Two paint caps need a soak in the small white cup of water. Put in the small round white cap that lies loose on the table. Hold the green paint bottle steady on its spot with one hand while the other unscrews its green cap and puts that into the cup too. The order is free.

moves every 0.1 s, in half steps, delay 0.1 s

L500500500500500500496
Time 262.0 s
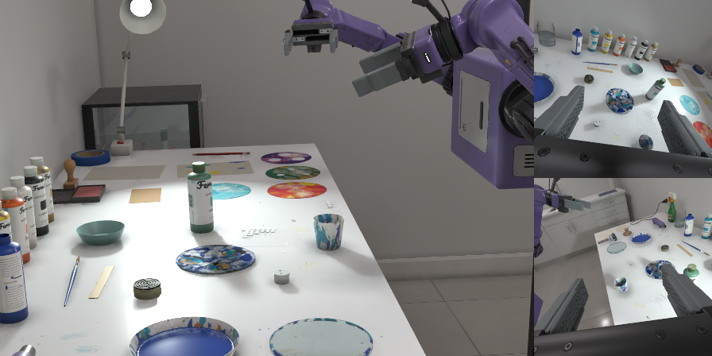C515 R523547697485527405402505517094e596561795 L536546567413540527522482596094e640584534

L492520503498498496500
L479548506497494492494
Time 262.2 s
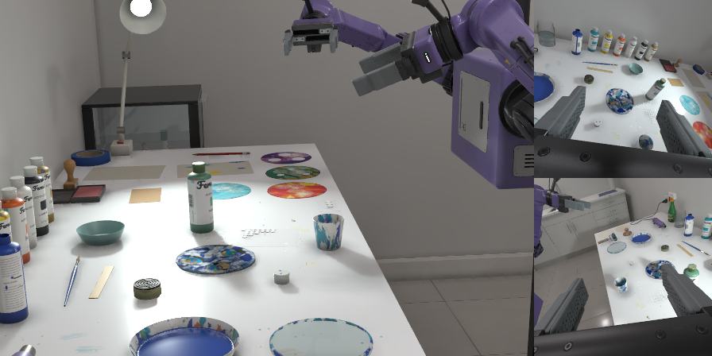C515 R523547697485527405402505517094e596561795 L536546567413540527522482596091e640584534

L463586512493490485500
L450614515492486479494
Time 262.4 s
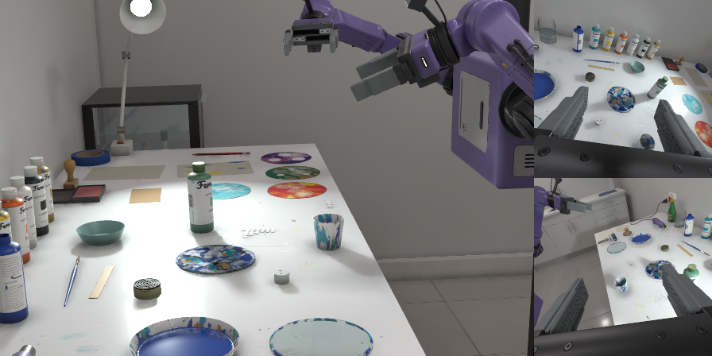C515 R523547697485527405402505517094e596561795 L535550568413542526520483596085e640584534

L442634518490484475500
L438644518489482473494
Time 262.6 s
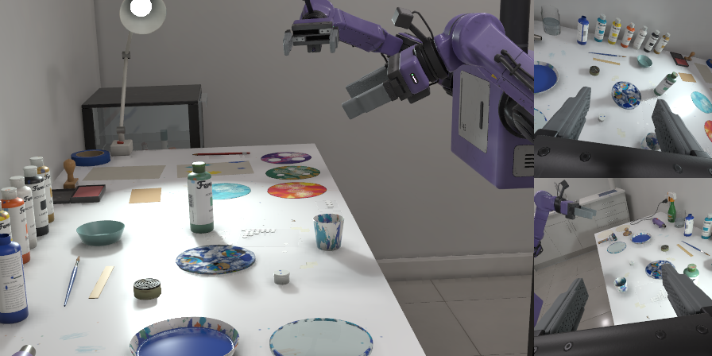C515 R523547697485527405402505517094e596561795 L531559569415548522516484597079e640584534

L438650520489482473500
L438652520489480473494
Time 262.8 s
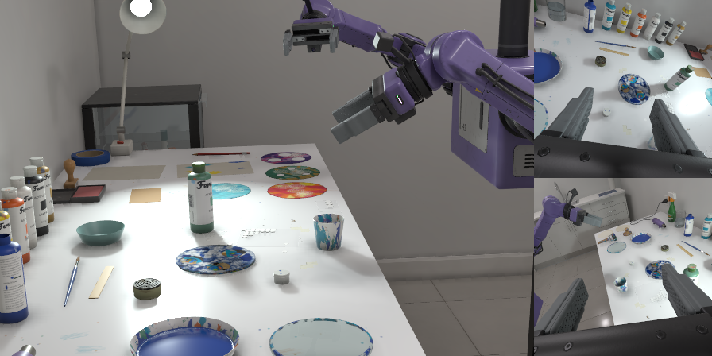C515 R523547697485527405402505517094e596561795 L526570570418554516510486598073e639582533

L438654520489480473500
L438652520489480473495
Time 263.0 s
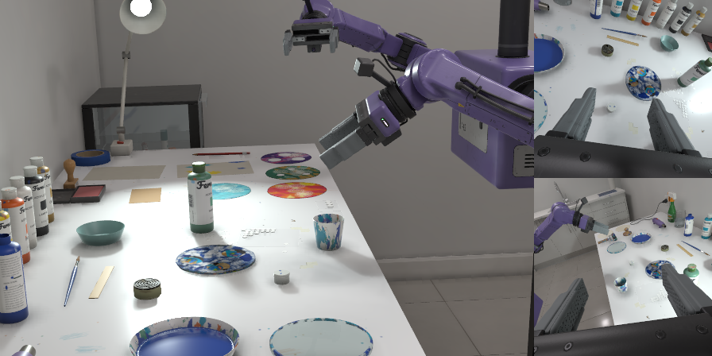C515 R523547697485527405402505517094e596561795 L521581572421561511504488599067e636579532

L438648520489482473500
L442642520488482475497
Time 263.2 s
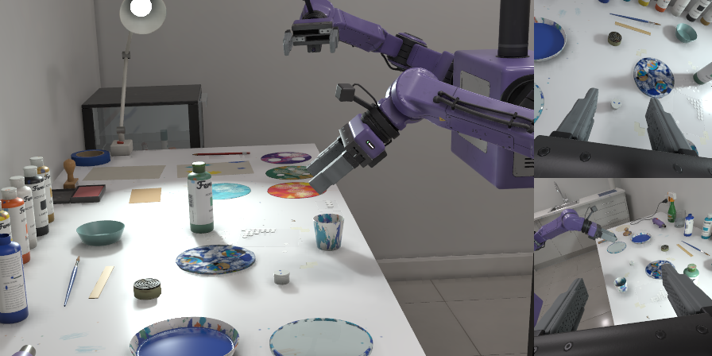C515 R523547697485527405402505517094e596561795 L516593573425566505498491600062e631575532

L446630517490484477500
L452616515490484479500
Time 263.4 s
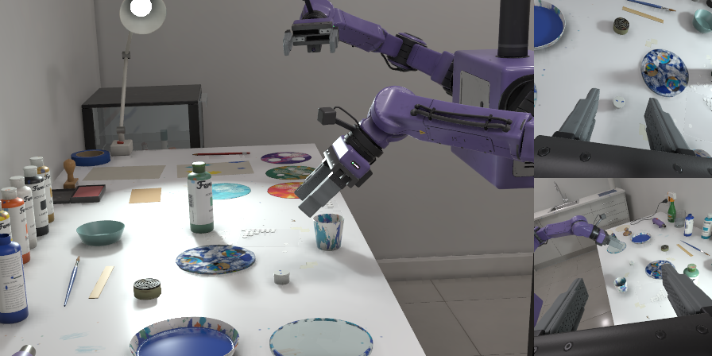C515 R523547697485527405402505517094e596561795 L513601574429570501494493600059e624570531

L459598512492488483500
L467582511493490485500
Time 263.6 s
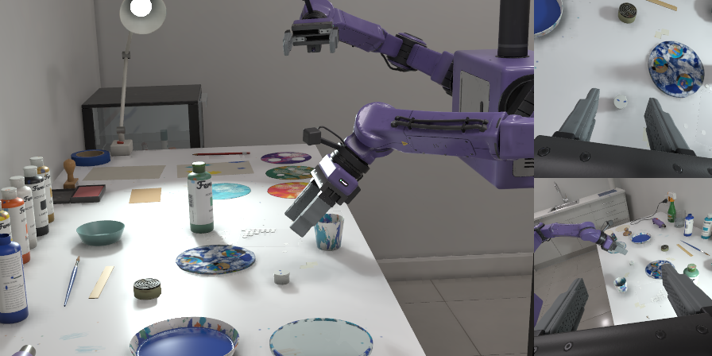C515 R523547697485527405402505517094e596561795 L508613576434575495489497599059e616566532

L477560508495492489500
L485534505497494494497
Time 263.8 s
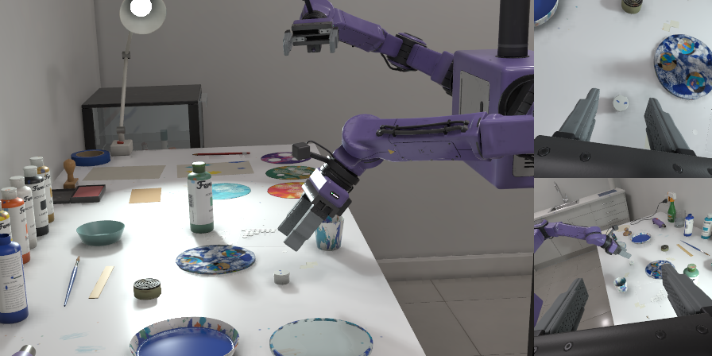C515 R523547697485527405402505517094e596561795 L505619576438578492486499599059e609563534

hold
hold
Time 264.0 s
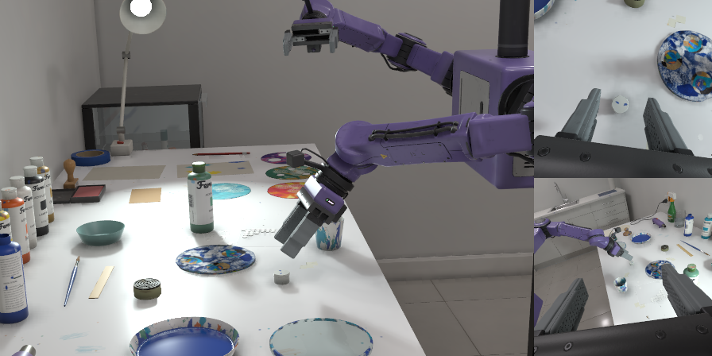C515 R523547697485527405402505517094e596561795 L504622577439579490485500599056e606562535

hold
hold
hold
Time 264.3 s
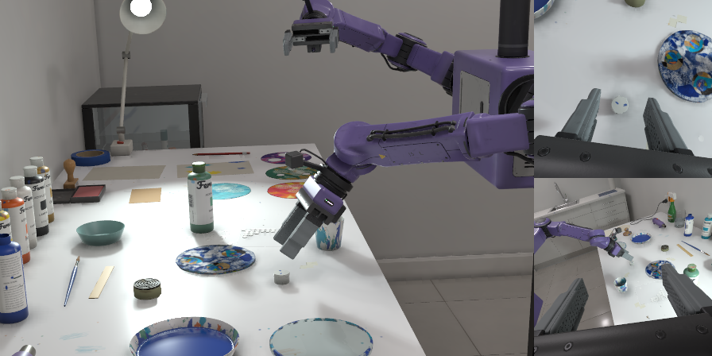C515 R523547697485527405402505517094e596561795 L504622577439579490484500599056e605562535

hold
L496522500
L490542499
L484558498
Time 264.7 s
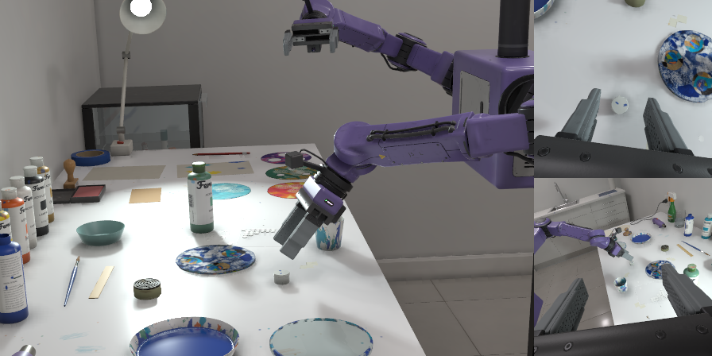C515 R523547697485527405402505517094e596561795 L504622577439579490484500599056e605562535

L482560498
L486552499
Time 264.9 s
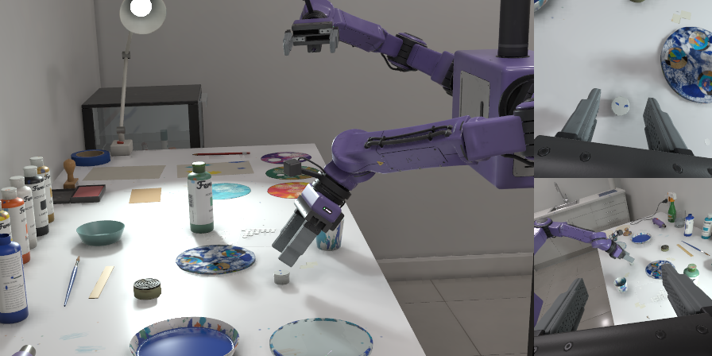C515 R523547697485527405402505517094e596561795 L503627577439579490484500599056e603562536

L490542499e488514503
L494526499
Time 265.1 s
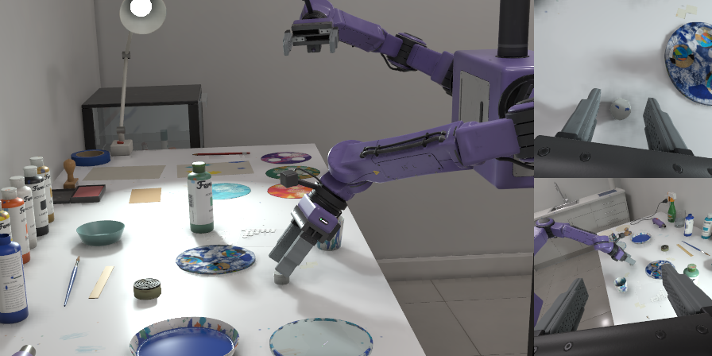C515 R523547697485527405402505517094e596561795 L501631577439579490484500599056e601563537

hold
hold
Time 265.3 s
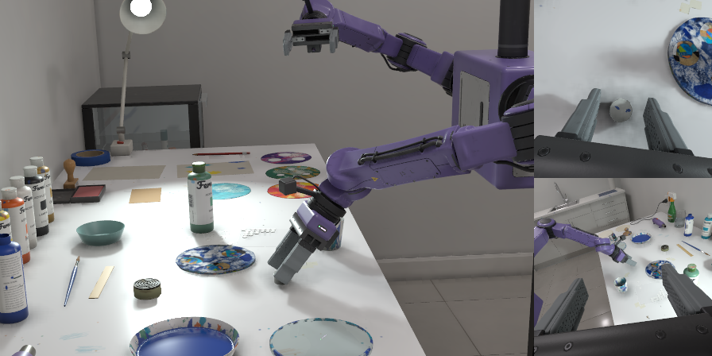C515 R523547697485527405402505517094e596561795 L501634577439579490484500599056e600564537

hold
hold
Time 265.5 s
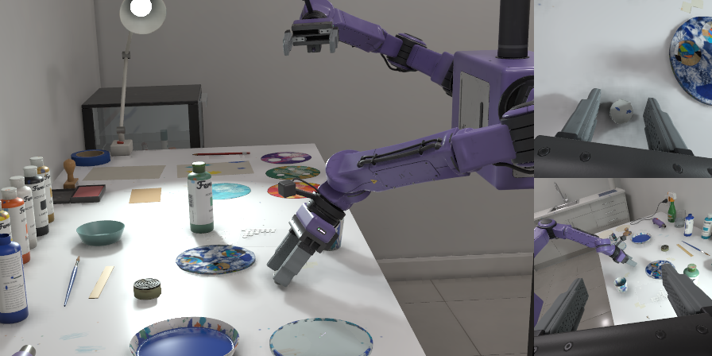C515 R523547697485527405402505517094e596561795 L501635577439579490484500599056e600564537

L500500500500500500460
hold
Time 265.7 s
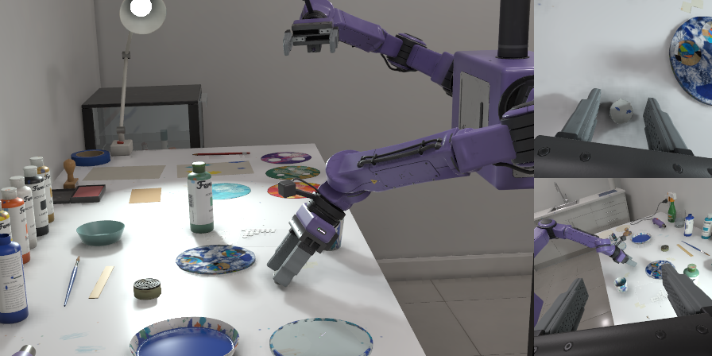C515 R523547697485527405402505517094e596561795 L501635577439579490484500599056e600564537

hold
hold
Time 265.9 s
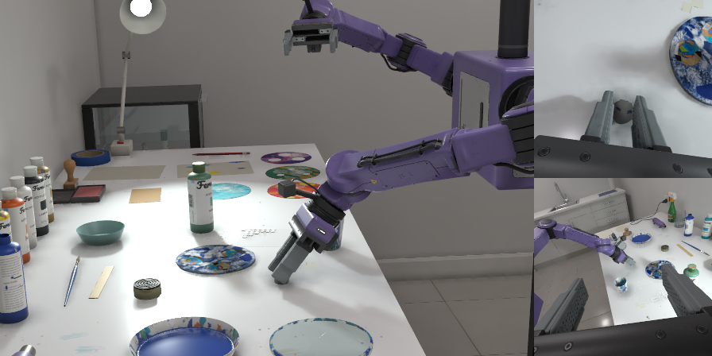C515 R523547697485527405402505517094e596561795 L501635577439579490484500599026e599564537

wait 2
L509478515500506500500
L519456532500510498500
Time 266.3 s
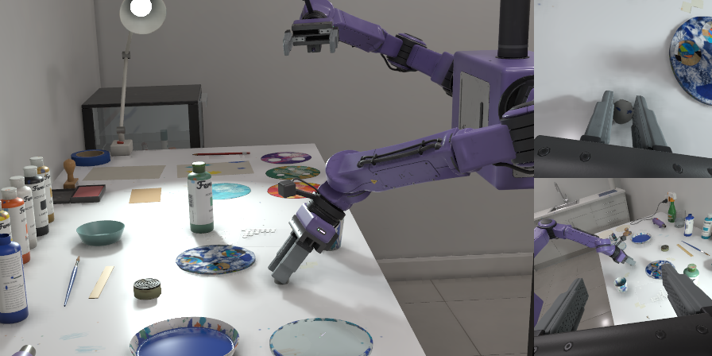C515 R523547697485527405402505517094e596561795 L501635577439579490484500599026e599564537

L533428556500516498500
L543414573500518496500
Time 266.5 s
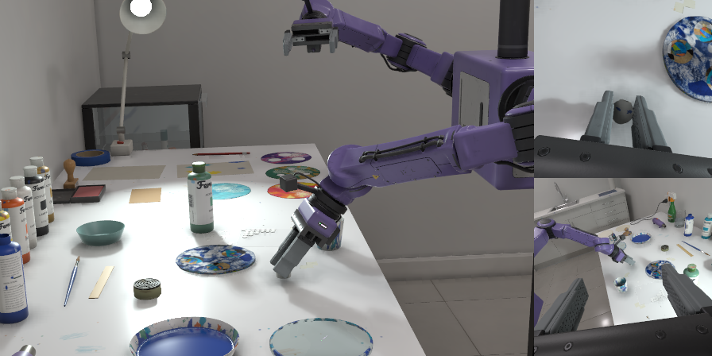C515 R523547697485527405402505517094e596561795 L502631579439579492487500599026e600564537

L553416590500522496500
L562426603500524496500
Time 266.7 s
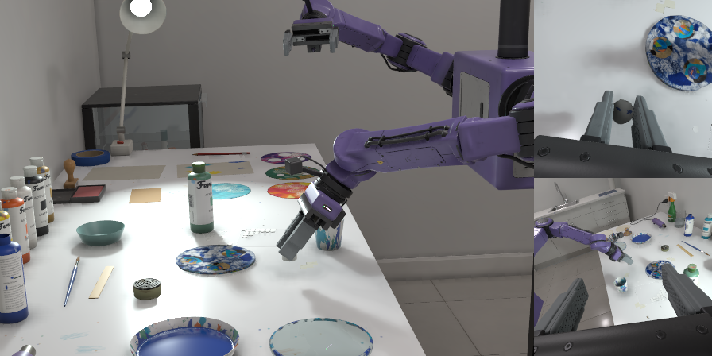C515 R523547697485527405402505517094e596561795 L505624585439579495492500600026e602562536

L569448615500524496500
L574466622501524494500
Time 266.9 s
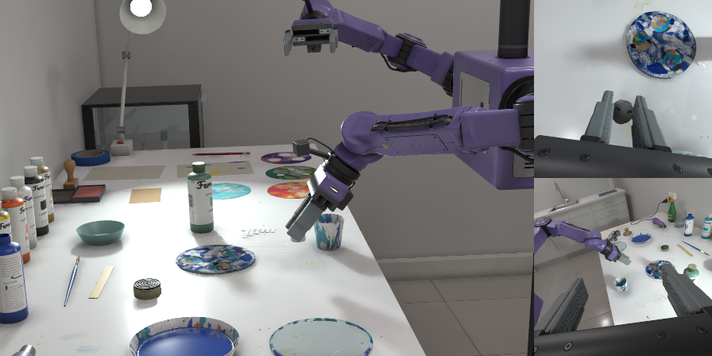C515 R523547697485527405402505517094e596561795 L510619592440580499498500600026e603561536

L572480622501524494500
L569490613500522496500
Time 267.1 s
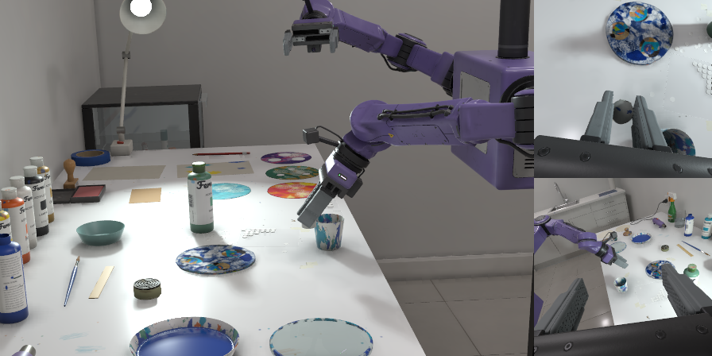C515 R523547697485527405402505517094e596561795 L515616602441581502504500600026e602559537

L561504598500518496500
L550516579500516498500
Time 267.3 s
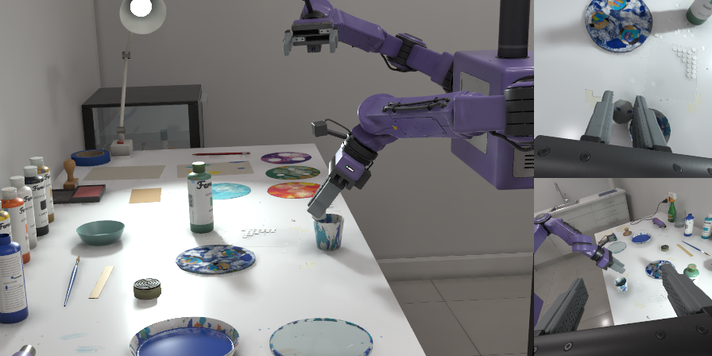C515 R523547697485527405402505517094e596561795 L521615611442581506510500599026e599557538

L535526556
L523532536
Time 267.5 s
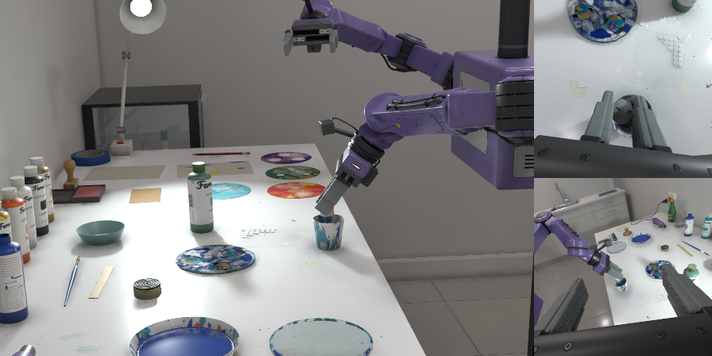C515 R523547697485527405402505517094e596561795 L524617617443582508514500599026e596555540

L512526519
hold
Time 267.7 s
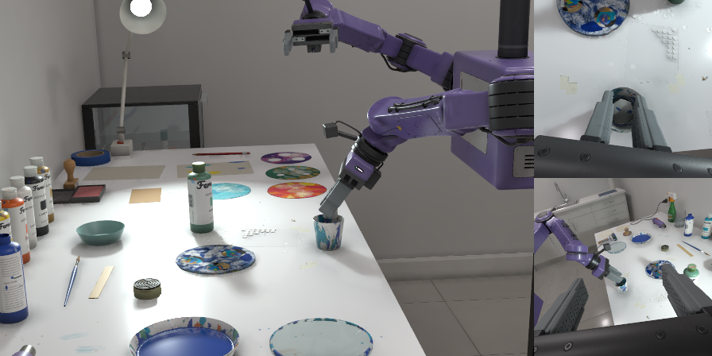C515 R523547697485527405402505517094e596561795 L526619620443582509515500599026e594555541

hold
hold
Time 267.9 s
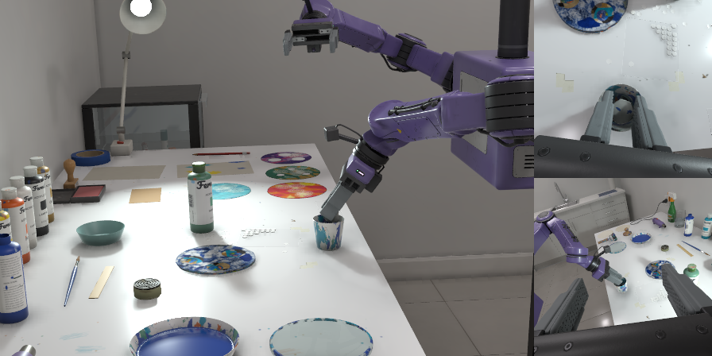C515 R523547697485527405402505517094e596561795 L526620620443582509516500599026e593555542

hold
L500500500500500500516
hold
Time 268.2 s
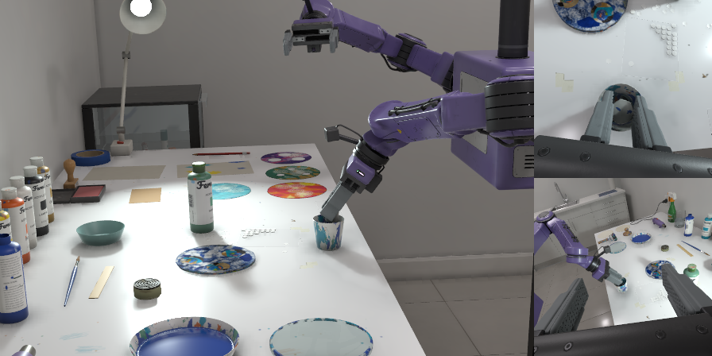C515 R523547697485527405402505517094e596561795 L527620620443582509516500599026e593555542

hold
hold
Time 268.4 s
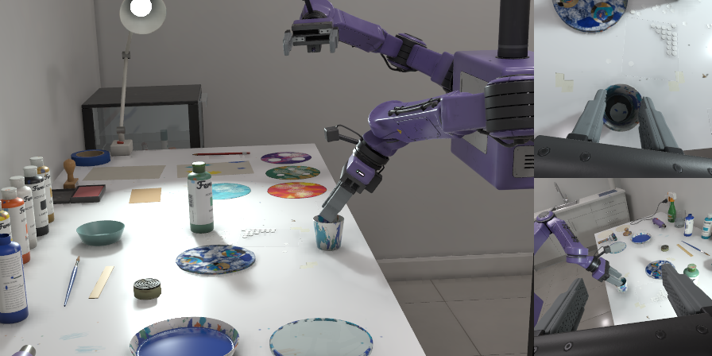C515 R523547697485527405402505517094e596561795 L527620620443582509516500599042e593555542

hold
hold
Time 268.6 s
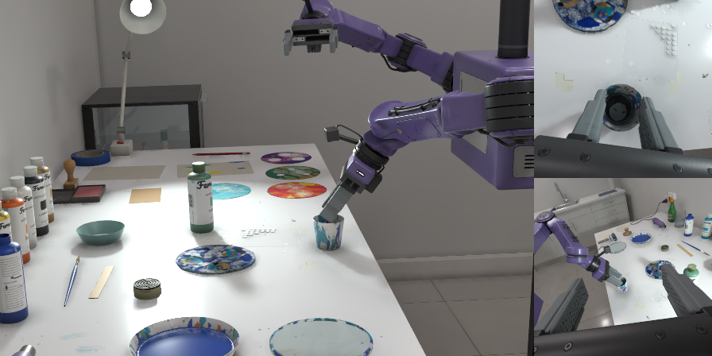C515 R523547697485527405402505517094e596561795 L527620620443582509516500599042e593555542

R483522492498502502500 L496476502
R463548484496504502497 L487452505500502500503
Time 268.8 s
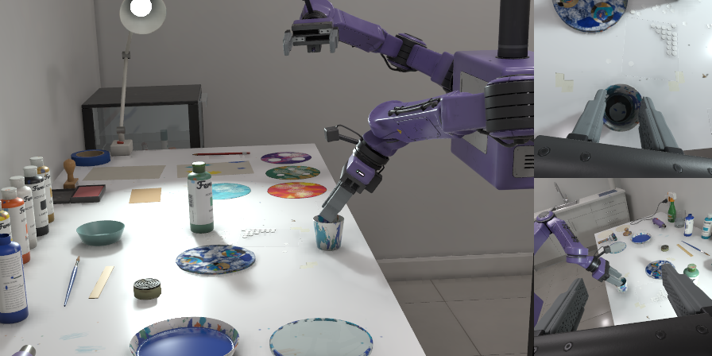C515 R523547697485527405402505517094e596561795 L527620620443582509516500599042e593555542

R440580476494508503500 L464430517500512500500
R423600470492510503495 L441422528502522502506
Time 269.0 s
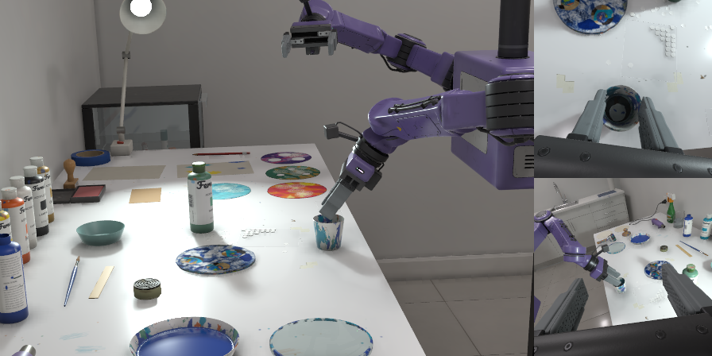C515 R521549696484526405402504517094e595561794 L526618620443582509516500599042e593554542

R413614467491512505500 L413424542504534504500
R407622465491512505500 L394430552504544504500e457488530
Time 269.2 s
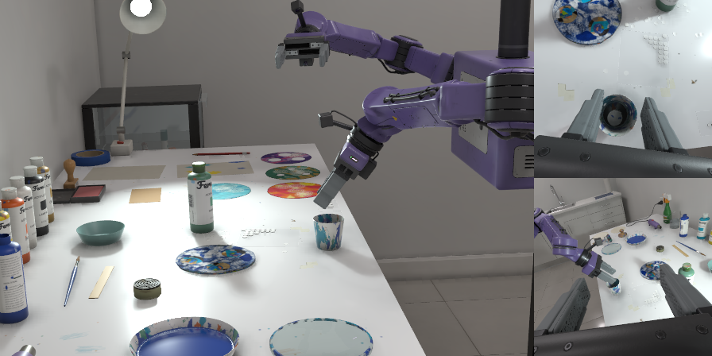C515 R516556694482524405402504519089e593562794 L523612622443582511520500598048e592552543

R405626464491512505500 L384434557505550507500
R403628464491514507497 L377438560505554507504
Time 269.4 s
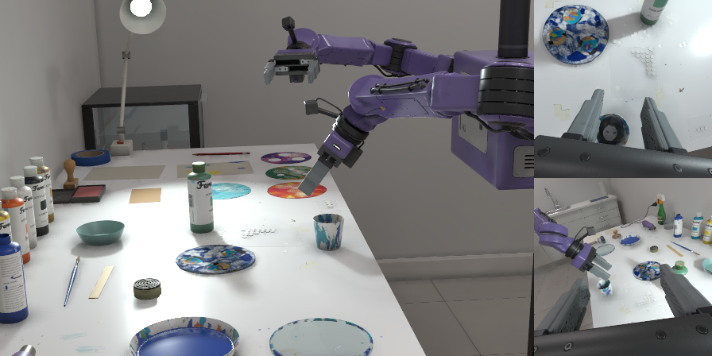C515 R509565691479521405403503522089e589564792 L515607625444581518530500595048e590550545

R403628462489514505500e432582457 L375442562505554509500e454498534
R402626458489514507500e433604449 L373446564505554509500e425508563
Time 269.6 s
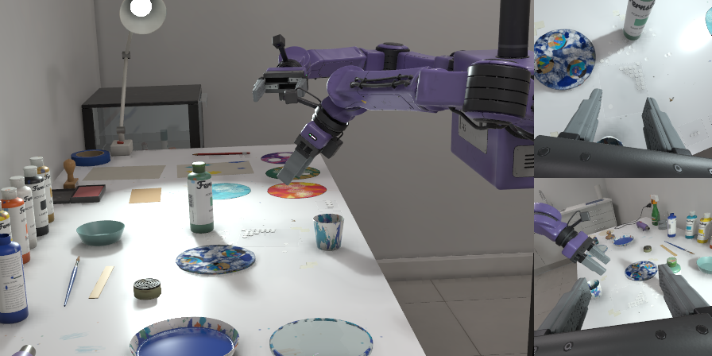C515 R502574689476519405403502525086e583566789 L506602630446580526543499590052e585550548

R402626454491512505500e434622437 L371452564505554509500e420514572
R402622452491512505500e439624424 L371460564505552507503
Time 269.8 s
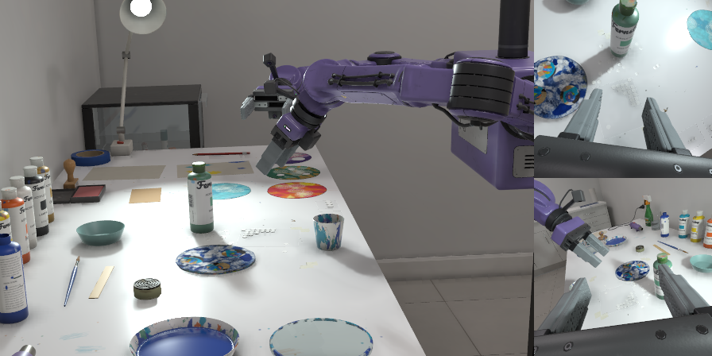C515 R495584685473516405404501528086e578573786 L497598634449579535555499583052e580550553

R407616448492510503500e446620414 L375470560505550507500
R413608447492510503497e451604409 L384478555505544507500
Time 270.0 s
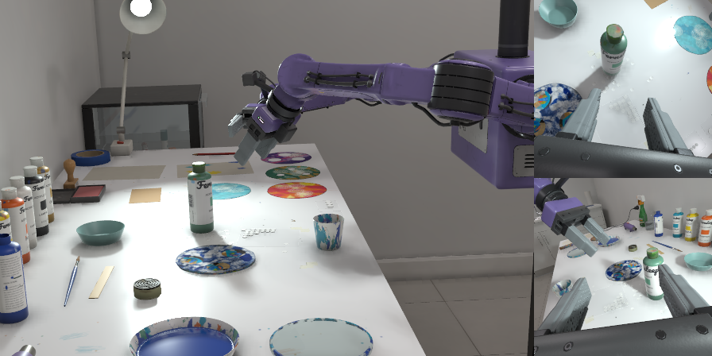C515 R487593682470514406405500530086e573582781 L487594639454578542566499575055e573551559

R421596448494508501497e459582409 L399486548505540507500
R431582451496508502500e460560414 L411492543505534507500
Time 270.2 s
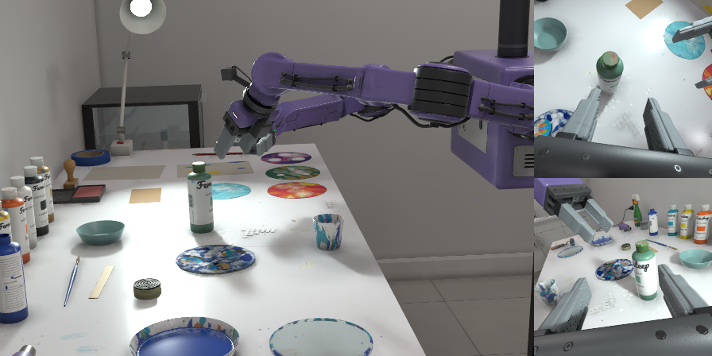C515 R482600679469512406405500532085e569591774 L479592643457577547573499568055e567553566

R442568458498506502500e468542422 L426498537504528504500
R455552465 L441500530504520504500
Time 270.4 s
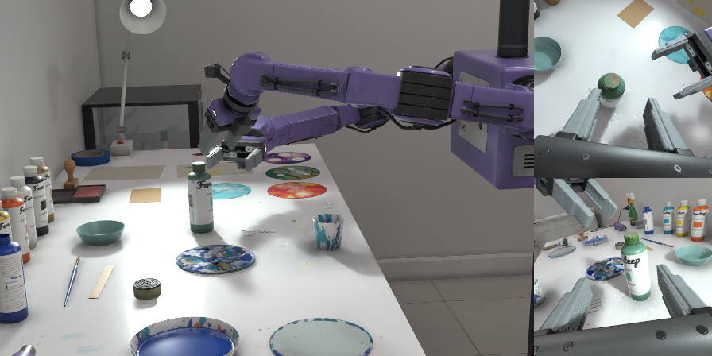C515 R474609674466510406406500534083e566596767 L470591647463576553581499558055e562555574

R470532477498504502500 L460502520502514502500
R485518486 L479502510
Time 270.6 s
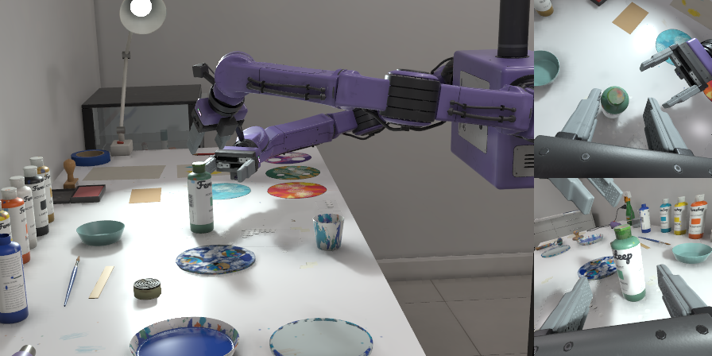C515 R470613671465509407406500535083e563599761 L465591650466575557585499552055e559557582

hold
hold
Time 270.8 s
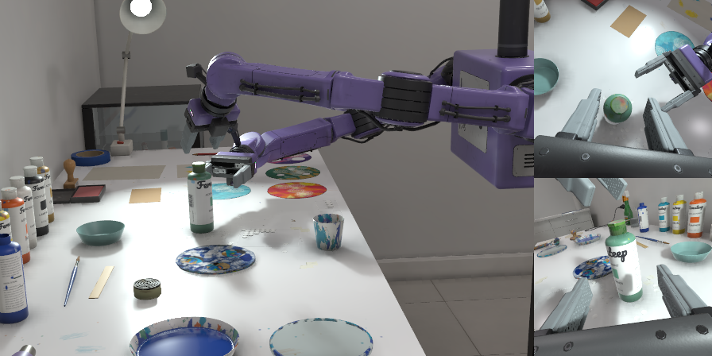C515 R469615669465509407407500536083e562600759 L462591651467575558587500550055e557558586

hold
hold
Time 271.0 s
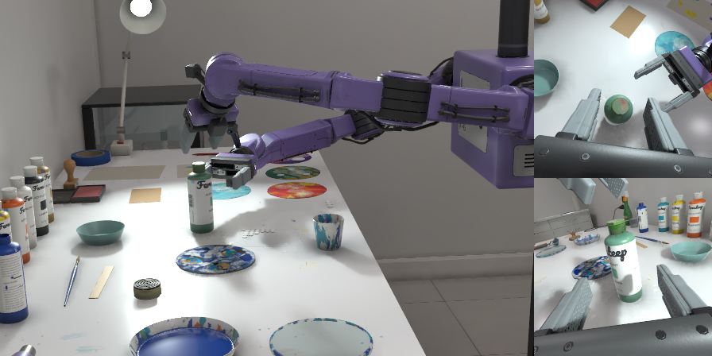C515 R469616669464508407407500536083e562601758 L462591651467574558587500549055e557558587

R490508477 L499514506500504500497
R481516452500500500496 L497528510500508500496
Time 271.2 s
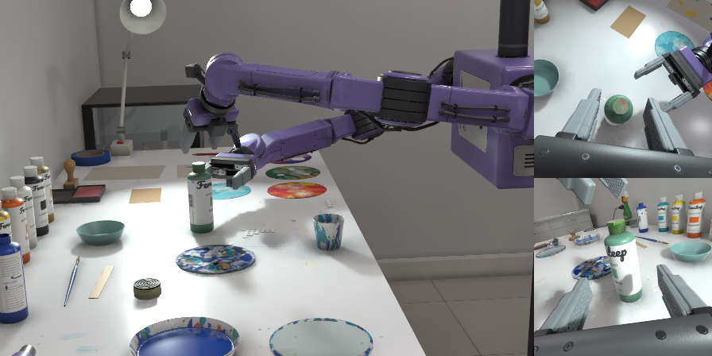C515 R469616669464508407407500536083e562601758 L462591651467574558587500550055e557558587

R471524425 L495540512500512500500
R467530412 L493544511500514500500
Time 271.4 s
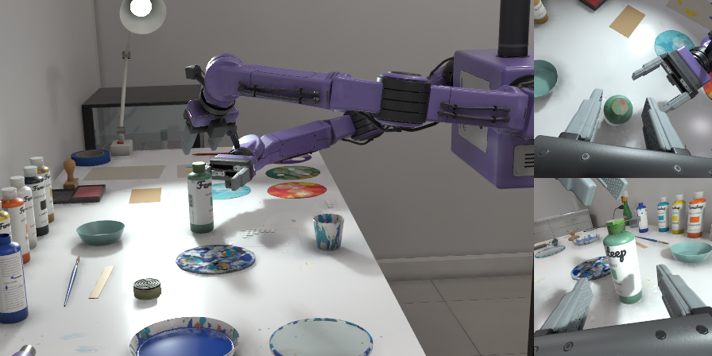C515 R468616668464508407407500536082e561601756 L462592651467574558587500549051e557559588

R467530412 L495542512500512500500
R470526421502500500497 L497536512500512500497
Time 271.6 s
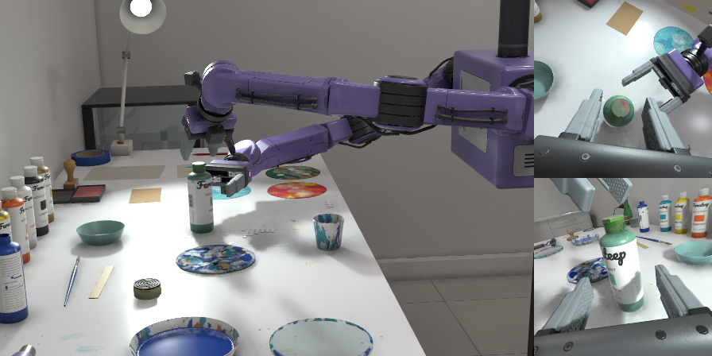C515 R465619660464508407407500536079e559602749 L461596652470574560589500545051e556561590

R476520435 L497530510
R481516450 L497524508500508500500
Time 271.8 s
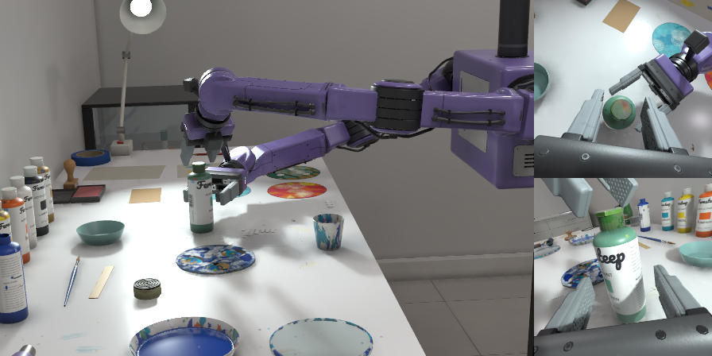C515 R462621654465508407407500536076e557602741 L461599653472574561591500542048e556563592

R489512469
R494506481
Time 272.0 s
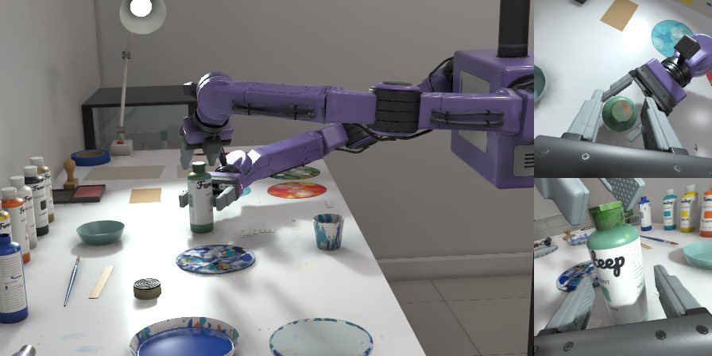C515 R461622649465509407406500535076e555601734 L461601654473574561592500540048e555564594

hold
hold
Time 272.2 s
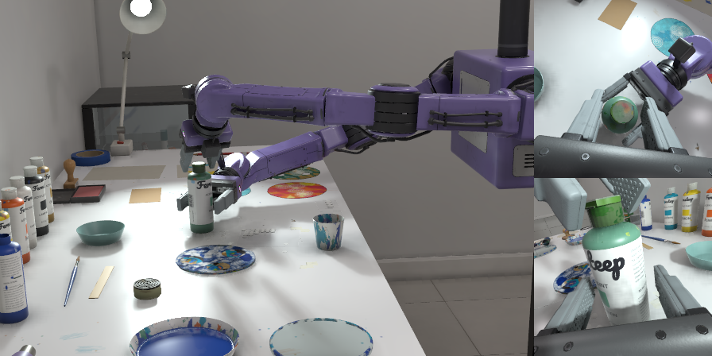C515 R460623647465509407406500535076e555601732 L461602654474574562592500539048e555565595

hold
R500500500500500500468 L500500500500500500460
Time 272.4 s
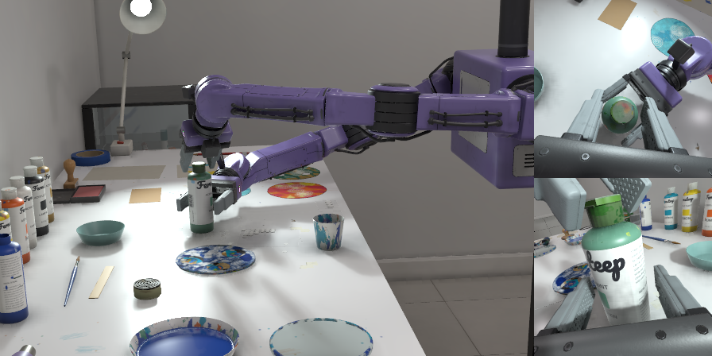C515 R460623647465509407407500536076e555601731 L461602654474574562592500539048e555565596

L500500500500500500460
L502500500500500500460
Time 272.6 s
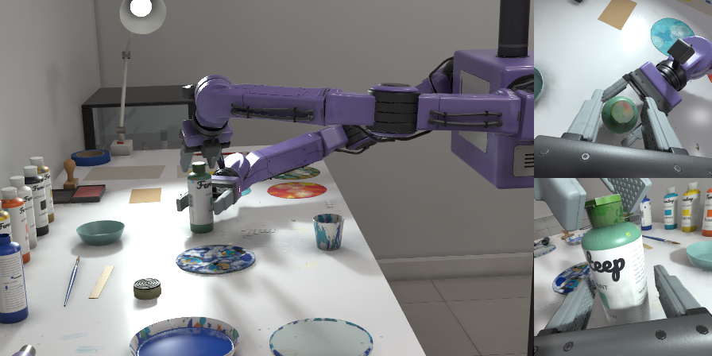C515 R460623647464509407407500536076e555601731 L461602654474574562592500539048e555565596

L502500500500500502490
L500500500500500502490
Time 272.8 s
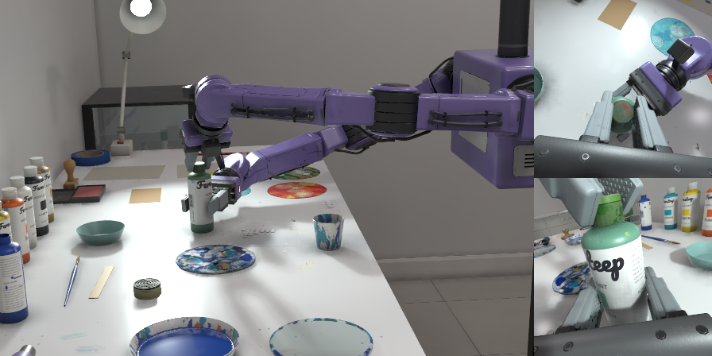C515 R460623647465509407407500536052e555601731 L461602654474574562592500539027e555565596

R500500500500500500493 L500500500500500500490
hold
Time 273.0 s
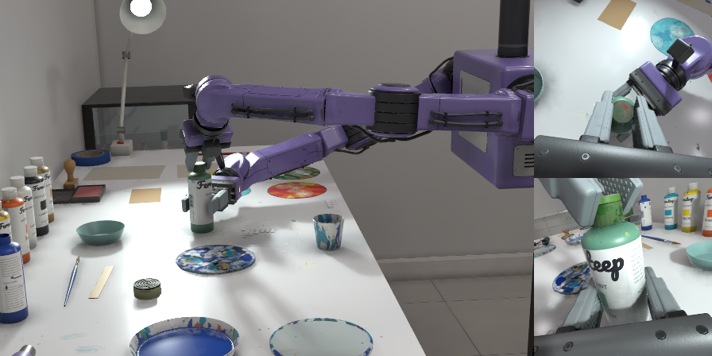C515 R460623647465509407407499535051e555601731 L461602654474574562592500539027e555565595

hold
hold
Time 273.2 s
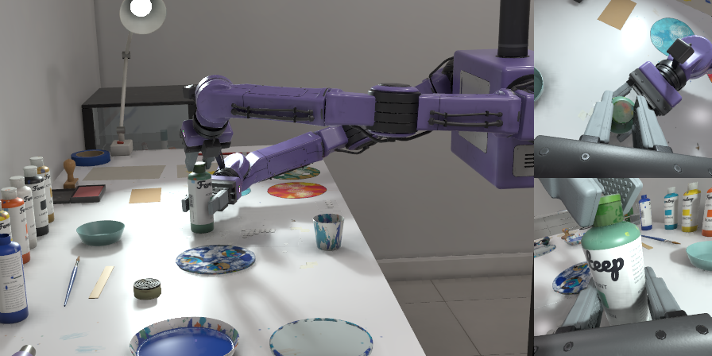C515 R460623647465509407406499535051e555601731 L461602654474574562592500539027e555565595

hold
hold
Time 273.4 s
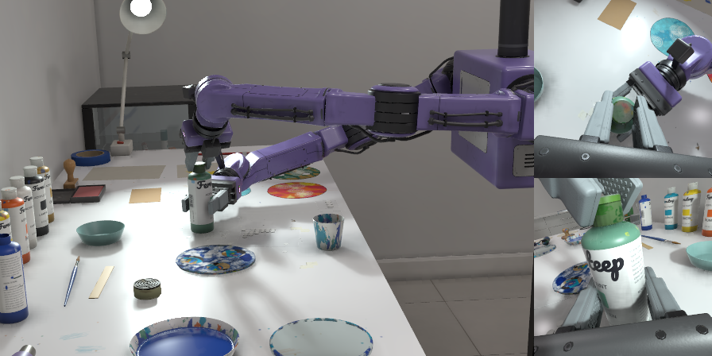C515 R460623647465509407406500535051e555601731 L461602654474574562592500539027e555565595

hold
L498500500500484500500
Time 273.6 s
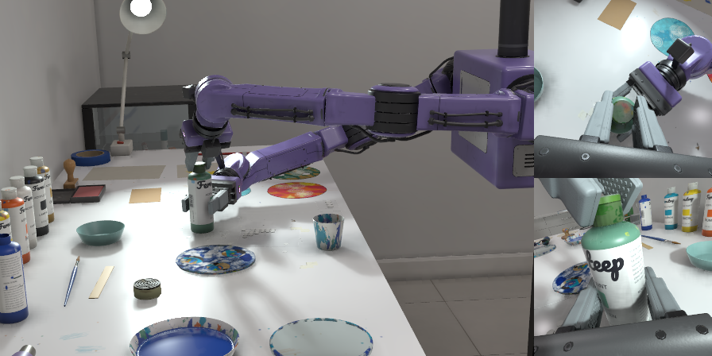C515 R460623647465509407406500535051e555601731 L461602654474574562592500539027e555565595

L496500498500468500500
L496500498500454500500
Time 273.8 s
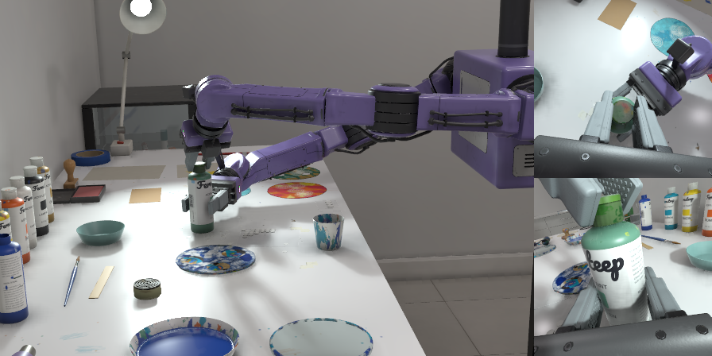C515 R460623647465509407406500535051e555601731 L461602654474575561592500540027e555565595

L496500498500448500500
L496500498500446500500
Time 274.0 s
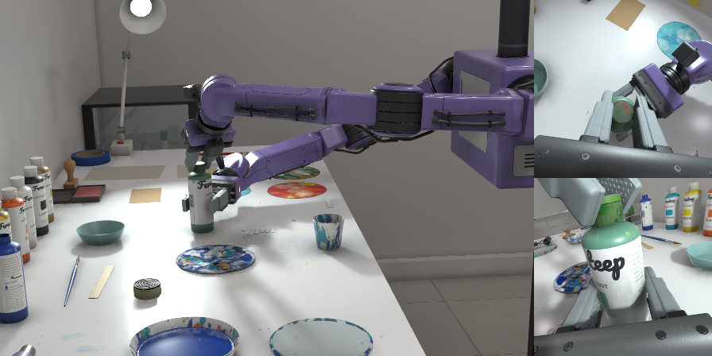C515 R460623647465509407406499535051e555600731 L460602654469575559589500546027e556564590

L496500498500446500500
L496500498502446500500
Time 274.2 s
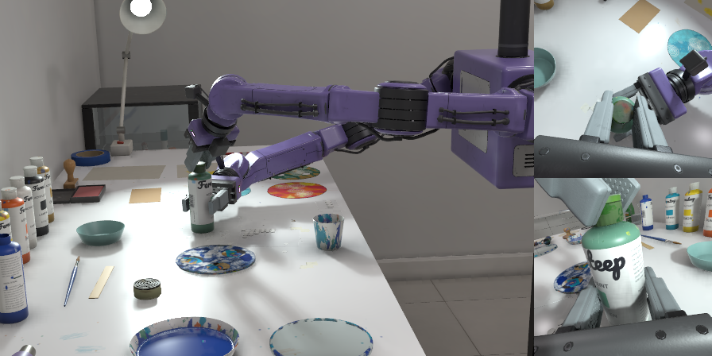C515 R460623647466509407406499534051e555600731 L460602654460575553580500560027e557562586

L496500498502446500500
L496500498502446500500
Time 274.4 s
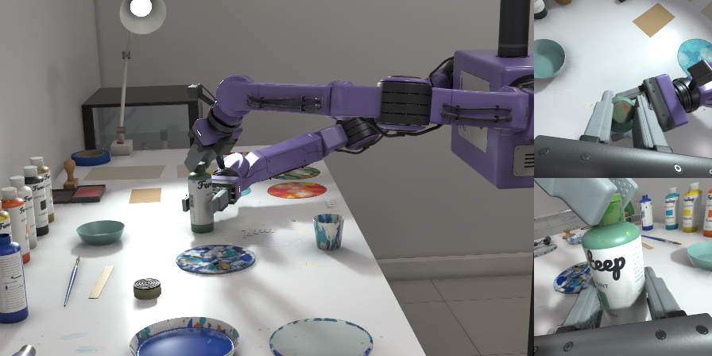C515 R460623647465509407406499535051e555601731 L460602654453575546570500571027e558560585

R498500500500502498500 L496500498502446500500
L498500498502446500500
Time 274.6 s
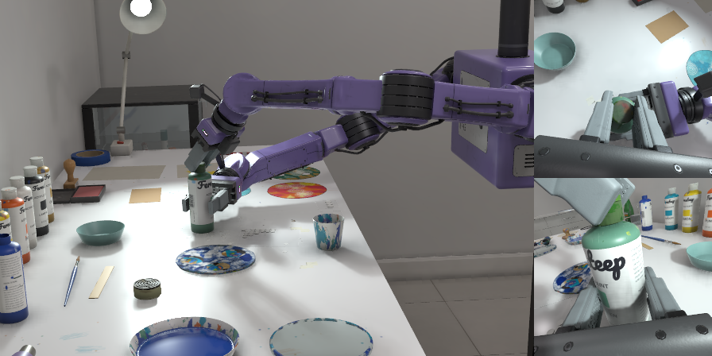C515 R460623647465509407406499535051e555601731 L460602653446575539560500580027e558557584

L498500498500448500500
R500500498 L498500498500448500500
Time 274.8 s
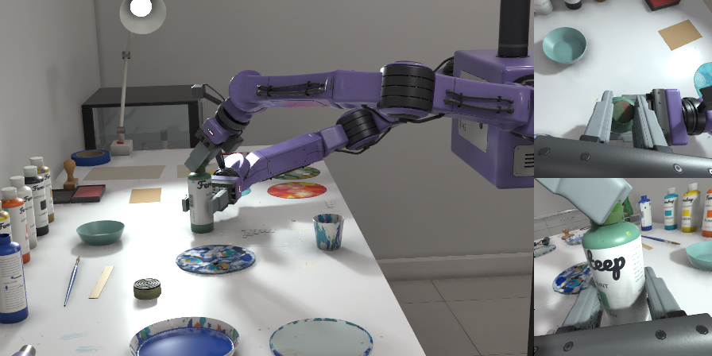C515 R460623647465509407407499536051e555601731 L459602653441575532548500588027e559554586

L498500496502448500500
L500500496502446500500
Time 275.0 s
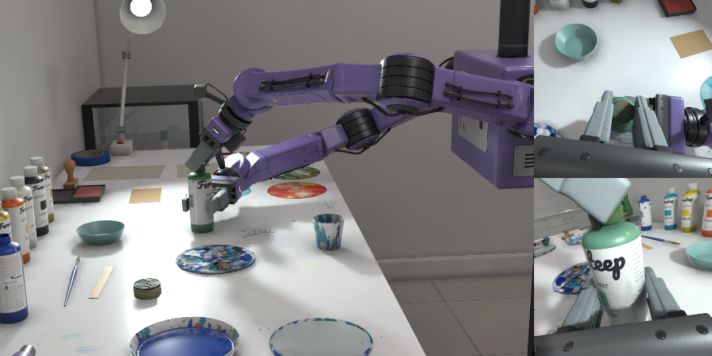C515 R460623647464509407407499536051e555601731 L459602653437574523535501594027e559551588

L500500496502446500500
L500500496502446500500
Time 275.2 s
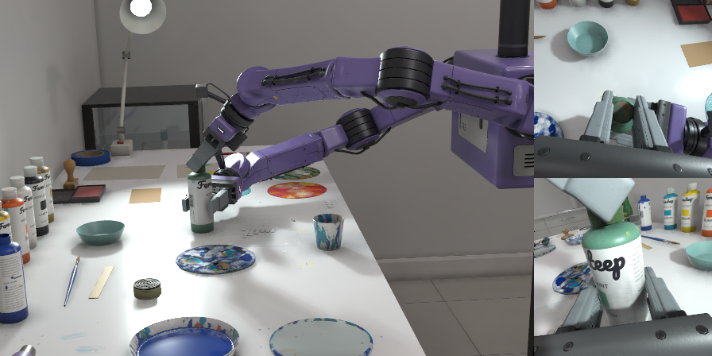C515 R460623647464509407407500536051e555601732 L459602652435574514522500598027e559549591

L500500498502446500500
L500500498502446498500
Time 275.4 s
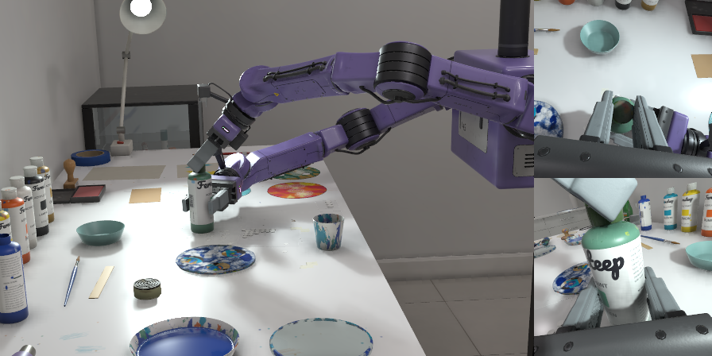C515 R460623647464509407407500536050e555601732 L459602652433574505508501600027e559547595

L500502498502446498500
L500502498502446500500
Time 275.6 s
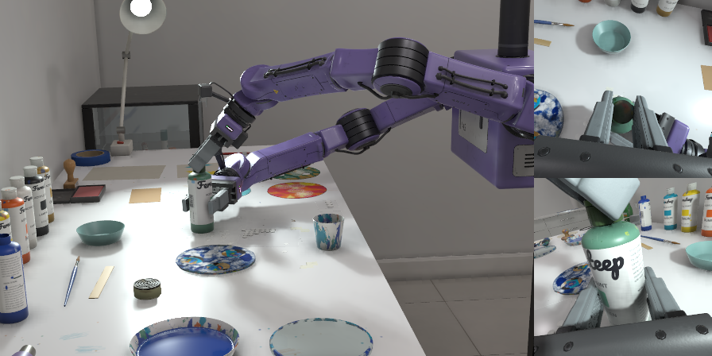C515 R460623647464508407407500536050e555601731 L459602651433574498498501600027e558546600

L502502498500448500500
L502502498502448500500
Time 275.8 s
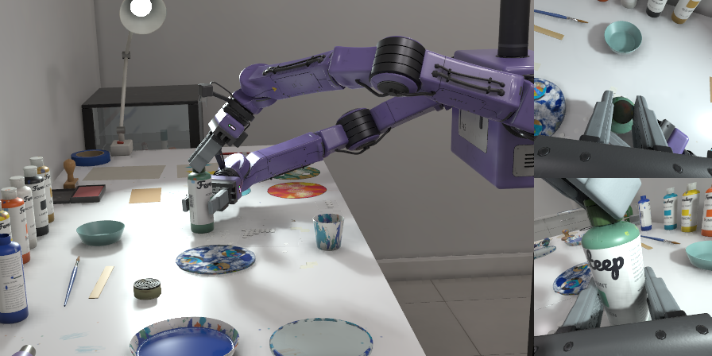C515 R460623647464508407407500536050e555601731 L459602651434574486480501598027e558547605

L502502498502450500500
L502502500502462500500
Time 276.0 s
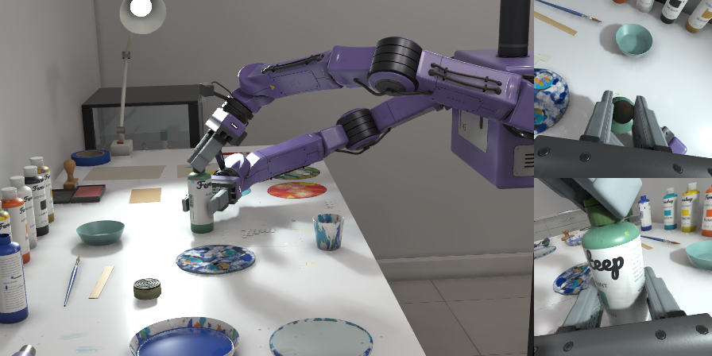C515 R460623647464508407407500536050e555601731 L459602650437574477467501594027e558548611

hold
hold
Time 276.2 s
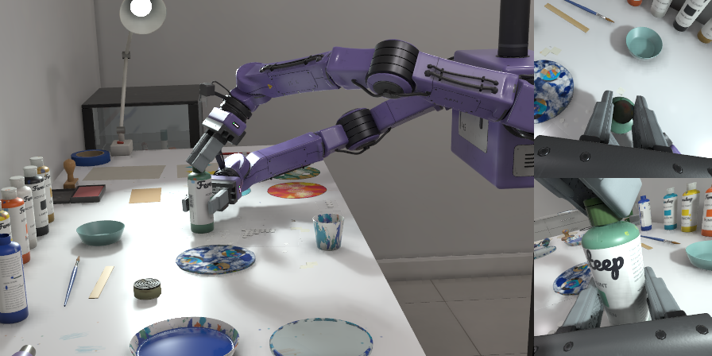C515 R460623647464508407407500536050e555601731 L459602650440574470456501590027e558550616

hold
hold
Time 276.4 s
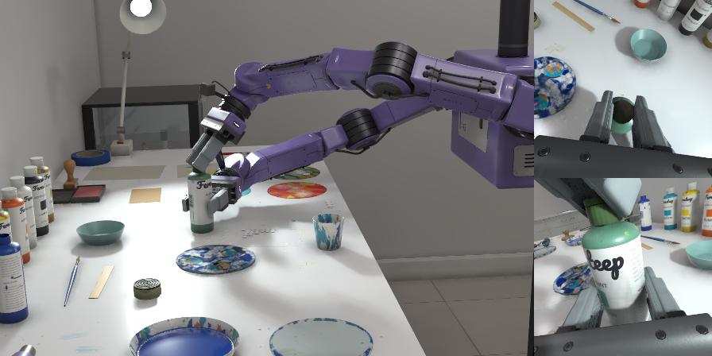C515 R460623647464508407407500536050e555601731 L459602650441574468452501588027e558551618

hold
L500500500500500500500
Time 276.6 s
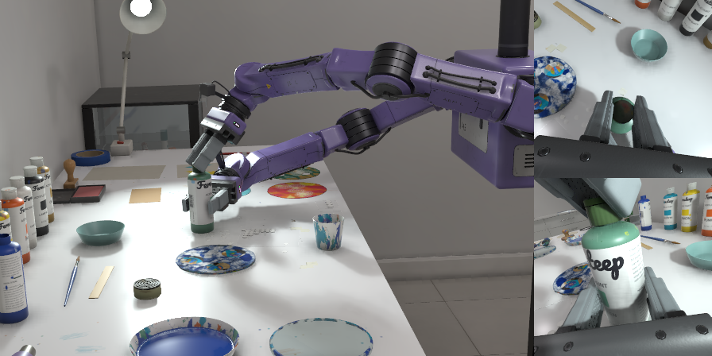C515 R460623647464508407407500536050e555601731 L459602650441574467452501588027e558551618

hold
hold
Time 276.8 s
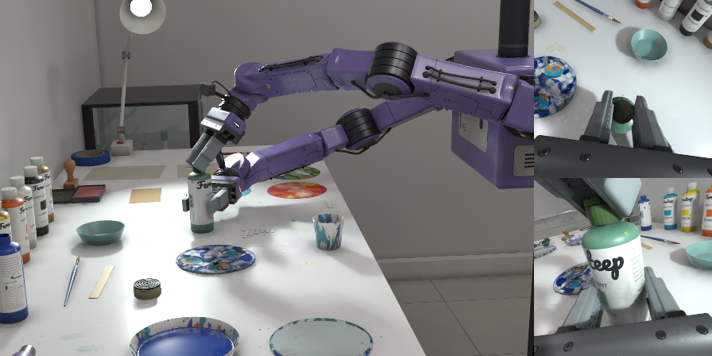C515 R460623647464508407407500536050e555601731 L459602650441574467452501588027e558551618

hold
L500500500
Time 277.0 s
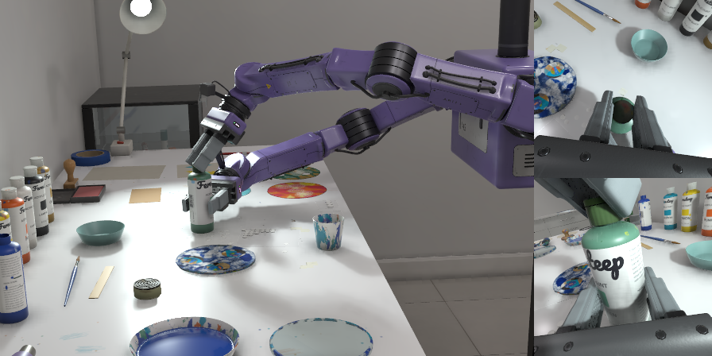C515 R460623647464509407407500536050e555601731 L459602650441574467452501588027e558551618

R500500500500500500500
hold
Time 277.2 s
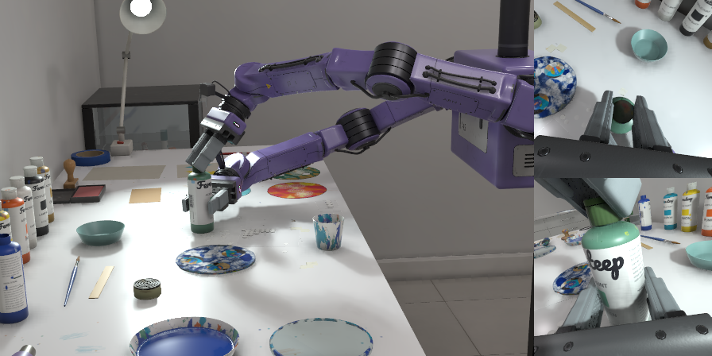C515 R460623647464509407407500536050e555601731 L459602650441574467452501588027e558551618

hold
L500500500500500500518
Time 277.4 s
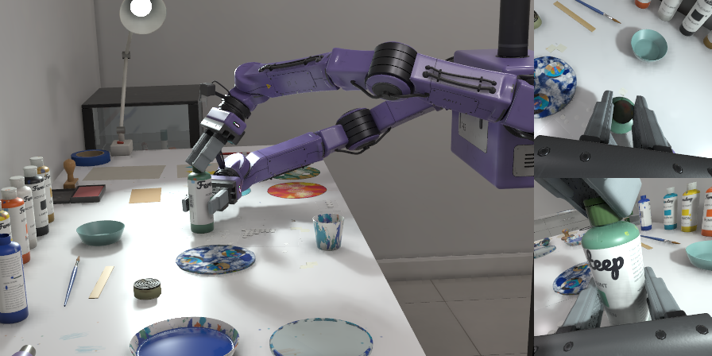C515 R460623647464509407407500536050e555601731 L459602650441574467452501588027e558551618

hold
hold
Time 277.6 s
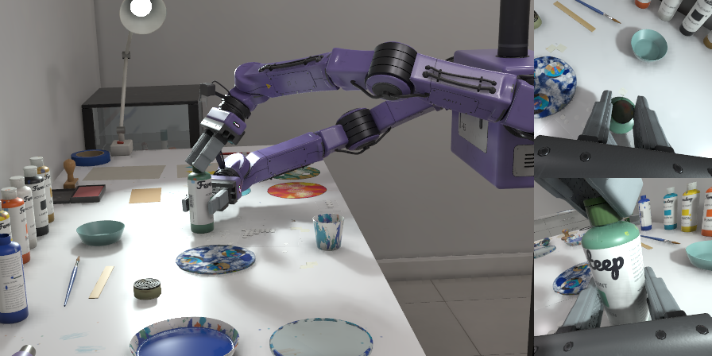C515 R460623647464509407407500536050e555601731 L459602650441574467452501588029e558551618

hold
L500500500500506500500
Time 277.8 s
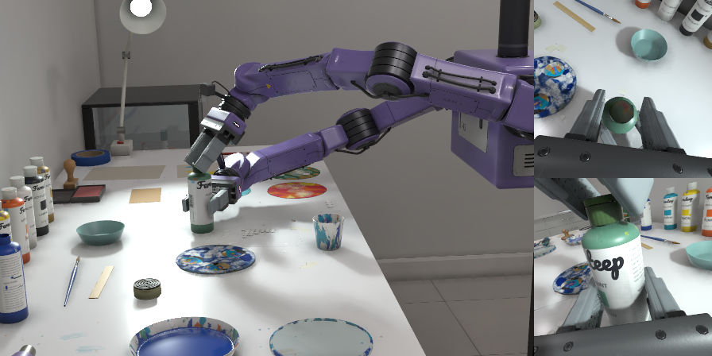C515 R460623647464509407407500536050e555601731 L459602650441574467452501588045e558551618

L498500504502530498500
L497498508502560498500
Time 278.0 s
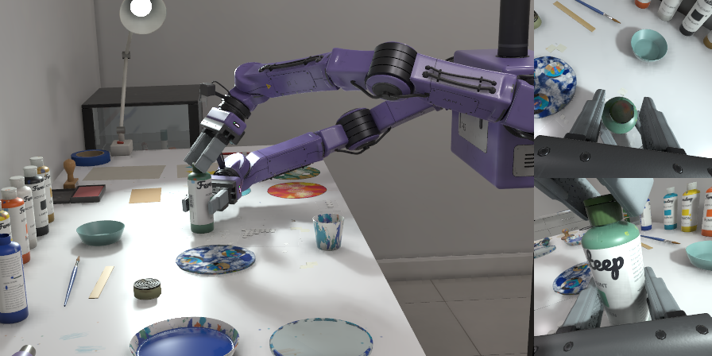C515 R460623647464509407407500536050e555601731 L459602650441574467452501588045e558551618

L499498512502594498500
R500500498 L501496514502618500500
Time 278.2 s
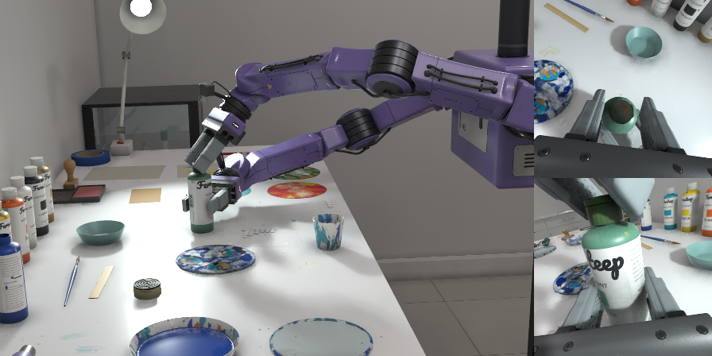C515 R460623647464508407407500536050e555601731 L459602650439574471458501591045e558549613

L503494514502628500500
L505494515502630502500
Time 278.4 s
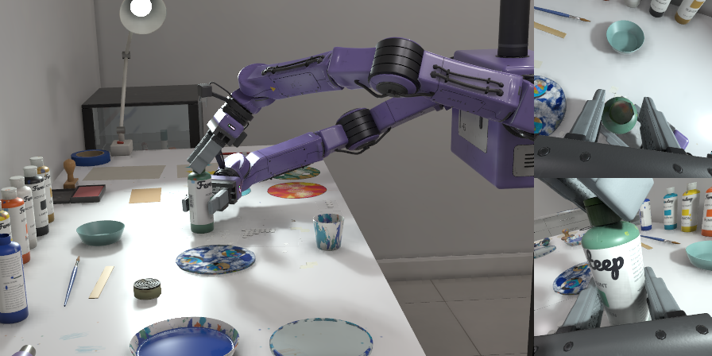C515 R460623647464509407407500536050e555601731 L459602651435575487481501598045e558547602

L505494511504626502500
L503496508502620502500
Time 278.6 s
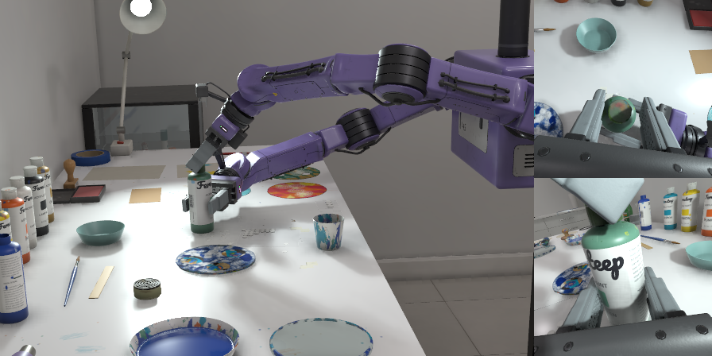C515 R460623647464509407407500536050e555601732 L459602653436576515523501597045e558549592

L504496504504612502500
R500500500 L504500504504604502500
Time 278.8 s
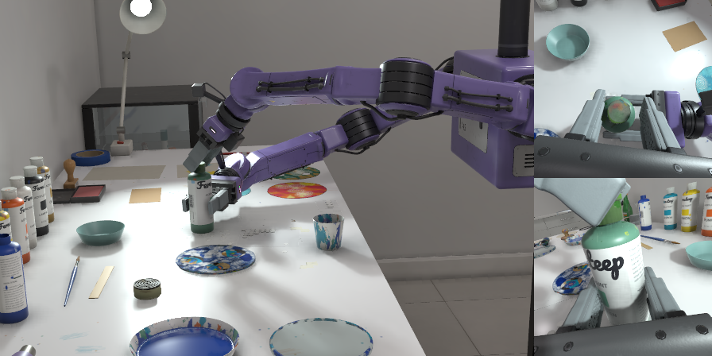C515 R460623647464509407407500536050e555601732 L460602653442576530546500589045e558555586

L506502505504588502496
L506502505504570502500
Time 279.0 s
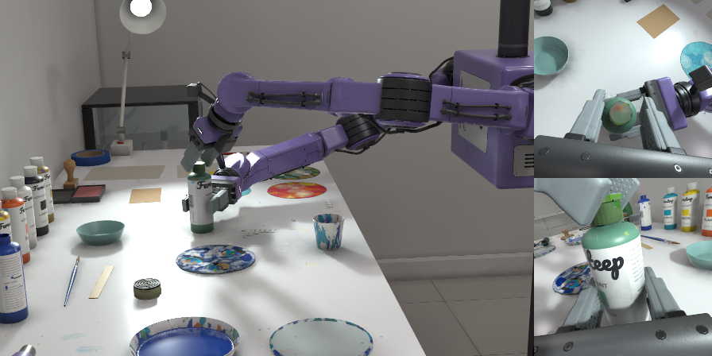C515 R460623647464509407407500536050e555601731 L460602654456576549574500567045e557560586

L506502505504548502460
L504500502502528502500
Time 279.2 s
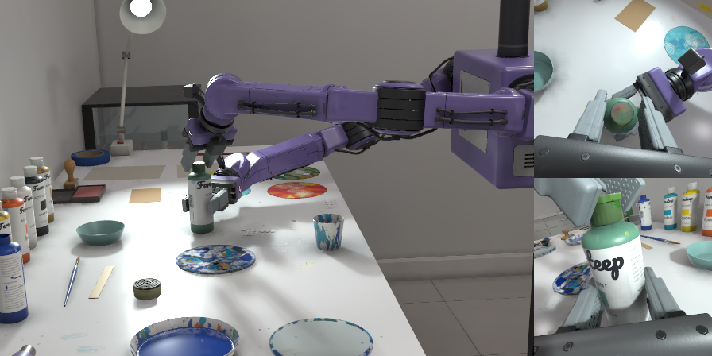C515 R460623647464509407407500536050e555601731 L460602654465575556584500554041e556563591

hold
L502502502
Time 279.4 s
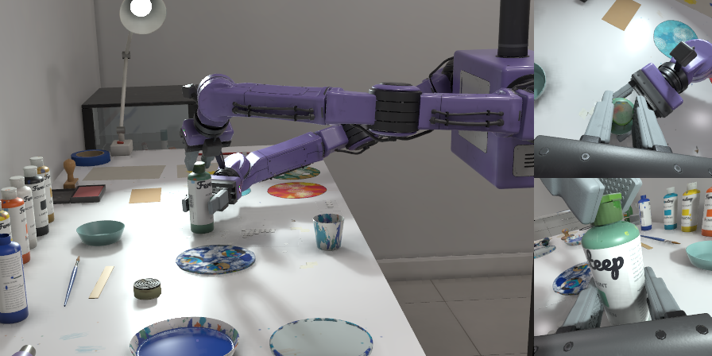C515 R460623647464509407407500536050e555601731 L460602654473574561591500541026e555564594

L500502502500494500500
L498502500500478500500
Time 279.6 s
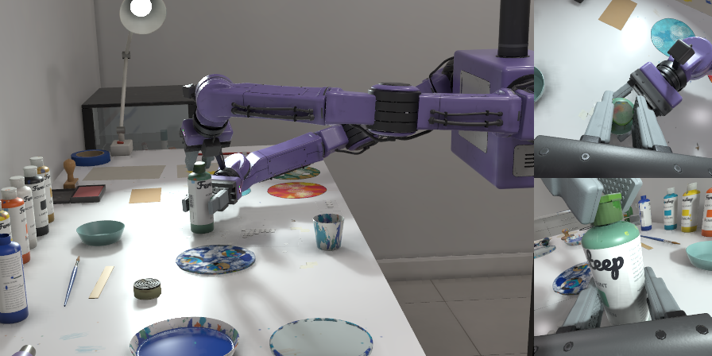C515 R460623647464508407407500536050e555601731 L461602654474574561592500539026e555564595

L496502500500460500500
L496502498500444500500
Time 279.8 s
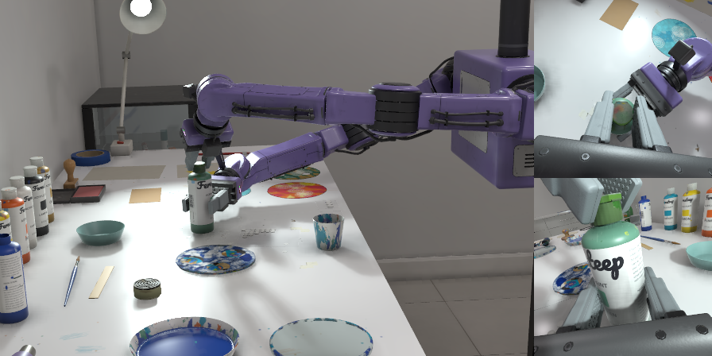C515 R460623647464508407407500536050e555601731 L461602654472575560591500542026e555564594

L496502496500432500500
L496502496502428500500
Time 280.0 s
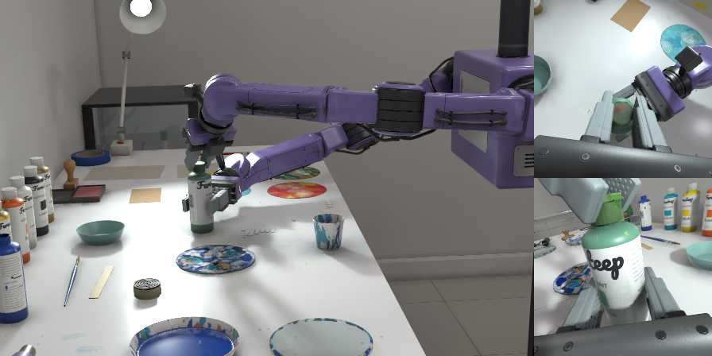C515 R460623647464508407407500536050e555601731 L460602654464575556585500553026e556563589

L496502496502426500500
L496502496502426500500
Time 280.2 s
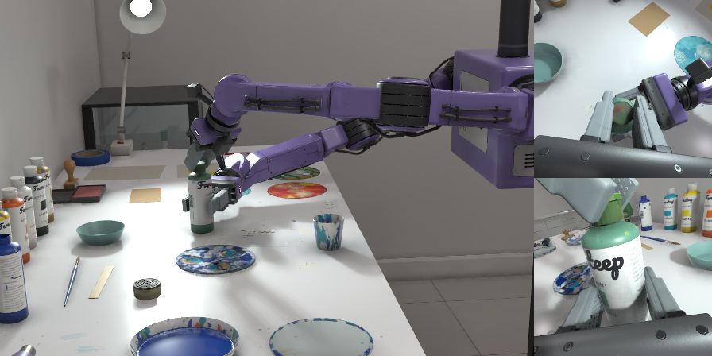C515 R460623647464508407407500536050e555601731 L460602654454575548573501568026e558560585

L496502496502426500500
L498502496502426500500
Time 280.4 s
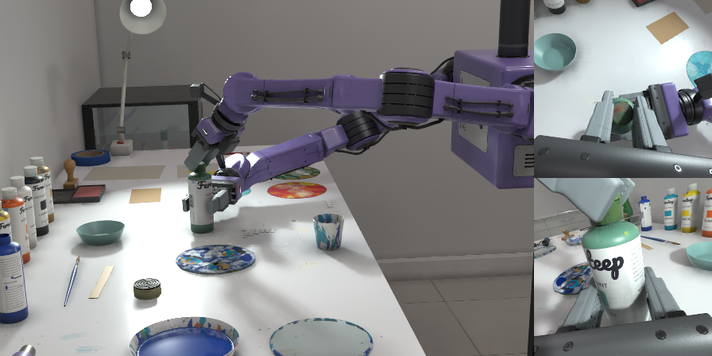C515 R460623647464508407407500536050e555601731 L459602653447574541562501578026e558556584

L498502496502426500500
L498502496500426500500
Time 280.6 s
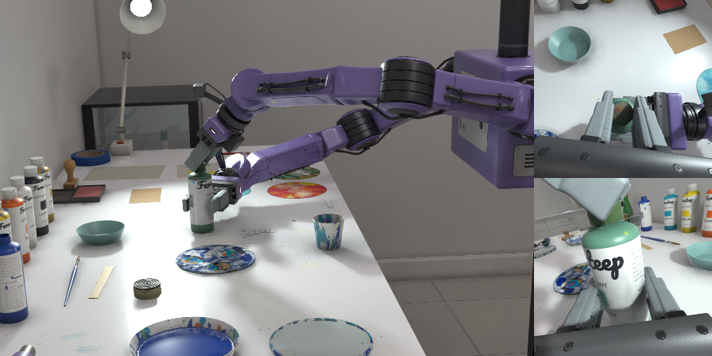C515 R460623647464508407407500536050e555601731 L459602653439574527541501591026e559552587

L500502496500426500500
L500502496502424500500
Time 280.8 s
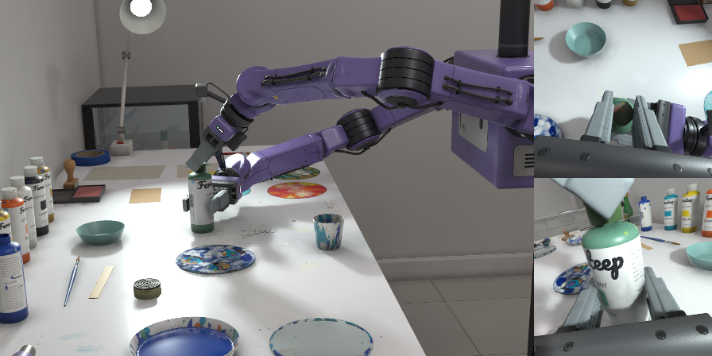C515 R460623647464508407407500536050e555601732 L459602652435574515523501597026e559548591

L500502496502424500500
L500502496502424498500
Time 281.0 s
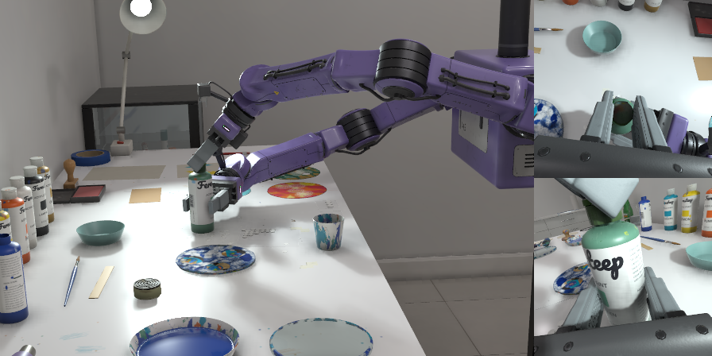C515 R460623647464508407407500536050e555601732 L459602652433574502504501600026e559546597

L502502496502428498500
L502502498502432500500
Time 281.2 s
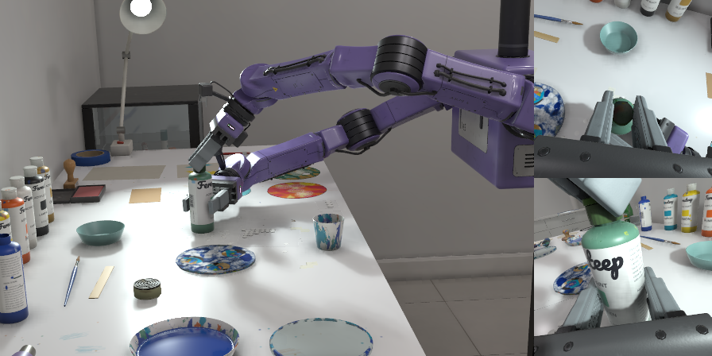C515 R460623647464508407407500536050e555601732 L459602651434574489484501599026e558546604

L504502498502446500500
L504502500502464500500
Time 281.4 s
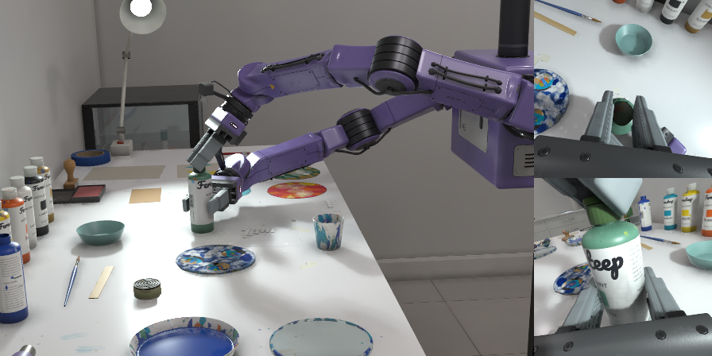C515 R460623647464508407407500536050e555601732 L459602651436574480470501595026e558548611

hold
hold
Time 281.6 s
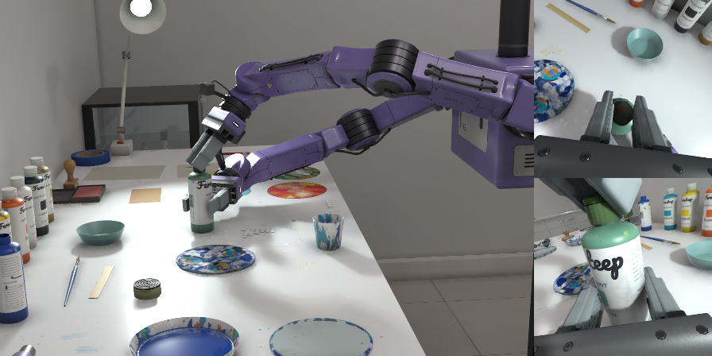C515 R460623647464508407407500536050e555601732 L459602650440574469455500589026e558550617

hold
hold
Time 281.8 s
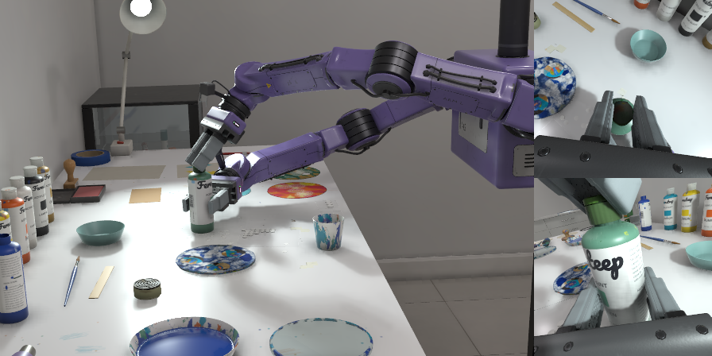C515 R460623647464508407407500536050e555601732 L459602650441574468452500588026e558550618

L501502506500500498519
hold
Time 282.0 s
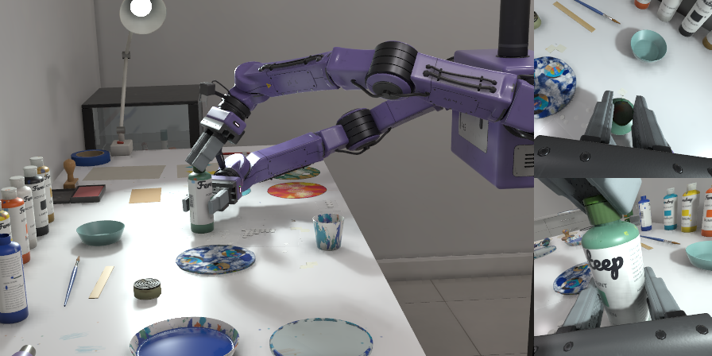C515 R460623647464508407407500536050e555601732 L459602650441574467452500588026e558550618

L502502504
hold
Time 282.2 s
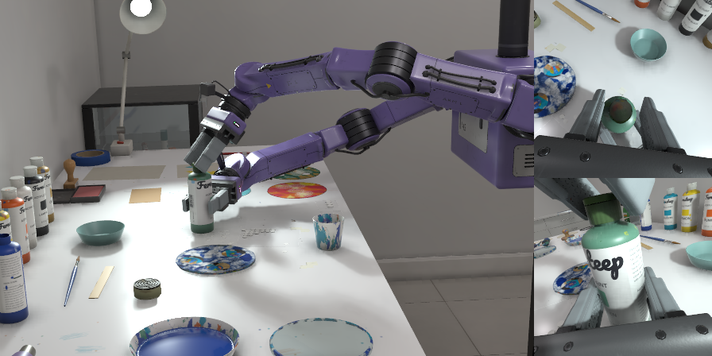C515 R460623647464509407407500536050e555601731 L459602651441574467452501588045e558551619

L502500500502502500500
L500498500502524500500
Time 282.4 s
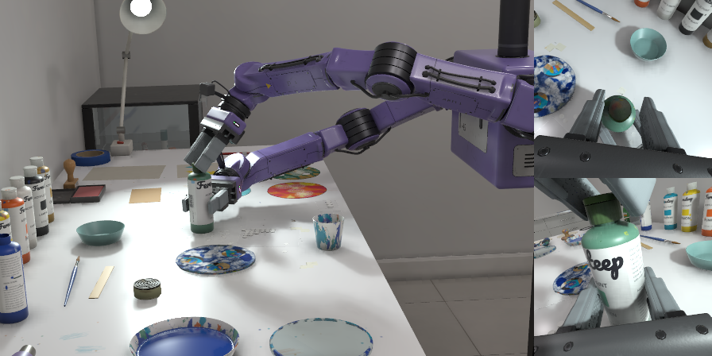C515 R460623647464509407407500536050e555601731 L459602651441574467452501588045e558551619

L498498502500552500500
L498496504500588500500
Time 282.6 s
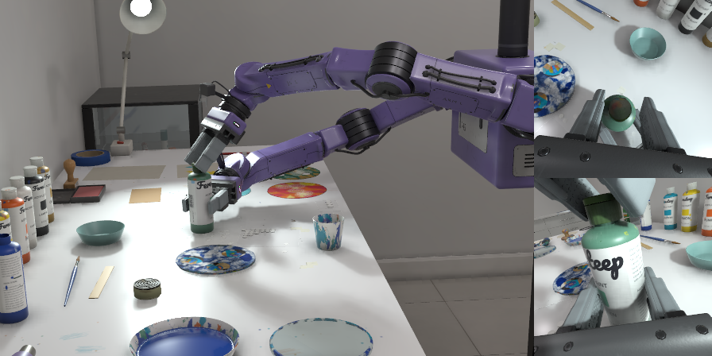C515 R460623647464509407407500536050e555601731 L459602651441574469454500589045e558550618

L501496508500614500500
L503494512502628500500
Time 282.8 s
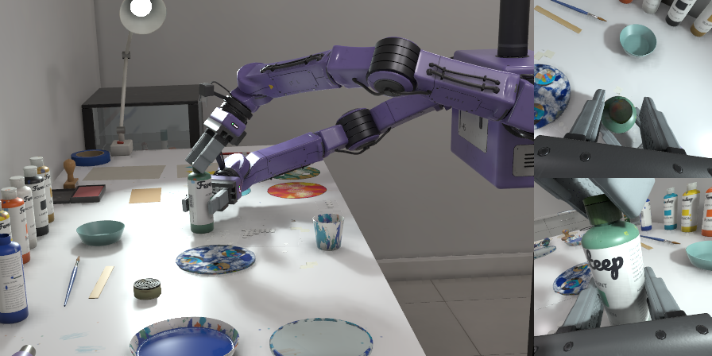C515 R460623647464508407407500536050e555601731 L459602651436574480471501596045e558547609

L505494515502632500500
L505494513504628502500
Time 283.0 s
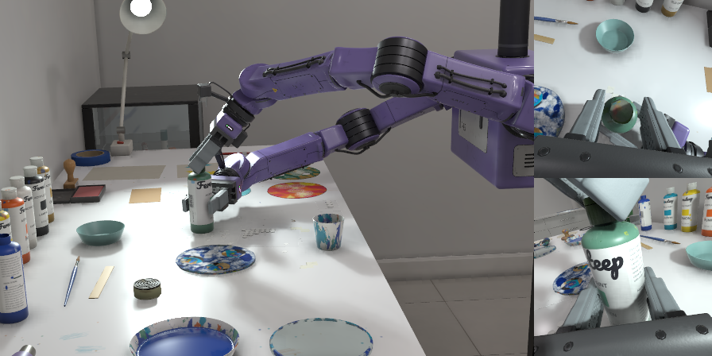C515 R460623647464509407407500536050e555601731 L459602651434575501503501600045e558547597

L503494508502620502500
L504496504504614502500
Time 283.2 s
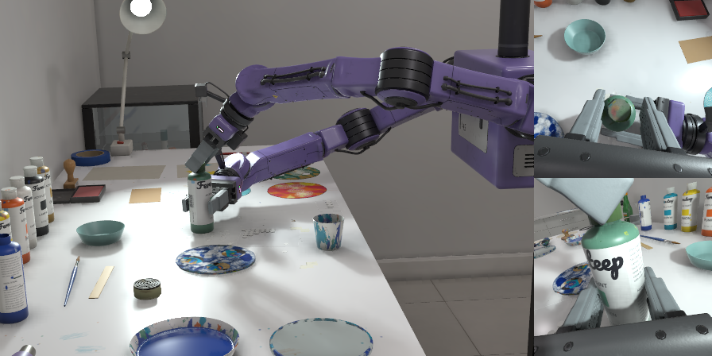C515 R460623647464509407407500536050e555601731 L460602653439576523536500593045e559551588

L504500504504604502500
L506502505504592502496
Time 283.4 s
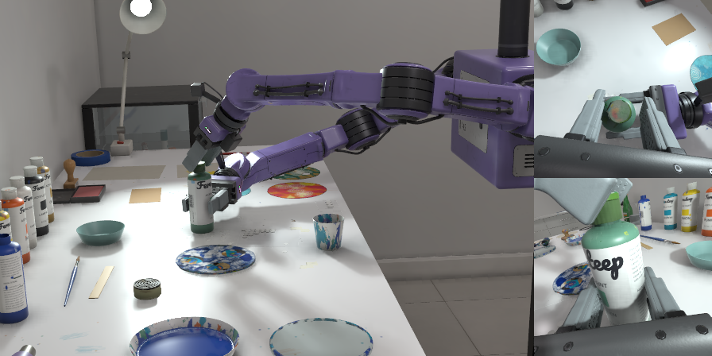C515 R460623647464509407407500536050e555601732 L460601653449576540562501578045e558556585

L505502507504574502500
L506502505504554502460
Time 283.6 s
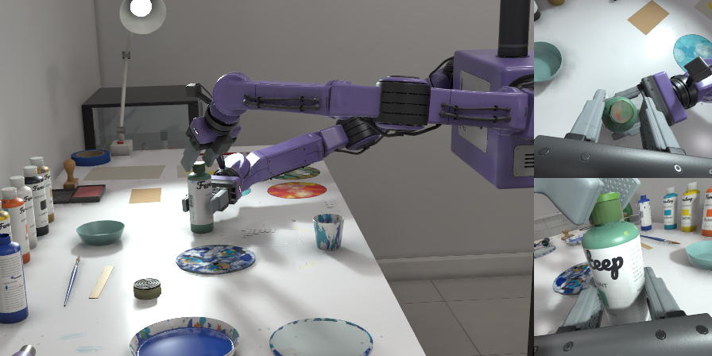C515 R460623647464509407407500536050e555601731 L460602653461575553580500560041e557561587

hold
hold
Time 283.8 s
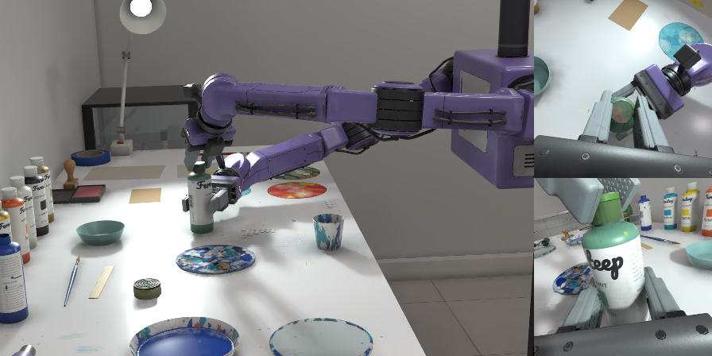C515 R460623647464509407407500536050e555601731 L460602654470575559589500545027e556564592

hold
L500500500500498500500
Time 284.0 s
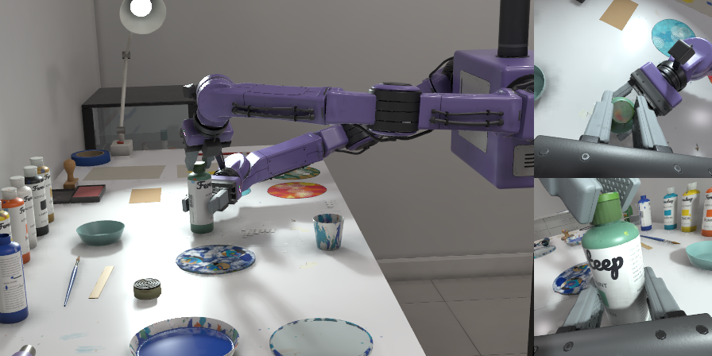C515 R460623647464509407407500536050e555601731 L461602654473574561592500540027e555564594

L498500500500482500500
L496500500500464500500
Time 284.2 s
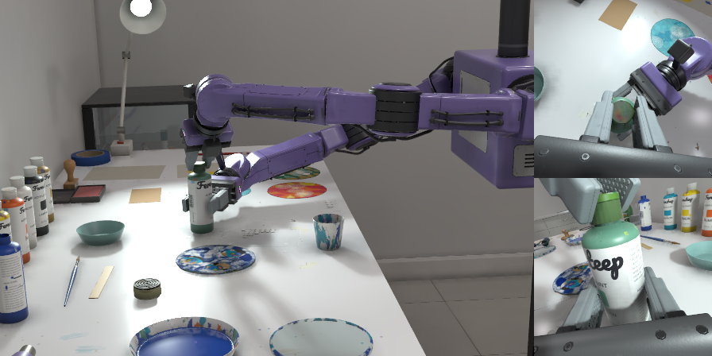C515 R460623647464508407407500536050e555601731 L461602654474574562592500540027e555564594

L496500498500446500500
L496500496500434500500
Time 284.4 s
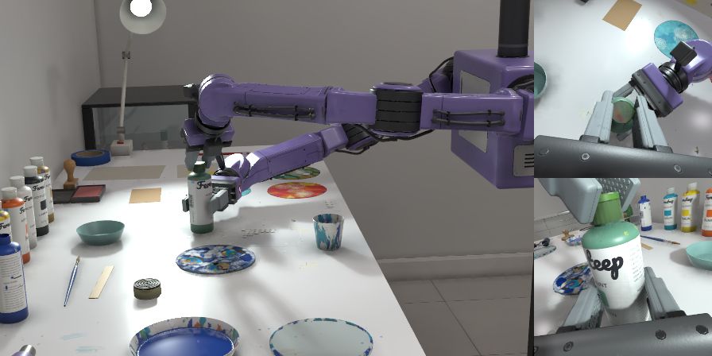C515 R460623647464508407407500536050e555601731 L460602654470575559589500546027e556564591

L496500496500430500500
L496500496502428500500
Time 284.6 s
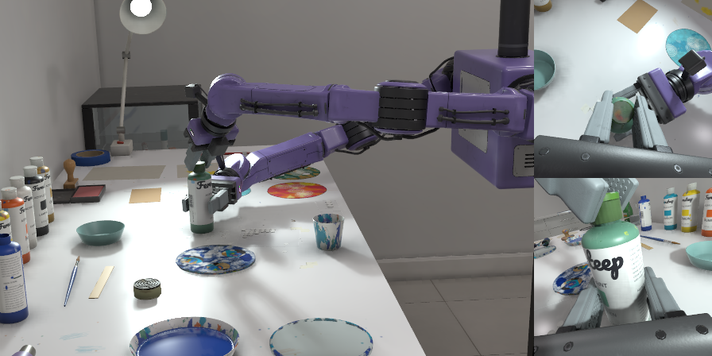C515 R460623647464508407407500536050e555601731 L460602654460575553580500559027e557562586

L496500496502426500500
L496500496502426500500
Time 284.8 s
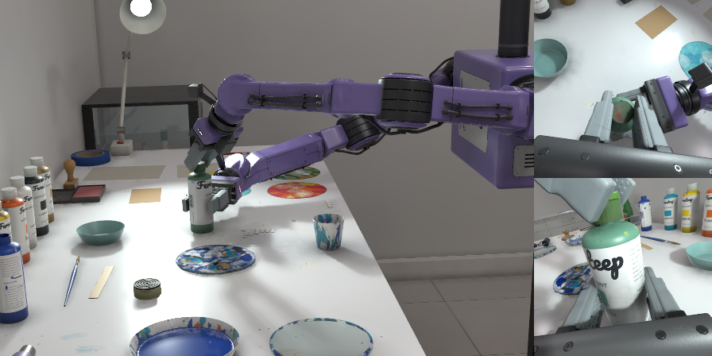C515 R460623647464508407407500536050e555601731 L460602653451575545568501574027e558558584

L498502496502426500500
L498500496502426500500
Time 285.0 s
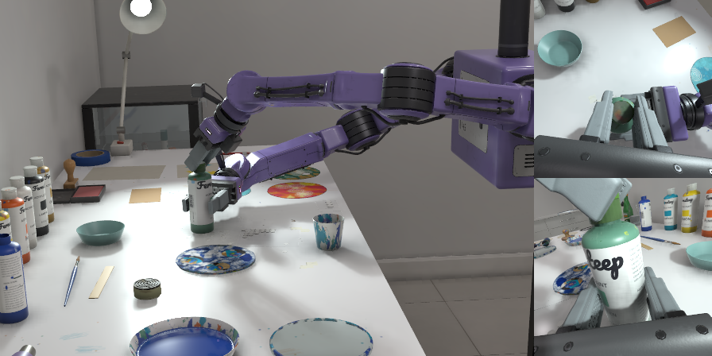C515 R460623647464508407407500536050e555601731 L459602653443574534552501585027e559554585

L499500494502424500500e501452566
L499502494500424498500
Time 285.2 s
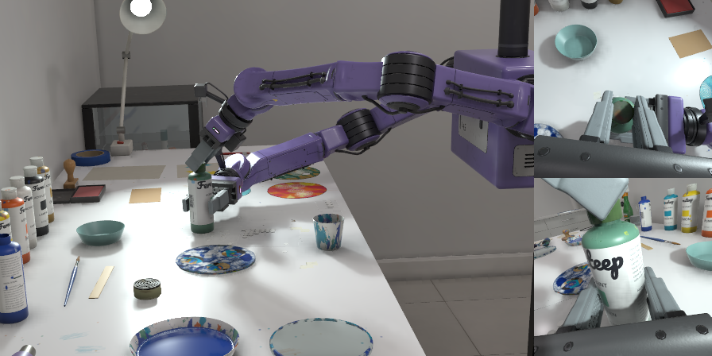C515 R460623647464508407407500536050e555601731 L459602652437574523535501594027e559550588

L501502494500424498500
L501502494500424498500
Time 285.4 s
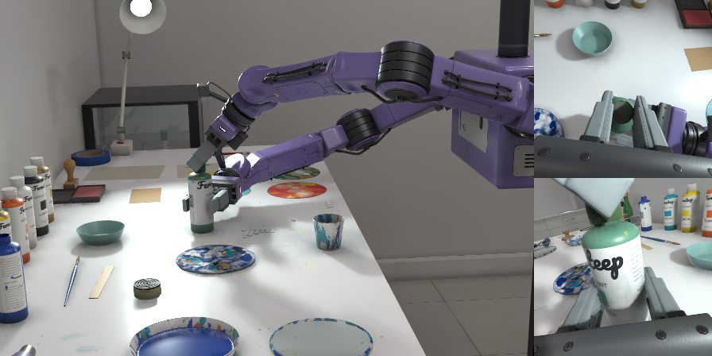C515 R460623647464508407407500536050e555601732 L459602652434574510516500599027e559546593

L501502494502424500500
L503502494502426500500
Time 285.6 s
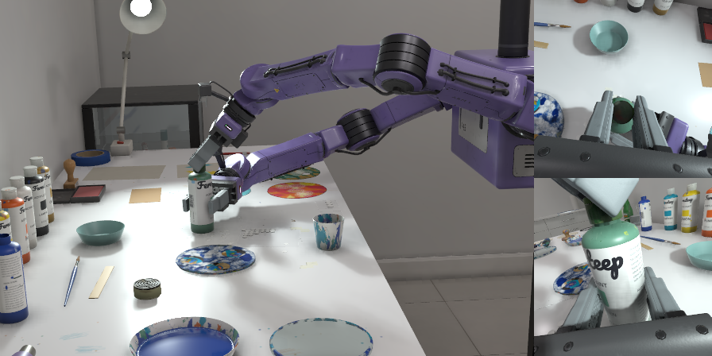C515 R460623647464508407407500536050e555601732 L459601651433574497496501600027e559545600

L502502496502430500500
L504502498500442500500
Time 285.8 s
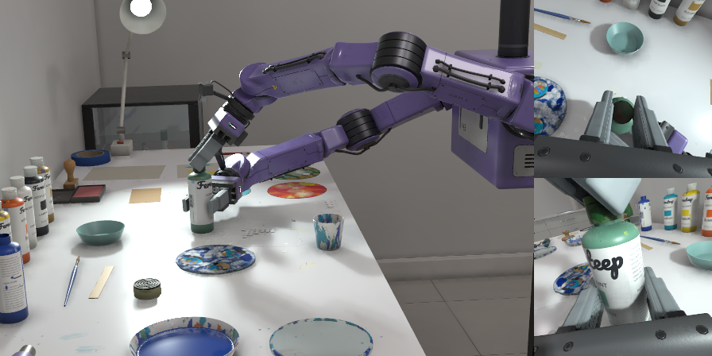C515 R460623647464508407407500536050e555601731 L459601651435574484477500597027e559545607

L504502500500460500500
hold
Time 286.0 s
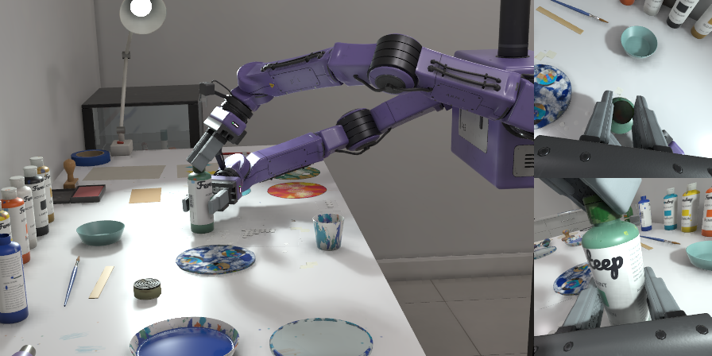C515 R460623647464508407407501536050e555601731 L459601650438574473460500592027e559547614

hold
L502502502502496498500
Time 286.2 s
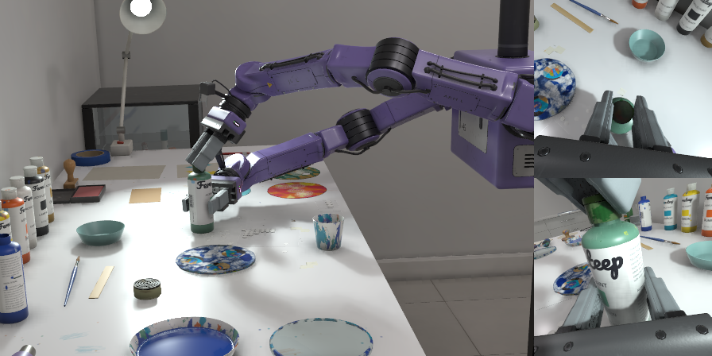C515 R460623647464508407407500536050e555601731 L459601650440574468453501588027e559549618

hold
hold
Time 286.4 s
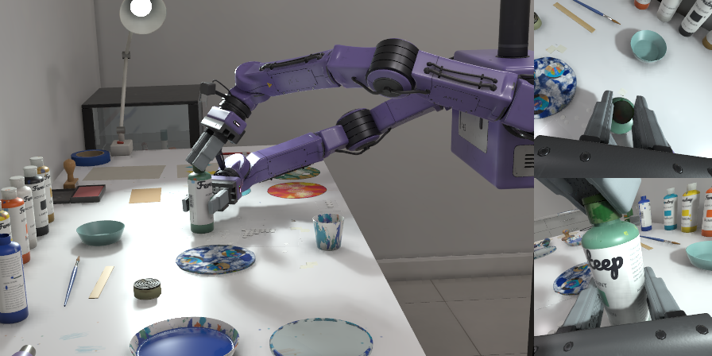C515 R460623647464508407407500536050e555601732 L459601650441574467452500588027e559549619

hold
L502502502502500498518
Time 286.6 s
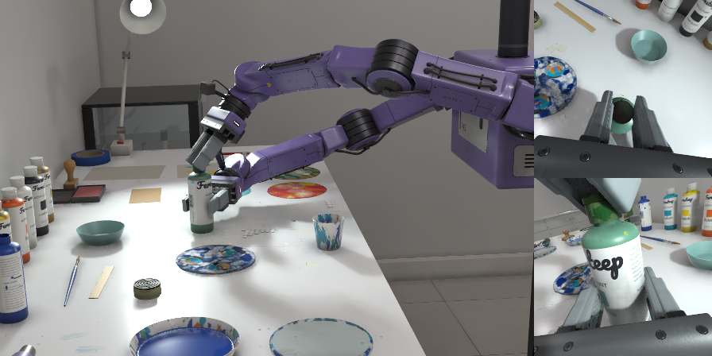C515 R460623647464508407407500536050e555601732 L459601650441574467452500587027e559550619

hold
hold
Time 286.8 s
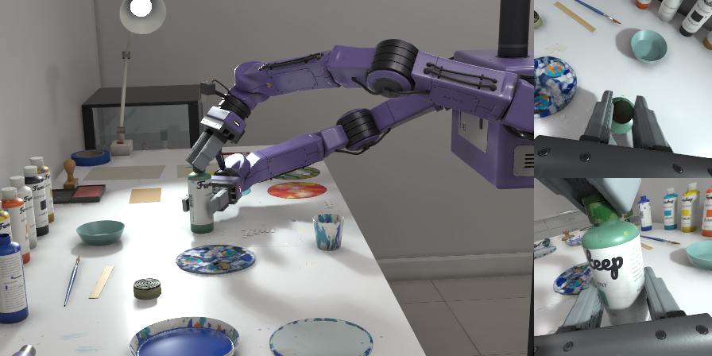C515 R460623647464508407407500536050e555601732 L459601650441574467452500587035e559550619

hold
L500500500500508500500
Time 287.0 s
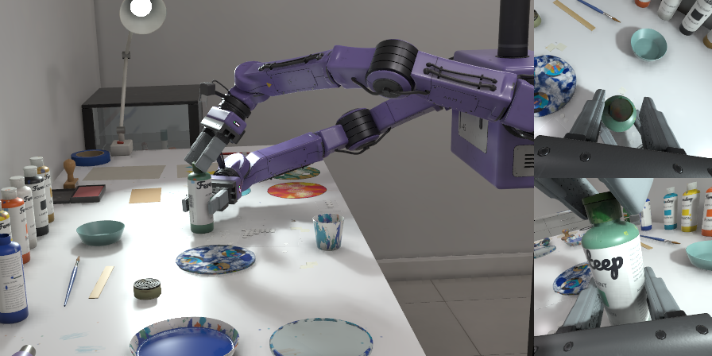C515 R460623647464509407407500536050e555601731 L459602650442574467452500588045e559550619

L498500502500532500500
L498498504500564500500
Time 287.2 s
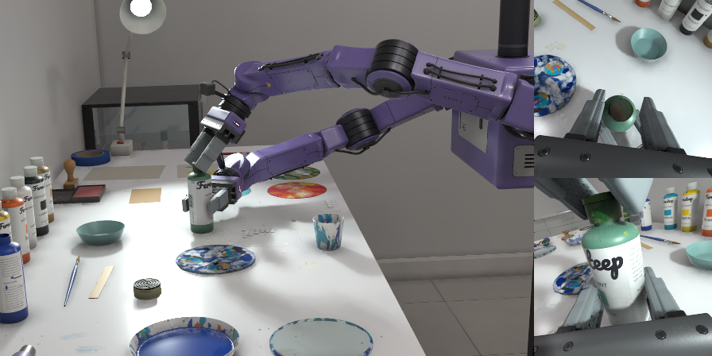C515 R460623647464509407407500536050e555601731 L459602650441574468452500588045e559550619

L497496508500598500500
L501496512502620500500
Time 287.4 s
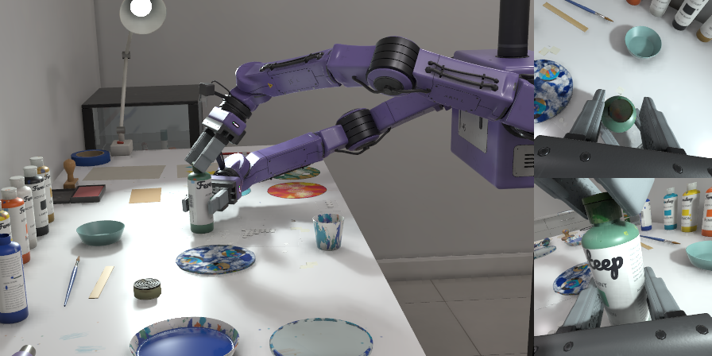C515 R460623647464508407407500536050e555601731 L459602651438574475463501593045e559547613

L503494514502628500500
L505494515502628502500
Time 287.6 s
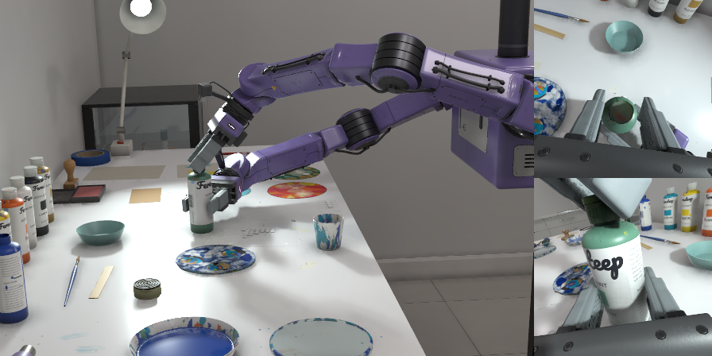C515 R460623647464509407407500536050e555601731 L459602651434575493491501600045e559545602

L505494511502622502500
L503496506502616502500
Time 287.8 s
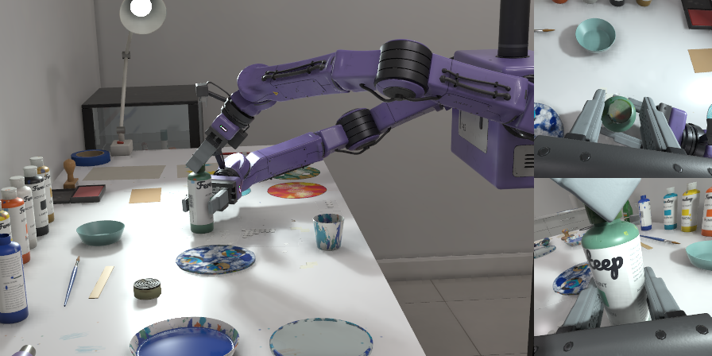C515 R460623647464509407407500536050e555601732 L459602652435576510516501599045e559548592

L504496504504610502500
L506500505504602502500
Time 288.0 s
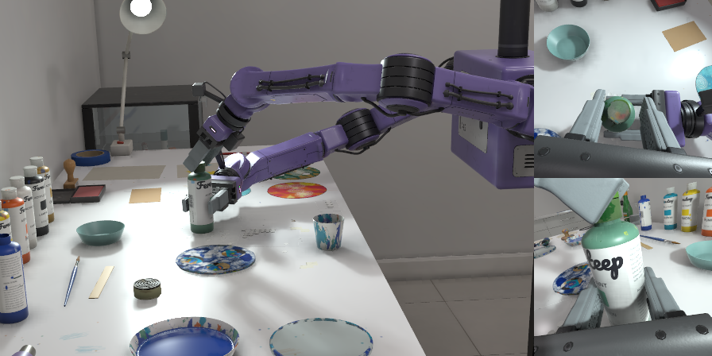C515 R460623647464509407407500536050e555601732 L460601653444576534553501585045e559553586

L506502505506590503496
L506502505504570502500
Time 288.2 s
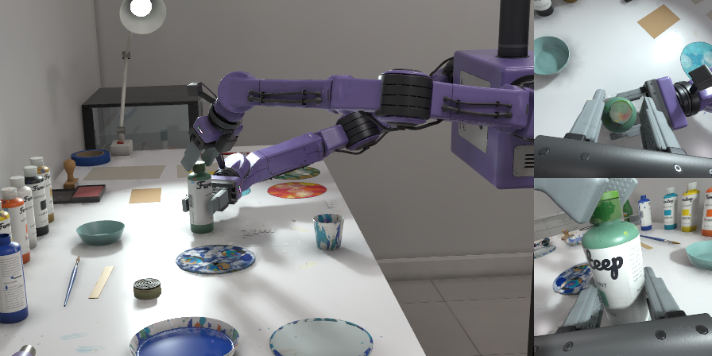C515 R460623647464509407407500536050e555601732 L460601653453576545570500572045e557559586

L506502505504548502460
L504500502502528502500
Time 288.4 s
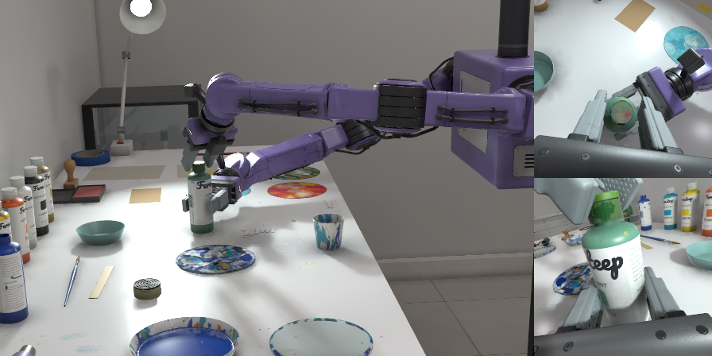C515 R460623647464509407407500536050e555601732 L460602654467575558587500550041e556563590

hold
L502500502
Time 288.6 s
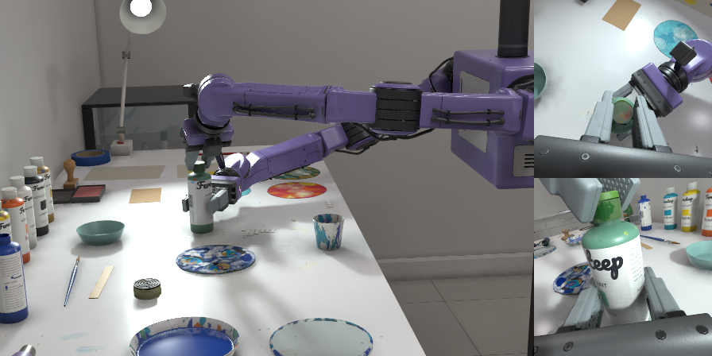C515 R460623647464509407407500536050e555601731 L461602654473574561591500541026e555564594

L500500502500494500500
L498500500500476500500
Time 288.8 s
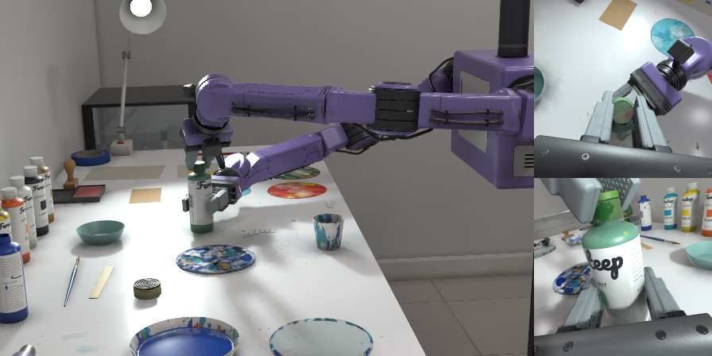C515 R460623647464509407407500536050e555601732 L461602654474574562592500539026e555564595

L496500500500458500500
L496500498500442500500
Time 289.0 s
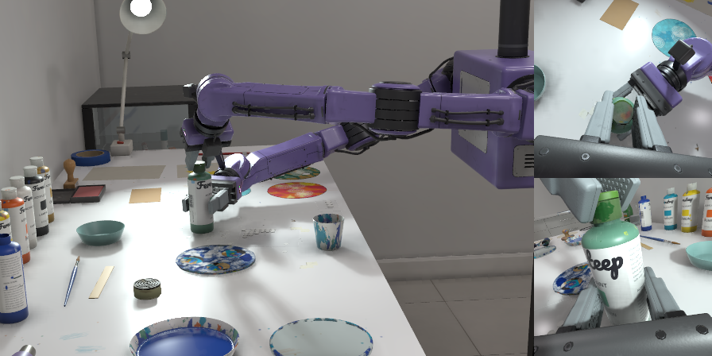C515 R460623647464508407407500536050e555601731 L461602654472575560591500542026e555564593

L496500496500432500500
L496500496502426500500
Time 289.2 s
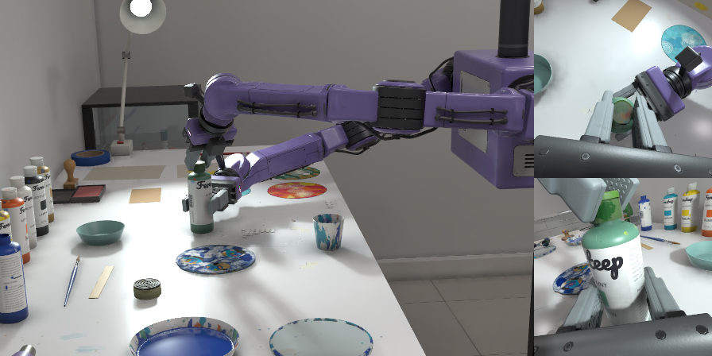C515 R460623647464508407407500536050e555601731 L460602654464575556584500554026e556562588

L496500496502424500500
L496500496502422500500
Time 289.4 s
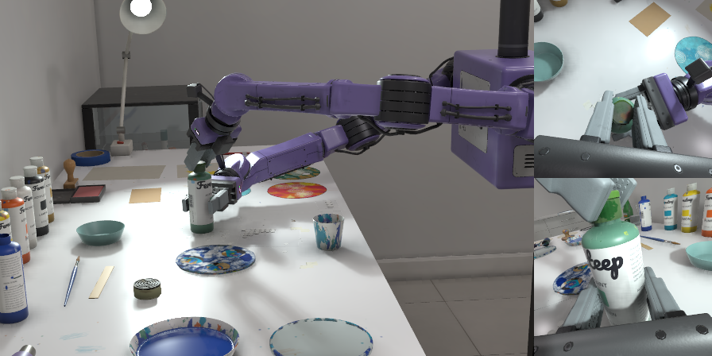C515 R460623647464508407407500536050e555601731 L460602653454575548572500569026e558559585

L498500496500422500500
L498500496500422500500
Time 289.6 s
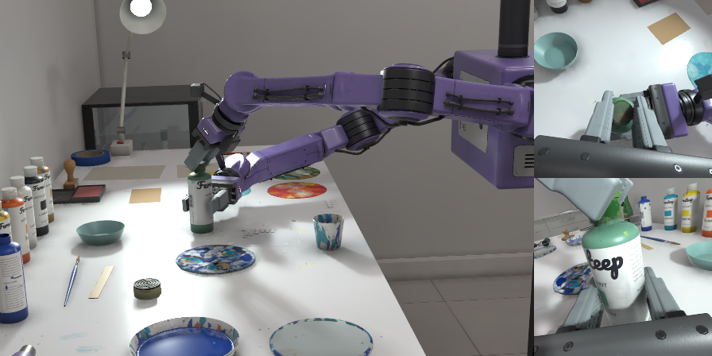C515 R460623647464508407407500536050e555601731 L459602653445575538557500582026e559554585

L499500494502422500500
L499500494502422500500
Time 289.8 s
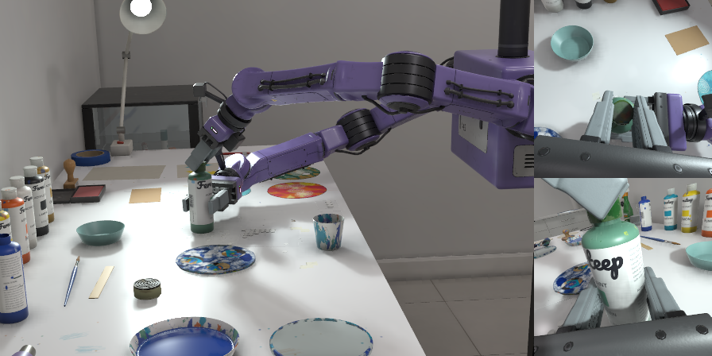C515 R460623647464508407407500536050e555601732 L459601653438575525539501592026e559550588

L501500494502422500500
L501500494502422500500
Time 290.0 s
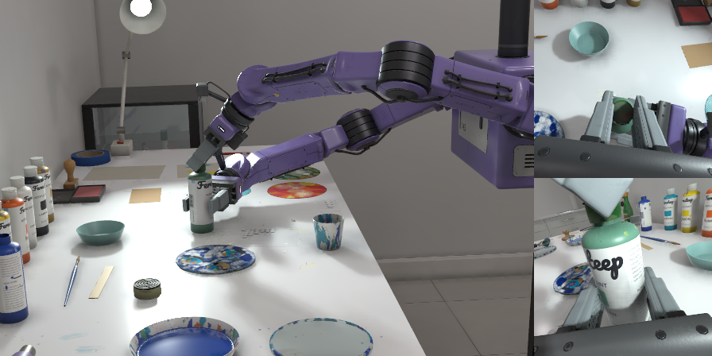C515 R460623647464508407407500536050e555601732 L459601652434574513520501598026e559546593

L501502494500420500500
L501502494500420500500
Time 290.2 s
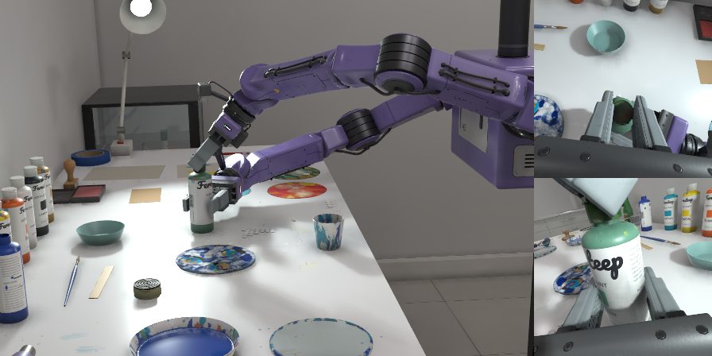C515 R460623647464508407407500536050e555601732 L459601651433574499499501600026e559545599

L503502494500424500500
L504502496502430500500
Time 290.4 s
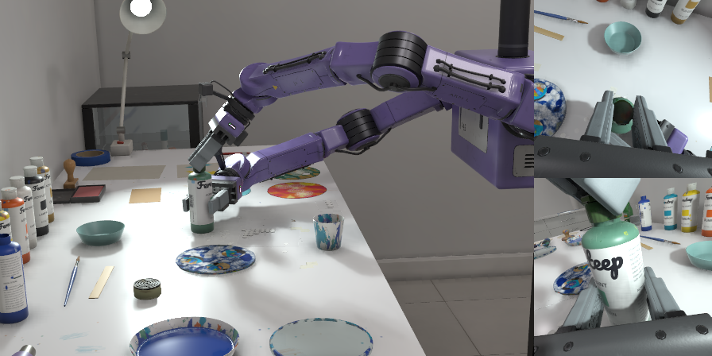C515 R460623647464508407407500536050e555601732 L459601651435574485479501598026e559545607

L504500498502442500500
L504494500502462500500
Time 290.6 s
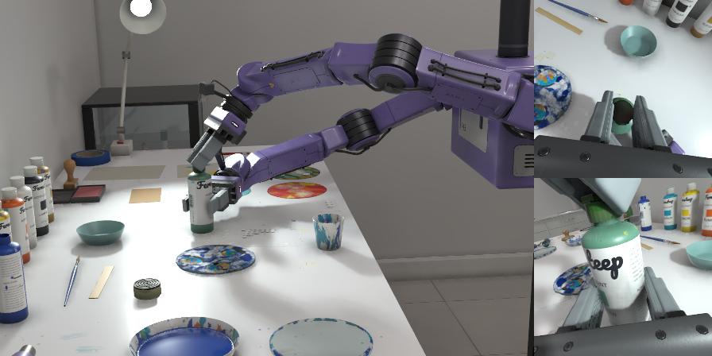C515 R460623647464508407407501536050e555601731 L459601650438574473460501592026e559547615

L504492502
L504492502
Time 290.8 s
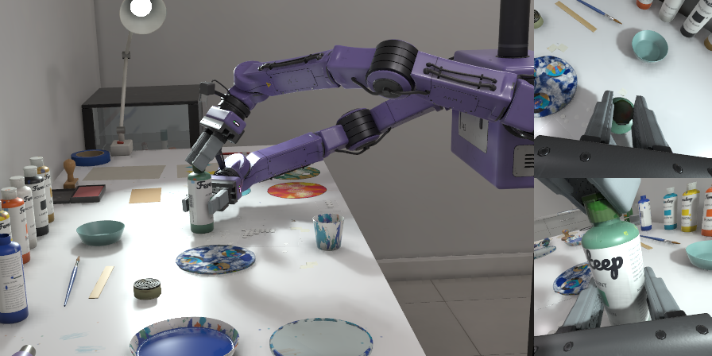C515 R460623647464508407407500536050e555601732 L459601650442574465449500586026e559551621

hold
hold
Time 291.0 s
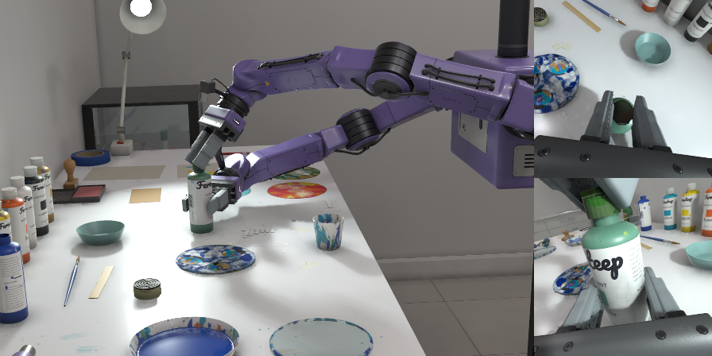C515 R460623647464508407407500536050e555601732 L459600650443574464446500584026e559551622

hold
L502484502
L504470500
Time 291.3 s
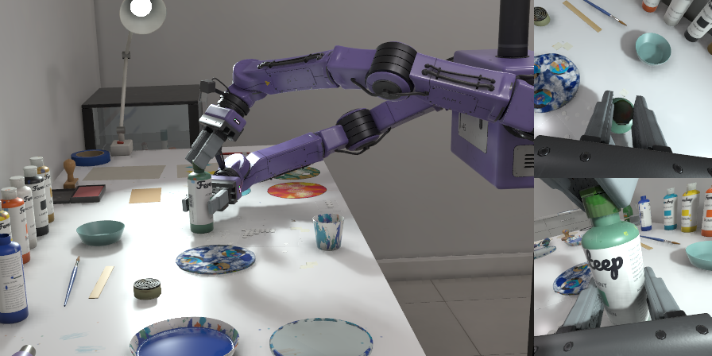C515 R460623647464508407407500536050e555601732 L459600650443574463446500584026e559551622

L519460494500502500500
R500500498500500500534 L536460481500506500500e515426449
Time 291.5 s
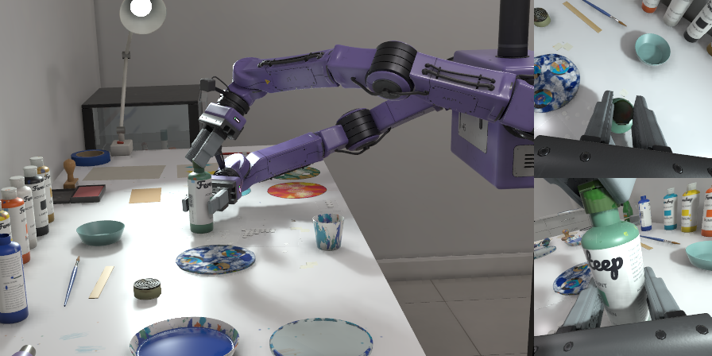C515 R460623647464508407407500536050e555601732 L460599650444574464446500584026e559550622

L566476466500512500500
R500500500 L591496453500518498500
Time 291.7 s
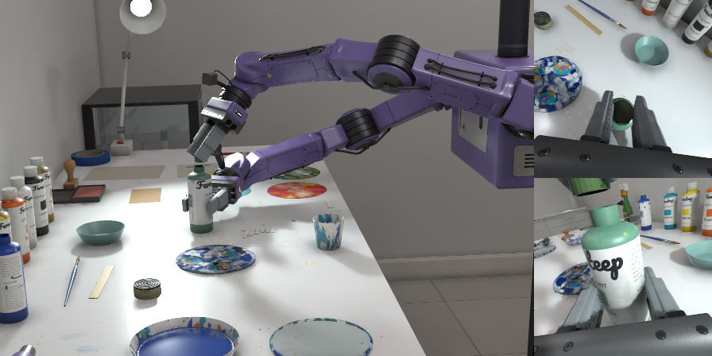C515 R460623647464509407407500536050e555601731 L461596650443574464447500585026e560546620

R507496515 L614514445500520498500
R513490533 L629522440500522498500
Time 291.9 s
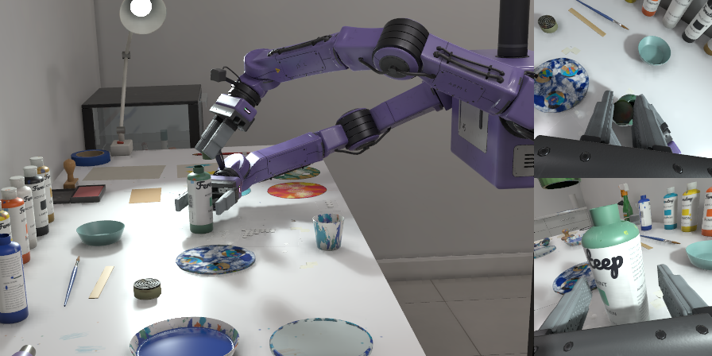C515 R460623647464509407407500536084e555601731 L465594647442573465449500586026e562538612

R523484557 L633528439500524498500
R529480575502502498500 L635534439500524498500
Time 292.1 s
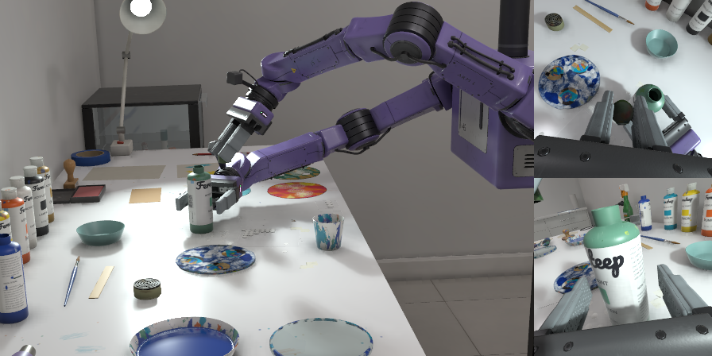C515 R461623648464509407407500536084e555601734 L476596642439573470455500589026e566531602

R535474588508504497500 L635540439500524498500
R539466592515508493500 L633546439500522498500
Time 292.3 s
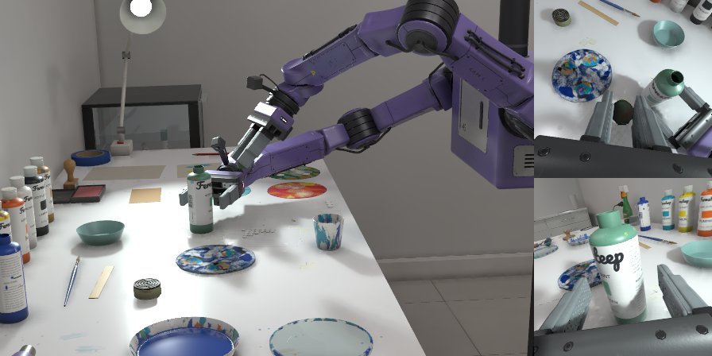C515 R462621654464509407407500536084e557602741 L486598637437573474461500592026e571526592

R542460587521512490500 L629554440500522498500
R541458576525516486500 L622558444500520498500
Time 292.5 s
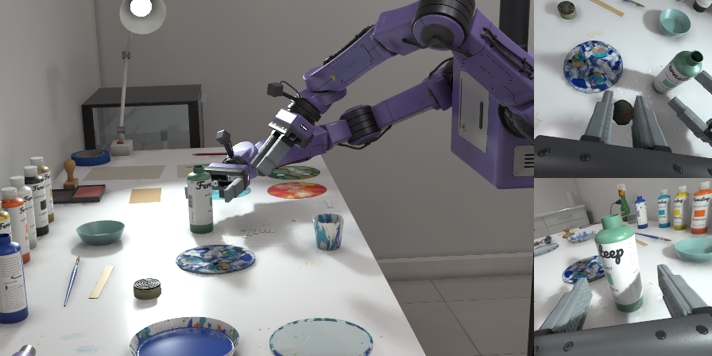C515 R465619661462512408407500538084e559601751 L496601632436574478467500594026e575523584

R536460566528518485500 L612560447500518498500
R532460559528520485500 L601558454500516498500
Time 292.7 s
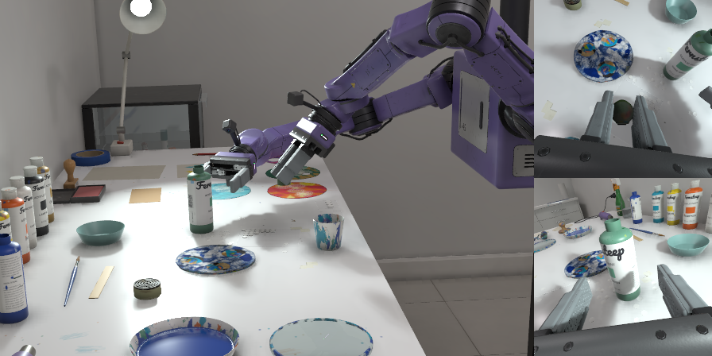C515 R468616667459519411409500542084e561596760 L506605628435574481473500596026e579523576

R531462555528520483500 L582556462500512498500
R529462555528520483500e517368552 L565556470500508498500
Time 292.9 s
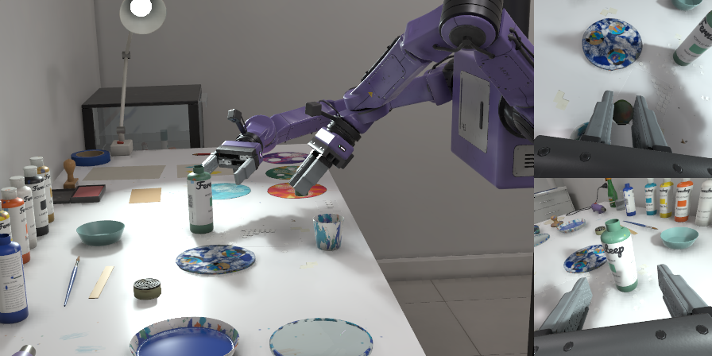C515 R471613672456527415411500546084e563588767 L514610624434574485477500597026e583523571

R525466551526518484500e517372536 L544552478e502508482
R522470546523516486500 L529544487
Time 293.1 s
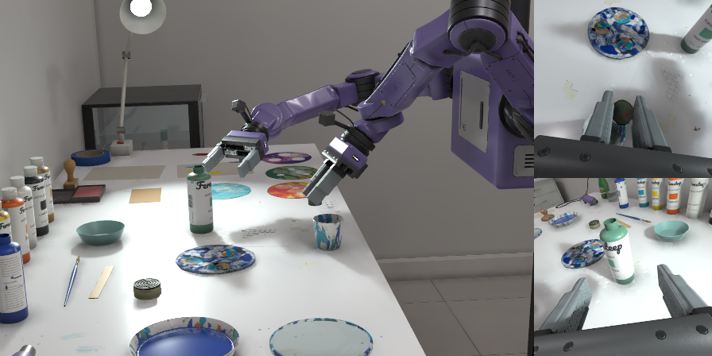C515 R473610676453536419414501551084e564579772 L519614622434574486480500598026e584524568

R515480534517512490500 L515530493500502500500
L508518497
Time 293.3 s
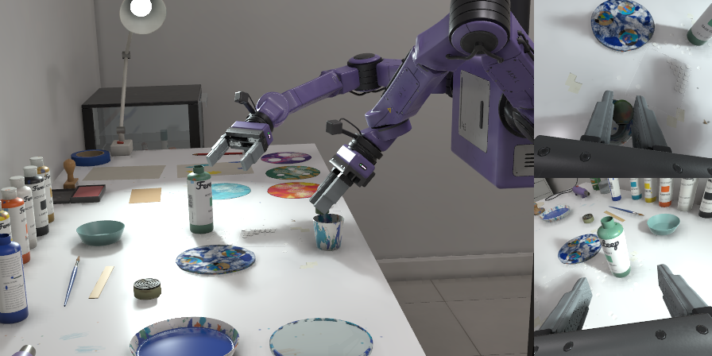C515 R475607679450542424416500555084e565569774 L522618620434574487480500598026e584525567

R503496510
hold
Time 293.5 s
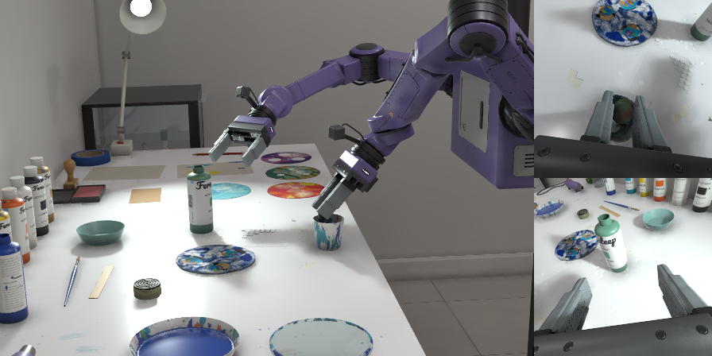C515 R476606681450546427418500557084e566564775 L523619620434574487481500598026e583525567

hold
hold
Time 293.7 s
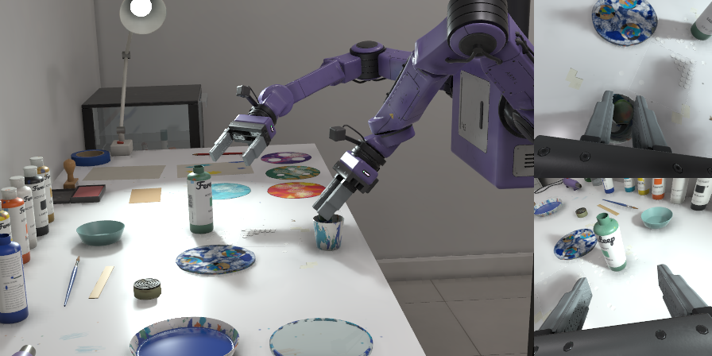C515 R476606682449547428418500557084e566563775 L523620620434574487481500598026e583525567

L500500500500500500516
hold
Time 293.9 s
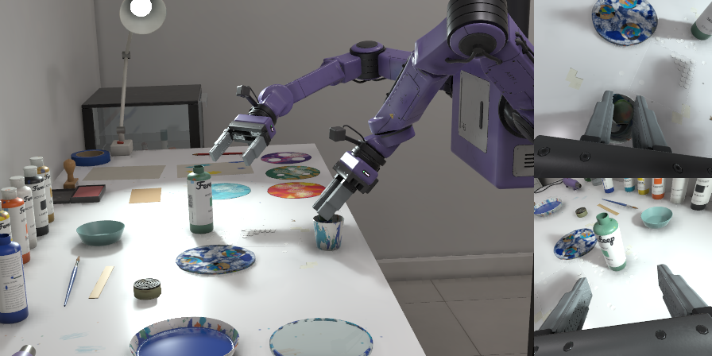C515 R476606682449547428418500557084e566563775 L523620620434574487481500598026e583525567

hold
hold
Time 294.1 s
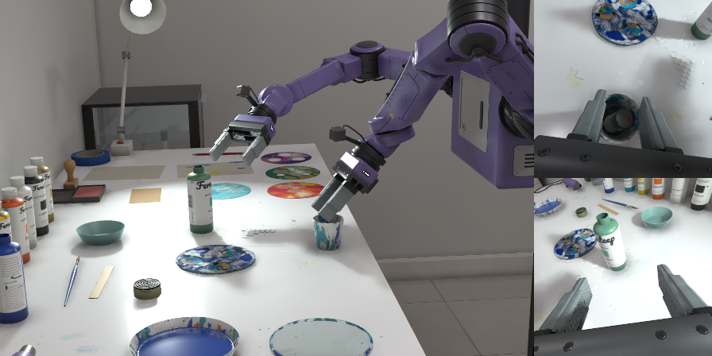C515 R476606682449547428418500557084e566563775 L523620620434574487481500598042e583525567

L502488500
L504466500
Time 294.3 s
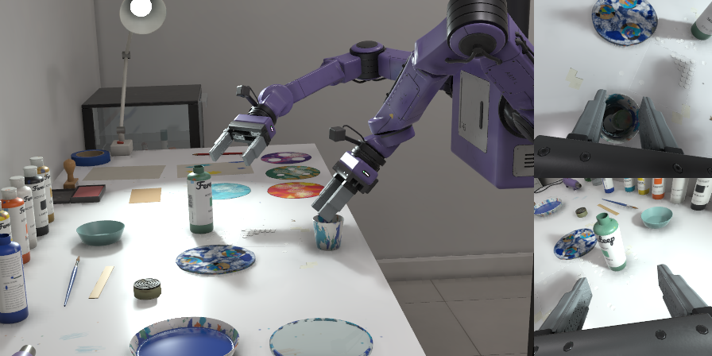C515 R476606682449547428418500557084e566563775 L523620620434574487481500598042e583526567

L508438497500500500510
L517414490
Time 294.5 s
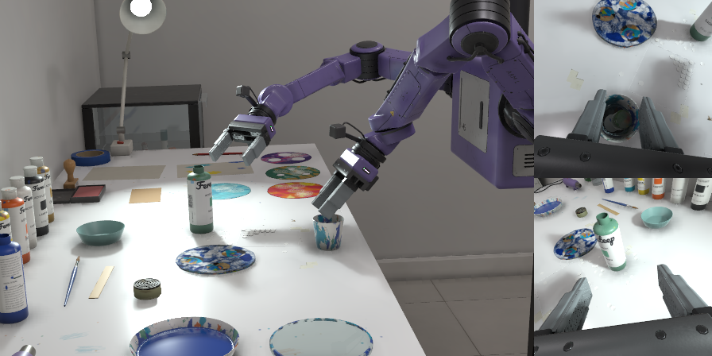C515 R476606682449547428418500557084e566563775 L523618620434574487481500598042e584525566

L526400484500500500519
L530400479
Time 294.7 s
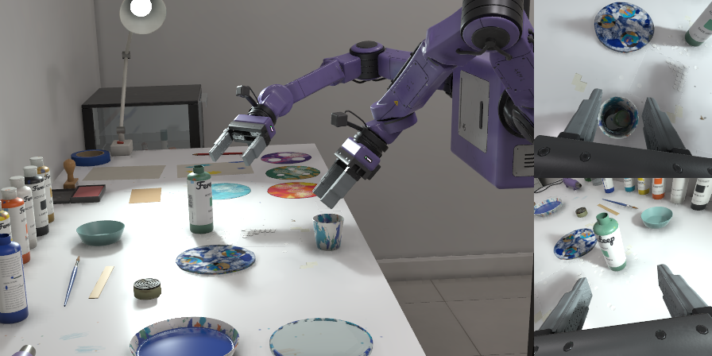C515 R476606682450547428418500557084e566563775 L525611619434574487481500598063e588523564

L532408477500500500507e580498448
L528422479e564516446
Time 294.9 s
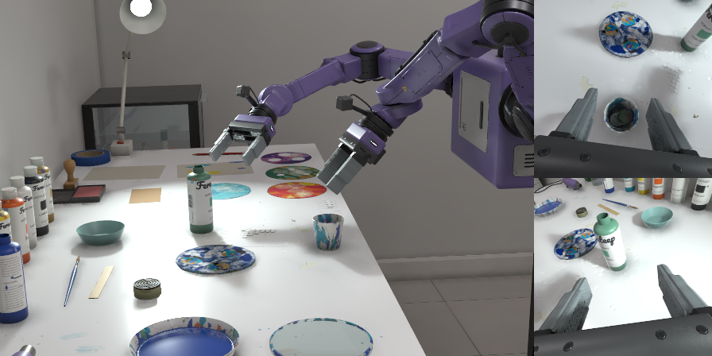C515 R476606682450547428418500557084e566563775 L527603617434574487481500598070e595521561

L522440484e543524452
L513464489e525520470
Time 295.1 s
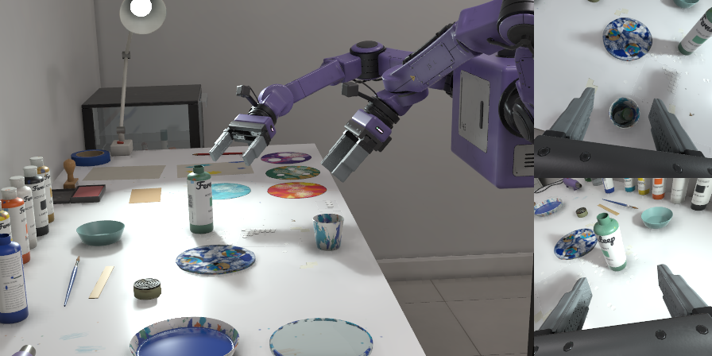C515 R476606682449547428418500557084e566563775 L529597616434574488481500598070e601521557

Le512512485
hold
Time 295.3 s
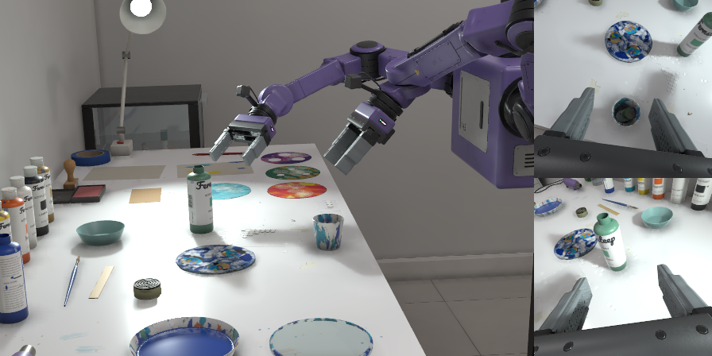C515 R476606682449547428418500557084e566563775 L530594615434574488481500598070e604523553

hold
hold
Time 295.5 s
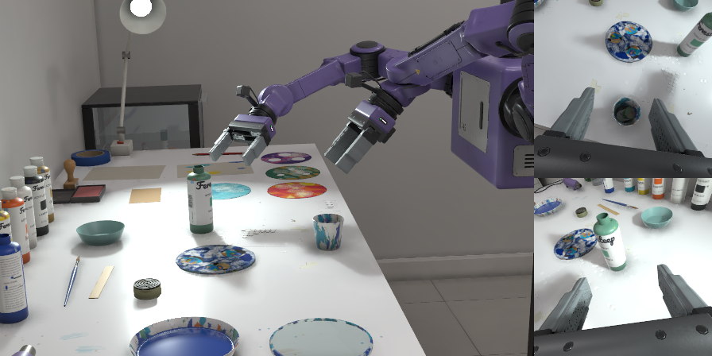C515 R476606682449547428418500557084e566563775 L530594615434574488481500598070e604524553

hold
hold
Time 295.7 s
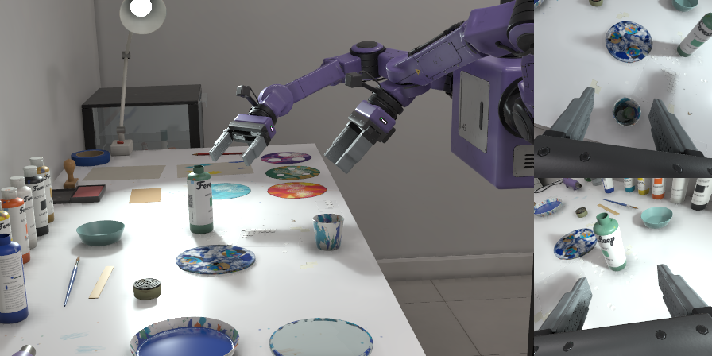C515 R476606682449547428418500557084e566563775 L530594615434574487481500598070e604524553

hold
hold
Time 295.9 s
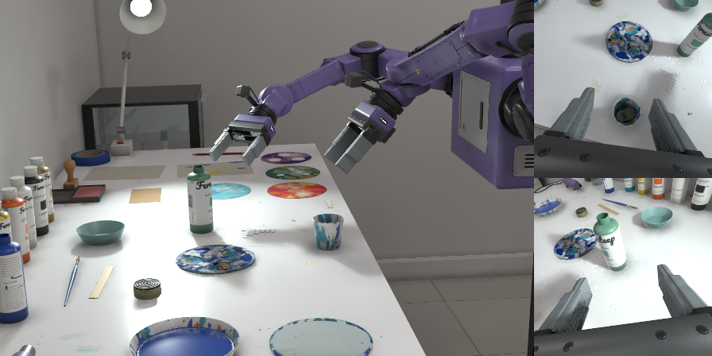C515 R476606682449547428418500557084e566563775 L530594615434574487481500598070e604524553

hold
hold
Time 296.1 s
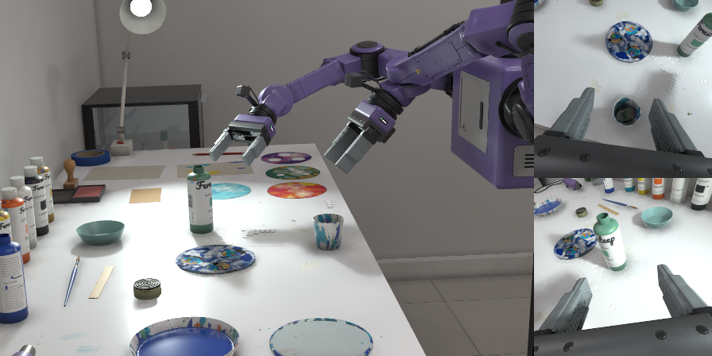C515 R476606682449547428418500557084e566563775 L530594615434574487481500598070e604524553

hold
hold
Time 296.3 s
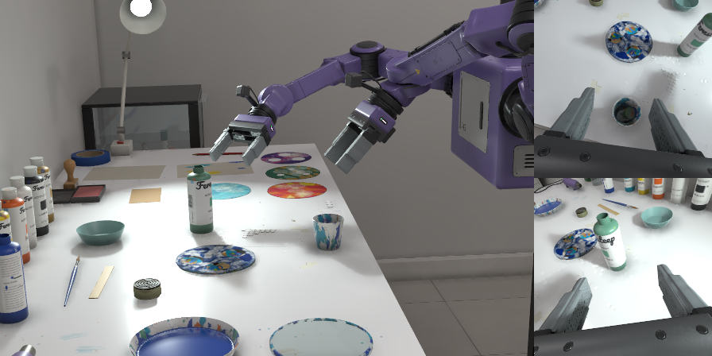C515 R476606682449547428418500557084e566563775 L530594615434574487481500598070e604524553

hold
hold
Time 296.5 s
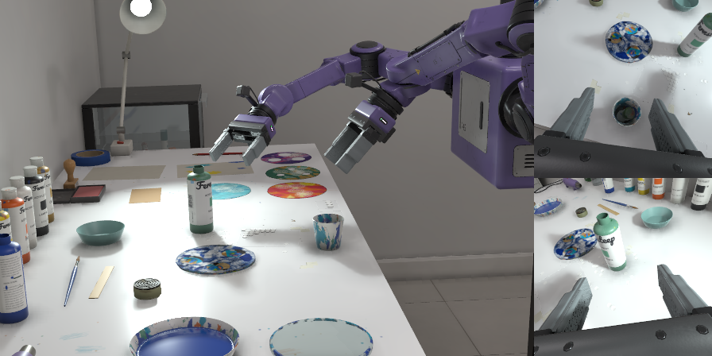C515 R476606682449547428418500557084e566563775 L530594615434574487481500598070e604524553

hold
hold
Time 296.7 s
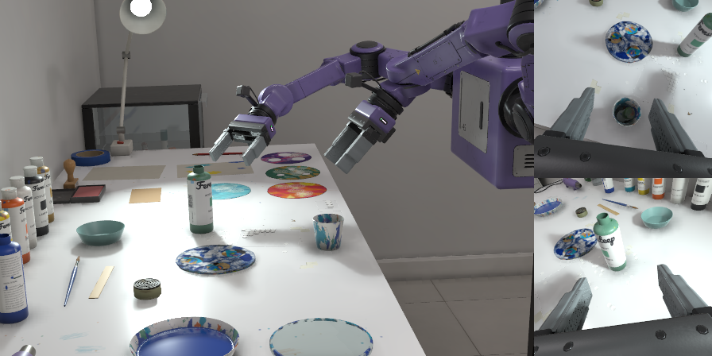C515 R476606682449547428418500557084e566563775 L530594615434574487481500598070e604524553

done
